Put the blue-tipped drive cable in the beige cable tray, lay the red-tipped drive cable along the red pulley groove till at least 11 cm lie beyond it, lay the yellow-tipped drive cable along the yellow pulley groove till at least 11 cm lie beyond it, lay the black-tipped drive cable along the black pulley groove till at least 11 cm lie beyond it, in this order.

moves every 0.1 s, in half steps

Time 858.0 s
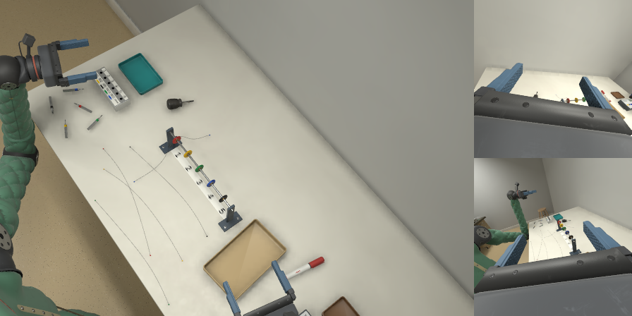C562 R526781327459507591591501541110e527875203 L421776469595507532532493406110e339893452

R500498497 L498496496
R498494496 L498492496
R497484497e499490504 L500484497e501488499
R497470497e499476504 L499470499e500476497
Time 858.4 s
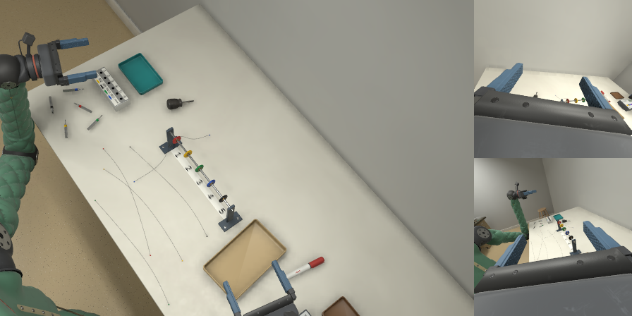C562 R526779327459507591591501541110e527874203 L421774469595507532532493406110e339892452

R500456497e499462504 L497456497e500462497
R498448496e502456504 L498446496e500452503
R498442496e505450507 L498440496e499446507
R500444497e505450507 L500442497e499446507
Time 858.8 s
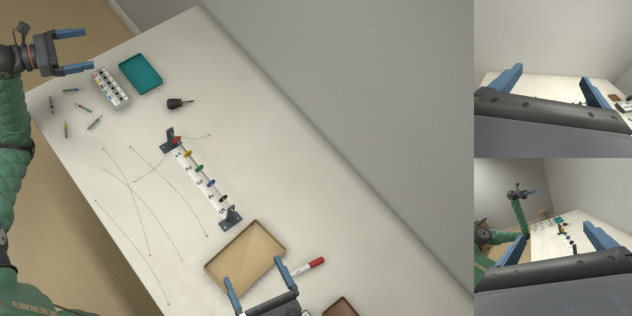C562 R526768327459507591591501541110e528865203 L421763469595507532532493406110e339882453

R500452497e500458506 L500452497e500456500
R499458499e499462504 L500456497e501462496
R497454497e499460504 L497452497e501458499
R498452496e500458503 L497450497e500456500
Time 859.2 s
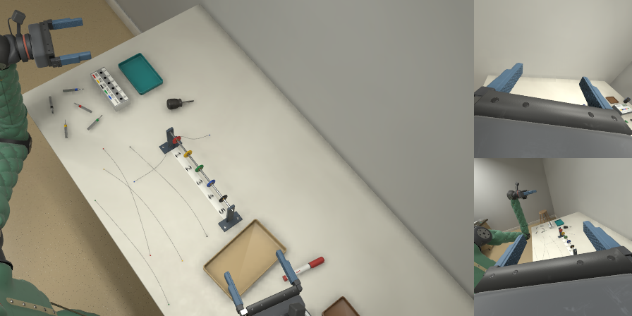C562 R526759327459507591591501541110e528855203 L421754469595507532532493406110e339872453

R498452496e500458503 L498454496e501458499
R500456497e500460506 L498456496e501460499
R500454497e500460506 L498454496e500458500
R500458497e499462504 L500456497e500460497
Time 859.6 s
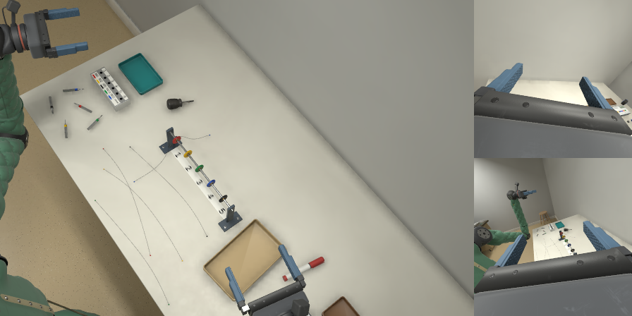C562 R527751327459507591591501541110e528846203 L421746469595507532532493406110e339863453

R498458496e499462504 L500456497e500462497
R498460496e497464503 L498458496e501464496
R498468496e494470503 L497468497e504474490
Re494486503 L497482497e502488491
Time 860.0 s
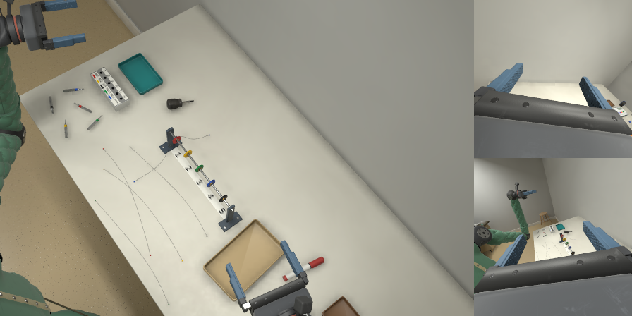C562 R526743327459507591591501541110e527838203 L421738469595507532532493406110e339856452

hold
hold
L500496497
hold
hold
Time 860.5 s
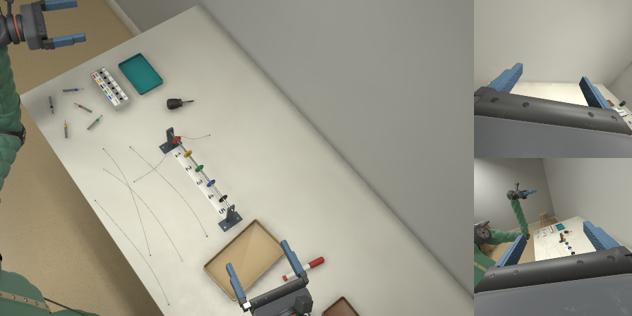C562 R527744327459507591591501541110e527838202 L421738469595507532532493406110e339856452

R497496500
R495502509497500503500
R491508522493498505500e507500522
R486514536488498508500e510498536
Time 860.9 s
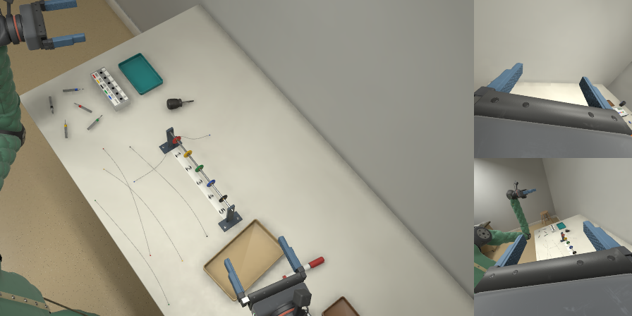C562 R525745331458509590591504542110e528838204 L421738469595507532532493406110e339856452

R480522552482498508500e515496546
R472530564476498511500e518492554
R465536577472500513500e520490567
R459540587468500514500e521484575
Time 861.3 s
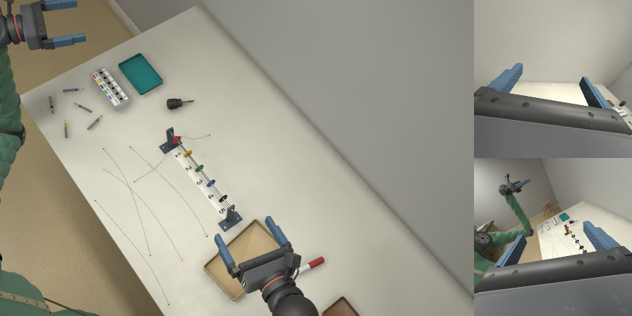C562 R519752346456521587589519541110e531836215 L421738469595507532532493406110e339856452

R448546599465502514500e521480587
R438552606461504513500e523474594
R430556609457508512500e522468601 L498496496
R423560611454512509500e519460607
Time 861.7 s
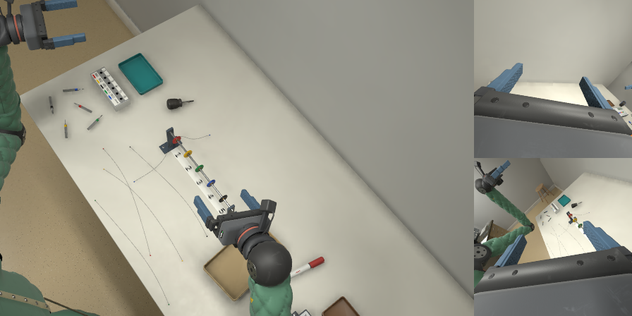C562 R507764369455541579588538529110e536830233 L421738469594507532532493406110e339855452

R416564610452514505500e518454608
R410570608452518502500e514448615
R410572602453524498500e507444620
R408576598454530494500e501436623
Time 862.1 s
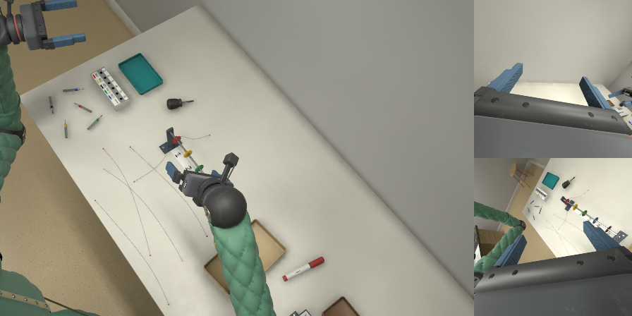C562 R488779392465566567589545502110e538820256 L421738469594507532532493406110e339855452

R409576588458534489500e497428619
R416574578462536485500e494428611
R420574570469540480500e485426614
R429572560475542477500e480428609
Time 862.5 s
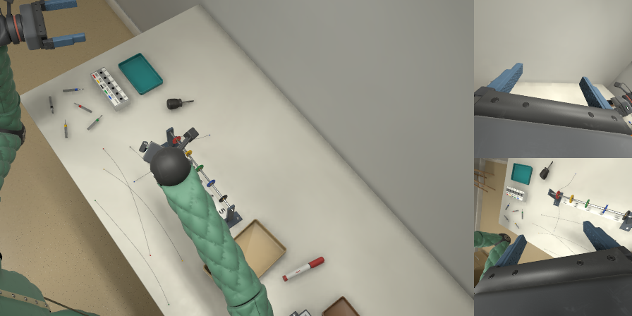C562 R473794407486582555590534472110e537805280 L421738469594507532532493406110e339855452

R439566550482542475500e475428602
R448562542487540472500e470432595
R458554535494538471500e469436585
R466548528499536472500e468440577
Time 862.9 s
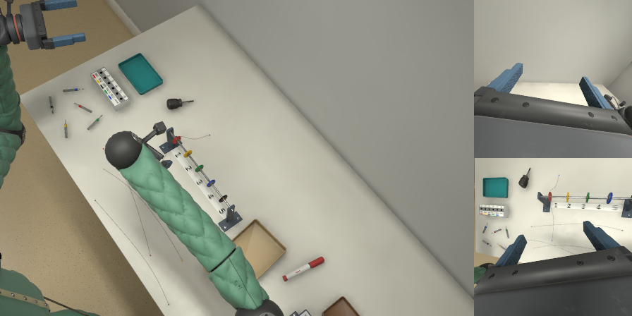C562 R461809417521587545580511441110e532790298 L421738469594507532532493406110e339855452

R471542523503534473500e467442572
R478534518507530474500e466448564
R484528515510524477500e470456554
R489520512510520480500e472462545 Le501506499
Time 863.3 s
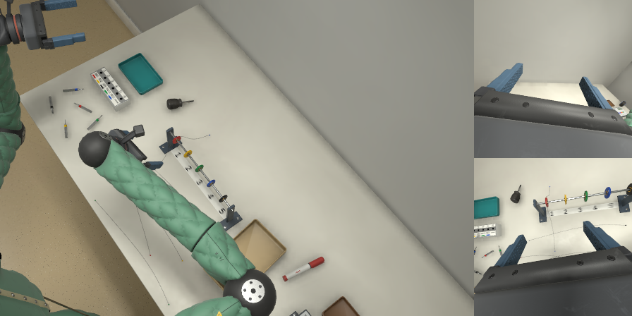C562 R457817422545578543568502426110e525778311 L421739469595507532532493406110e339855452

R493518507511516483500e476472538
R495506506509512487500e480474531
R494510500507508490500e484490523
R497500500504504493500e489494515
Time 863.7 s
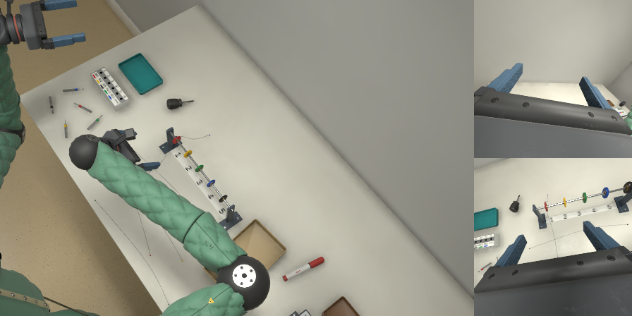C562 R456819423555571543562500421110e521773317 L421738469595507532532493406110e339855452

R497502497503502497500
hold
hold
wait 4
R498494496
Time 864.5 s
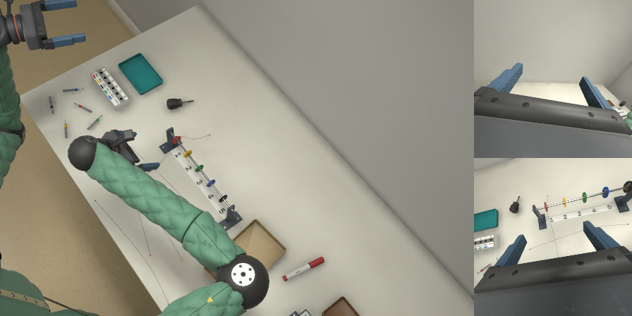C562 R456820423556571543561500421110e521773318 L421738469595507532532493406110e339855452

hold
R498494496
hold
hold
R503504503499502499460
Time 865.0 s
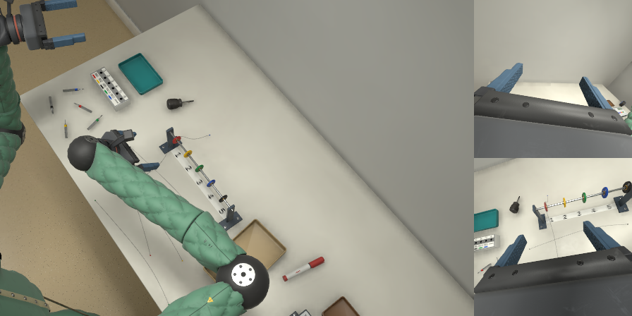C562 R456819423556571543561500421110e521772318 L421738469595507532532493406110e339855452

R508514510497504497460
R514532521496506496460
R520546532494508495460
R523554534493508496460
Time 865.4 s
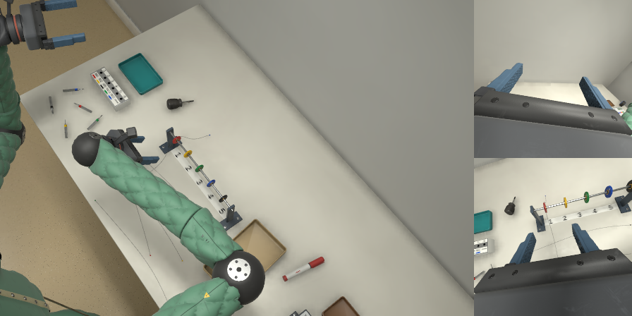C562 R459826428559570539558496419062e518775321 L421738469595507532532493406110e339855452

R523550534494508495464
R517538523496508496500
R511522515497506497500
R504508504499502499500
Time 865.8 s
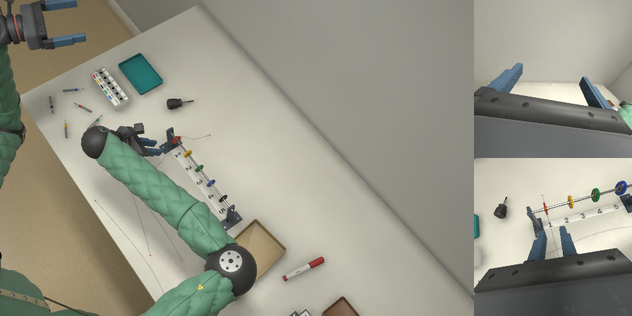C562 R463834434563570532553491416026e515778325 L421738469595507532532493406110e339855452

hold
hold
hold
R506506503
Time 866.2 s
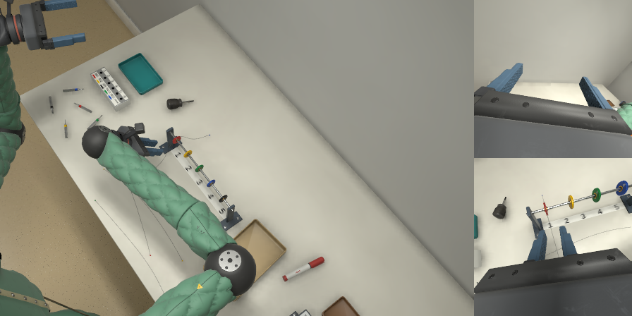C562 R463835434563570532553491416026e515778326 L421738469595507532532493406110e339855452

R513518509
R523530516
R526534519
R526534519
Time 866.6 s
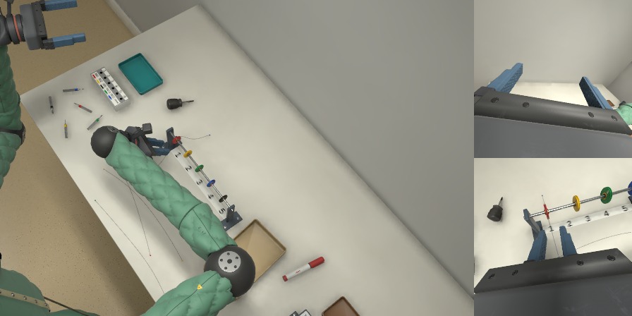C562 R467841437563570532553491416026e514781325 L421738469595507532532493406110e339855452

R521526516
R515516511
R509510505
R506504500
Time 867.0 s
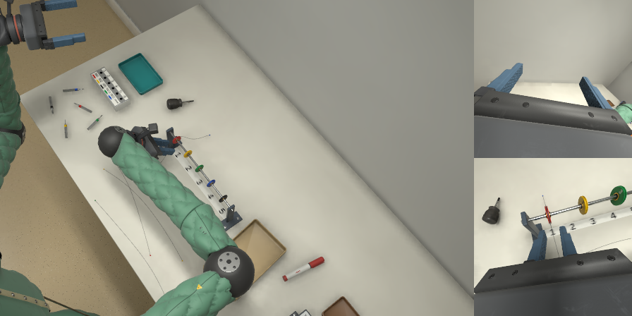C562 R471846440563570532553491416026e514784326 L421738469595507532532493406110e339855452

hold
R500498497
R499498499500500500474
hold
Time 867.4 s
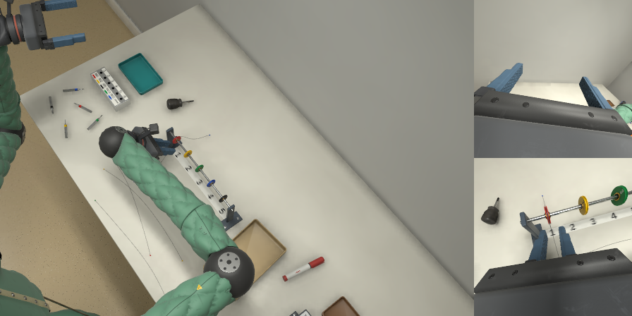C562 R471846440563570532553491416012e514784325 L421738469595507532532493406110e339855452

hold
hold
hold
hold
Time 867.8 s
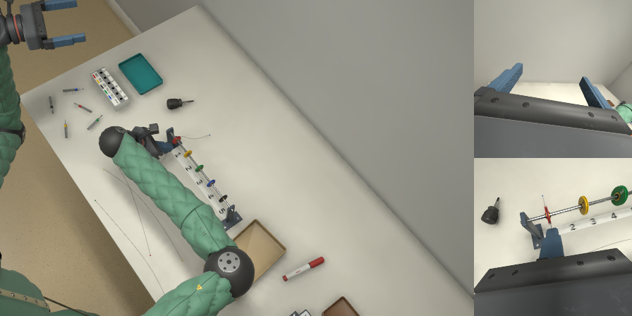C562 R471846440563570532553491416000e514784325 L421738469595507532532493406110e339855452

R497494494e496498504
R490490491e496496504
R481486485e495498506
R472484480e495502506
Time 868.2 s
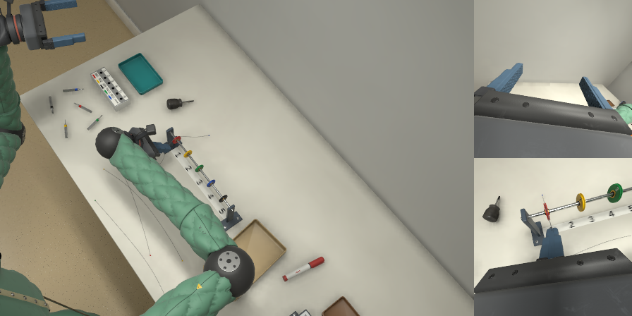C562 R469845439563570532553491416000e514783326 L421738469595507532532493406110e339855452

R459480474e491500510
R448476468e489500512
R440470462e485498516
R437466459e488486516
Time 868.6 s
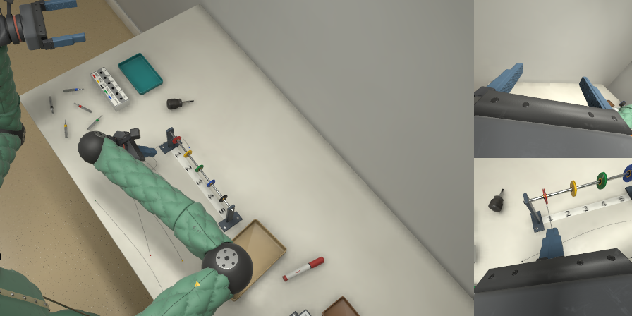C562 R458840432563570532553491416000e513781327 L421738469595507532532493406110e339855451

R437462462e480454525
R439458463e480446525
R448450468e480438522 Le501506490
R462456473500500500500e480430517
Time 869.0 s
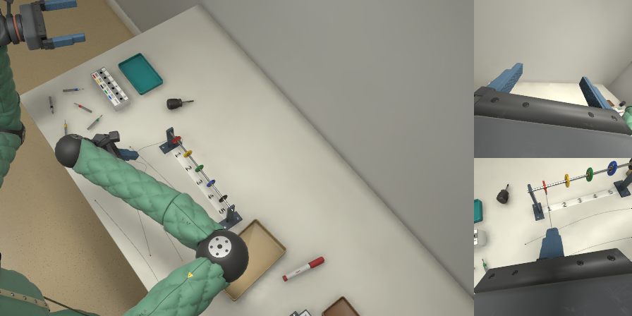C562 R447832425563570533553491416000e510771331 L421738469595507532532493406110e339855452

R482446487e488432508
R503442497
R523436507
R535434515
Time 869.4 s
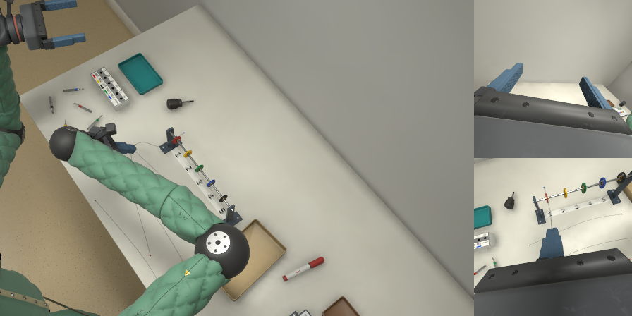C562 R447822425563570533553491416000e510759330 L421738469595507532532493406110e339855452

R548430525500498500500
R555428531503496500500
R565422535504494501500
R570422534504494501500
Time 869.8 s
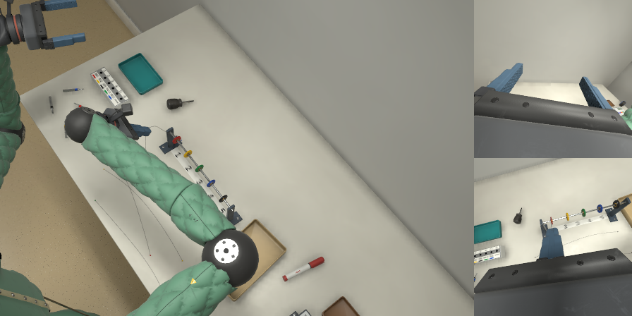C562 R460805433562570535556492417000e513752324 L421738469595507532532493406110e339855452

R572422525503490500500
R573424515503486497500
R569432498498484496500
R567434486496482496500
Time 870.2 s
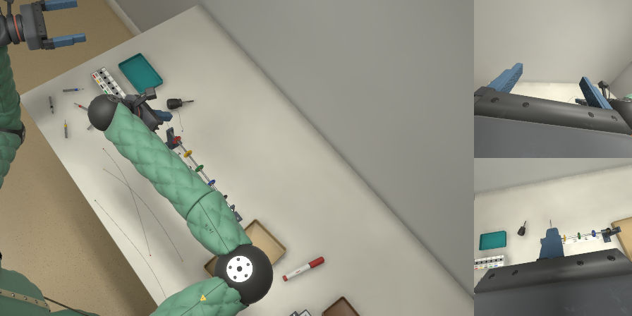C562 R475791435559569541564491423000e519745315 L421738469595507532532493406110e339855452

R567442471493478493500
R567454459487476491500
R570462444482474487500e538488429
R568472437480474487500e538494426
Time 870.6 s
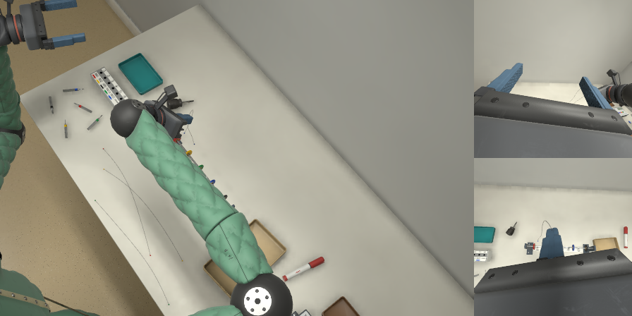C562 R490782426557569544575479437000e527739299 L421738469595507532532493406110e339855452

R566482433477472487500
R566486433477472487500
R565492432477472484500
R562498435477472484500
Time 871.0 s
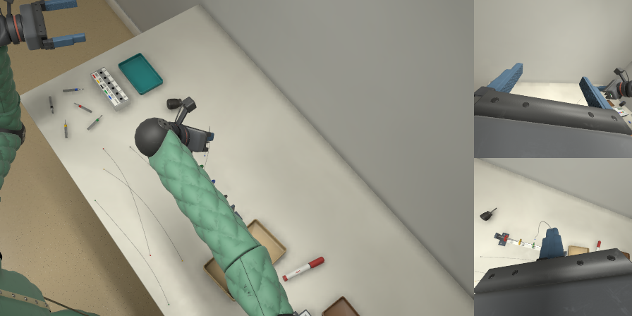C562 R502780415555571544582464456000e535735281 L421738469595507532532493406110e339855452

R561500436475472486500
R562498435477472487500
R562498435477472487500e516490423
R565500435475472486500e512490427
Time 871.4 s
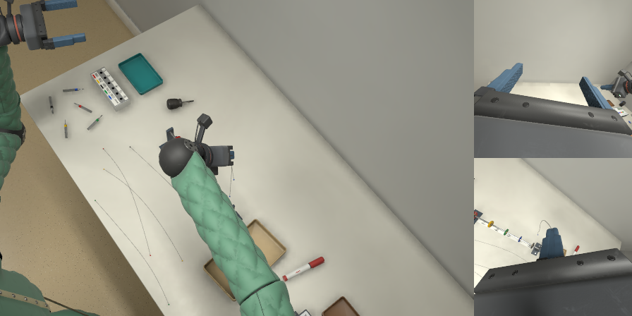C562 R517781400554573543584448484000e539733263 L421738469595507532532493406110e339855452

R561504436475472486500e511496432
R560512441477472487500e511504434
R557518444478470488500e510508436
R554526447478470488500e510512439
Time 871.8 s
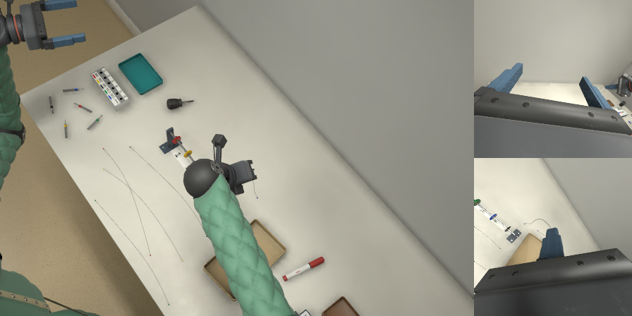C562 R528784390552574542580440507000e541732248 L421738469595507532532493406110e339855452

R549532450480468487500e509518446
R546538453480468490500e508520450
R543544456481470491500
R539546460483472492500
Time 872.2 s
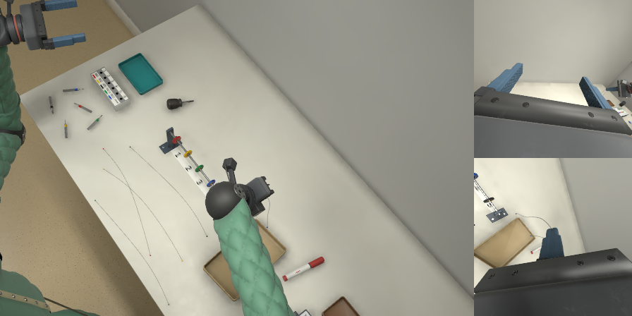C562 R539793379548577543569437536000e542734235 L421738469595507532532493406110e339855452

R532544467485474492500
R527536473487478494500
R520530478488482495500
R513522482493486496500
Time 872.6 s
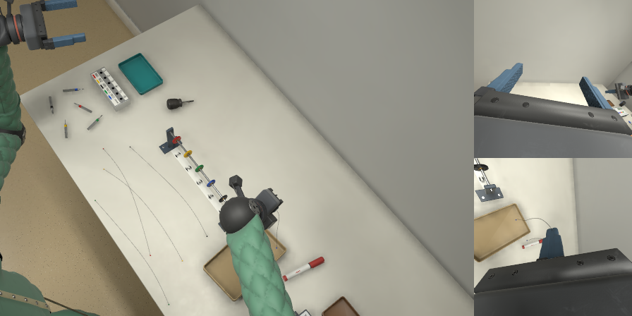C562 R545801375545578543559438551000e543738229 L421738469595507532532493406110e339855452

R509516487494490497500
R505508491
R503502494499498499500
hold
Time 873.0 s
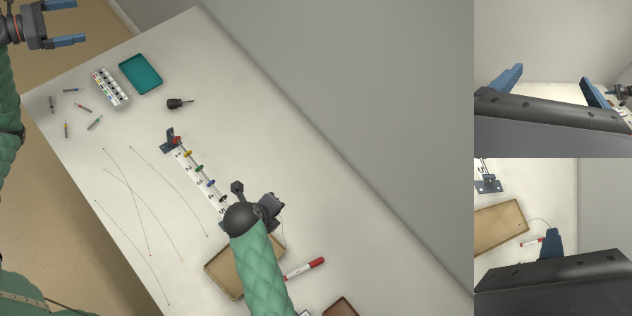C562 R546803374545579543557438555000e543740227 L421738469595507532532493406110e339855452

R500496497
hold
hold
hold
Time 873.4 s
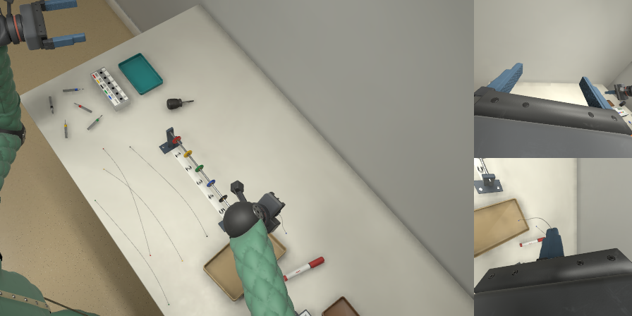C562 R546803374545579542557438555000e543739227 L421738469595507532532493406110e339855452

hold
hold
hold
hold
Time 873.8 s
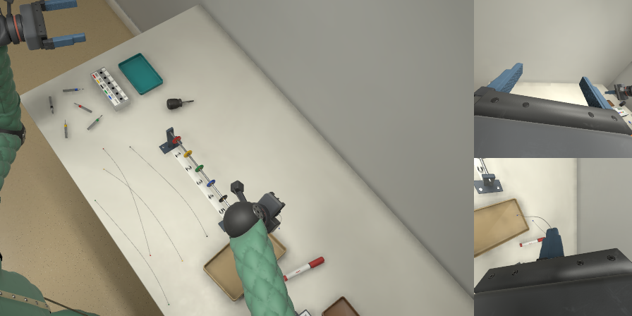C562 R546803374545579542557438555000e543739227 L421738469595507532532493406110e339855452

hold
hold
hold
hold
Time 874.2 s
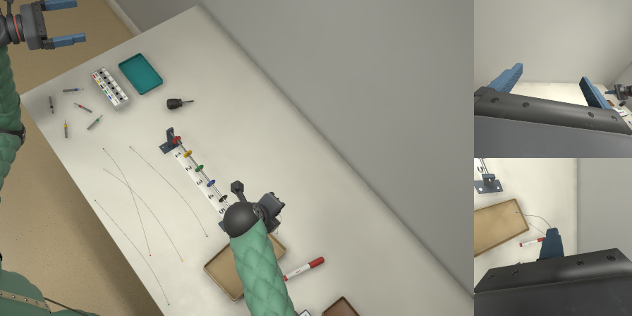C562 R546803374545579542557438555000e543739227 L421738469595507532532493406110e339855452

hold
hold
hold
hold
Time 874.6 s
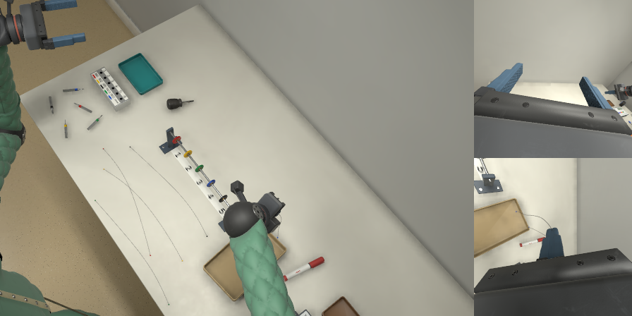C562 R546803374545579542557438555000e543739227 L421738469595507532532493406110e339855452

hold
hold
hold
hold
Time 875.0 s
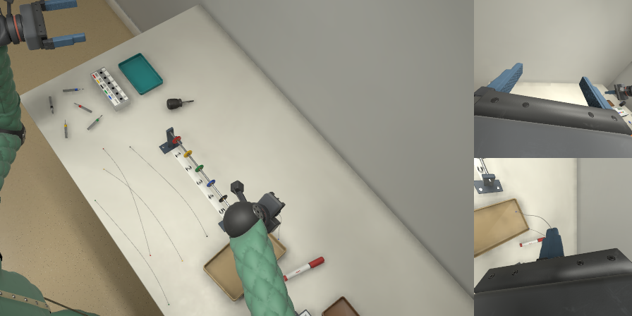C562 R546803374545579542557438555000e543739227 L421738469595507532532493406110e339855452

hold
hold
hold
R498506496e502504510
R497518494e503510511
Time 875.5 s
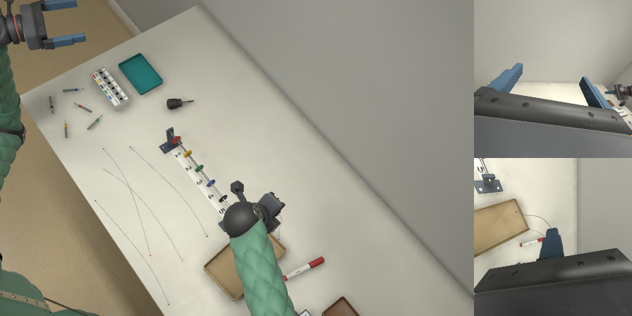C562 R546803374545579543557438555000e543739227 L421738469595507532532493406110e339855452

R494538492e506522511
R492556490e509534511
R488568486e510544509
R482574481e510546504
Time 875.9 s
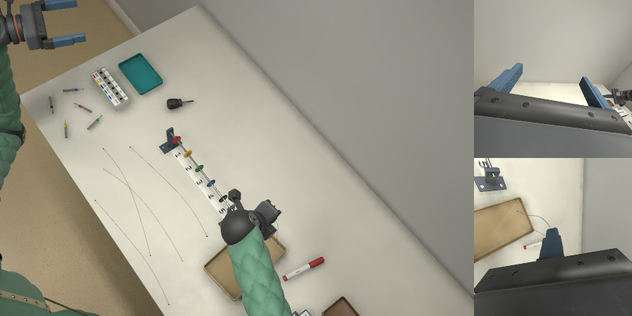C562 R545813372545579542557438555000e545745227 L421738469595507532532493406110e339855452

R473572470e508544497
R463566461e508542485
R454558447e505538477
R446556437500498500500e503538470
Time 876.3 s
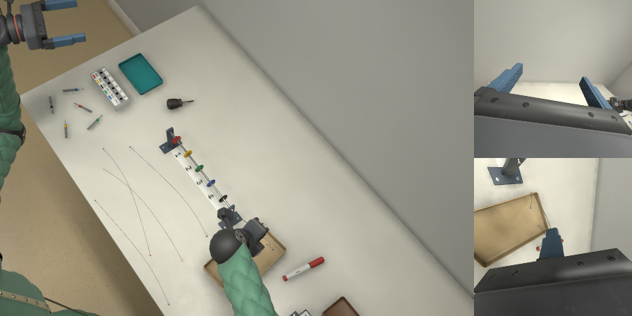C562 R538829365545579543557438555000e546752224 L421738469595507532532493406110e339855452

R444554430496494499500e500532470
R446552432494490497500e499526469
R450558436490486496500
R456560444486482495500
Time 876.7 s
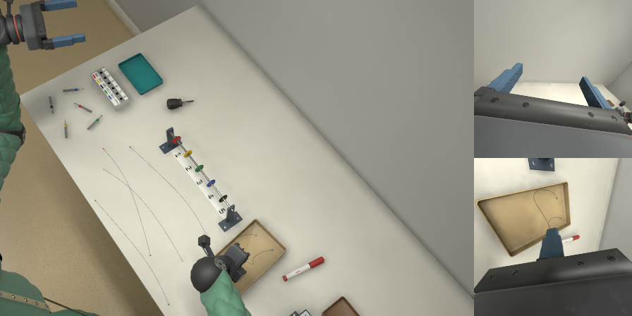C562 R527841351543579542552439560000e545758216 L421738469595507532532493406110e339855452

R465564452486482495500
R476562464490488496500e503524503
R486556477493492499500
R492546488
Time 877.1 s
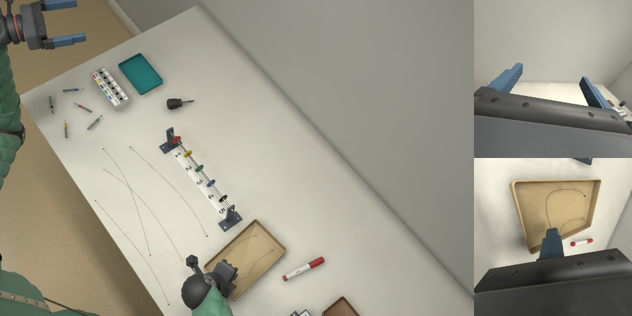C562 R521854344542582540544443570000e546763214 L421738469595507532532493406110e339855452

R497534494
R498520496
R500506497
R500500497
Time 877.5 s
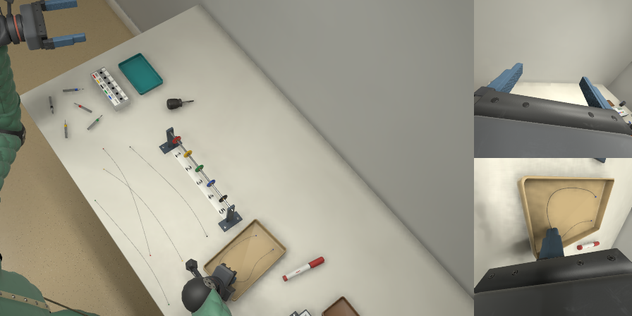C562 R521859343541582540543444571000e546767215 L421738469595507532532493406110e339855452

hold
hold
hold
hold
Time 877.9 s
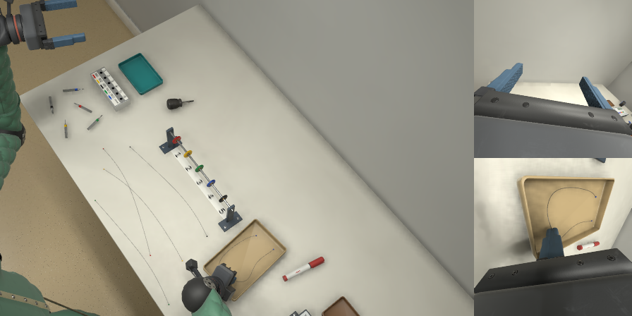C562 R521860343541582540543444571000e546767215 L421738469595507532532493406110e339855452

hold
hold
hold
hold
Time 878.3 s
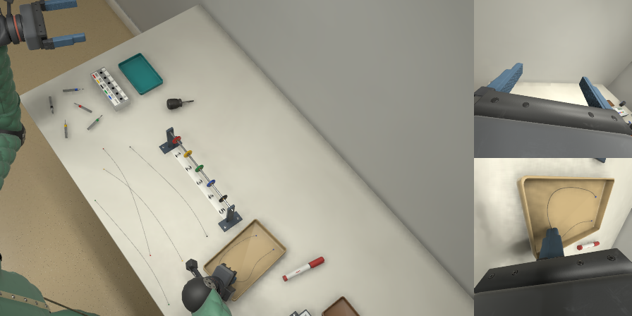C562 R521860343541582540543444571000e546767215 L421738469595507532532493406110e339855452

hold
hold
hold
R500498497500500500516
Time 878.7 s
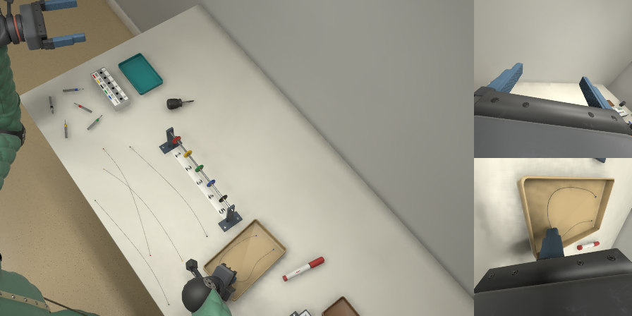C562 R521860343541582540543444571000e546767215 L421738469595507532532493406110e339855452

hold
hold
hold
R497496497
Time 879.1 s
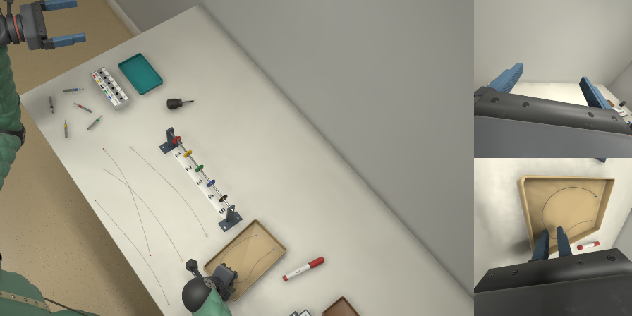C562 R521860343541582540543444571016e546767215 L421738469595507532532493406110e339855452

R496490496503502500500
R493480493504506501500
R488466489509512502500
R482454487514516505500e495496485
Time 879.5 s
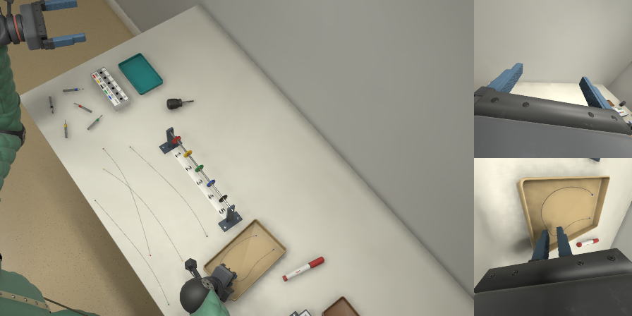C562 R520856342542581540547442567016e546767213 L421738469595507532532493406110e339855452

R481446485516518509500
R479442484516518515500
R481446485515516522500
R481454488517512526500
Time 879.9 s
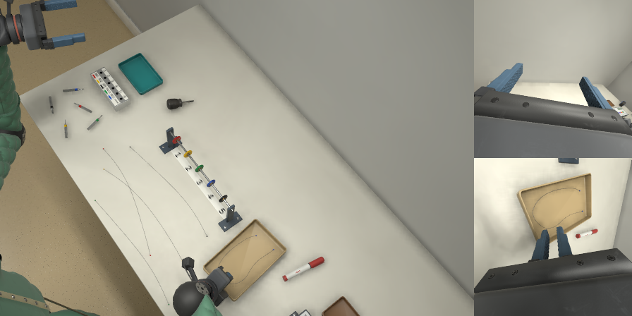C562 R516846340541580544559441555016e544765205 L421738469595507532532493406110e339855452

R483456489517508529500
R483458489516506530500e485494448
R483460489514506532500e484492455
R483462489514504532500e482496454
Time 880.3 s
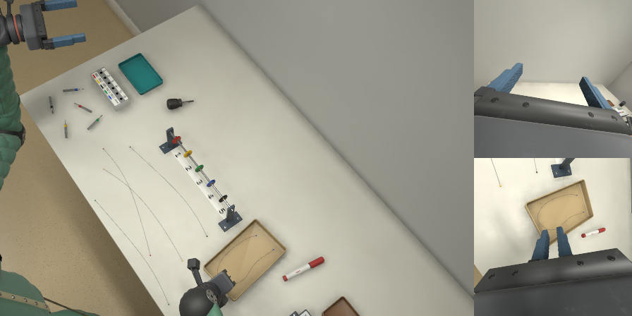C562 R513838338526582550573449545016e541764194 L421738469595507532532493406110e339855452

R484466491514504529500
R485470492512504525500
R490478493508502518500
R494484495505502513500
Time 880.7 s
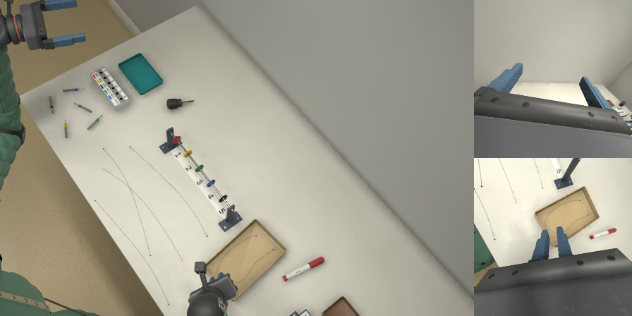C562 R510831336511581557584462538016e538764185 L421738469595507532532493406110e339855452

hold
hold
hold
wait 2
R497500497
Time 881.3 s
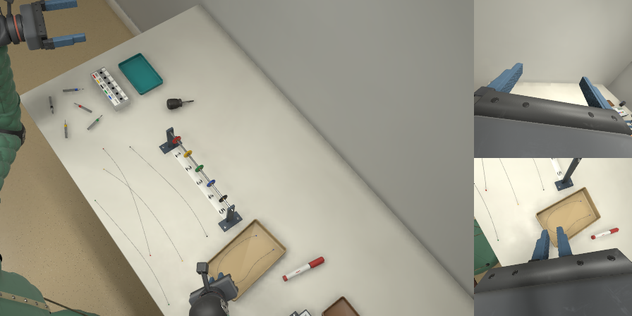C562 R509830336509581558585464537016e537764184 L421738469595507532532493406110e339855452

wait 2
R500498497
hold
R497498497500500500497
R489502501500500503500
R478506507502502507500
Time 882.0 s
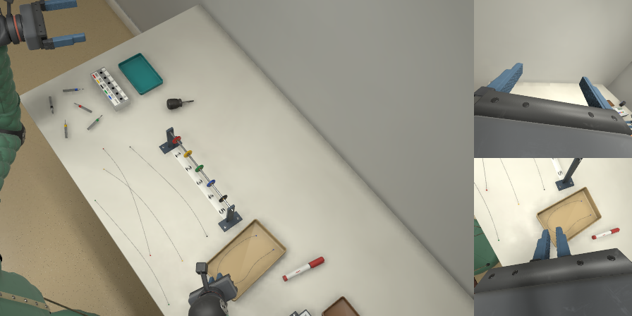C562 R509831336509581558586464537013e537765185 L421738469595507532532493406110e339855452

R457516515502504513500
R437524521502506518500e518524549
R418530528501508523500e524530560
R408534533503508527500e524544565
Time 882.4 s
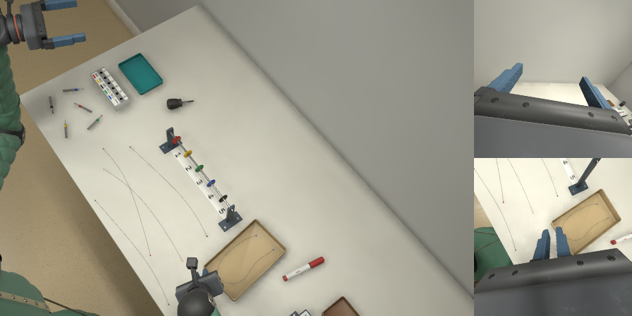C562 R497836341501581558591475533013e541769193 L421738469595507532532493406110e339855452

R405538533501508528500e522554568
R404538531501508528500e519562568
R409538531503504524500e513566569
R414544530502500521500e511568562
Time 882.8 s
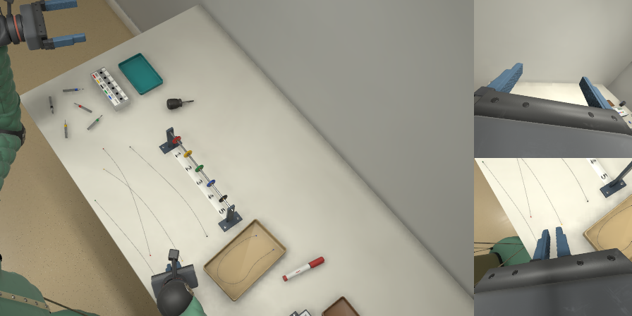C562 R480843347490580559595491529013e545782207 L421738469595507532532493406110e339855452

R432542524502494515500e505556554
R447542517500492508500e504542547
R466530510500492503500
R476520505501492501500
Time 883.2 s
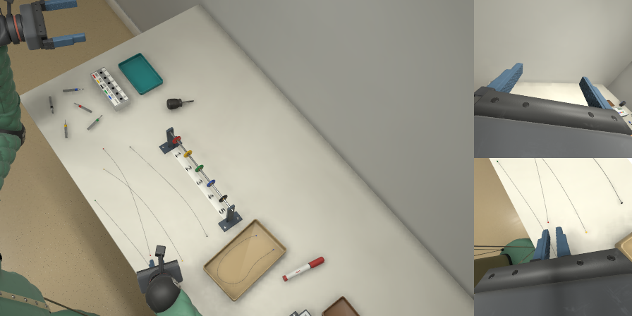C562 R466852352481579559595499532013e545791217 L421738469595507532532493406110e339855452

R489508501
R496500499500498500500
R500498497
hold
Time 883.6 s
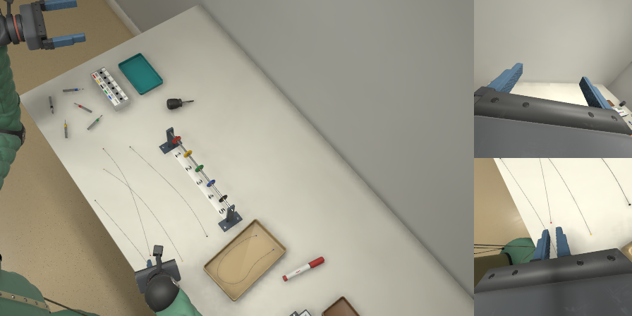C562 R464854353478578558594500535013e546792218 L421738469595507532532493406110e339855452

hold
hold
hold
R501496499
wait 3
R493504507
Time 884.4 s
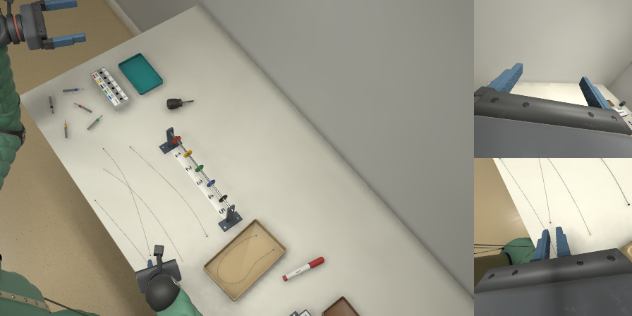C562 R465854353479578558594500535013e546792218 L421738469595507532532493406110e339855452

R487510520500502500500
R480520533500504500500
R478524539500506500500e500538557
R483524531e499530545
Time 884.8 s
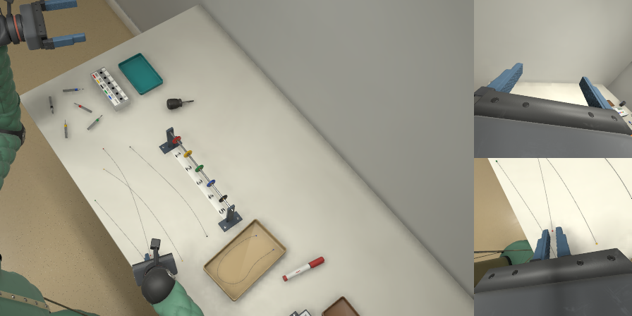C562 R462858359480579559595500533013e545798226 L421738469595507532532493406110e339855452

R488522519e498524528
R495516506e498516511
R496510499e499510504
Re500502503 L498496496
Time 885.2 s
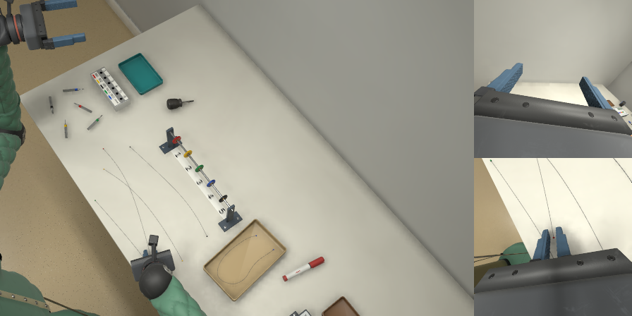C562 R460862362480578559595500532013e545801230 L421738469595507532532493406110e339855452

hold
hold
hold
hold
R500500497 L498496496
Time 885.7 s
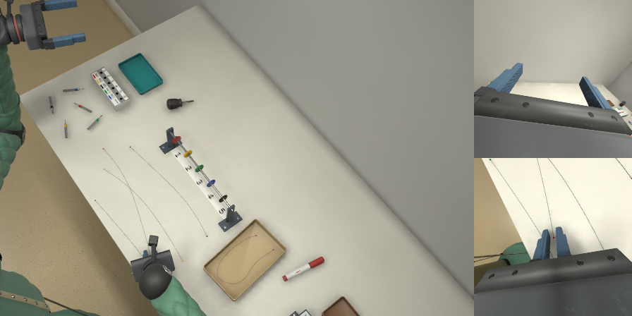C562 R460863362480578559595500532013e545801230 L421738469595507532532493406110e339855452

R500502497
R499502499
R499502499
R499498499
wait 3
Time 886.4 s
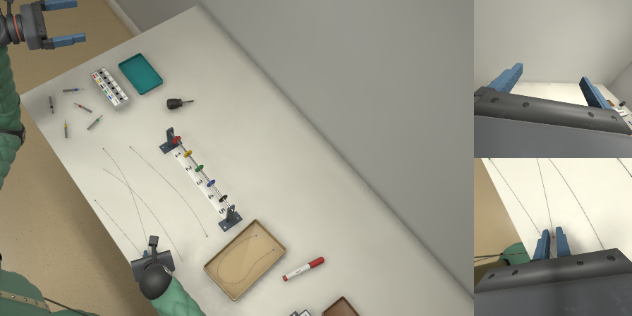C562 R460863362480578559595500532013e545802230 L421738469595507532532493406110e339855452

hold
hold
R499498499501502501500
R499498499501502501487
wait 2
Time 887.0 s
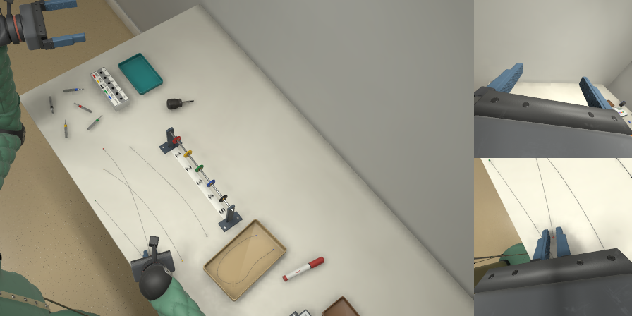C562 R460863362480578559595500531006e545803229 L421738469595507532532493406110e339855452

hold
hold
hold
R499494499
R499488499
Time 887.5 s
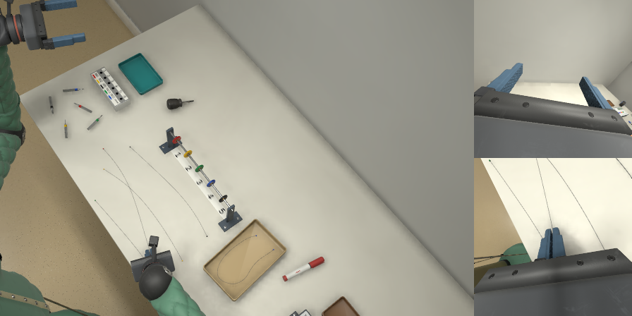C562 R460863362480578559595500531002e545803229 L421738469595507532532493406110e339855452

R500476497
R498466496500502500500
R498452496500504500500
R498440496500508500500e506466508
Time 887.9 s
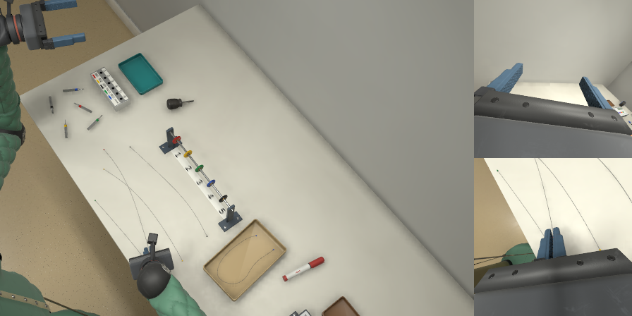C562 R460857362481578560595500530004e545800229 L421738469595507532532493406110e339855452

R501426496500510500500e509456505
R501410493500514500500e508446510
R502398491497516500500e509438511
R501388493497518500500e509432514
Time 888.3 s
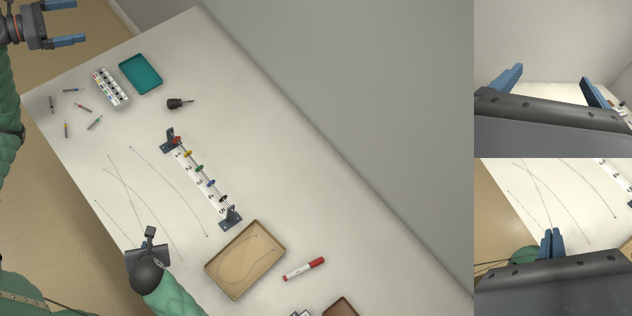C562 R461837361487579560598501519002e547789231 L421738469595507532532493406110e339855452

R500384494497520500500e508426518
R497384497499524501500e504422528 Le500502497
R492386506500526500500e502424540 Le500504497
R487394515501524499500e498430555
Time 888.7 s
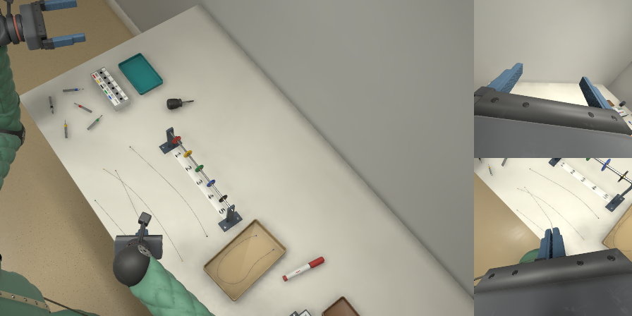C562 R460816361496579561600502505002e548773236 L421738469595507532532493406110e339855452

R479400526504524498500e495434571
R475404537507526498500e491430581
R467410548510526498500
R459418557511526497500
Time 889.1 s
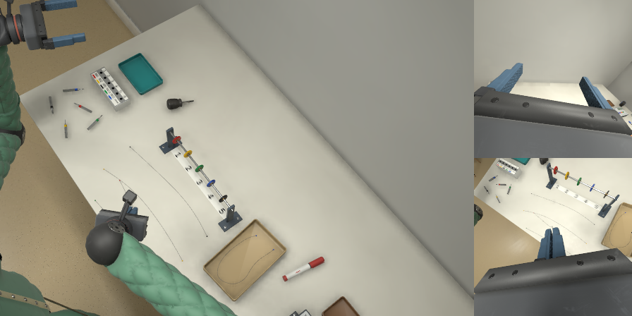C562 R454795370510576564599501484002e546758253 L421738469595507532532493406110e339855452

R451426566511526497500e466436626
R444430573513528495500
R441432579513528495500
R441436576511528497500
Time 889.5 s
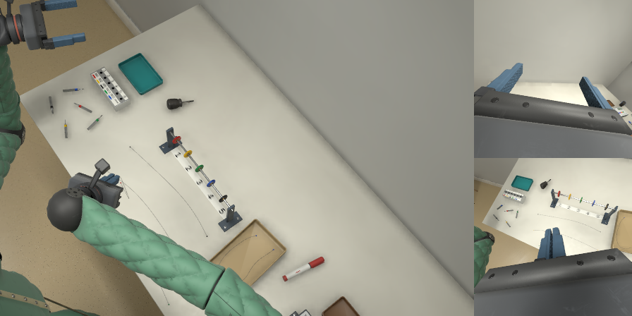C562 R443781386525571566594500465002e537744280 L421738469595507532532493406110e339855452

R445432572510528495500e436438618
R455430564510528495500e431434599
R465426563510528495500
R477428561510526495500 L500496494
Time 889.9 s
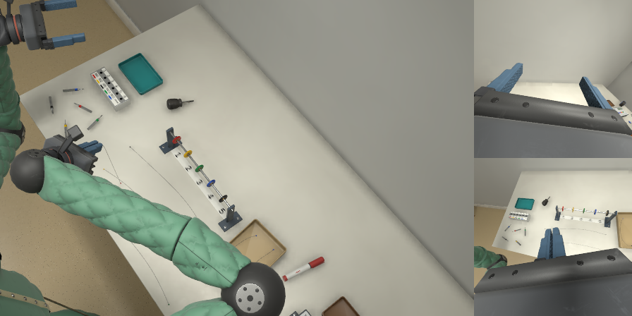C562 R434767400540566564585500447002e523730301 L421738469595507532532493406110e339855452

R496424558507524495500
R514424556507524495500
R534422552507524495500
R548422552507522495500
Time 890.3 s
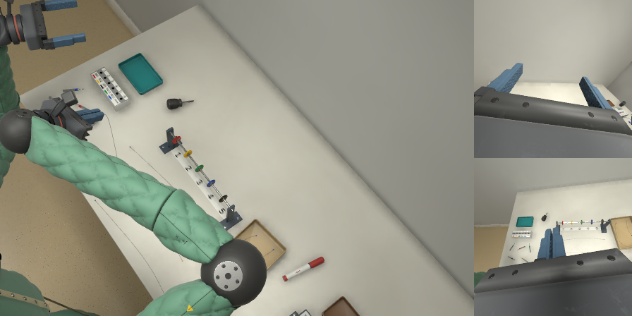C562 R437754411551562559576500435002e514720309 L421738469595507532532493406110e339855452

R560426552507518495500
R571430556504516496500
R578440560504514496500
R584446563504512496500
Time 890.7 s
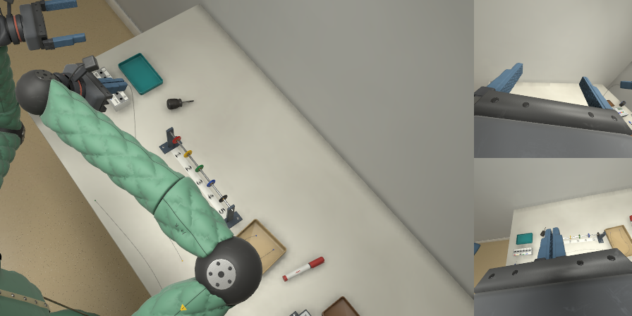C562 R453739425560559554566500425002e511715308 L421738469595507532532493406110e339855452

R585456564504510496500 L497496497
R585462561503508497500e492500512
R584474563503506497500e494506516
R585486561503504497500e497516519
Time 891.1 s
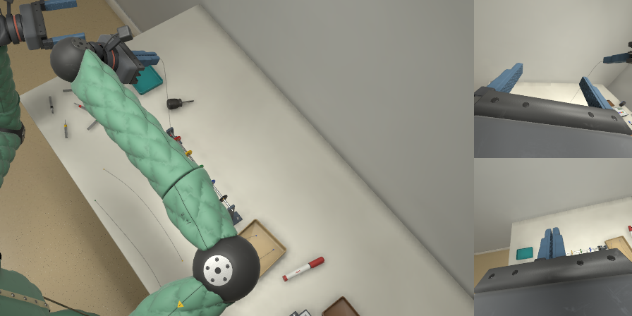C562 R471732439564558551562500421002e510713309 L421738469595507532532493406110e339855452

R581506560503502497500
R575524555
R567544548
R561560542501500499500
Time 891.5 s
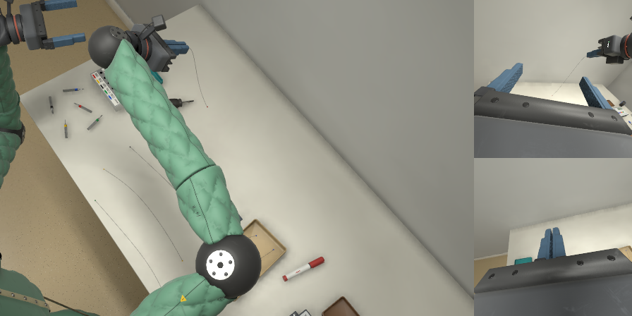C562 R487739451565557550561500421002e511719312 L421738469595507532532493406110e339855452

R550576537
R541588532 L498496496
R534596525
R529598521
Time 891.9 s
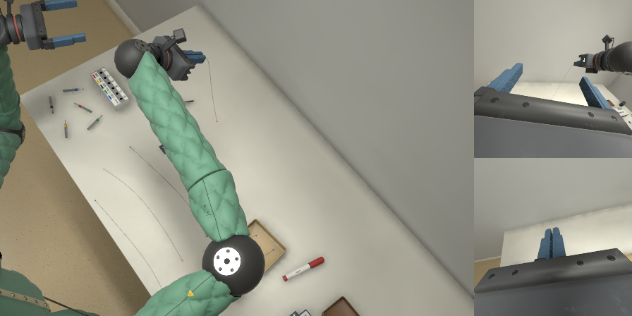C562 R496758458566556550561500421002e514730315 L421738469595507532532493406110e339855452

R529588521
R534572523
R540550528
R547532532e491532524
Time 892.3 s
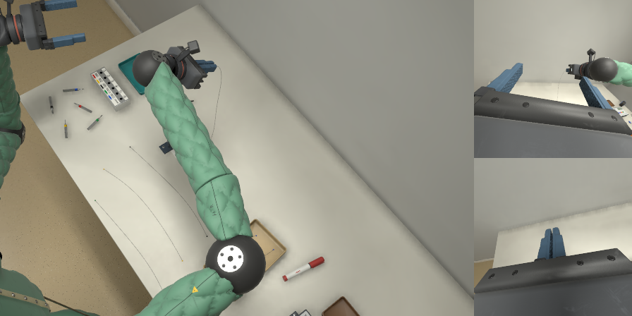C562 R503772464566556550561500421002e515739318 L421738469595507532532493406110e339855452

R554506539
R559484543503500500500
R565464548
R567454548503500497500
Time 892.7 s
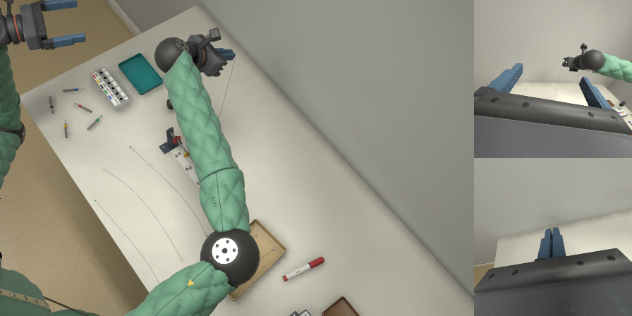C562 R516769474566556551561501421002e512741322 L421738469595507532532493406110e339855452

R572458549505500494500
R567470548507500493500
R560484541505500491500
R544496532504500490500
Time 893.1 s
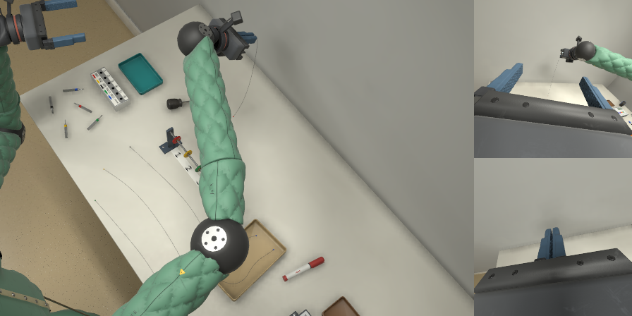C562 R530765484568551552561500420002e507742328 L421738469595507532532493406110e339855452

R523510516502500491500
R504520501501502493500
R484530485496502496500
R466538472493502499500
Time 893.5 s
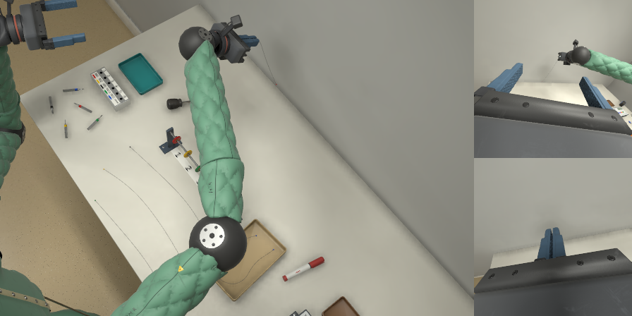C562 R530771484571549551560496420002e506744330 L421738469595507532532493406110e339854452

R449540459489502506500
R434542445485502511500
R421542436481502515500e506506497
R416544435480502519500
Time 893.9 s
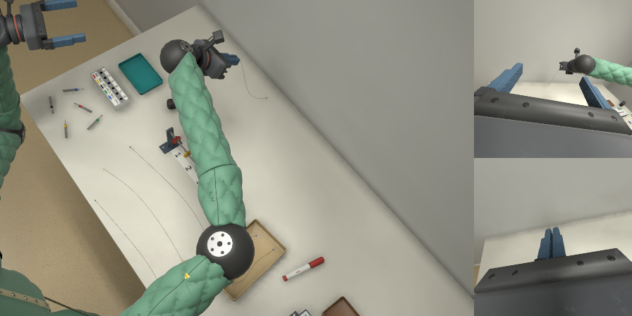C562 R516780473567559544559492420002e510745326 L421738469595507532532493406110e339855452

R413548435480502522500
R415554433480502525500
R416560435479500526500
R419560437479500526500
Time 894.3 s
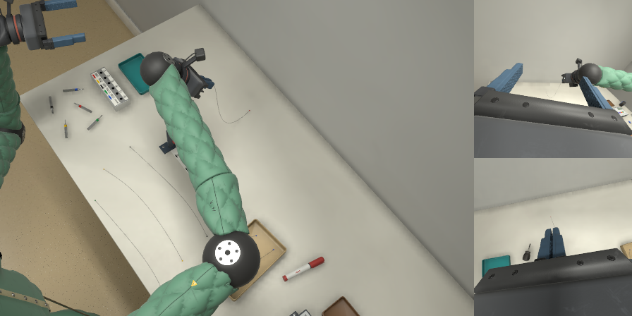C562 R498792460556575535561491421002e514748323 L421738469595507532532493406110e339855452

R419558437479500526500
R422556440479500526500
R428550445480500525500
R433544449481500524500
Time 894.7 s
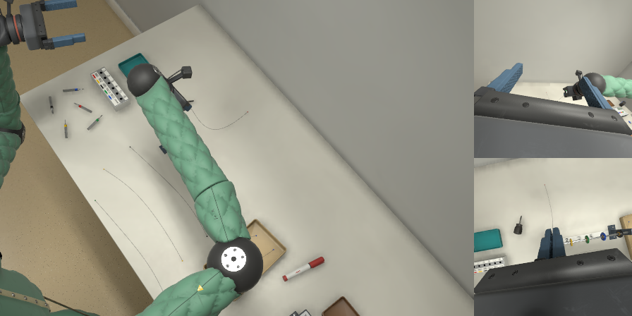C562 R483804449542588523562491422002e516755322 L421738469595507532532493406110e339855452

R441536455484500521500
R453528463487500518500
R462520471489500515500
R469512477491500510500
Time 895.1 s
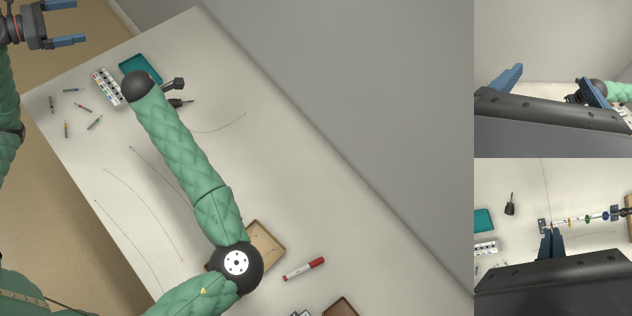C562 R474809442532594515564491423002e517761322 L421738469595507532532493406110e339855452

R481506485495500506500
R488502489497500503500
hold
hold
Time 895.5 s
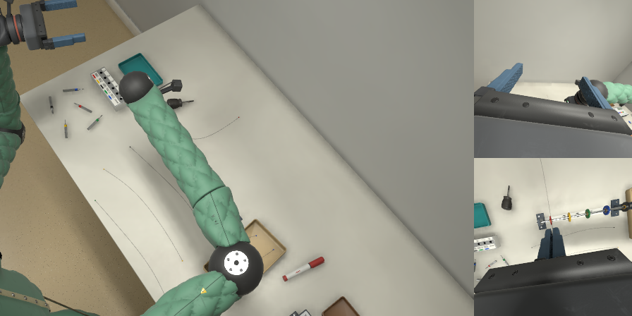C562 R472810441530595513564491424002e517762322 L421738469595507532532493406110e339855452

R498496496
hold
hold
hold
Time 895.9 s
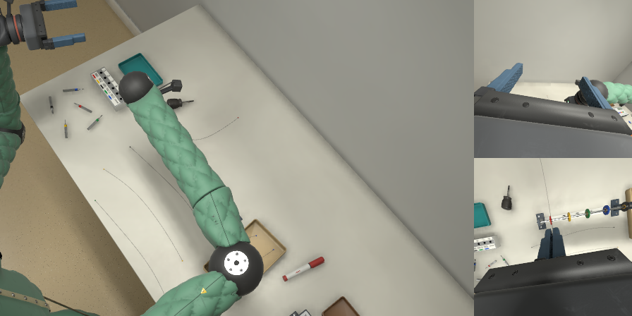C562 R472810441530595513564491424002e517762322 L421738469595507532532493406110e339855452

hold
R507492504
R515488511
R512490511
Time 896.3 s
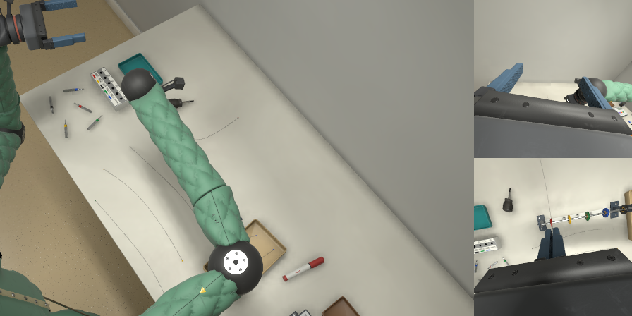C562 R474809442530595513564491424002e516762323 L421738469595507532532493406110e339855452

R502496504
R490502493500500500500
R481504485
R478506480
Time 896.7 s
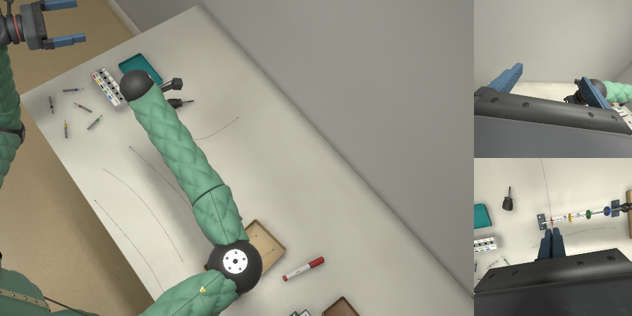C562 R472810441530595513564491424002e516762323 L421738469595507532532493406110e339855452

R479506481
R487504488
hold
hold
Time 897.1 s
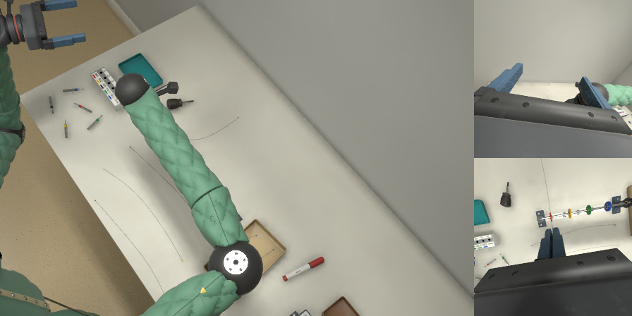C562 R470812440530595513564491424002e517763323 L421738469595507532532493406110e339855452

hold
R498496496
R496498496
R491500492
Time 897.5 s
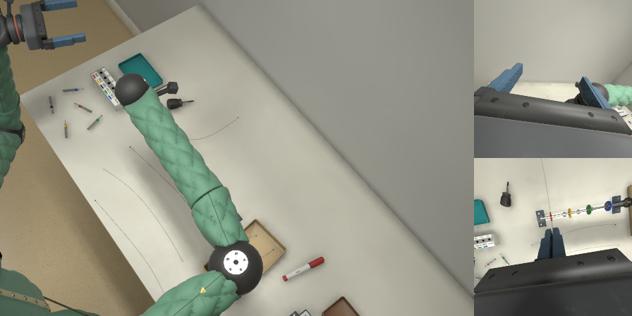C562 R469812440529595513564491424002e517763323 L421738469595507532532493406110e339855452

R487504488
R482506484
R479510484
R478516483505500494500
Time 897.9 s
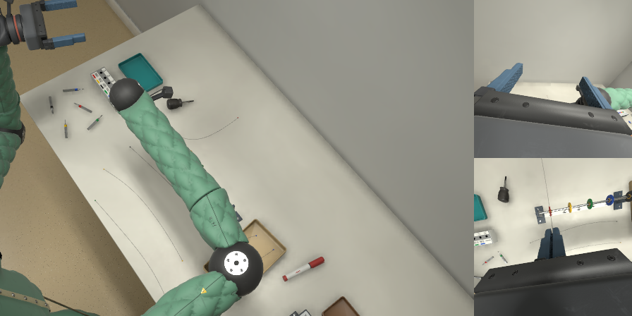C562 R466813437530595513564491424002e517764322 L421738469595507532532493406110e339855452

R475522480511500488500
R472528477518502481500
R471534476522502476500
R472532477525500479500
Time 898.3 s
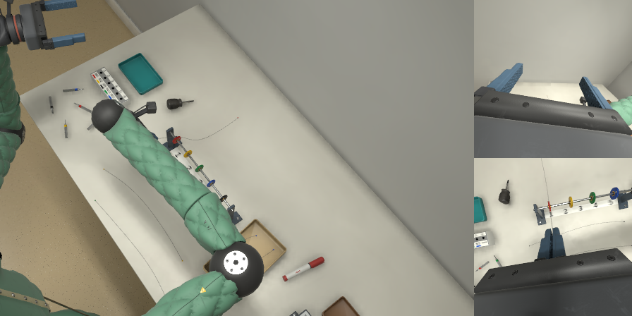C562 R460821433543587525562492422002e517764322 L421738469595507532532493406110e339855452

R476528481528500485500
R485522487532502494500
R490518491536500503500
R492516490537500507500
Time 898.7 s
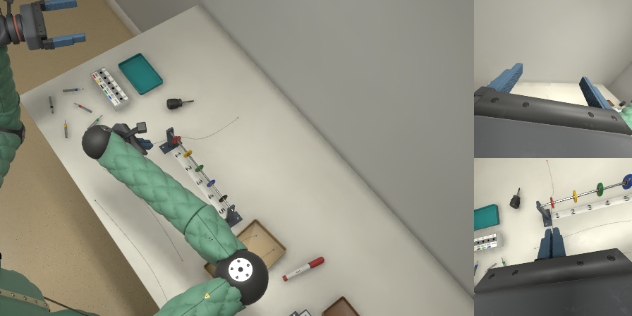C562 R458825431546579541561506421002e520767319 L421738469595507532532493406110e339855452

R492514490534500507500
R493512493530500506500
R494506495521500503500
R496502496511500502500e504510496
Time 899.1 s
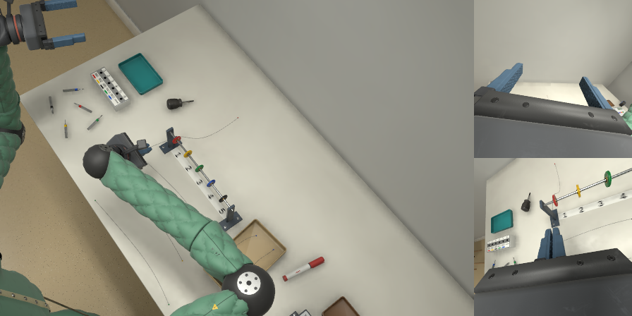C562 R456828430543570558560525424002e524775313 L421738469595507532532493406110e339855452

hold
hold
hold
hold
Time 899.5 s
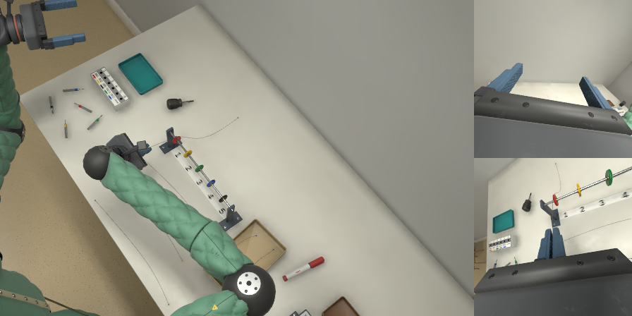C562 R456828430542569558560526425002e525774313 L421738469595507532532493406110e339854453

hold
hold
hold
hold
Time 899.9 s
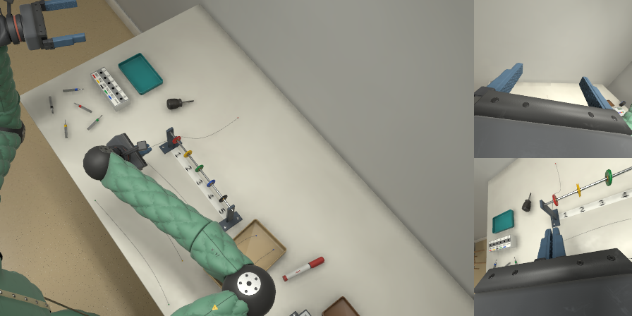C562 R456828430542570558560526425002e525774313 L421738469595507532532493406110e339855453

hold
hold
hold
hold
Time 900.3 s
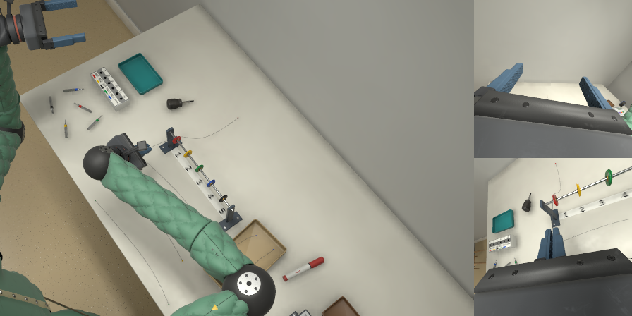C562 R456828430542570558560526425002e525774313 L421738469595507532532493406110e339855453

hold
R492504490497500497500
R484512482494500495500
R467524470490500491500
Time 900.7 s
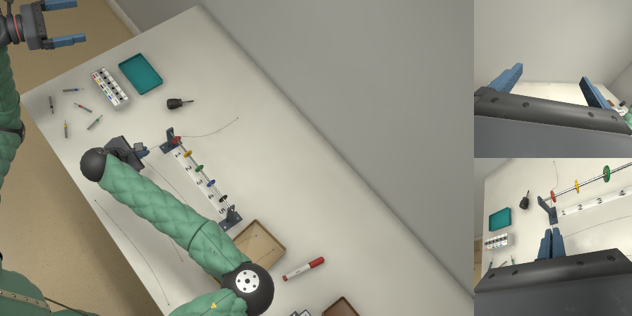C562 R454830428544570556561523424002e524774314 L421738469595507532532493406110e339855453

R456532462485502487500
R447540457482502484500
R447544454482504484500e460502553
R456550460485504487500e463506547
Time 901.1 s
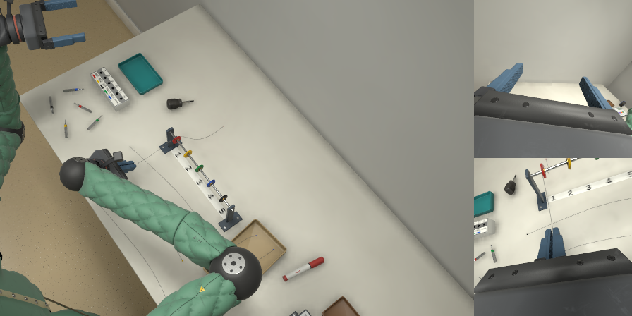C562 R444840419553571547561507421002e517774322 L421738469595507532532493406110e339855453

R466554469488502489500e468516538
R484562482493500493500
R498562496
R513554506
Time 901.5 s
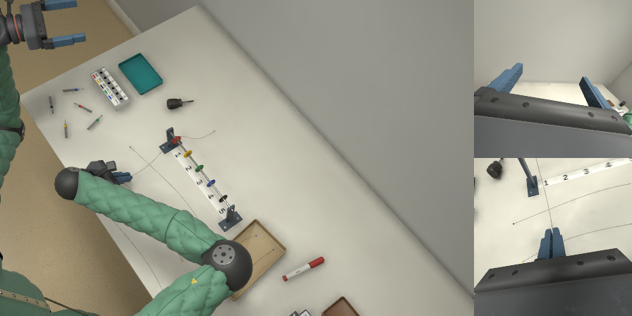C562 R441851417556570544561500421002e513779328 L421738469595507532532493406110e339854454

R520546513499500501500
R526536519
R526528519500500500500
R519520515
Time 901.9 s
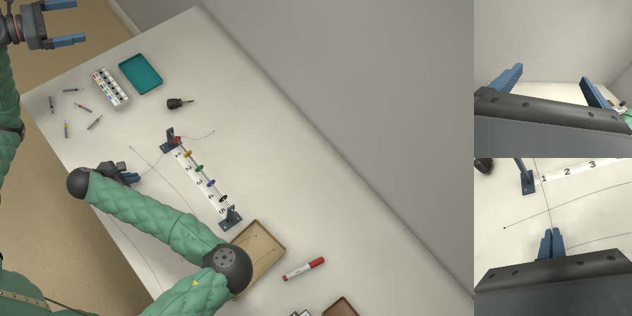C562 R447861421556571543561500421002e513783327 L421738469595507532532493406110e339854454

R512512508501500499516
R506504503
hold
R500496497
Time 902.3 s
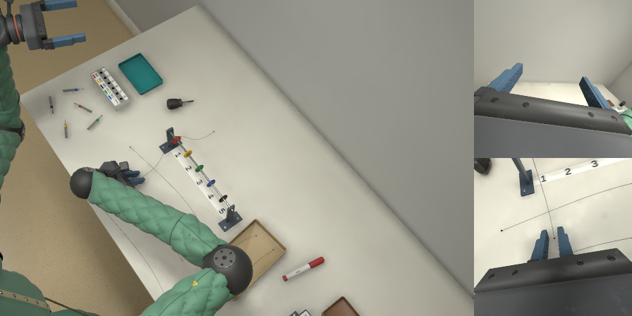C562 R448862422556571543561500421018e513784327 L421738469595507532532493406110e339854454

hold
hold
hold
hold
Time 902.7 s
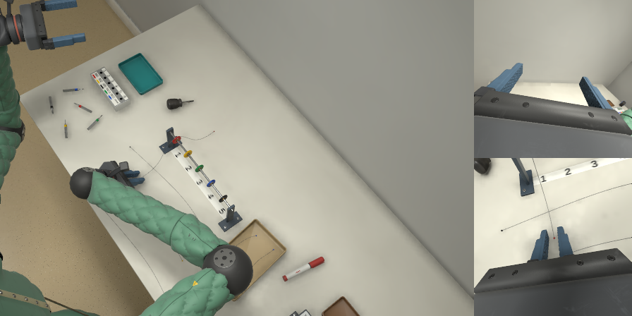C562 R448862422556571543561500421018e513784327 L421738469595507532532493406110e339854454

hold
hold
hold
hold
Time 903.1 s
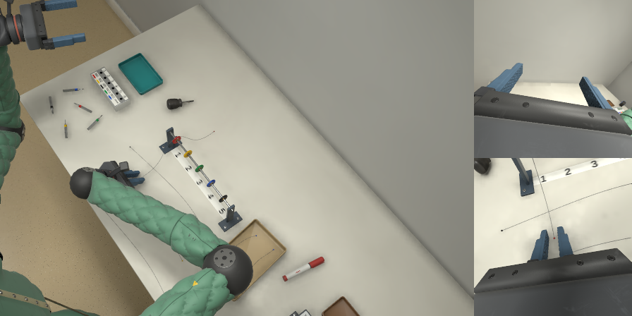C562 R448862422556571543561500421018e513784327 L421738469595507532532493406110e339854454

R496484496
R491468492
R490448488e503470500
R494436483500498500500
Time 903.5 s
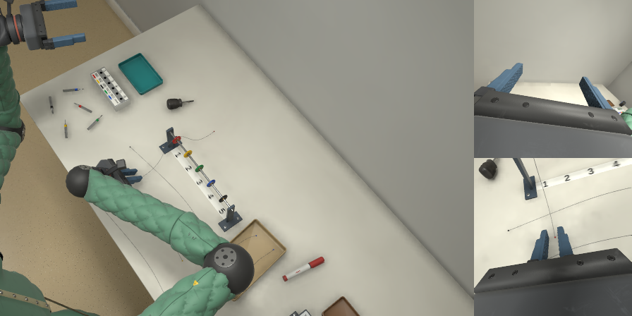C562 R446855420556571544561500421018e514781327 L421738469595507532532493406110e339854454

R510426480500492500500
R529424477501488499500
R544422475503486497500
R548424474501484499500e542444439
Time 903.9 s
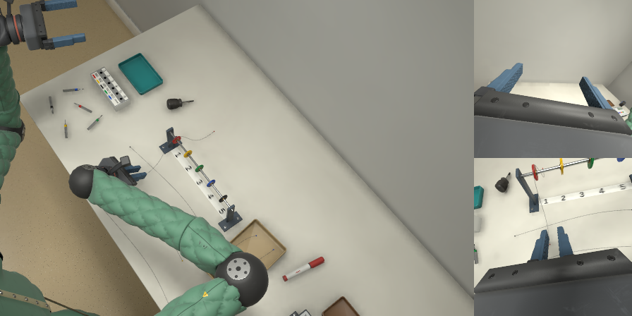C562 R453840416553569549568500426018e520771318 L421738469595507532532493406110e339854454

R551420474501484499500e542440433
R548422477503484497500
R537438480501486499500
R528454485501490499500
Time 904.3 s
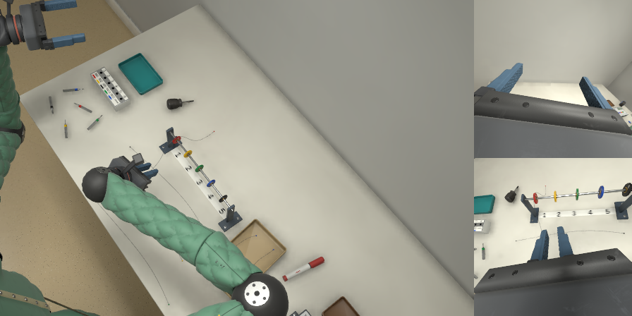C562 R462825412548569555575500434018e529759304 L421738469595507532532493406110e339855453

R517474491
hold
hold
hold
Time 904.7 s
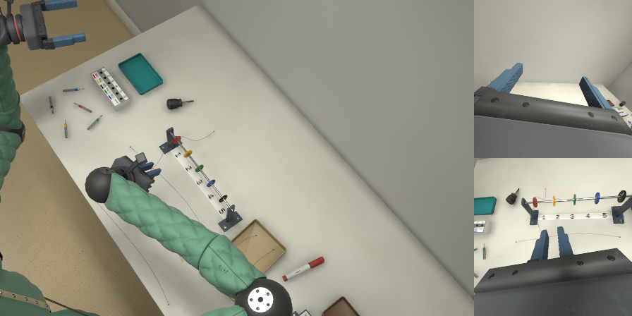C562 R463824411547568556576500435018e530757301 L421738469595507532532493406110e339855453

R501500490500496500500
R503502481499490501500
R511508467497482500500e523502456
R516512455496474502500e530498435
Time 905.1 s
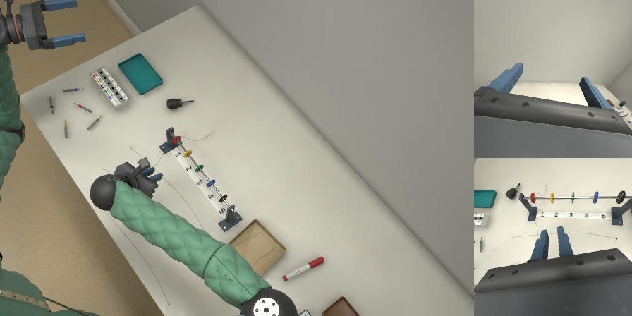C562 R465825407542569559582499442018e533757296 L421738469595507532532493406110e339855453

R520516445494468503500e537500415
R524518438493464505500e538508402
R525518437494462503500e538500393
R525522434493460502500
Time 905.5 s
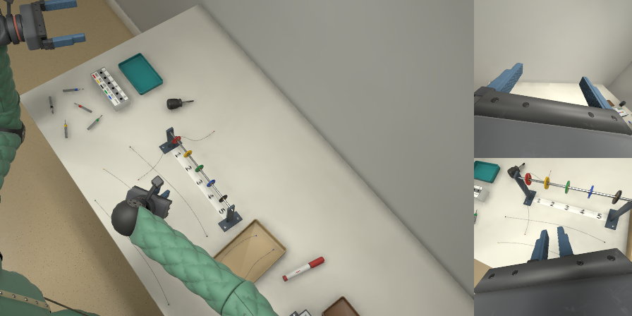C562 R470830395524572565594499466018e541756275 L421738469595507532532493406110e339855453

R523520437493460502500
R525520437492460503500e521490394
R527522435493460505500e514482399
R528524434494460503500e507474406
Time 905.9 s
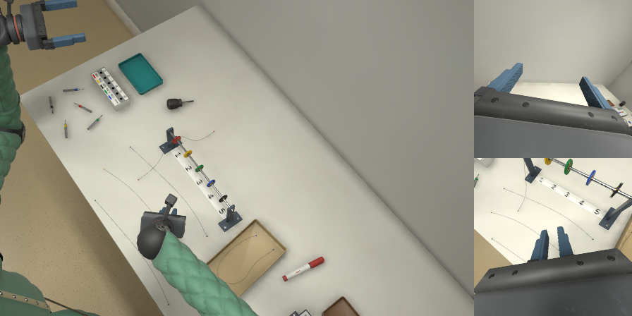C562 R476835382504576565600500494018e545754253 L421738469595507532532493406110e339855453

R528526431496460502500e503470411
R526532429497460500500e498462419
R528532428497460500500e490446434
R528534428497460500500e484428453
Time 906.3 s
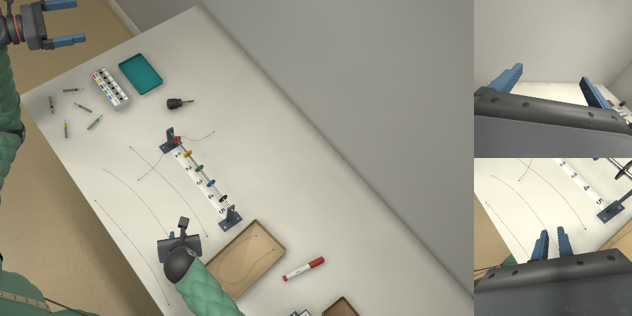C562 R481841369488577563598500519018e545746235 L421738469595507532532493406110e339855453

R528536431497462500500e479422475
R527540432497462500500e478420491
R525542439500466500500e488460489
R520540451500474500500e504524471
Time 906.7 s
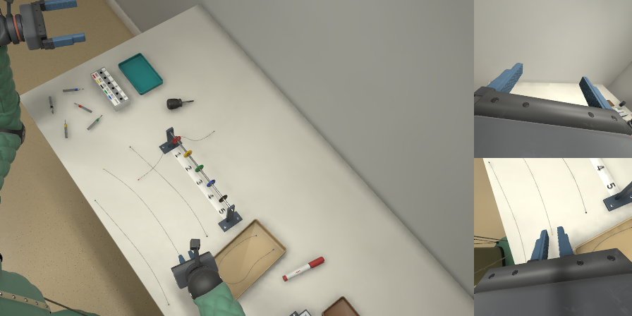C562 R487850355471577557589500546018e542734228 L421738469595507532532493406110e339855453

R511532464500482500500e514562461
R506522476499486499500e515568462
R501510487e509542484
Re506522497
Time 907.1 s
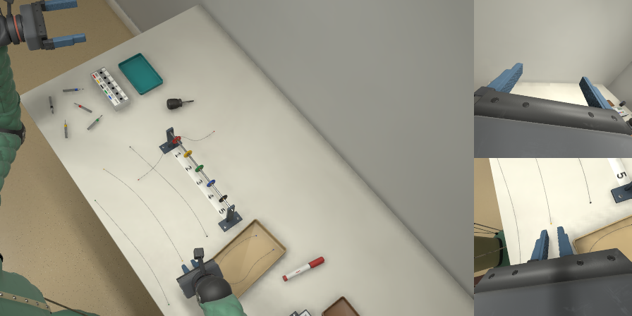C562 R489854351467578554585500553018e543744221 L421738469595507532532493406110e339855453

R496498499500500500500
hold
R500498497
hold
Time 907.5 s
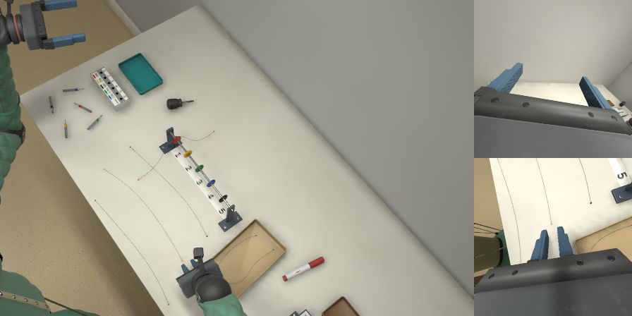C562 R489854351467578554585500553018e544744221 L421738469595507532532493406110e339855453

R499500499
R490506508e506526514
R482512516500502500500e511542518
R476520527e514556529
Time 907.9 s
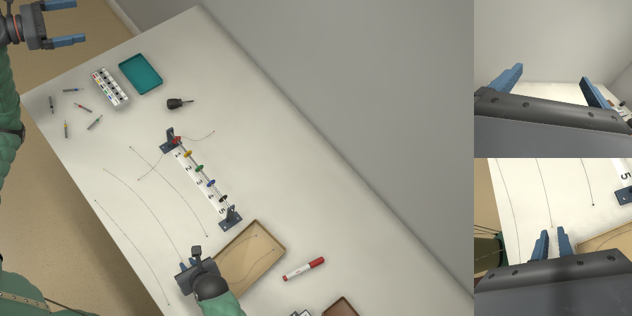C562 R487856353467578554585500552018e544748222 L421738469595507532532493406110e339855453

R473526532500502500500e516570533
R477528525e514562526
R488524513501502499500
R494514503
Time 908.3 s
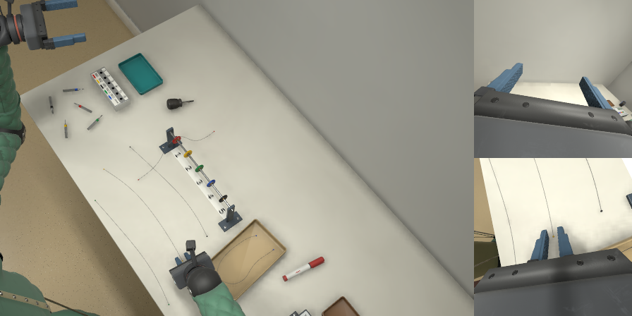C562 R484862358468578554586500551018e547759227 L421738469595507532532493406110e339855453

R496508499
R499502499
R500500497
hold
R497498497500500500482
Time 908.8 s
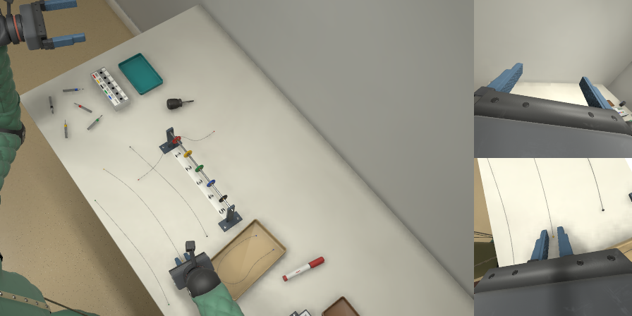C562 R483863358468578554586500551018e547760227 L421738469595507532532493406110e339855453

hold
R499498499
hold
hold
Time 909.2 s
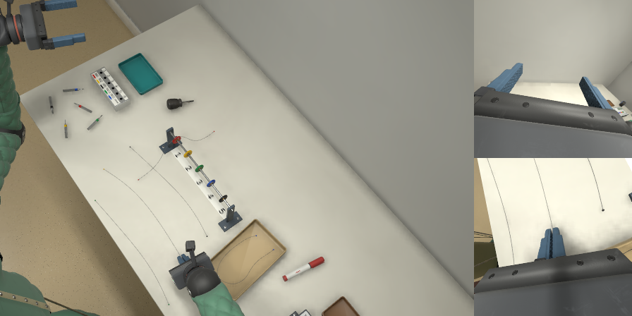C562 R483863358468578554586500551002e547760228 L421738469595507532532493406110e339855453

hold
hold
hold
R497498497
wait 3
R497494497
R497488497
R499478499500502500500
R499466499e497482500
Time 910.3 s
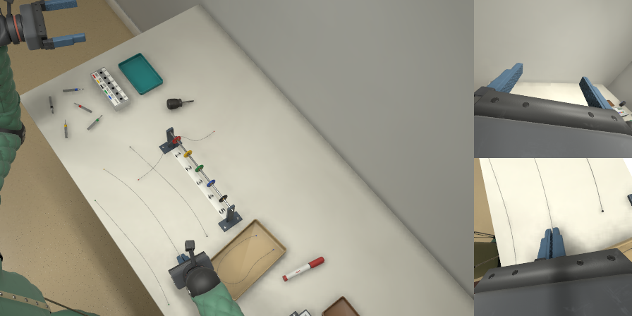C562 R483861358468578554586500551002e547759227 L421738469595507532532493406110e339855453

R500452497500506500500e496468496
R498440496500508500500e495462487
R498424496500512500500e492460482
R498412496500516500500e489456479
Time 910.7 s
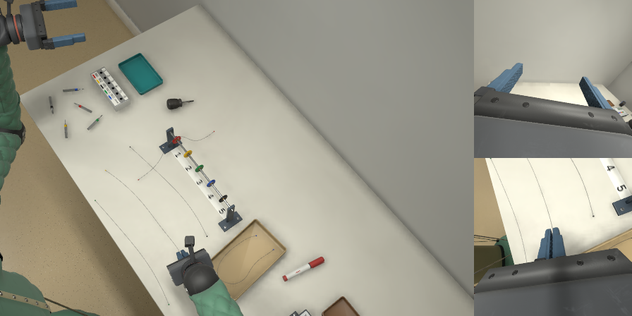C562 R483852358471578555588500547002e545752223 L421738469595507532532493406110e339855453

R498398496500520500500e486446477
R498390496500522500500e483440477
R497384497500526500500e481440482
R493384502500528500500e481438488
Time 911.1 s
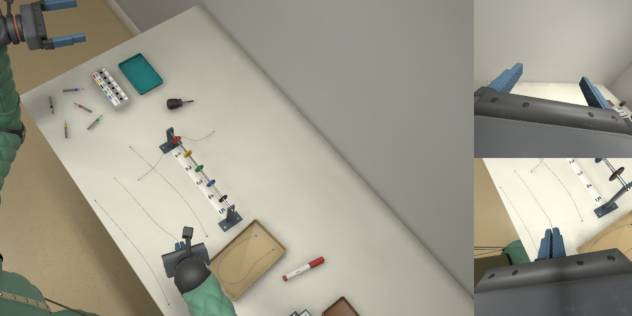C562 R483828358481578559595500531002e542739217 L421738469595507532532493406110e339855453

R486388506500528500500e482440499
R479392514503528500500e481444515
R470400524506530500500e484444532
R460404532506530500500e485442549
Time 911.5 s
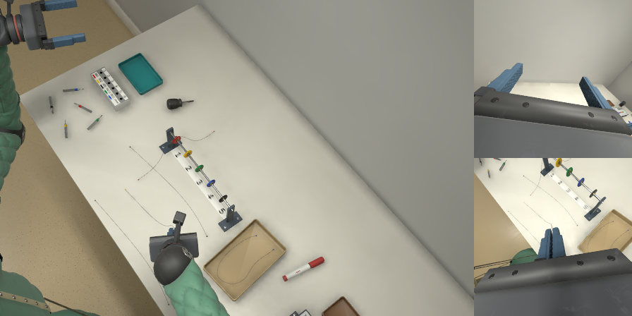C562 R480806361494577563599500511002e538726219 L421738469595507532532493406110e339855453

R450410541508530500500e483444569
R443418548508530500500e481446586
R433426555510530498500e478446604
R426432560510530498500e472444620
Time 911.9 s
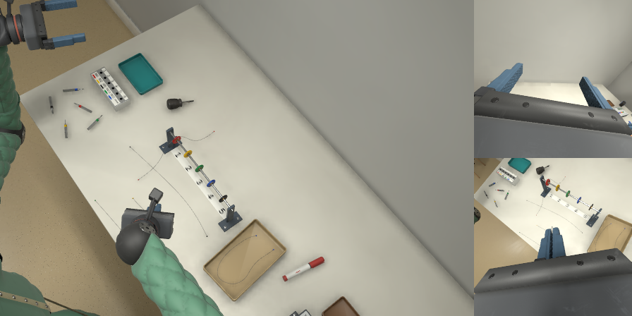C562 R468789371508574567599499489002e533713235 L421738469595507532532493406110e339855453

R422438562510530498500e462442628
R422438559510530498500e451438628
R428438556510530498500e439436620
R435434554511532497500e430434609
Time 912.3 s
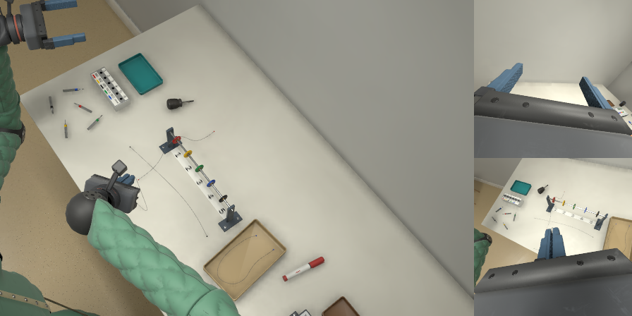C562 R453777384524569568595500467002e522699260 L421738469595507532532493406110e339855453

R447432549510532495500e427438595
R461428549508532497500e429444578
R482426549508530497500e435452562
R501424550507530495500e441460549
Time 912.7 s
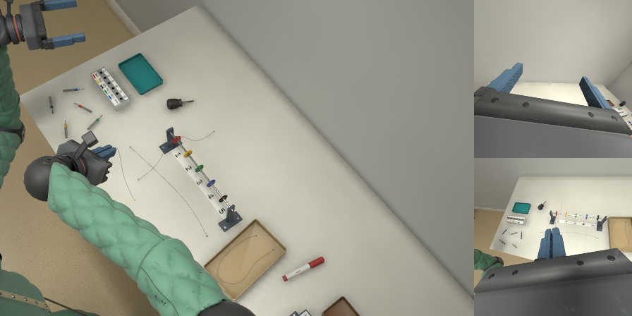C562 R444762395541565565585500447002e507686276 L421738469595507532532493406110e339855453

R523424548507526495500e455470532
R540422548507524495500
R556424551507522495500
R568430553504522496500
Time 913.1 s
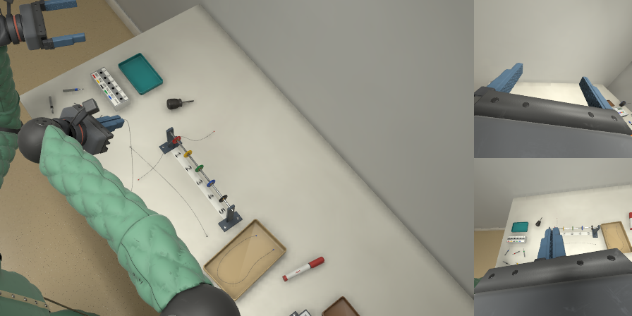C562 R452747406554561559574500432002e500680279 L421738469595507532532493406110e339855453

R576438559504518496500e484498526
R579446561504516496500
R582454561504512496500
R585462561503510497500
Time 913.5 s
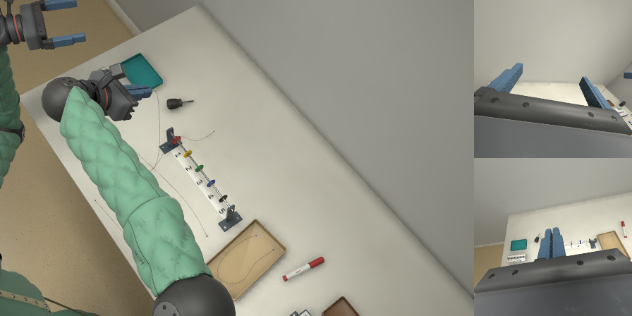C562 R468736419562558553565500424002e498680283 L421738469595507532532493406110e339855453

R588474561503508497500e505524539
R585486561503506497500e503526544
R581504560503504497500e509536546
R575522555e515544546
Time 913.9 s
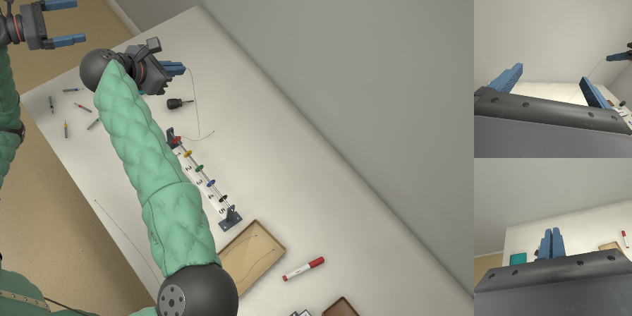C562 R484733431565557550561500421002e499685289 L421738469595507532532493406110e339855453

R567542548
R561558542501500499500
R550574534
R541588529
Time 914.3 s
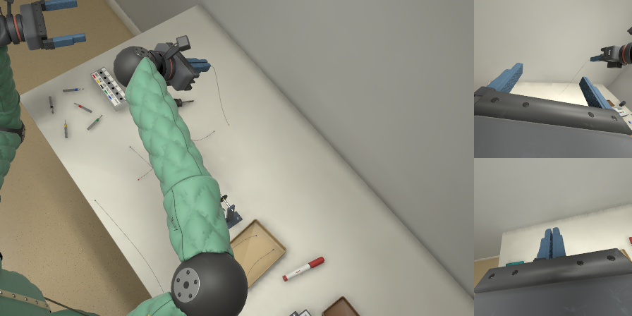C562 R499745443566557550561500420002e503694296 L421738469595507532532493406110e339855453

R534598525e519560547
R529596521e515556543
R531588520e515556540
R534576523e515558540
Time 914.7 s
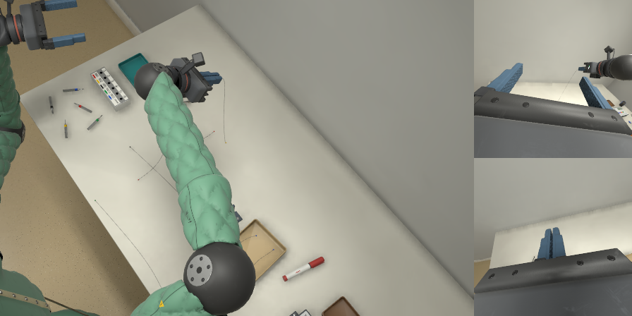C562 R506766448566556550561500421002e507704303 L421738469595507532532493406110e339855453

R541552529e510552539
R547530532
R553504537
R557484541
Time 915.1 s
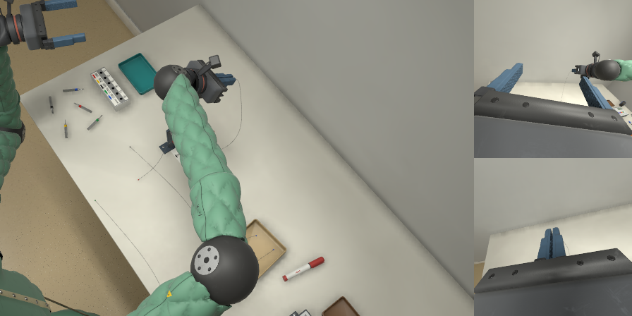C562 R516774456566557550561500420002e509711308 L421738469595507532532493406110e339855453

R563464547503500497500
R569456549e486530542
R569460549505500494500e484532545
R569468549507500493500e484538547
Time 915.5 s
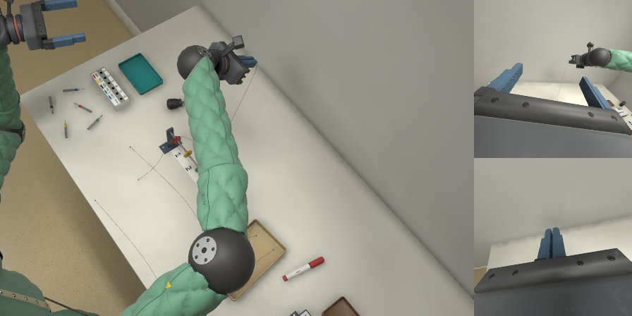C562 R528768465566555550560500420002e507715313 L421738469595507532532493406110e339855453

R560484541507500493500e485542546
R547496532505500491500
R525510514502500491500
R507518501500502492500
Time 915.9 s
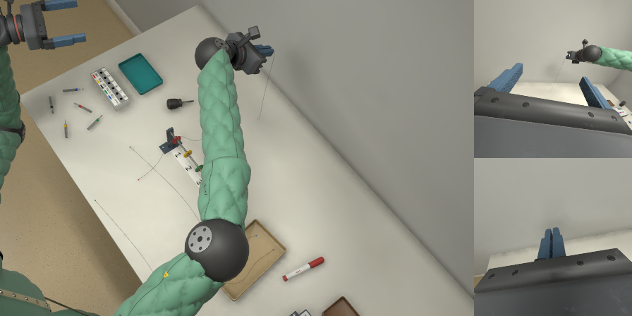C562 R540767474570550552560499420002e505720319 L421738469595507532532493406110e339854453

R484530485496502496500
R465540473493502499500
R449542459489502506500
R435540446485502511500
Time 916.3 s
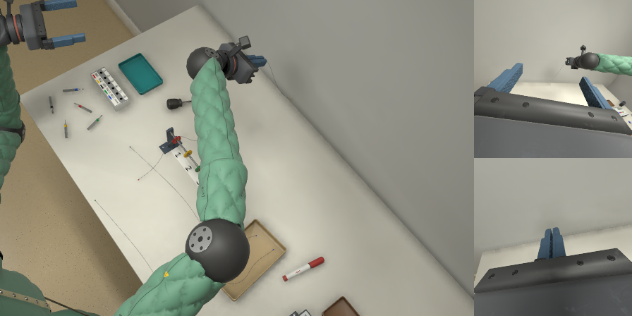C562 R536774471571550549559495420002e506720318 L421738469595507532532493406110e339854453

R423540436481502515500e503496494
R416544432480502519500e503496494
R412550433480502522500
R413556435480502525500
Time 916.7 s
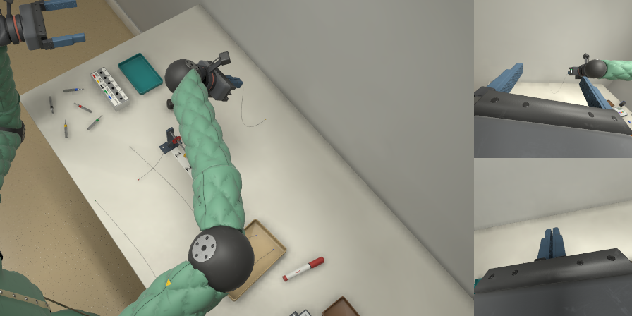C562 R518784457564565540559491420002e508717313 L421738469595507532532493406110e339854453

R416560435480500525500
R418560436480500528500
R419558437480500528500e513530506
R422556440479500526500
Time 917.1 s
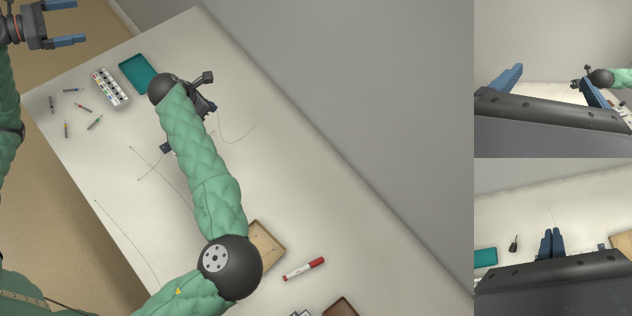C562 R501797444551580530561491421002e512720311 L421738469595507532532493406110e339855453

R425552443480500525500
R431544448481500524500
R443534456484500521500
R452528464487500518500
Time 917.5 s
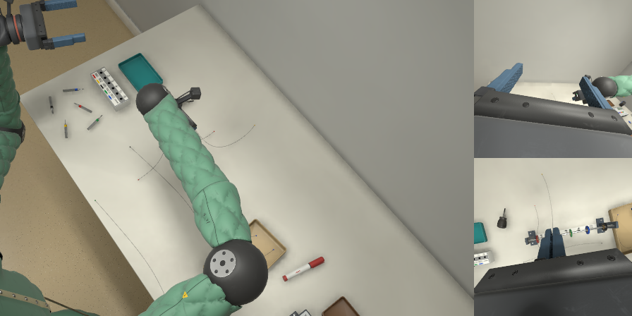C562 R488807434538591519563491423002e515724310 L421738469595507532532493406110e339855453

R462522471488500513500
R471512479491500510500
R479506484493500507500
R488502489
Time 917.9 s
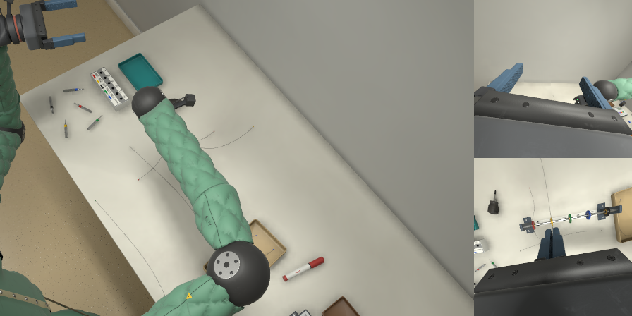C562 R481810430530594513564490423002e516727310 L421738469595507532532493406110e339855453

R495500493
hold
hold
hold
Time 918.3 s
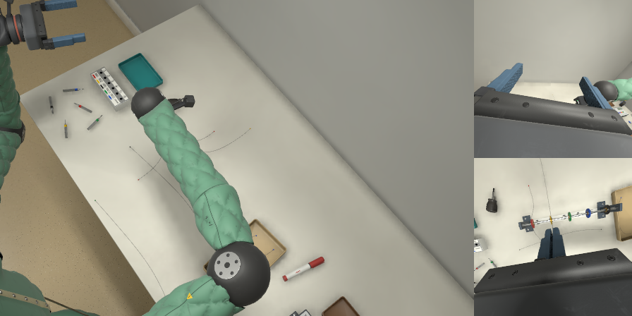C562 R481811429530595513564490423002e516728310 L421738469595507532532493406110e339855453

hold
hold
hold
hold
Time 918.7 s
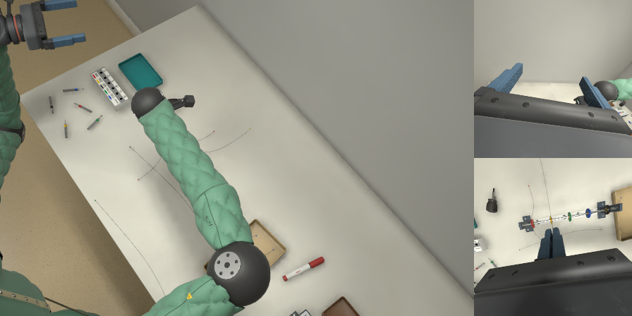C562 R481811429530595513564490423002e516728310 L421738469595507532532493406110e339855453

R496498496
R493498493
R488500492
R488502489
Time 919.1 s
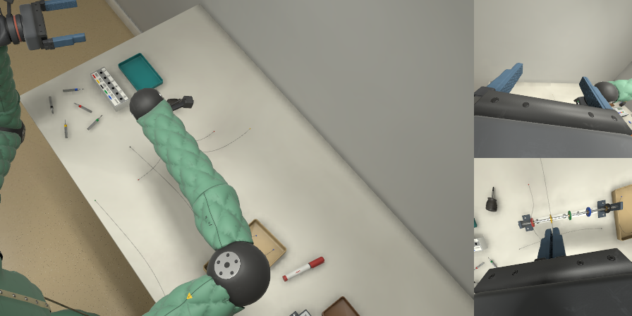C562 R480811429530595513563490423002e516727310 L421738469595507532532493406110e339855453

R491500492
hold
hold
hold
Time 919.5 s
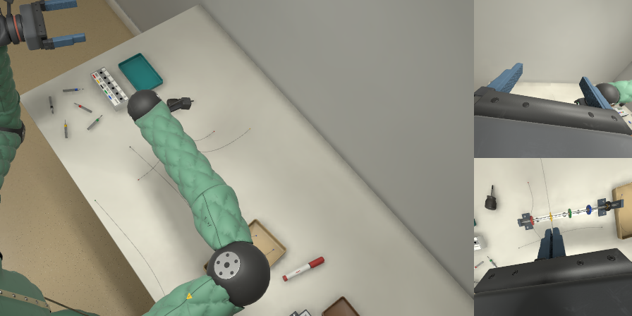C562 R479812428530595513564490423002e516727310 L421738469595507532532493406110e339855453

hold
R498498496
R496498496
R490502491
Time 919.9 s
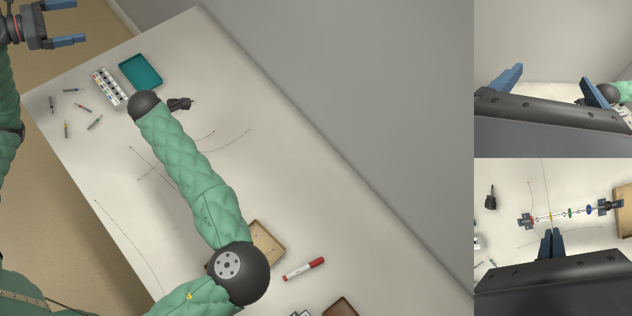C562 R478812428530595513564490423002e516728310 L421738469595507532532493406110e339855453

R485504487
R482508484
R481510485
R478516483505500494500
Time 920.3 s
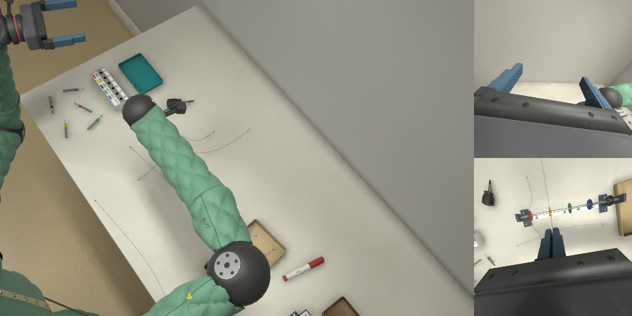C562 R475814425530595513564490423002e516728310 L421738469595507532532493406110e339855453

R475522480511500488500
R472528477518500481500e480484517
R471532476523500475500e474480522
R472530477526502478500
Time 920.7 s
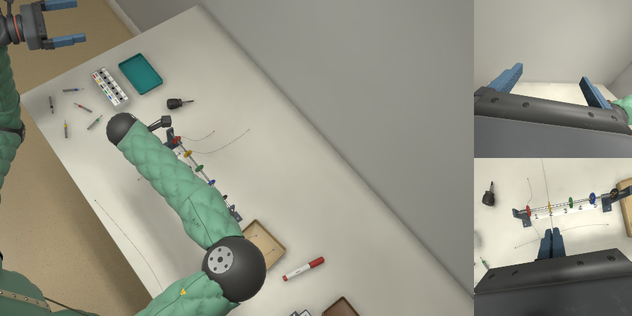C562 R470820421542588523562491422002e513723312 L421738469595507532532493406110e339855453

R479528481529502486500
R488522486531500496500
R491518489534500504500
R492514490536500508500
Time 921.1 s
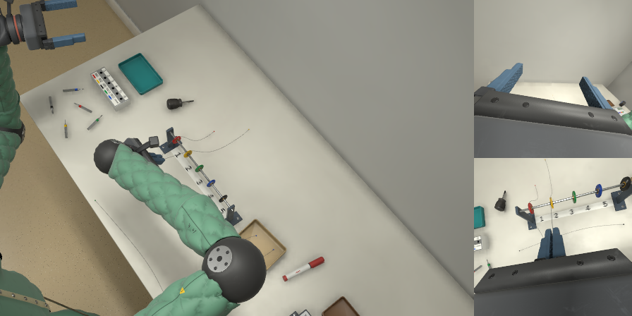C562 R467826419546579541561506421002e515725310 L421738469595507532532493406110e339855453

R491514492534500507500e529540483
R493510493529500504500e519532491
R491506495521500503500
R496500496511500502500
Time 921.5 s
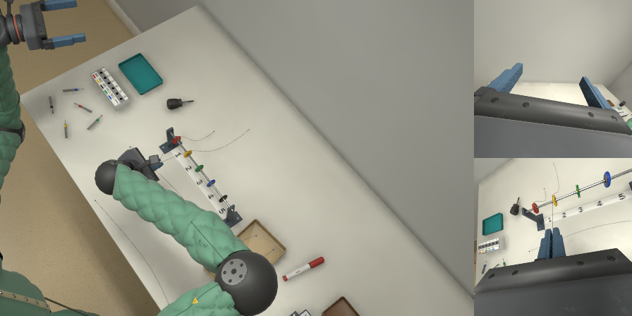C562 R465828418543570557560524424002e520731307 L421738469595507532532493406110e339855453

hold
hold
hold
hold
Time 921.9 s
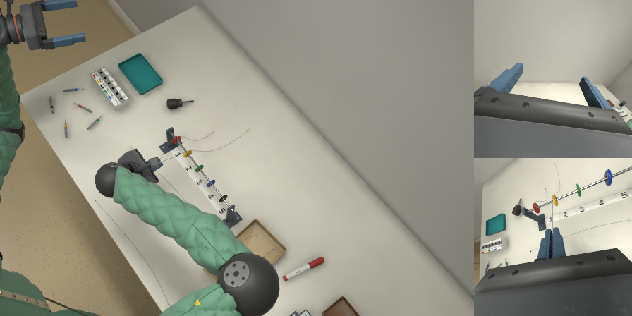C562 R465828418543570558560526424002e521732306 L421738469595507532532493406110e339855453

hold
hold
hold
hold
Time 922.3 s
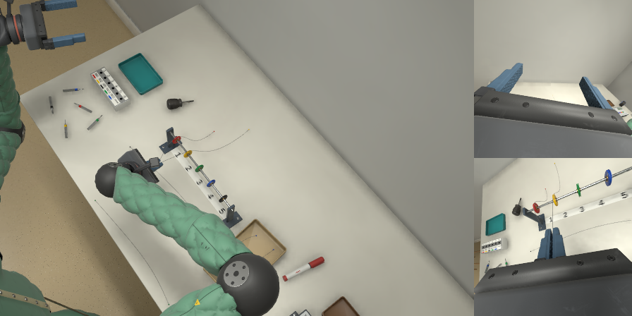C562 R465828418543570558560526424002e521732306 L421738469595507532532493406110e339855453

hold
hold
hold
R491504492500500497500
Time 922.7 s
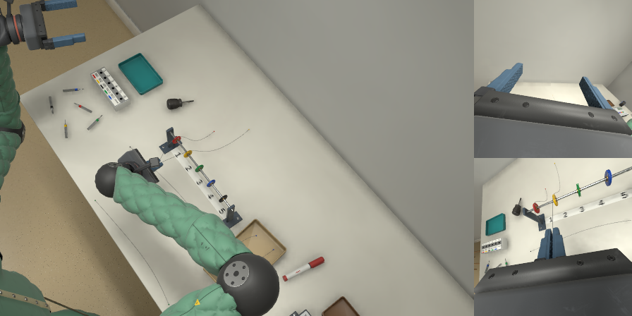C562 R465828418543570558560526424002e521732306 L421738469595507532532493406110e339855453

R482512484495500493500
R469524472490500491500
R456534462485502487500e463498553
R447540454482502484500e452498565
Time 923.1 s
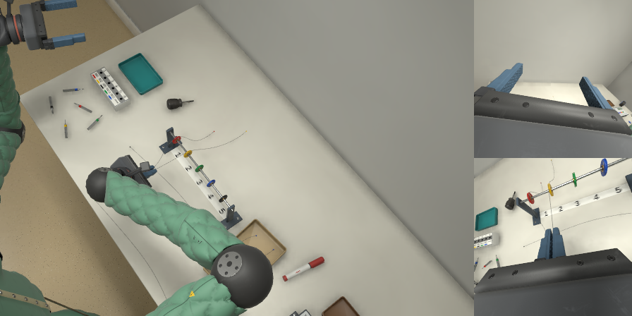C562 R460834413547570553561517423002e516732312 L421738469595507532532493406110e339855453

R445544453482502484500e449506567
R454550458482504487500e456518563
R467556468488502489500e463530556
R484562482493502493500e477540544
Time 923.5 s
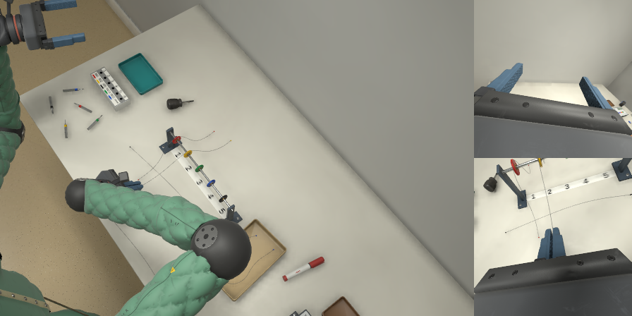C562 R450844405555571545561502421002e507733324 L421738469595507532532493406110e339855453

R498564496e504572525
R513556506e527592506
R522546515e524574500
R528536517e514548499
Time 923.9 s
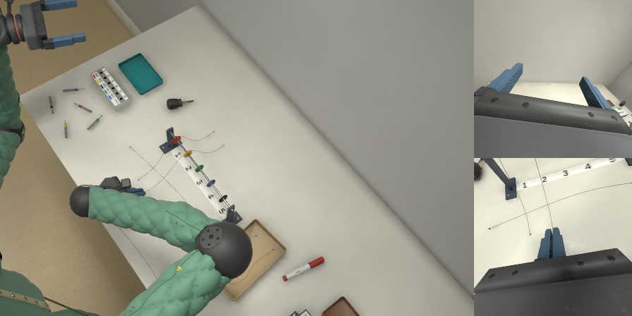C562 R452855406556571543561500420002e510747327 L421738469595507532532493406110e339854453

R524528519e506530503
R519520515e503520503
R512512508500500500516e499514504
R506504503
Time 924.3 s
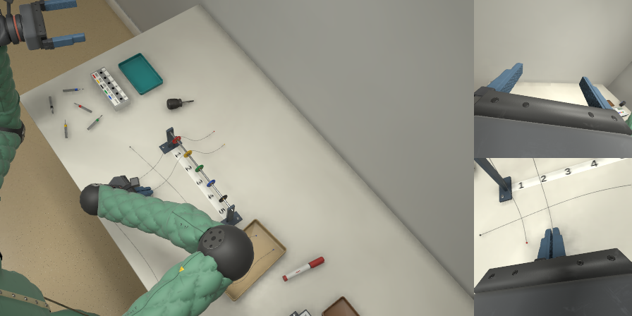C562 R457862410556571543561500421002e511751327 L421738469595507532532493406110e339855453

hold
hold
hold
hold
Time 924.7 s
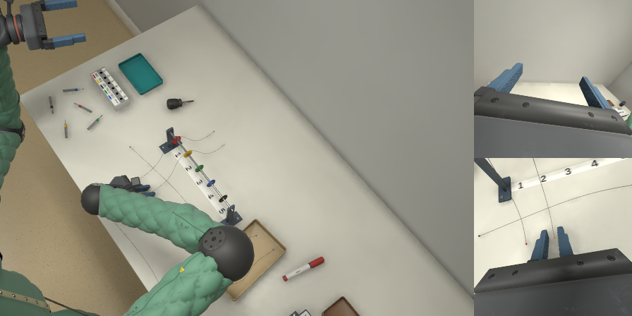C562 R457862410556571543561500421018e511751327 L421738469595507532532493406110e339854453

hold
hold
hold
hold
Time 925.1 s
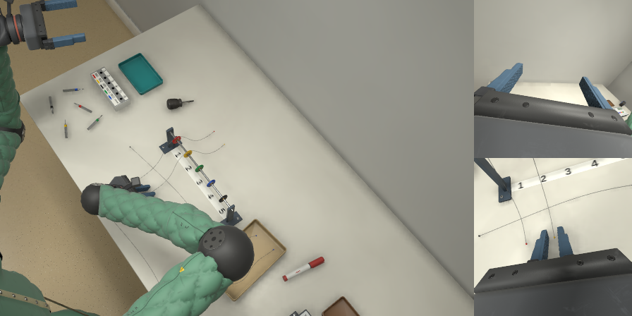C562 R457862410556571543561500421018e511751327 L421738469595507532532493406110e339855453

hold
R495484493
R491468492
R490448488500498500500
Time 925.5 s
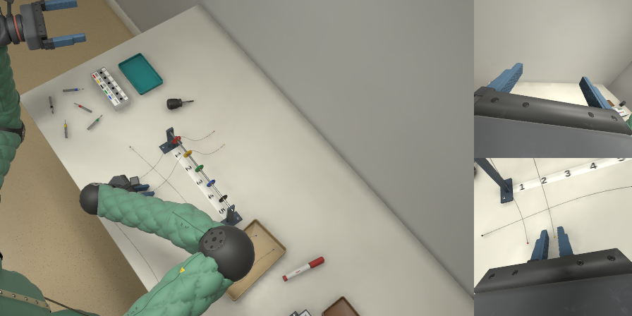C562 R456859409556571543561500421018e511749326 L421738469595507532532493406110e339855453

R494436483e505462483
R512426481501494499500e515448465
R529424477501488499500e523440448
R544424475501484499500e529440432
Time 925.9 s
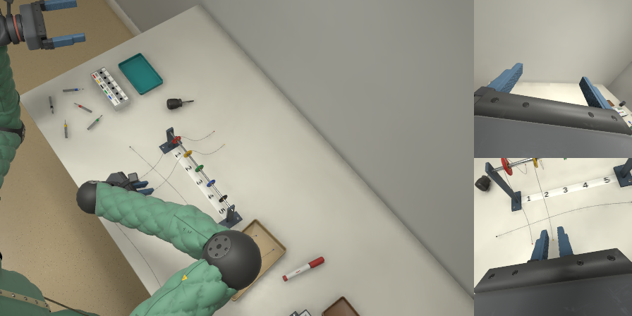C562 R457847407555570545564500423018e514738318 L421738469595507532532493406110e339855453

R548422474503484497500e536444422
R551420474503484497500e536446416
R547422475501484499500e530448416
R539438481501486499500e522458431
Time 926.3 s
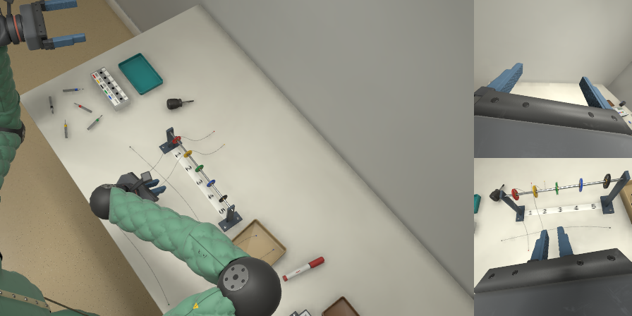C562 R468830401549569553573500432018e521726301 L421738469595507532532493406110e339855453

R530452484501490499500e515472448
R514476491
R504490496
hold
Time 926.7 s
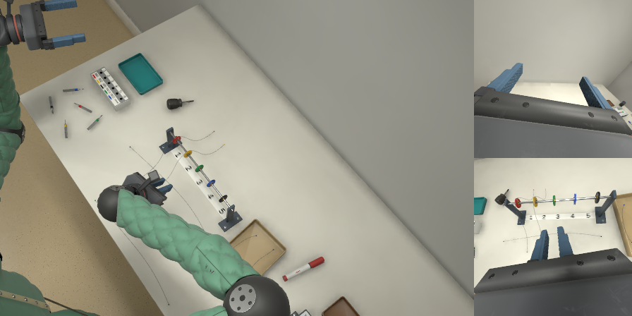C562 R472824399547568556576500435018e523721293 L421738469595507532532493406110e339855453

hold
hold
R498498496500498500500
R501498496497498500500
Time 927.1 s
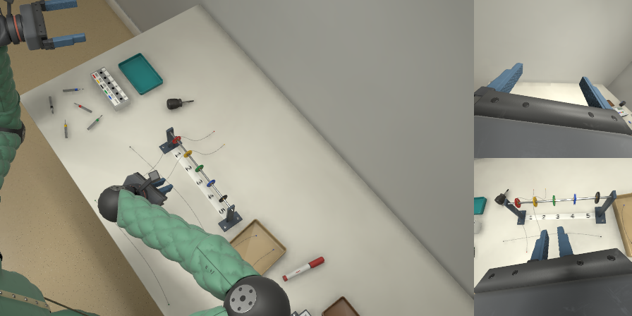C562 R472824399547568556576500435018e523721293 L421738469595507532532493406110e339855453

R505502491494496500500e511518494
R508504488493492502500e518524484
R511508485490490502500e523528478
R512508484486486503500e526530472
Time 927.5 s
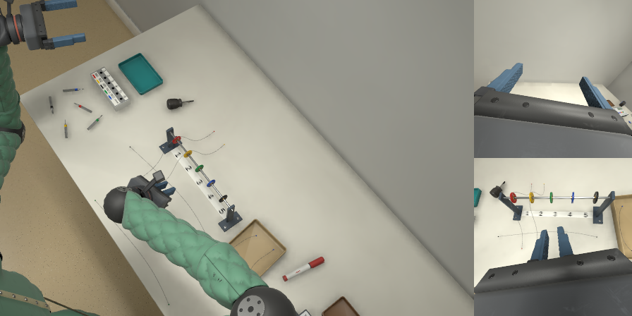C562 R475826397543573554580497440018e527724289 L421738469595507532532493406110e339855453

R515510481485484505500e530534465
R517510478485480505500e532540459
R519512476485478505500e536546452
R519514474483476506500e536550449
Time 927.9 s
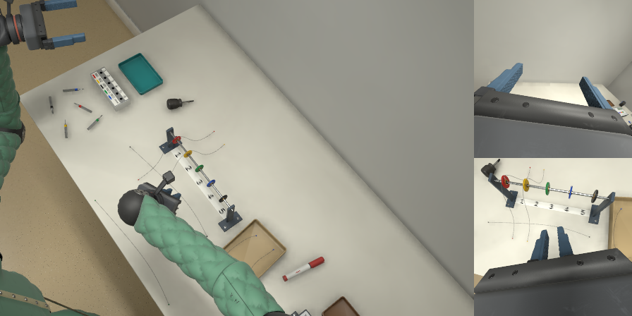C562 R478829393533580550588493453018e533731279 L421738469595507532532493406110e339855453

R520514472485474508500e536554443
R521514471486470509500e534558439
R523514469489468509500e534556430
R524514468492466509500e531560428
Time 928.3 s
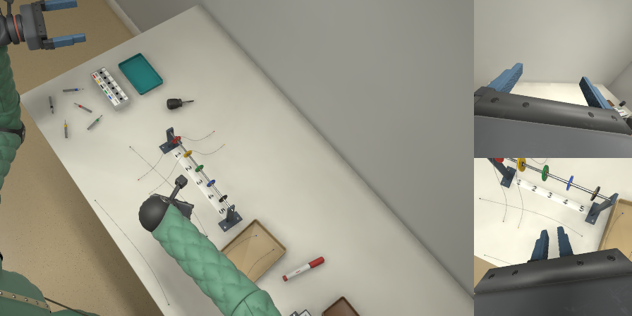C562 R483832387517586548596495474018e540741265 L421738469595507532532493406110e339855453

R523512466495466509500e528562428
R523512466498466509500e524562430
R525510466503466508500e522562420
R525508466506468508500e516562423
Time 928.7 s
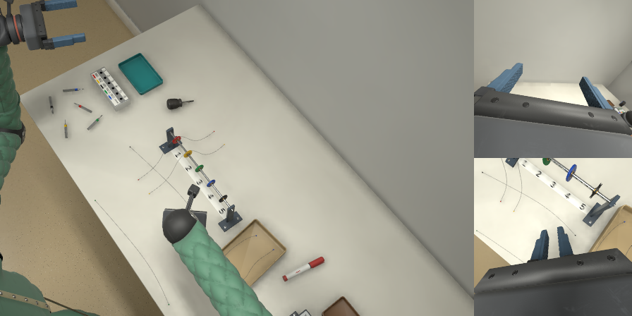C562 R488835382502587549600500495018e546752249 L421738469595507532532493406110e339855453

R525506466507470507500e512556424
R525506469509472505500e508556432
R525504469510474504500e504550436
R525504469511476502500e501546439
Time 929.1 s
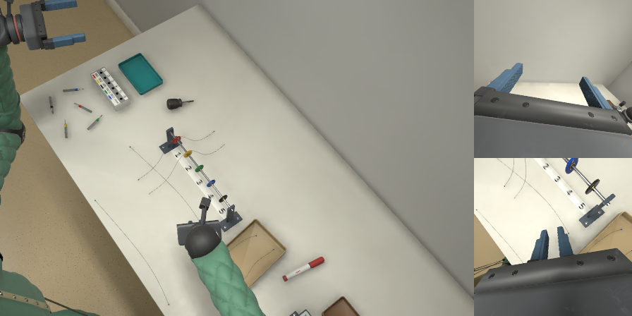C562 R493836375488584553599504516018e547763233 L421738469595507532532493406110e339855453

R523502472513478501500e500542443
R523500475513482501500e498536449
R522502476513486501500e496536453
R518502481511488499500
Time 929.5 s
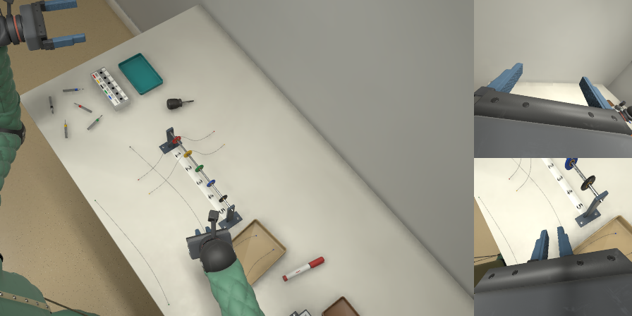C562 R499837370480579559595502530018e547770221 L421738469595507532532493406110e339855453

R515498484508490500500
R512498487506494500500
R507498490504496498500
R503498494
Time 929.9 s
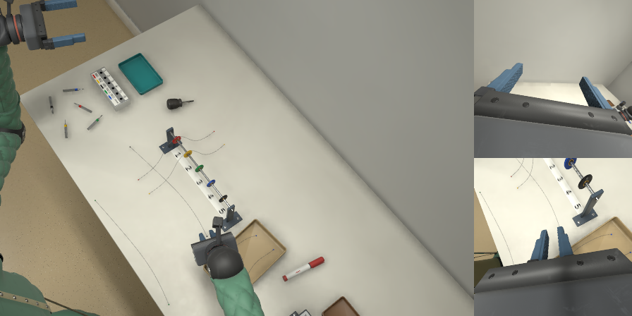C562 R501837368478576561594500535018e546772215 L421738469595507532532493406110e339855453

hold
hold
hold
R504514498501496501500
R508532500501494501500
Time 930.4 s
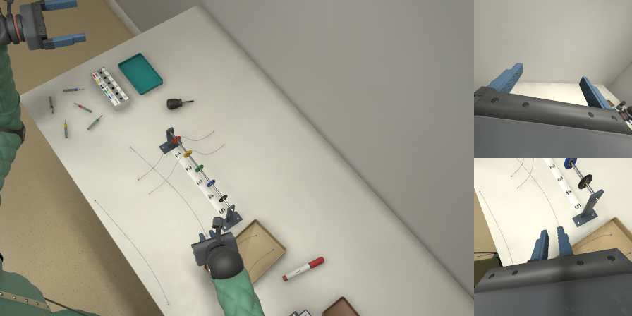C562 R501838368478576561594500535018e546773215 L421738469595507532532493406110e339855453

R513556501500490500500
R517568502500486500500
R517562502500488500500
R513544501501492501500e500530508
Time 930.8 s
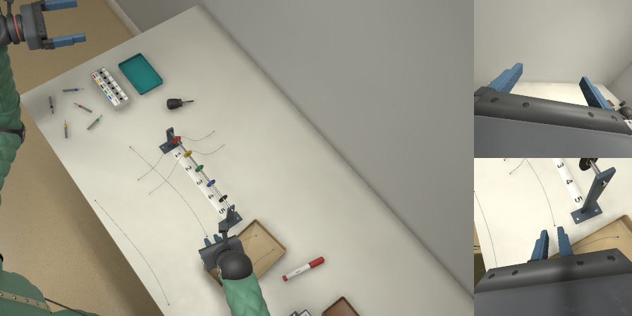C562 R504850369472576559591500542018e546782216 L421738469595507532532493406110e339855453

R504522498
hold
R497500497
hold
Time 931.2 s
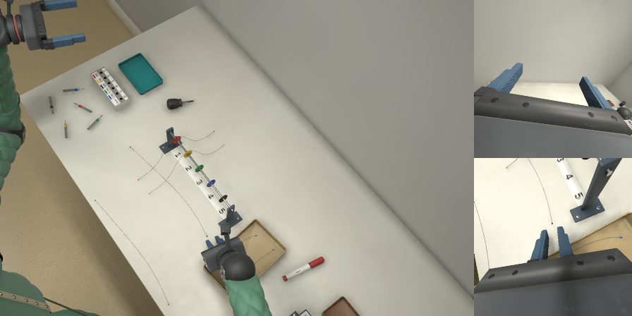C562 R505854369470576558590501545018e546783216 L421738469595507532532493406110e339855453

hold
hold
R493502507
R485510519501498499500
R479520532
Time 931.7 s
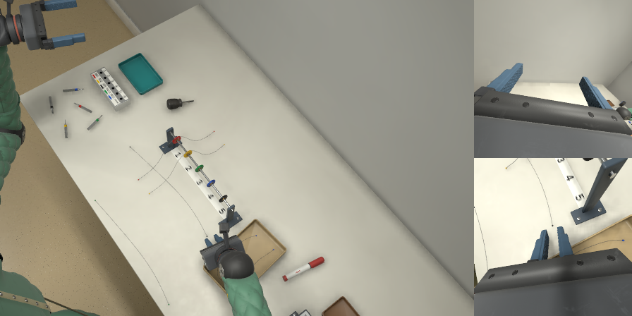C562 R505855370470576558589500545018e547784219 L421738469595507532532493406110e339855453

R476526538499498499500
R483526531499498499500
R489520515
R494516503
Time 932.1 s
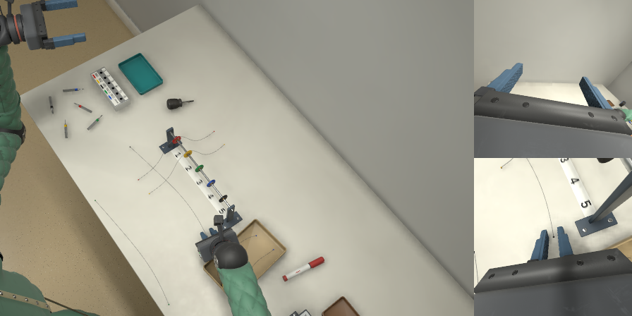C562 R501861377470576557589500546018e547788227 L421739469595507532532493406110e339855453

R497510500
R499504499 L498496496
hold
hold
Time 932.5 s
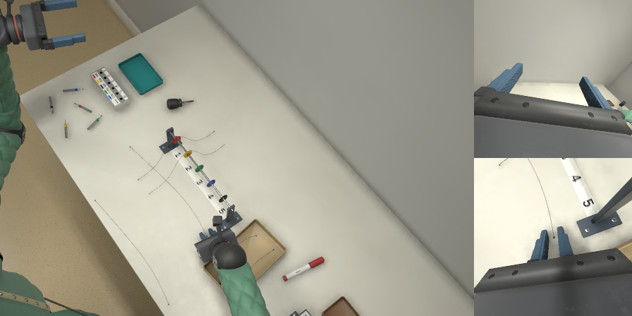C562 R501863378470576557589500546018e547789228 L421738469595507532532493406110e339855453

R500496497500500500482
hold
hold
L497496497
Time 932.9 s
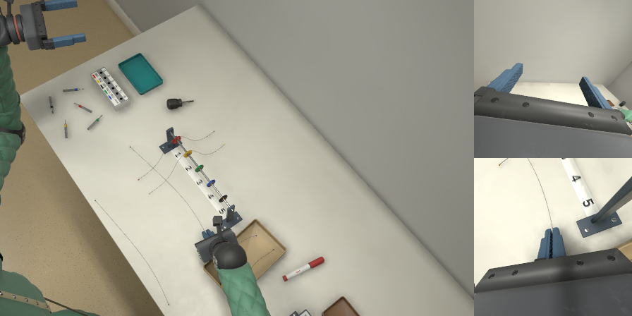C562 R501863378470576557589500546002e547789227 L421738469595507532532493406110e339855453

hold
R499498499
hold
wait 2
R500492497
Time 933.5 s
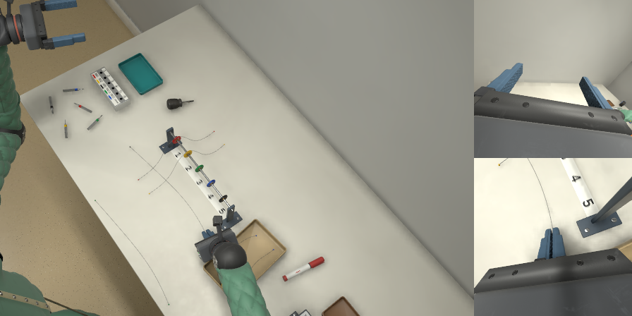C562 R501863378470576557589500546002e547789228 L421738469595507532532493406110e339855453

R500488497
R503478494 L498496496
R504472490e501486496
R512464481e501480484
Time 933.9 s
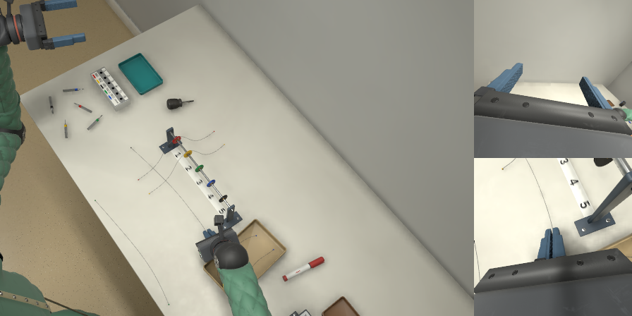C562 R502859376470576557589500546002e547787226 L421738469595507532532493406110e339855453

R520458472
R529450462
R537444450
R547442440
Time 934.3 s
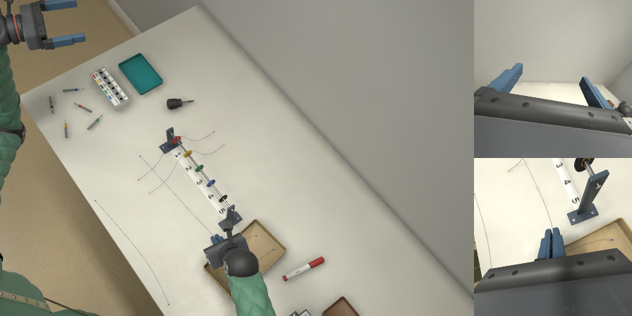C562 R507850370470576557589500546002e546782217 L421738469595507532532493406110e339855453

R556438432e486480423
R553440432501504501500e484478429
R549436437500506500500
R540432447497510500500
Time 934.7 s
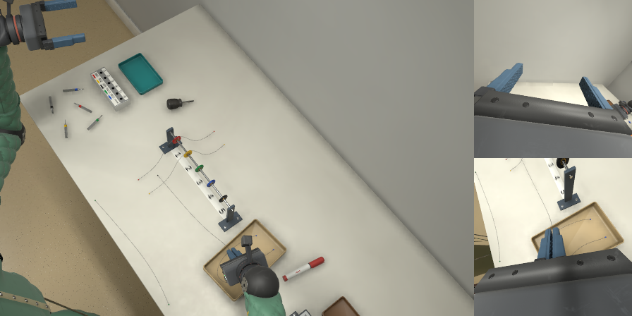C562 R520836355472576559590500544002e543776200 L421738469595507532532493406110e339856452

R528424463497514500500
R512420481499520499500
R498414496499524499500e496444499
R480410517499528499500e502434515
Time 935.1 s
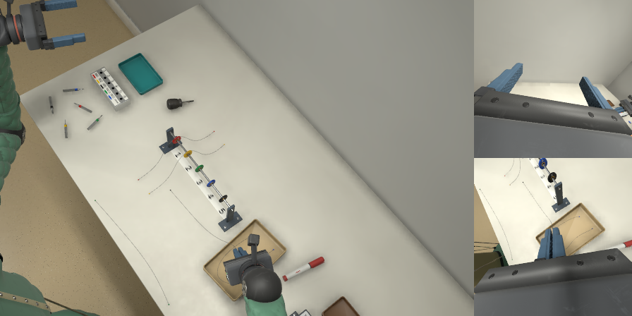C562 R522820352481577561596500529002e541767193 L421738469595507532532493406110e339855453

R465408533500530500500e506434535
R453408546501532499500e508430556
R444408552503534500500e507426569
R436410558506534500500
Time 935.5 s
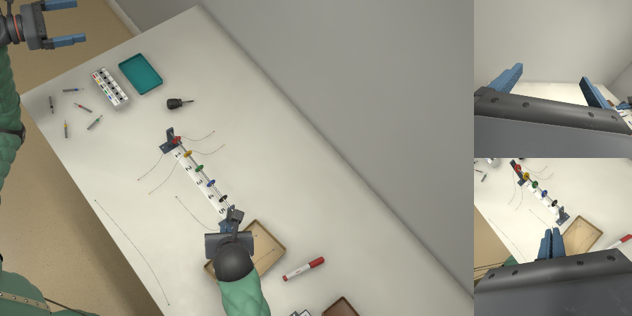C562 R512801362496577564600500506002e542751203 L421738469595507532532493406110e339855453

R435416560507534498500
R428422561508532500500
R425428564508532500500e502442605
R422432564510532498500e497442613
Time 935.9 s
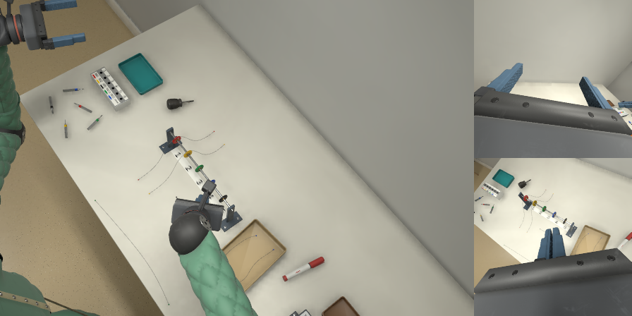C562 R497786376512573567599499483002e542738221 L421738469595507532532493406110e339855453

R422436564510532498500e489442622
R425434562511532497500e482440624
R432432557511532497500e472436620
R443426551511534497500e464432611
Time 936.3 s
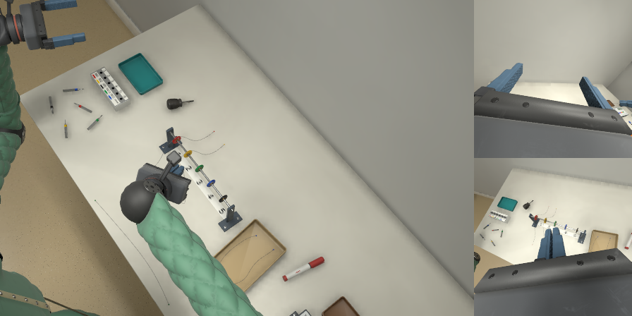C562 R484774388527568568593499464002e538724245 L421738469595507532532493406110e339855453

R455422546508534497500e457432601
R472414540508534494500e453432584
R489410533508534494500e451434569
R511404529508534494500e453438549
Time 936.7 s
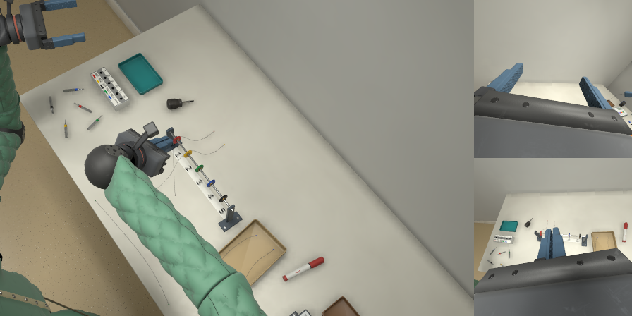C562 R478755398548563562580499439002e528708262 L421738469595507532532493406110e339855453

R529402524507532495500e459448533
R548410522507528495500e470464521
R565420521507524495500e479476514
R580436522504518496500e491490510
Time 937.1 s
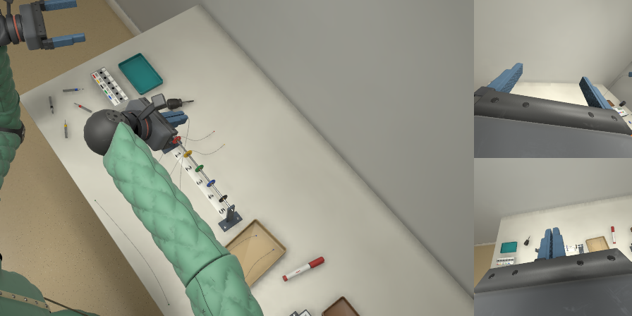C562 R489738404560559554566500425002e521699265 L421738469595507532532493406110e339855453

R589452524504514496500e500502508
R592474521504510496500e509514508
R596492520503508497500e516526504
R596516514e526538502
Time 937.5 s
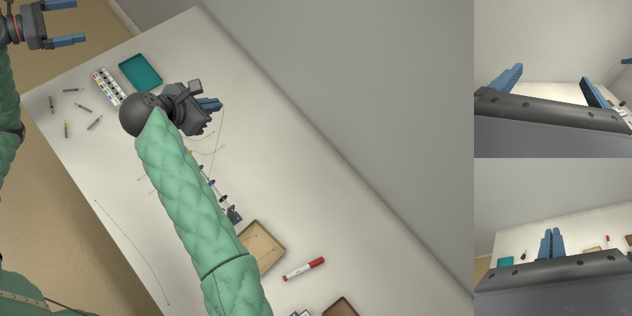C562 R508734409565557550561500421002e522700265 L421738469595507532532493406110e339855453

R594536510e530548500
R582556507503500497500e531552501
R574574505e531558507
R558584504e532558510
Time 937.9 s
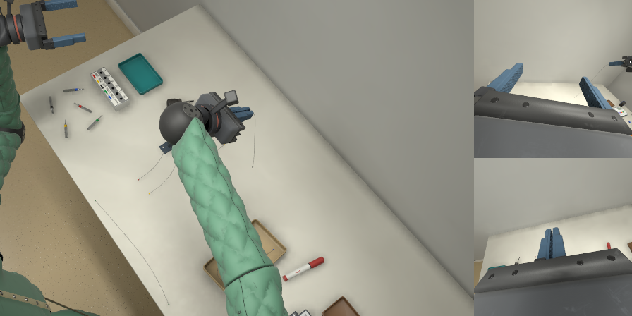C562 R525747411566556550561500421002e528709263 L421738469595507532532493406110e339855453

R548596503e532562513
R541598505e526562519
R540592512e522560523
R542574519e517554529
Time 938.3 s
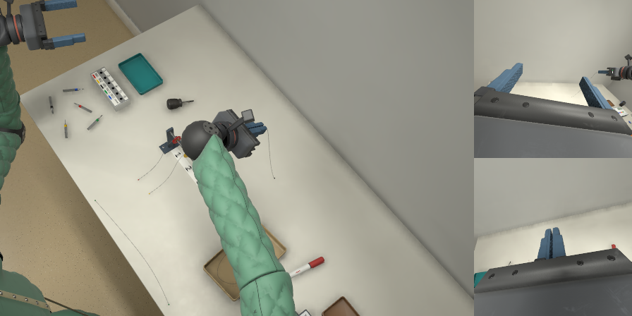C562 R535767414566556551561500421002e533720264 L421738469595507532532493406110e339855453

R542554528e513546533
R548530533e506536535
R554508539e500528538
R563482544e496520540
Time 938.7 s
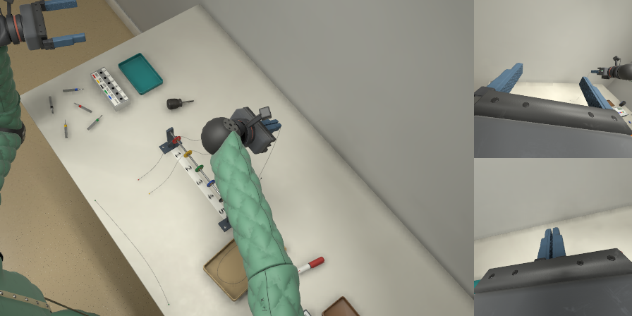C562 R545773422566556550561500421002e535726269 L421738469595507532532493406110e339855453

R567466548e494514546
R570460551503500497500e491512549
R569462552505500494500e490516550
R566472549505500491500e490522553
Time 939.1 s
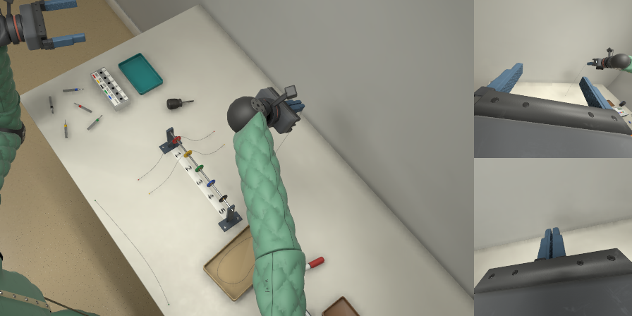C562 R558767432567554551561500421002e533727277 L421738469595507532532493406110e339855453

R558486540505500491500e491524549
R541500526504500490500
R519510512502500491500
R496524496498502493500
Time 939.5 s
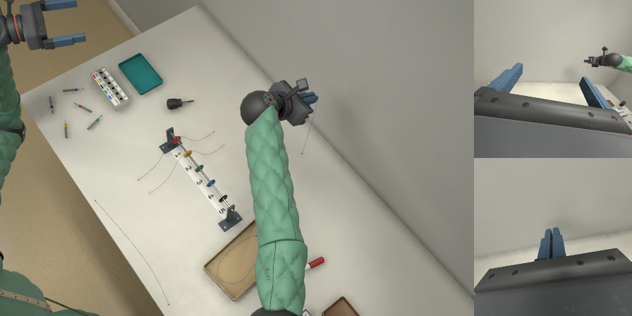C562 R567767438570549552561498420002e532730282 L421738469595507532532493406110e339855453

R478536480494502497500
R457544464490502502500
R441544452486502509500e504504496
R424544441482502514500e502496491
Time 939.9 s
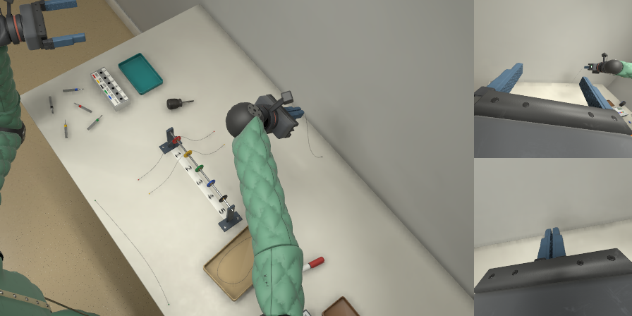C562 R558777431569555547560493420002e533731280 L421738469595507532532493406110e339855453

R416542435481502518500e504496487
R413548432480502522500e505504488
R410556429480502525500e508512488
R413560432479500526500e508516491
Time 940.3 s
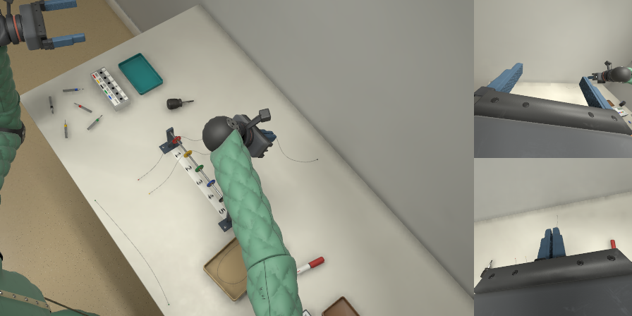C562 R542786419562568539560491420002e534729275 L421738469595507532532493406110e339855453

R413562432479500526500e510520492
R415560436477500528500e508520497
R416558437477500528500
R425552443479500526500
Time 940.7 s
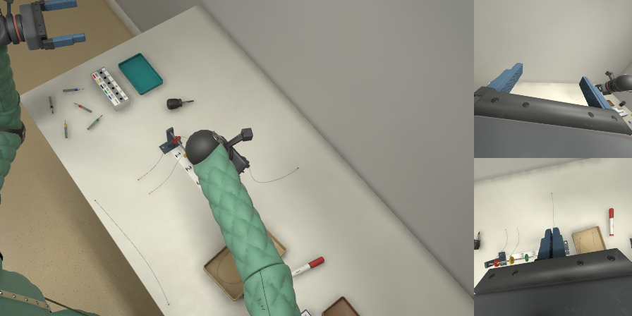C562 R525799406548583528562490422002e536732271 L421738469595507532532493406110e339855453

R431546445481500524500
R440538453484500521500
R449530461485500519500
R459522471488500516500
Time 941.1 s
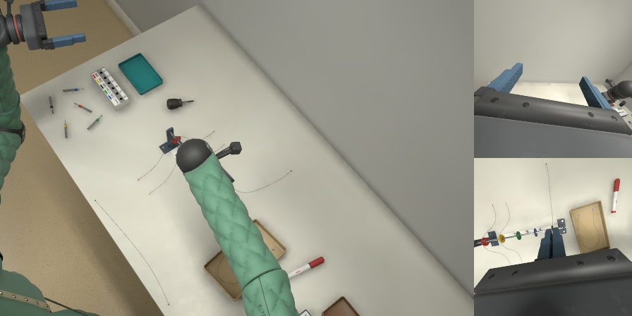C562 R513808397535592518563491423002e538737270 L421738469595507532532493406110e339855453

R469514477491500510500
R482506484495500506500
R488502489e498504511
R494500492499500501500
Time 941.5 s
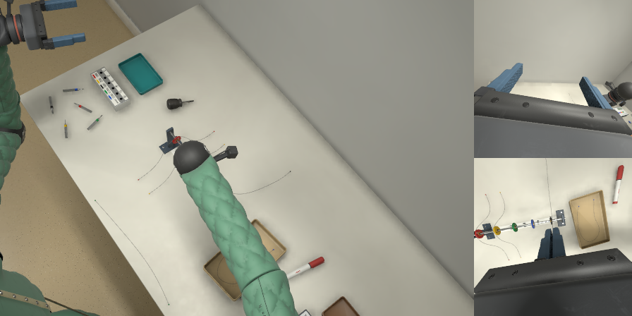C562 R508811394530594513564490424002e538738270 L421738469595507532532493406110e339855453

R496498496499500501500
hold
hold
R500496497
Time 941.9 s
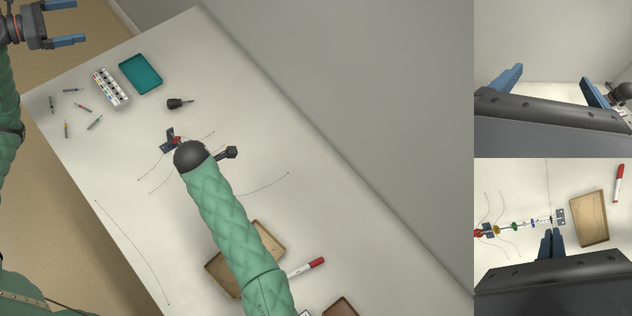C562 R508811393529595512564490424002e538738270 L421738469595507532532493406110e339855453

hold
R501496499
R507492504
R515488511
R510490509
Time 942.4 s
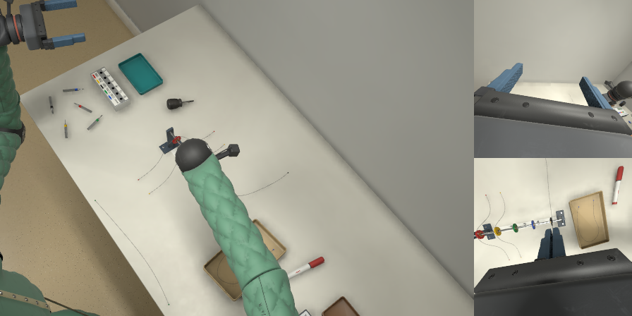C562 R510810395529595512564490424002e538737271 L421738469595507532532493406110e339855453

R500496506
R487502496
R480504487
R476508481
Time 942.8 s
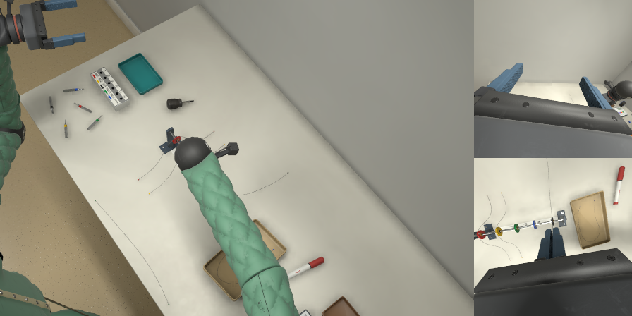C562 R509810395529595512564490424002e538738272 L421738469595507532532493406110e339855453

R481506482
R487504488
hold
hold
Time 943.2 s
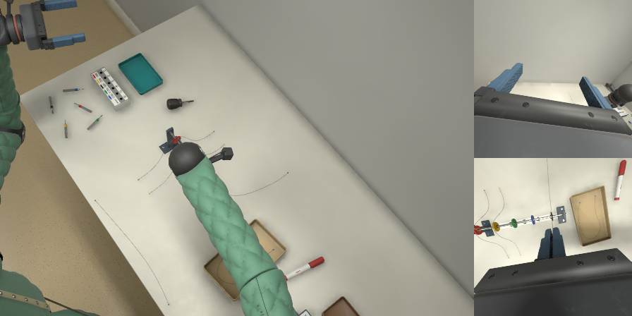C562 R505812393529595513564490424002e538738271 L421738469595507532532493406110e339855453

hold
hold
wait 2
R496498496
R490500493
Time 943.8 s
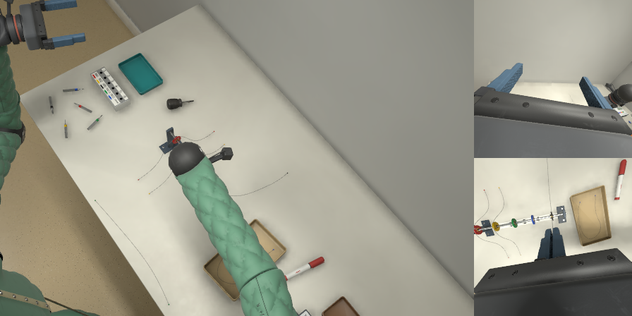C562 R505812393529595513564490424002e538738271 L421738469595507532532493406110e339855453

R487504491
R482506487
R481510485501500499500
R478516483504500496500
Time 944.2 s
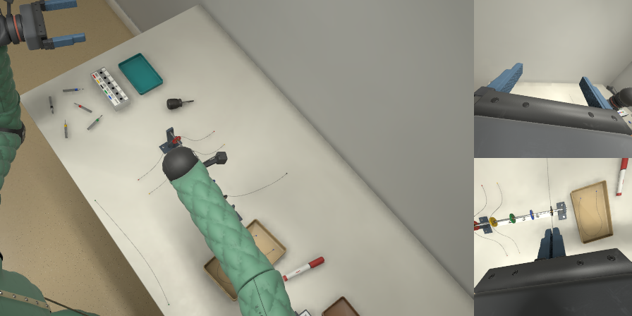C562 R502814391530595513564490424002e538738271 L421738469595507532532493406110e339855453

R476520481510500492500
R474526479516500485500e501502499
R472530477523502478500
R472532477527502476500
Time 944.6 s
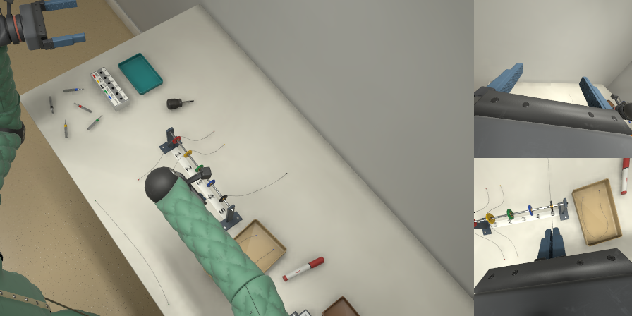C562 R497819387539589523562492422002e539738270 L421738469595507532532493406110e339855453

R476530478529502483500
R484524482532502491500
R491520486535502500500
R494516489536500505500
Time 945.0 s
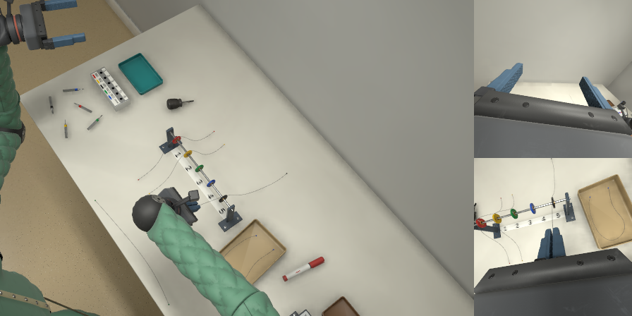C562 R494825384546579541561506421002e542745265 L421738469595507532532493406110e339855453

R492516490534500507500e521562459
R493512493530500506500e517552464
R494506495524500503500
R496502496
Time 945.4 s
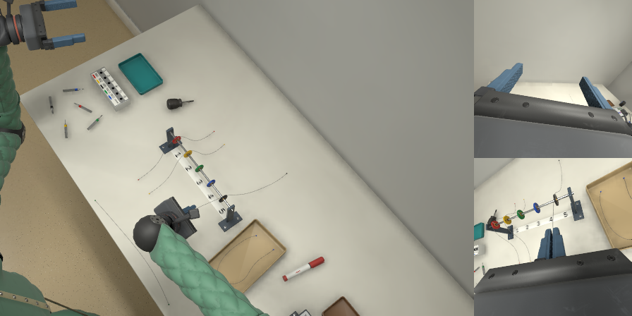C562 R492828383543570558560526424002e545756257 L421738469595507532532493406110e339855453

hold
hold
hold
R500498497
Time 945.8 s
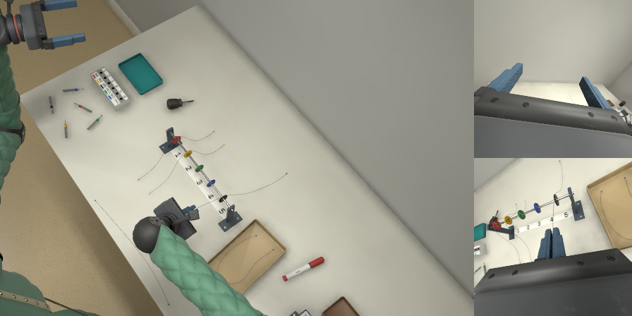C562 R492828383543569558560526424002e545757257 L421738469595507532532493406110e339855453

hold
hold
hold
hold
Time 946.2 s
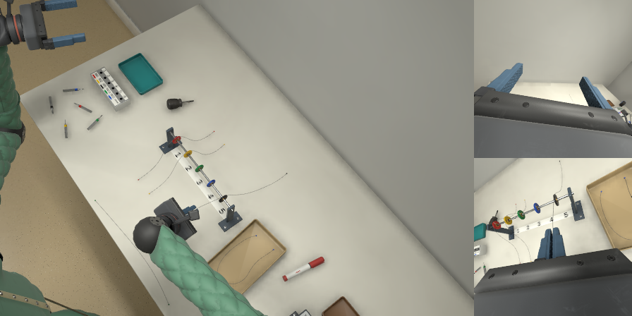C562 R492828383543569558560526424002e545757257 L421738469595507532532493406110e339855453

R498498496
R492504490499500499500
R484512482496500496500
R470524473490502491500e493500540
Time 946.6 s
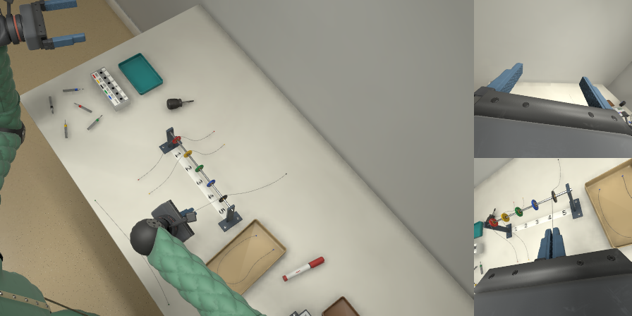C562 R490830381544570556561523424002e545757258 L421738469595507532532493406110e339855453

R459536462485502487500e489498557
R448542456482502484500e485500570
R450548454481502482500e486512569
R457552461484502485500e485520567
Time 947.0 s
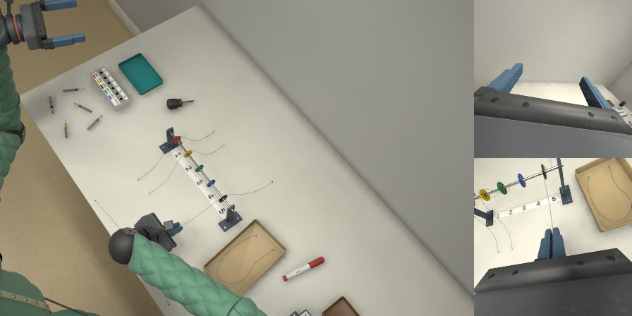C562 R481840372553570547561506421002e543757270 L421738469595507532532493406110e339855453

R470560470487502491500e487530556
R487562485491502495500e493536540
R501564496e497544524
R515554508e502542507
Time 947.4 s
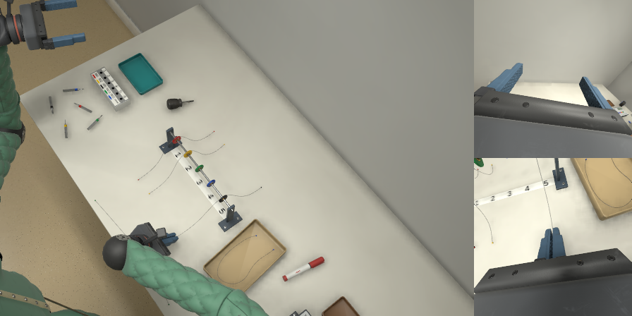C562 R479853370556571543561500420002e541764278 L421738469595507532532493406110e339855453

R522544515e503534500
R525534520e501522501
R525526517e500518500
R520518513e500512500 Le501506496
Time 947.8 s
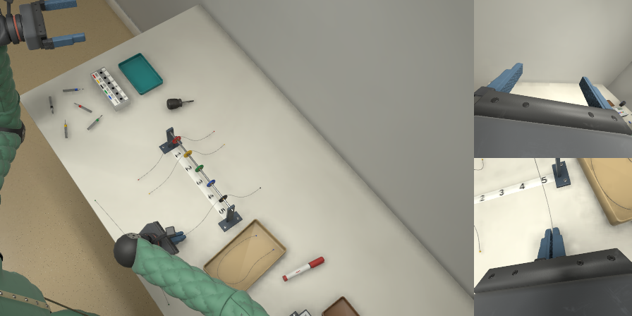C562 R484861374556571543561500420002e541769278 L421738469595507532532493406110e339855453

R513512506501500499516
R507502504
hold
hold
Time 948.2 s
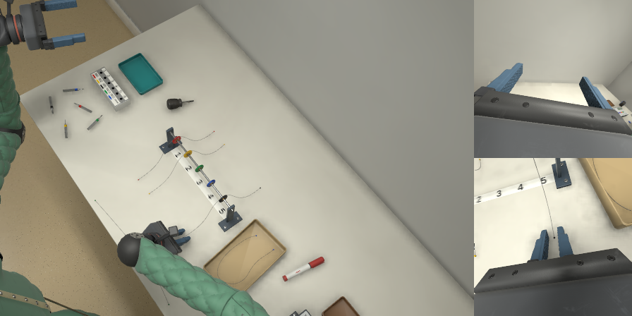C562 R485862375557570543561500420018e541770278 L421738469595507532532493406110e339855453

hold
hold
hold
hold
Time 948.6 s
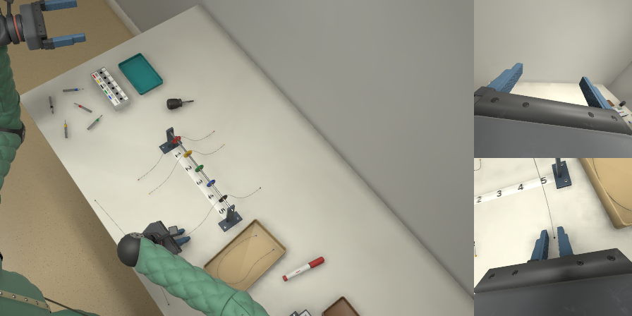C562 R485862375557570543561500420018e541770278 L421738469595507532532493406110e339855453

hold
hold
R494482495
R491468492
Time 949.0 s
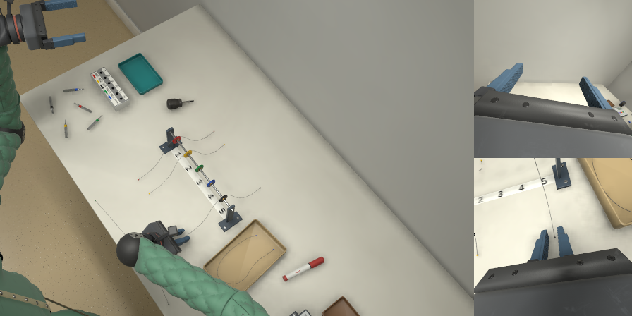C562 R485861375557570543561500420018e541769278 L421738469595507532532493406110e339855453

R490448488500498500500e501470490 L498496496
R494436483e503456481
R508426480500494500500e508444459
R526424475501488499500e510434436
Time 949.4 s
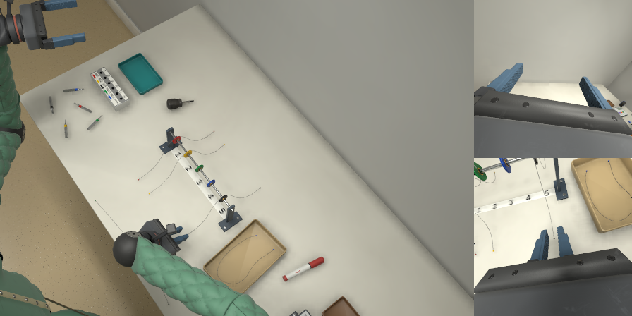C562 R485847372555570545563500422018e542760273 L421738469595507532532493406110e339855453

R540424471501484499500e512434413
R545420471503484497500e510436403
R547422472504484498500e505442396
R546422474503484497500e501442398
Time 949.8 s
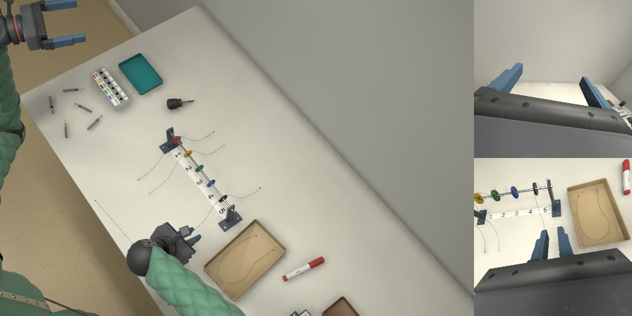C562 R495832366550569553572500431018e544747253 L421738469595507532532493406110e339855453

R537436477501486499500e497456414
R526454483500490500500e497470438
R514474491
R504490496
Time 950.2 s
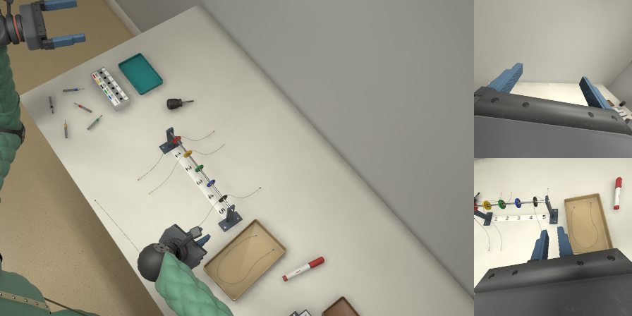C562 R499824364547568555576500435018e543739240 L421738469595507532532493406110e339855453

hold
R500498497501500499500
hold
hold
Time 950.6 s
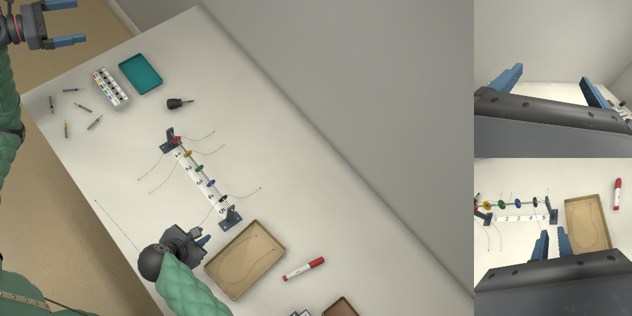C562 R500824364548568556576500435018e543739239 L421738469595507532532493406110e339855453

hold
hold
hold
hold
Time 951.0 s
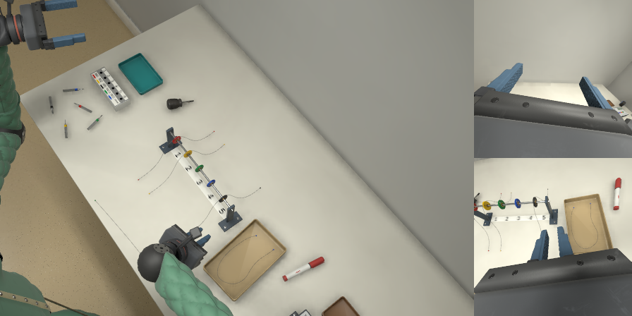C562 R500824364548568556576500435018e543739239 L421738469595507532532493406110e339855453

hold
hold
hold
hold
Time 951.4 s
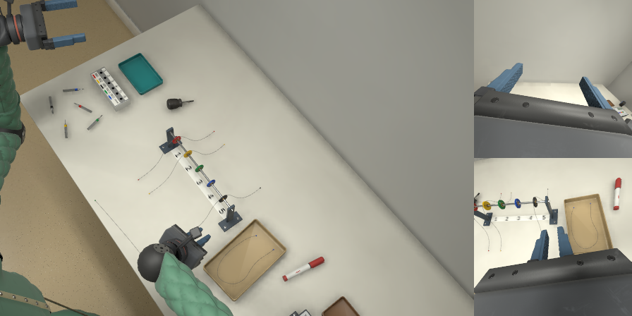C562 R500824364548568556576500435018e543739239 L421738469595507532532493406110e339855453

done
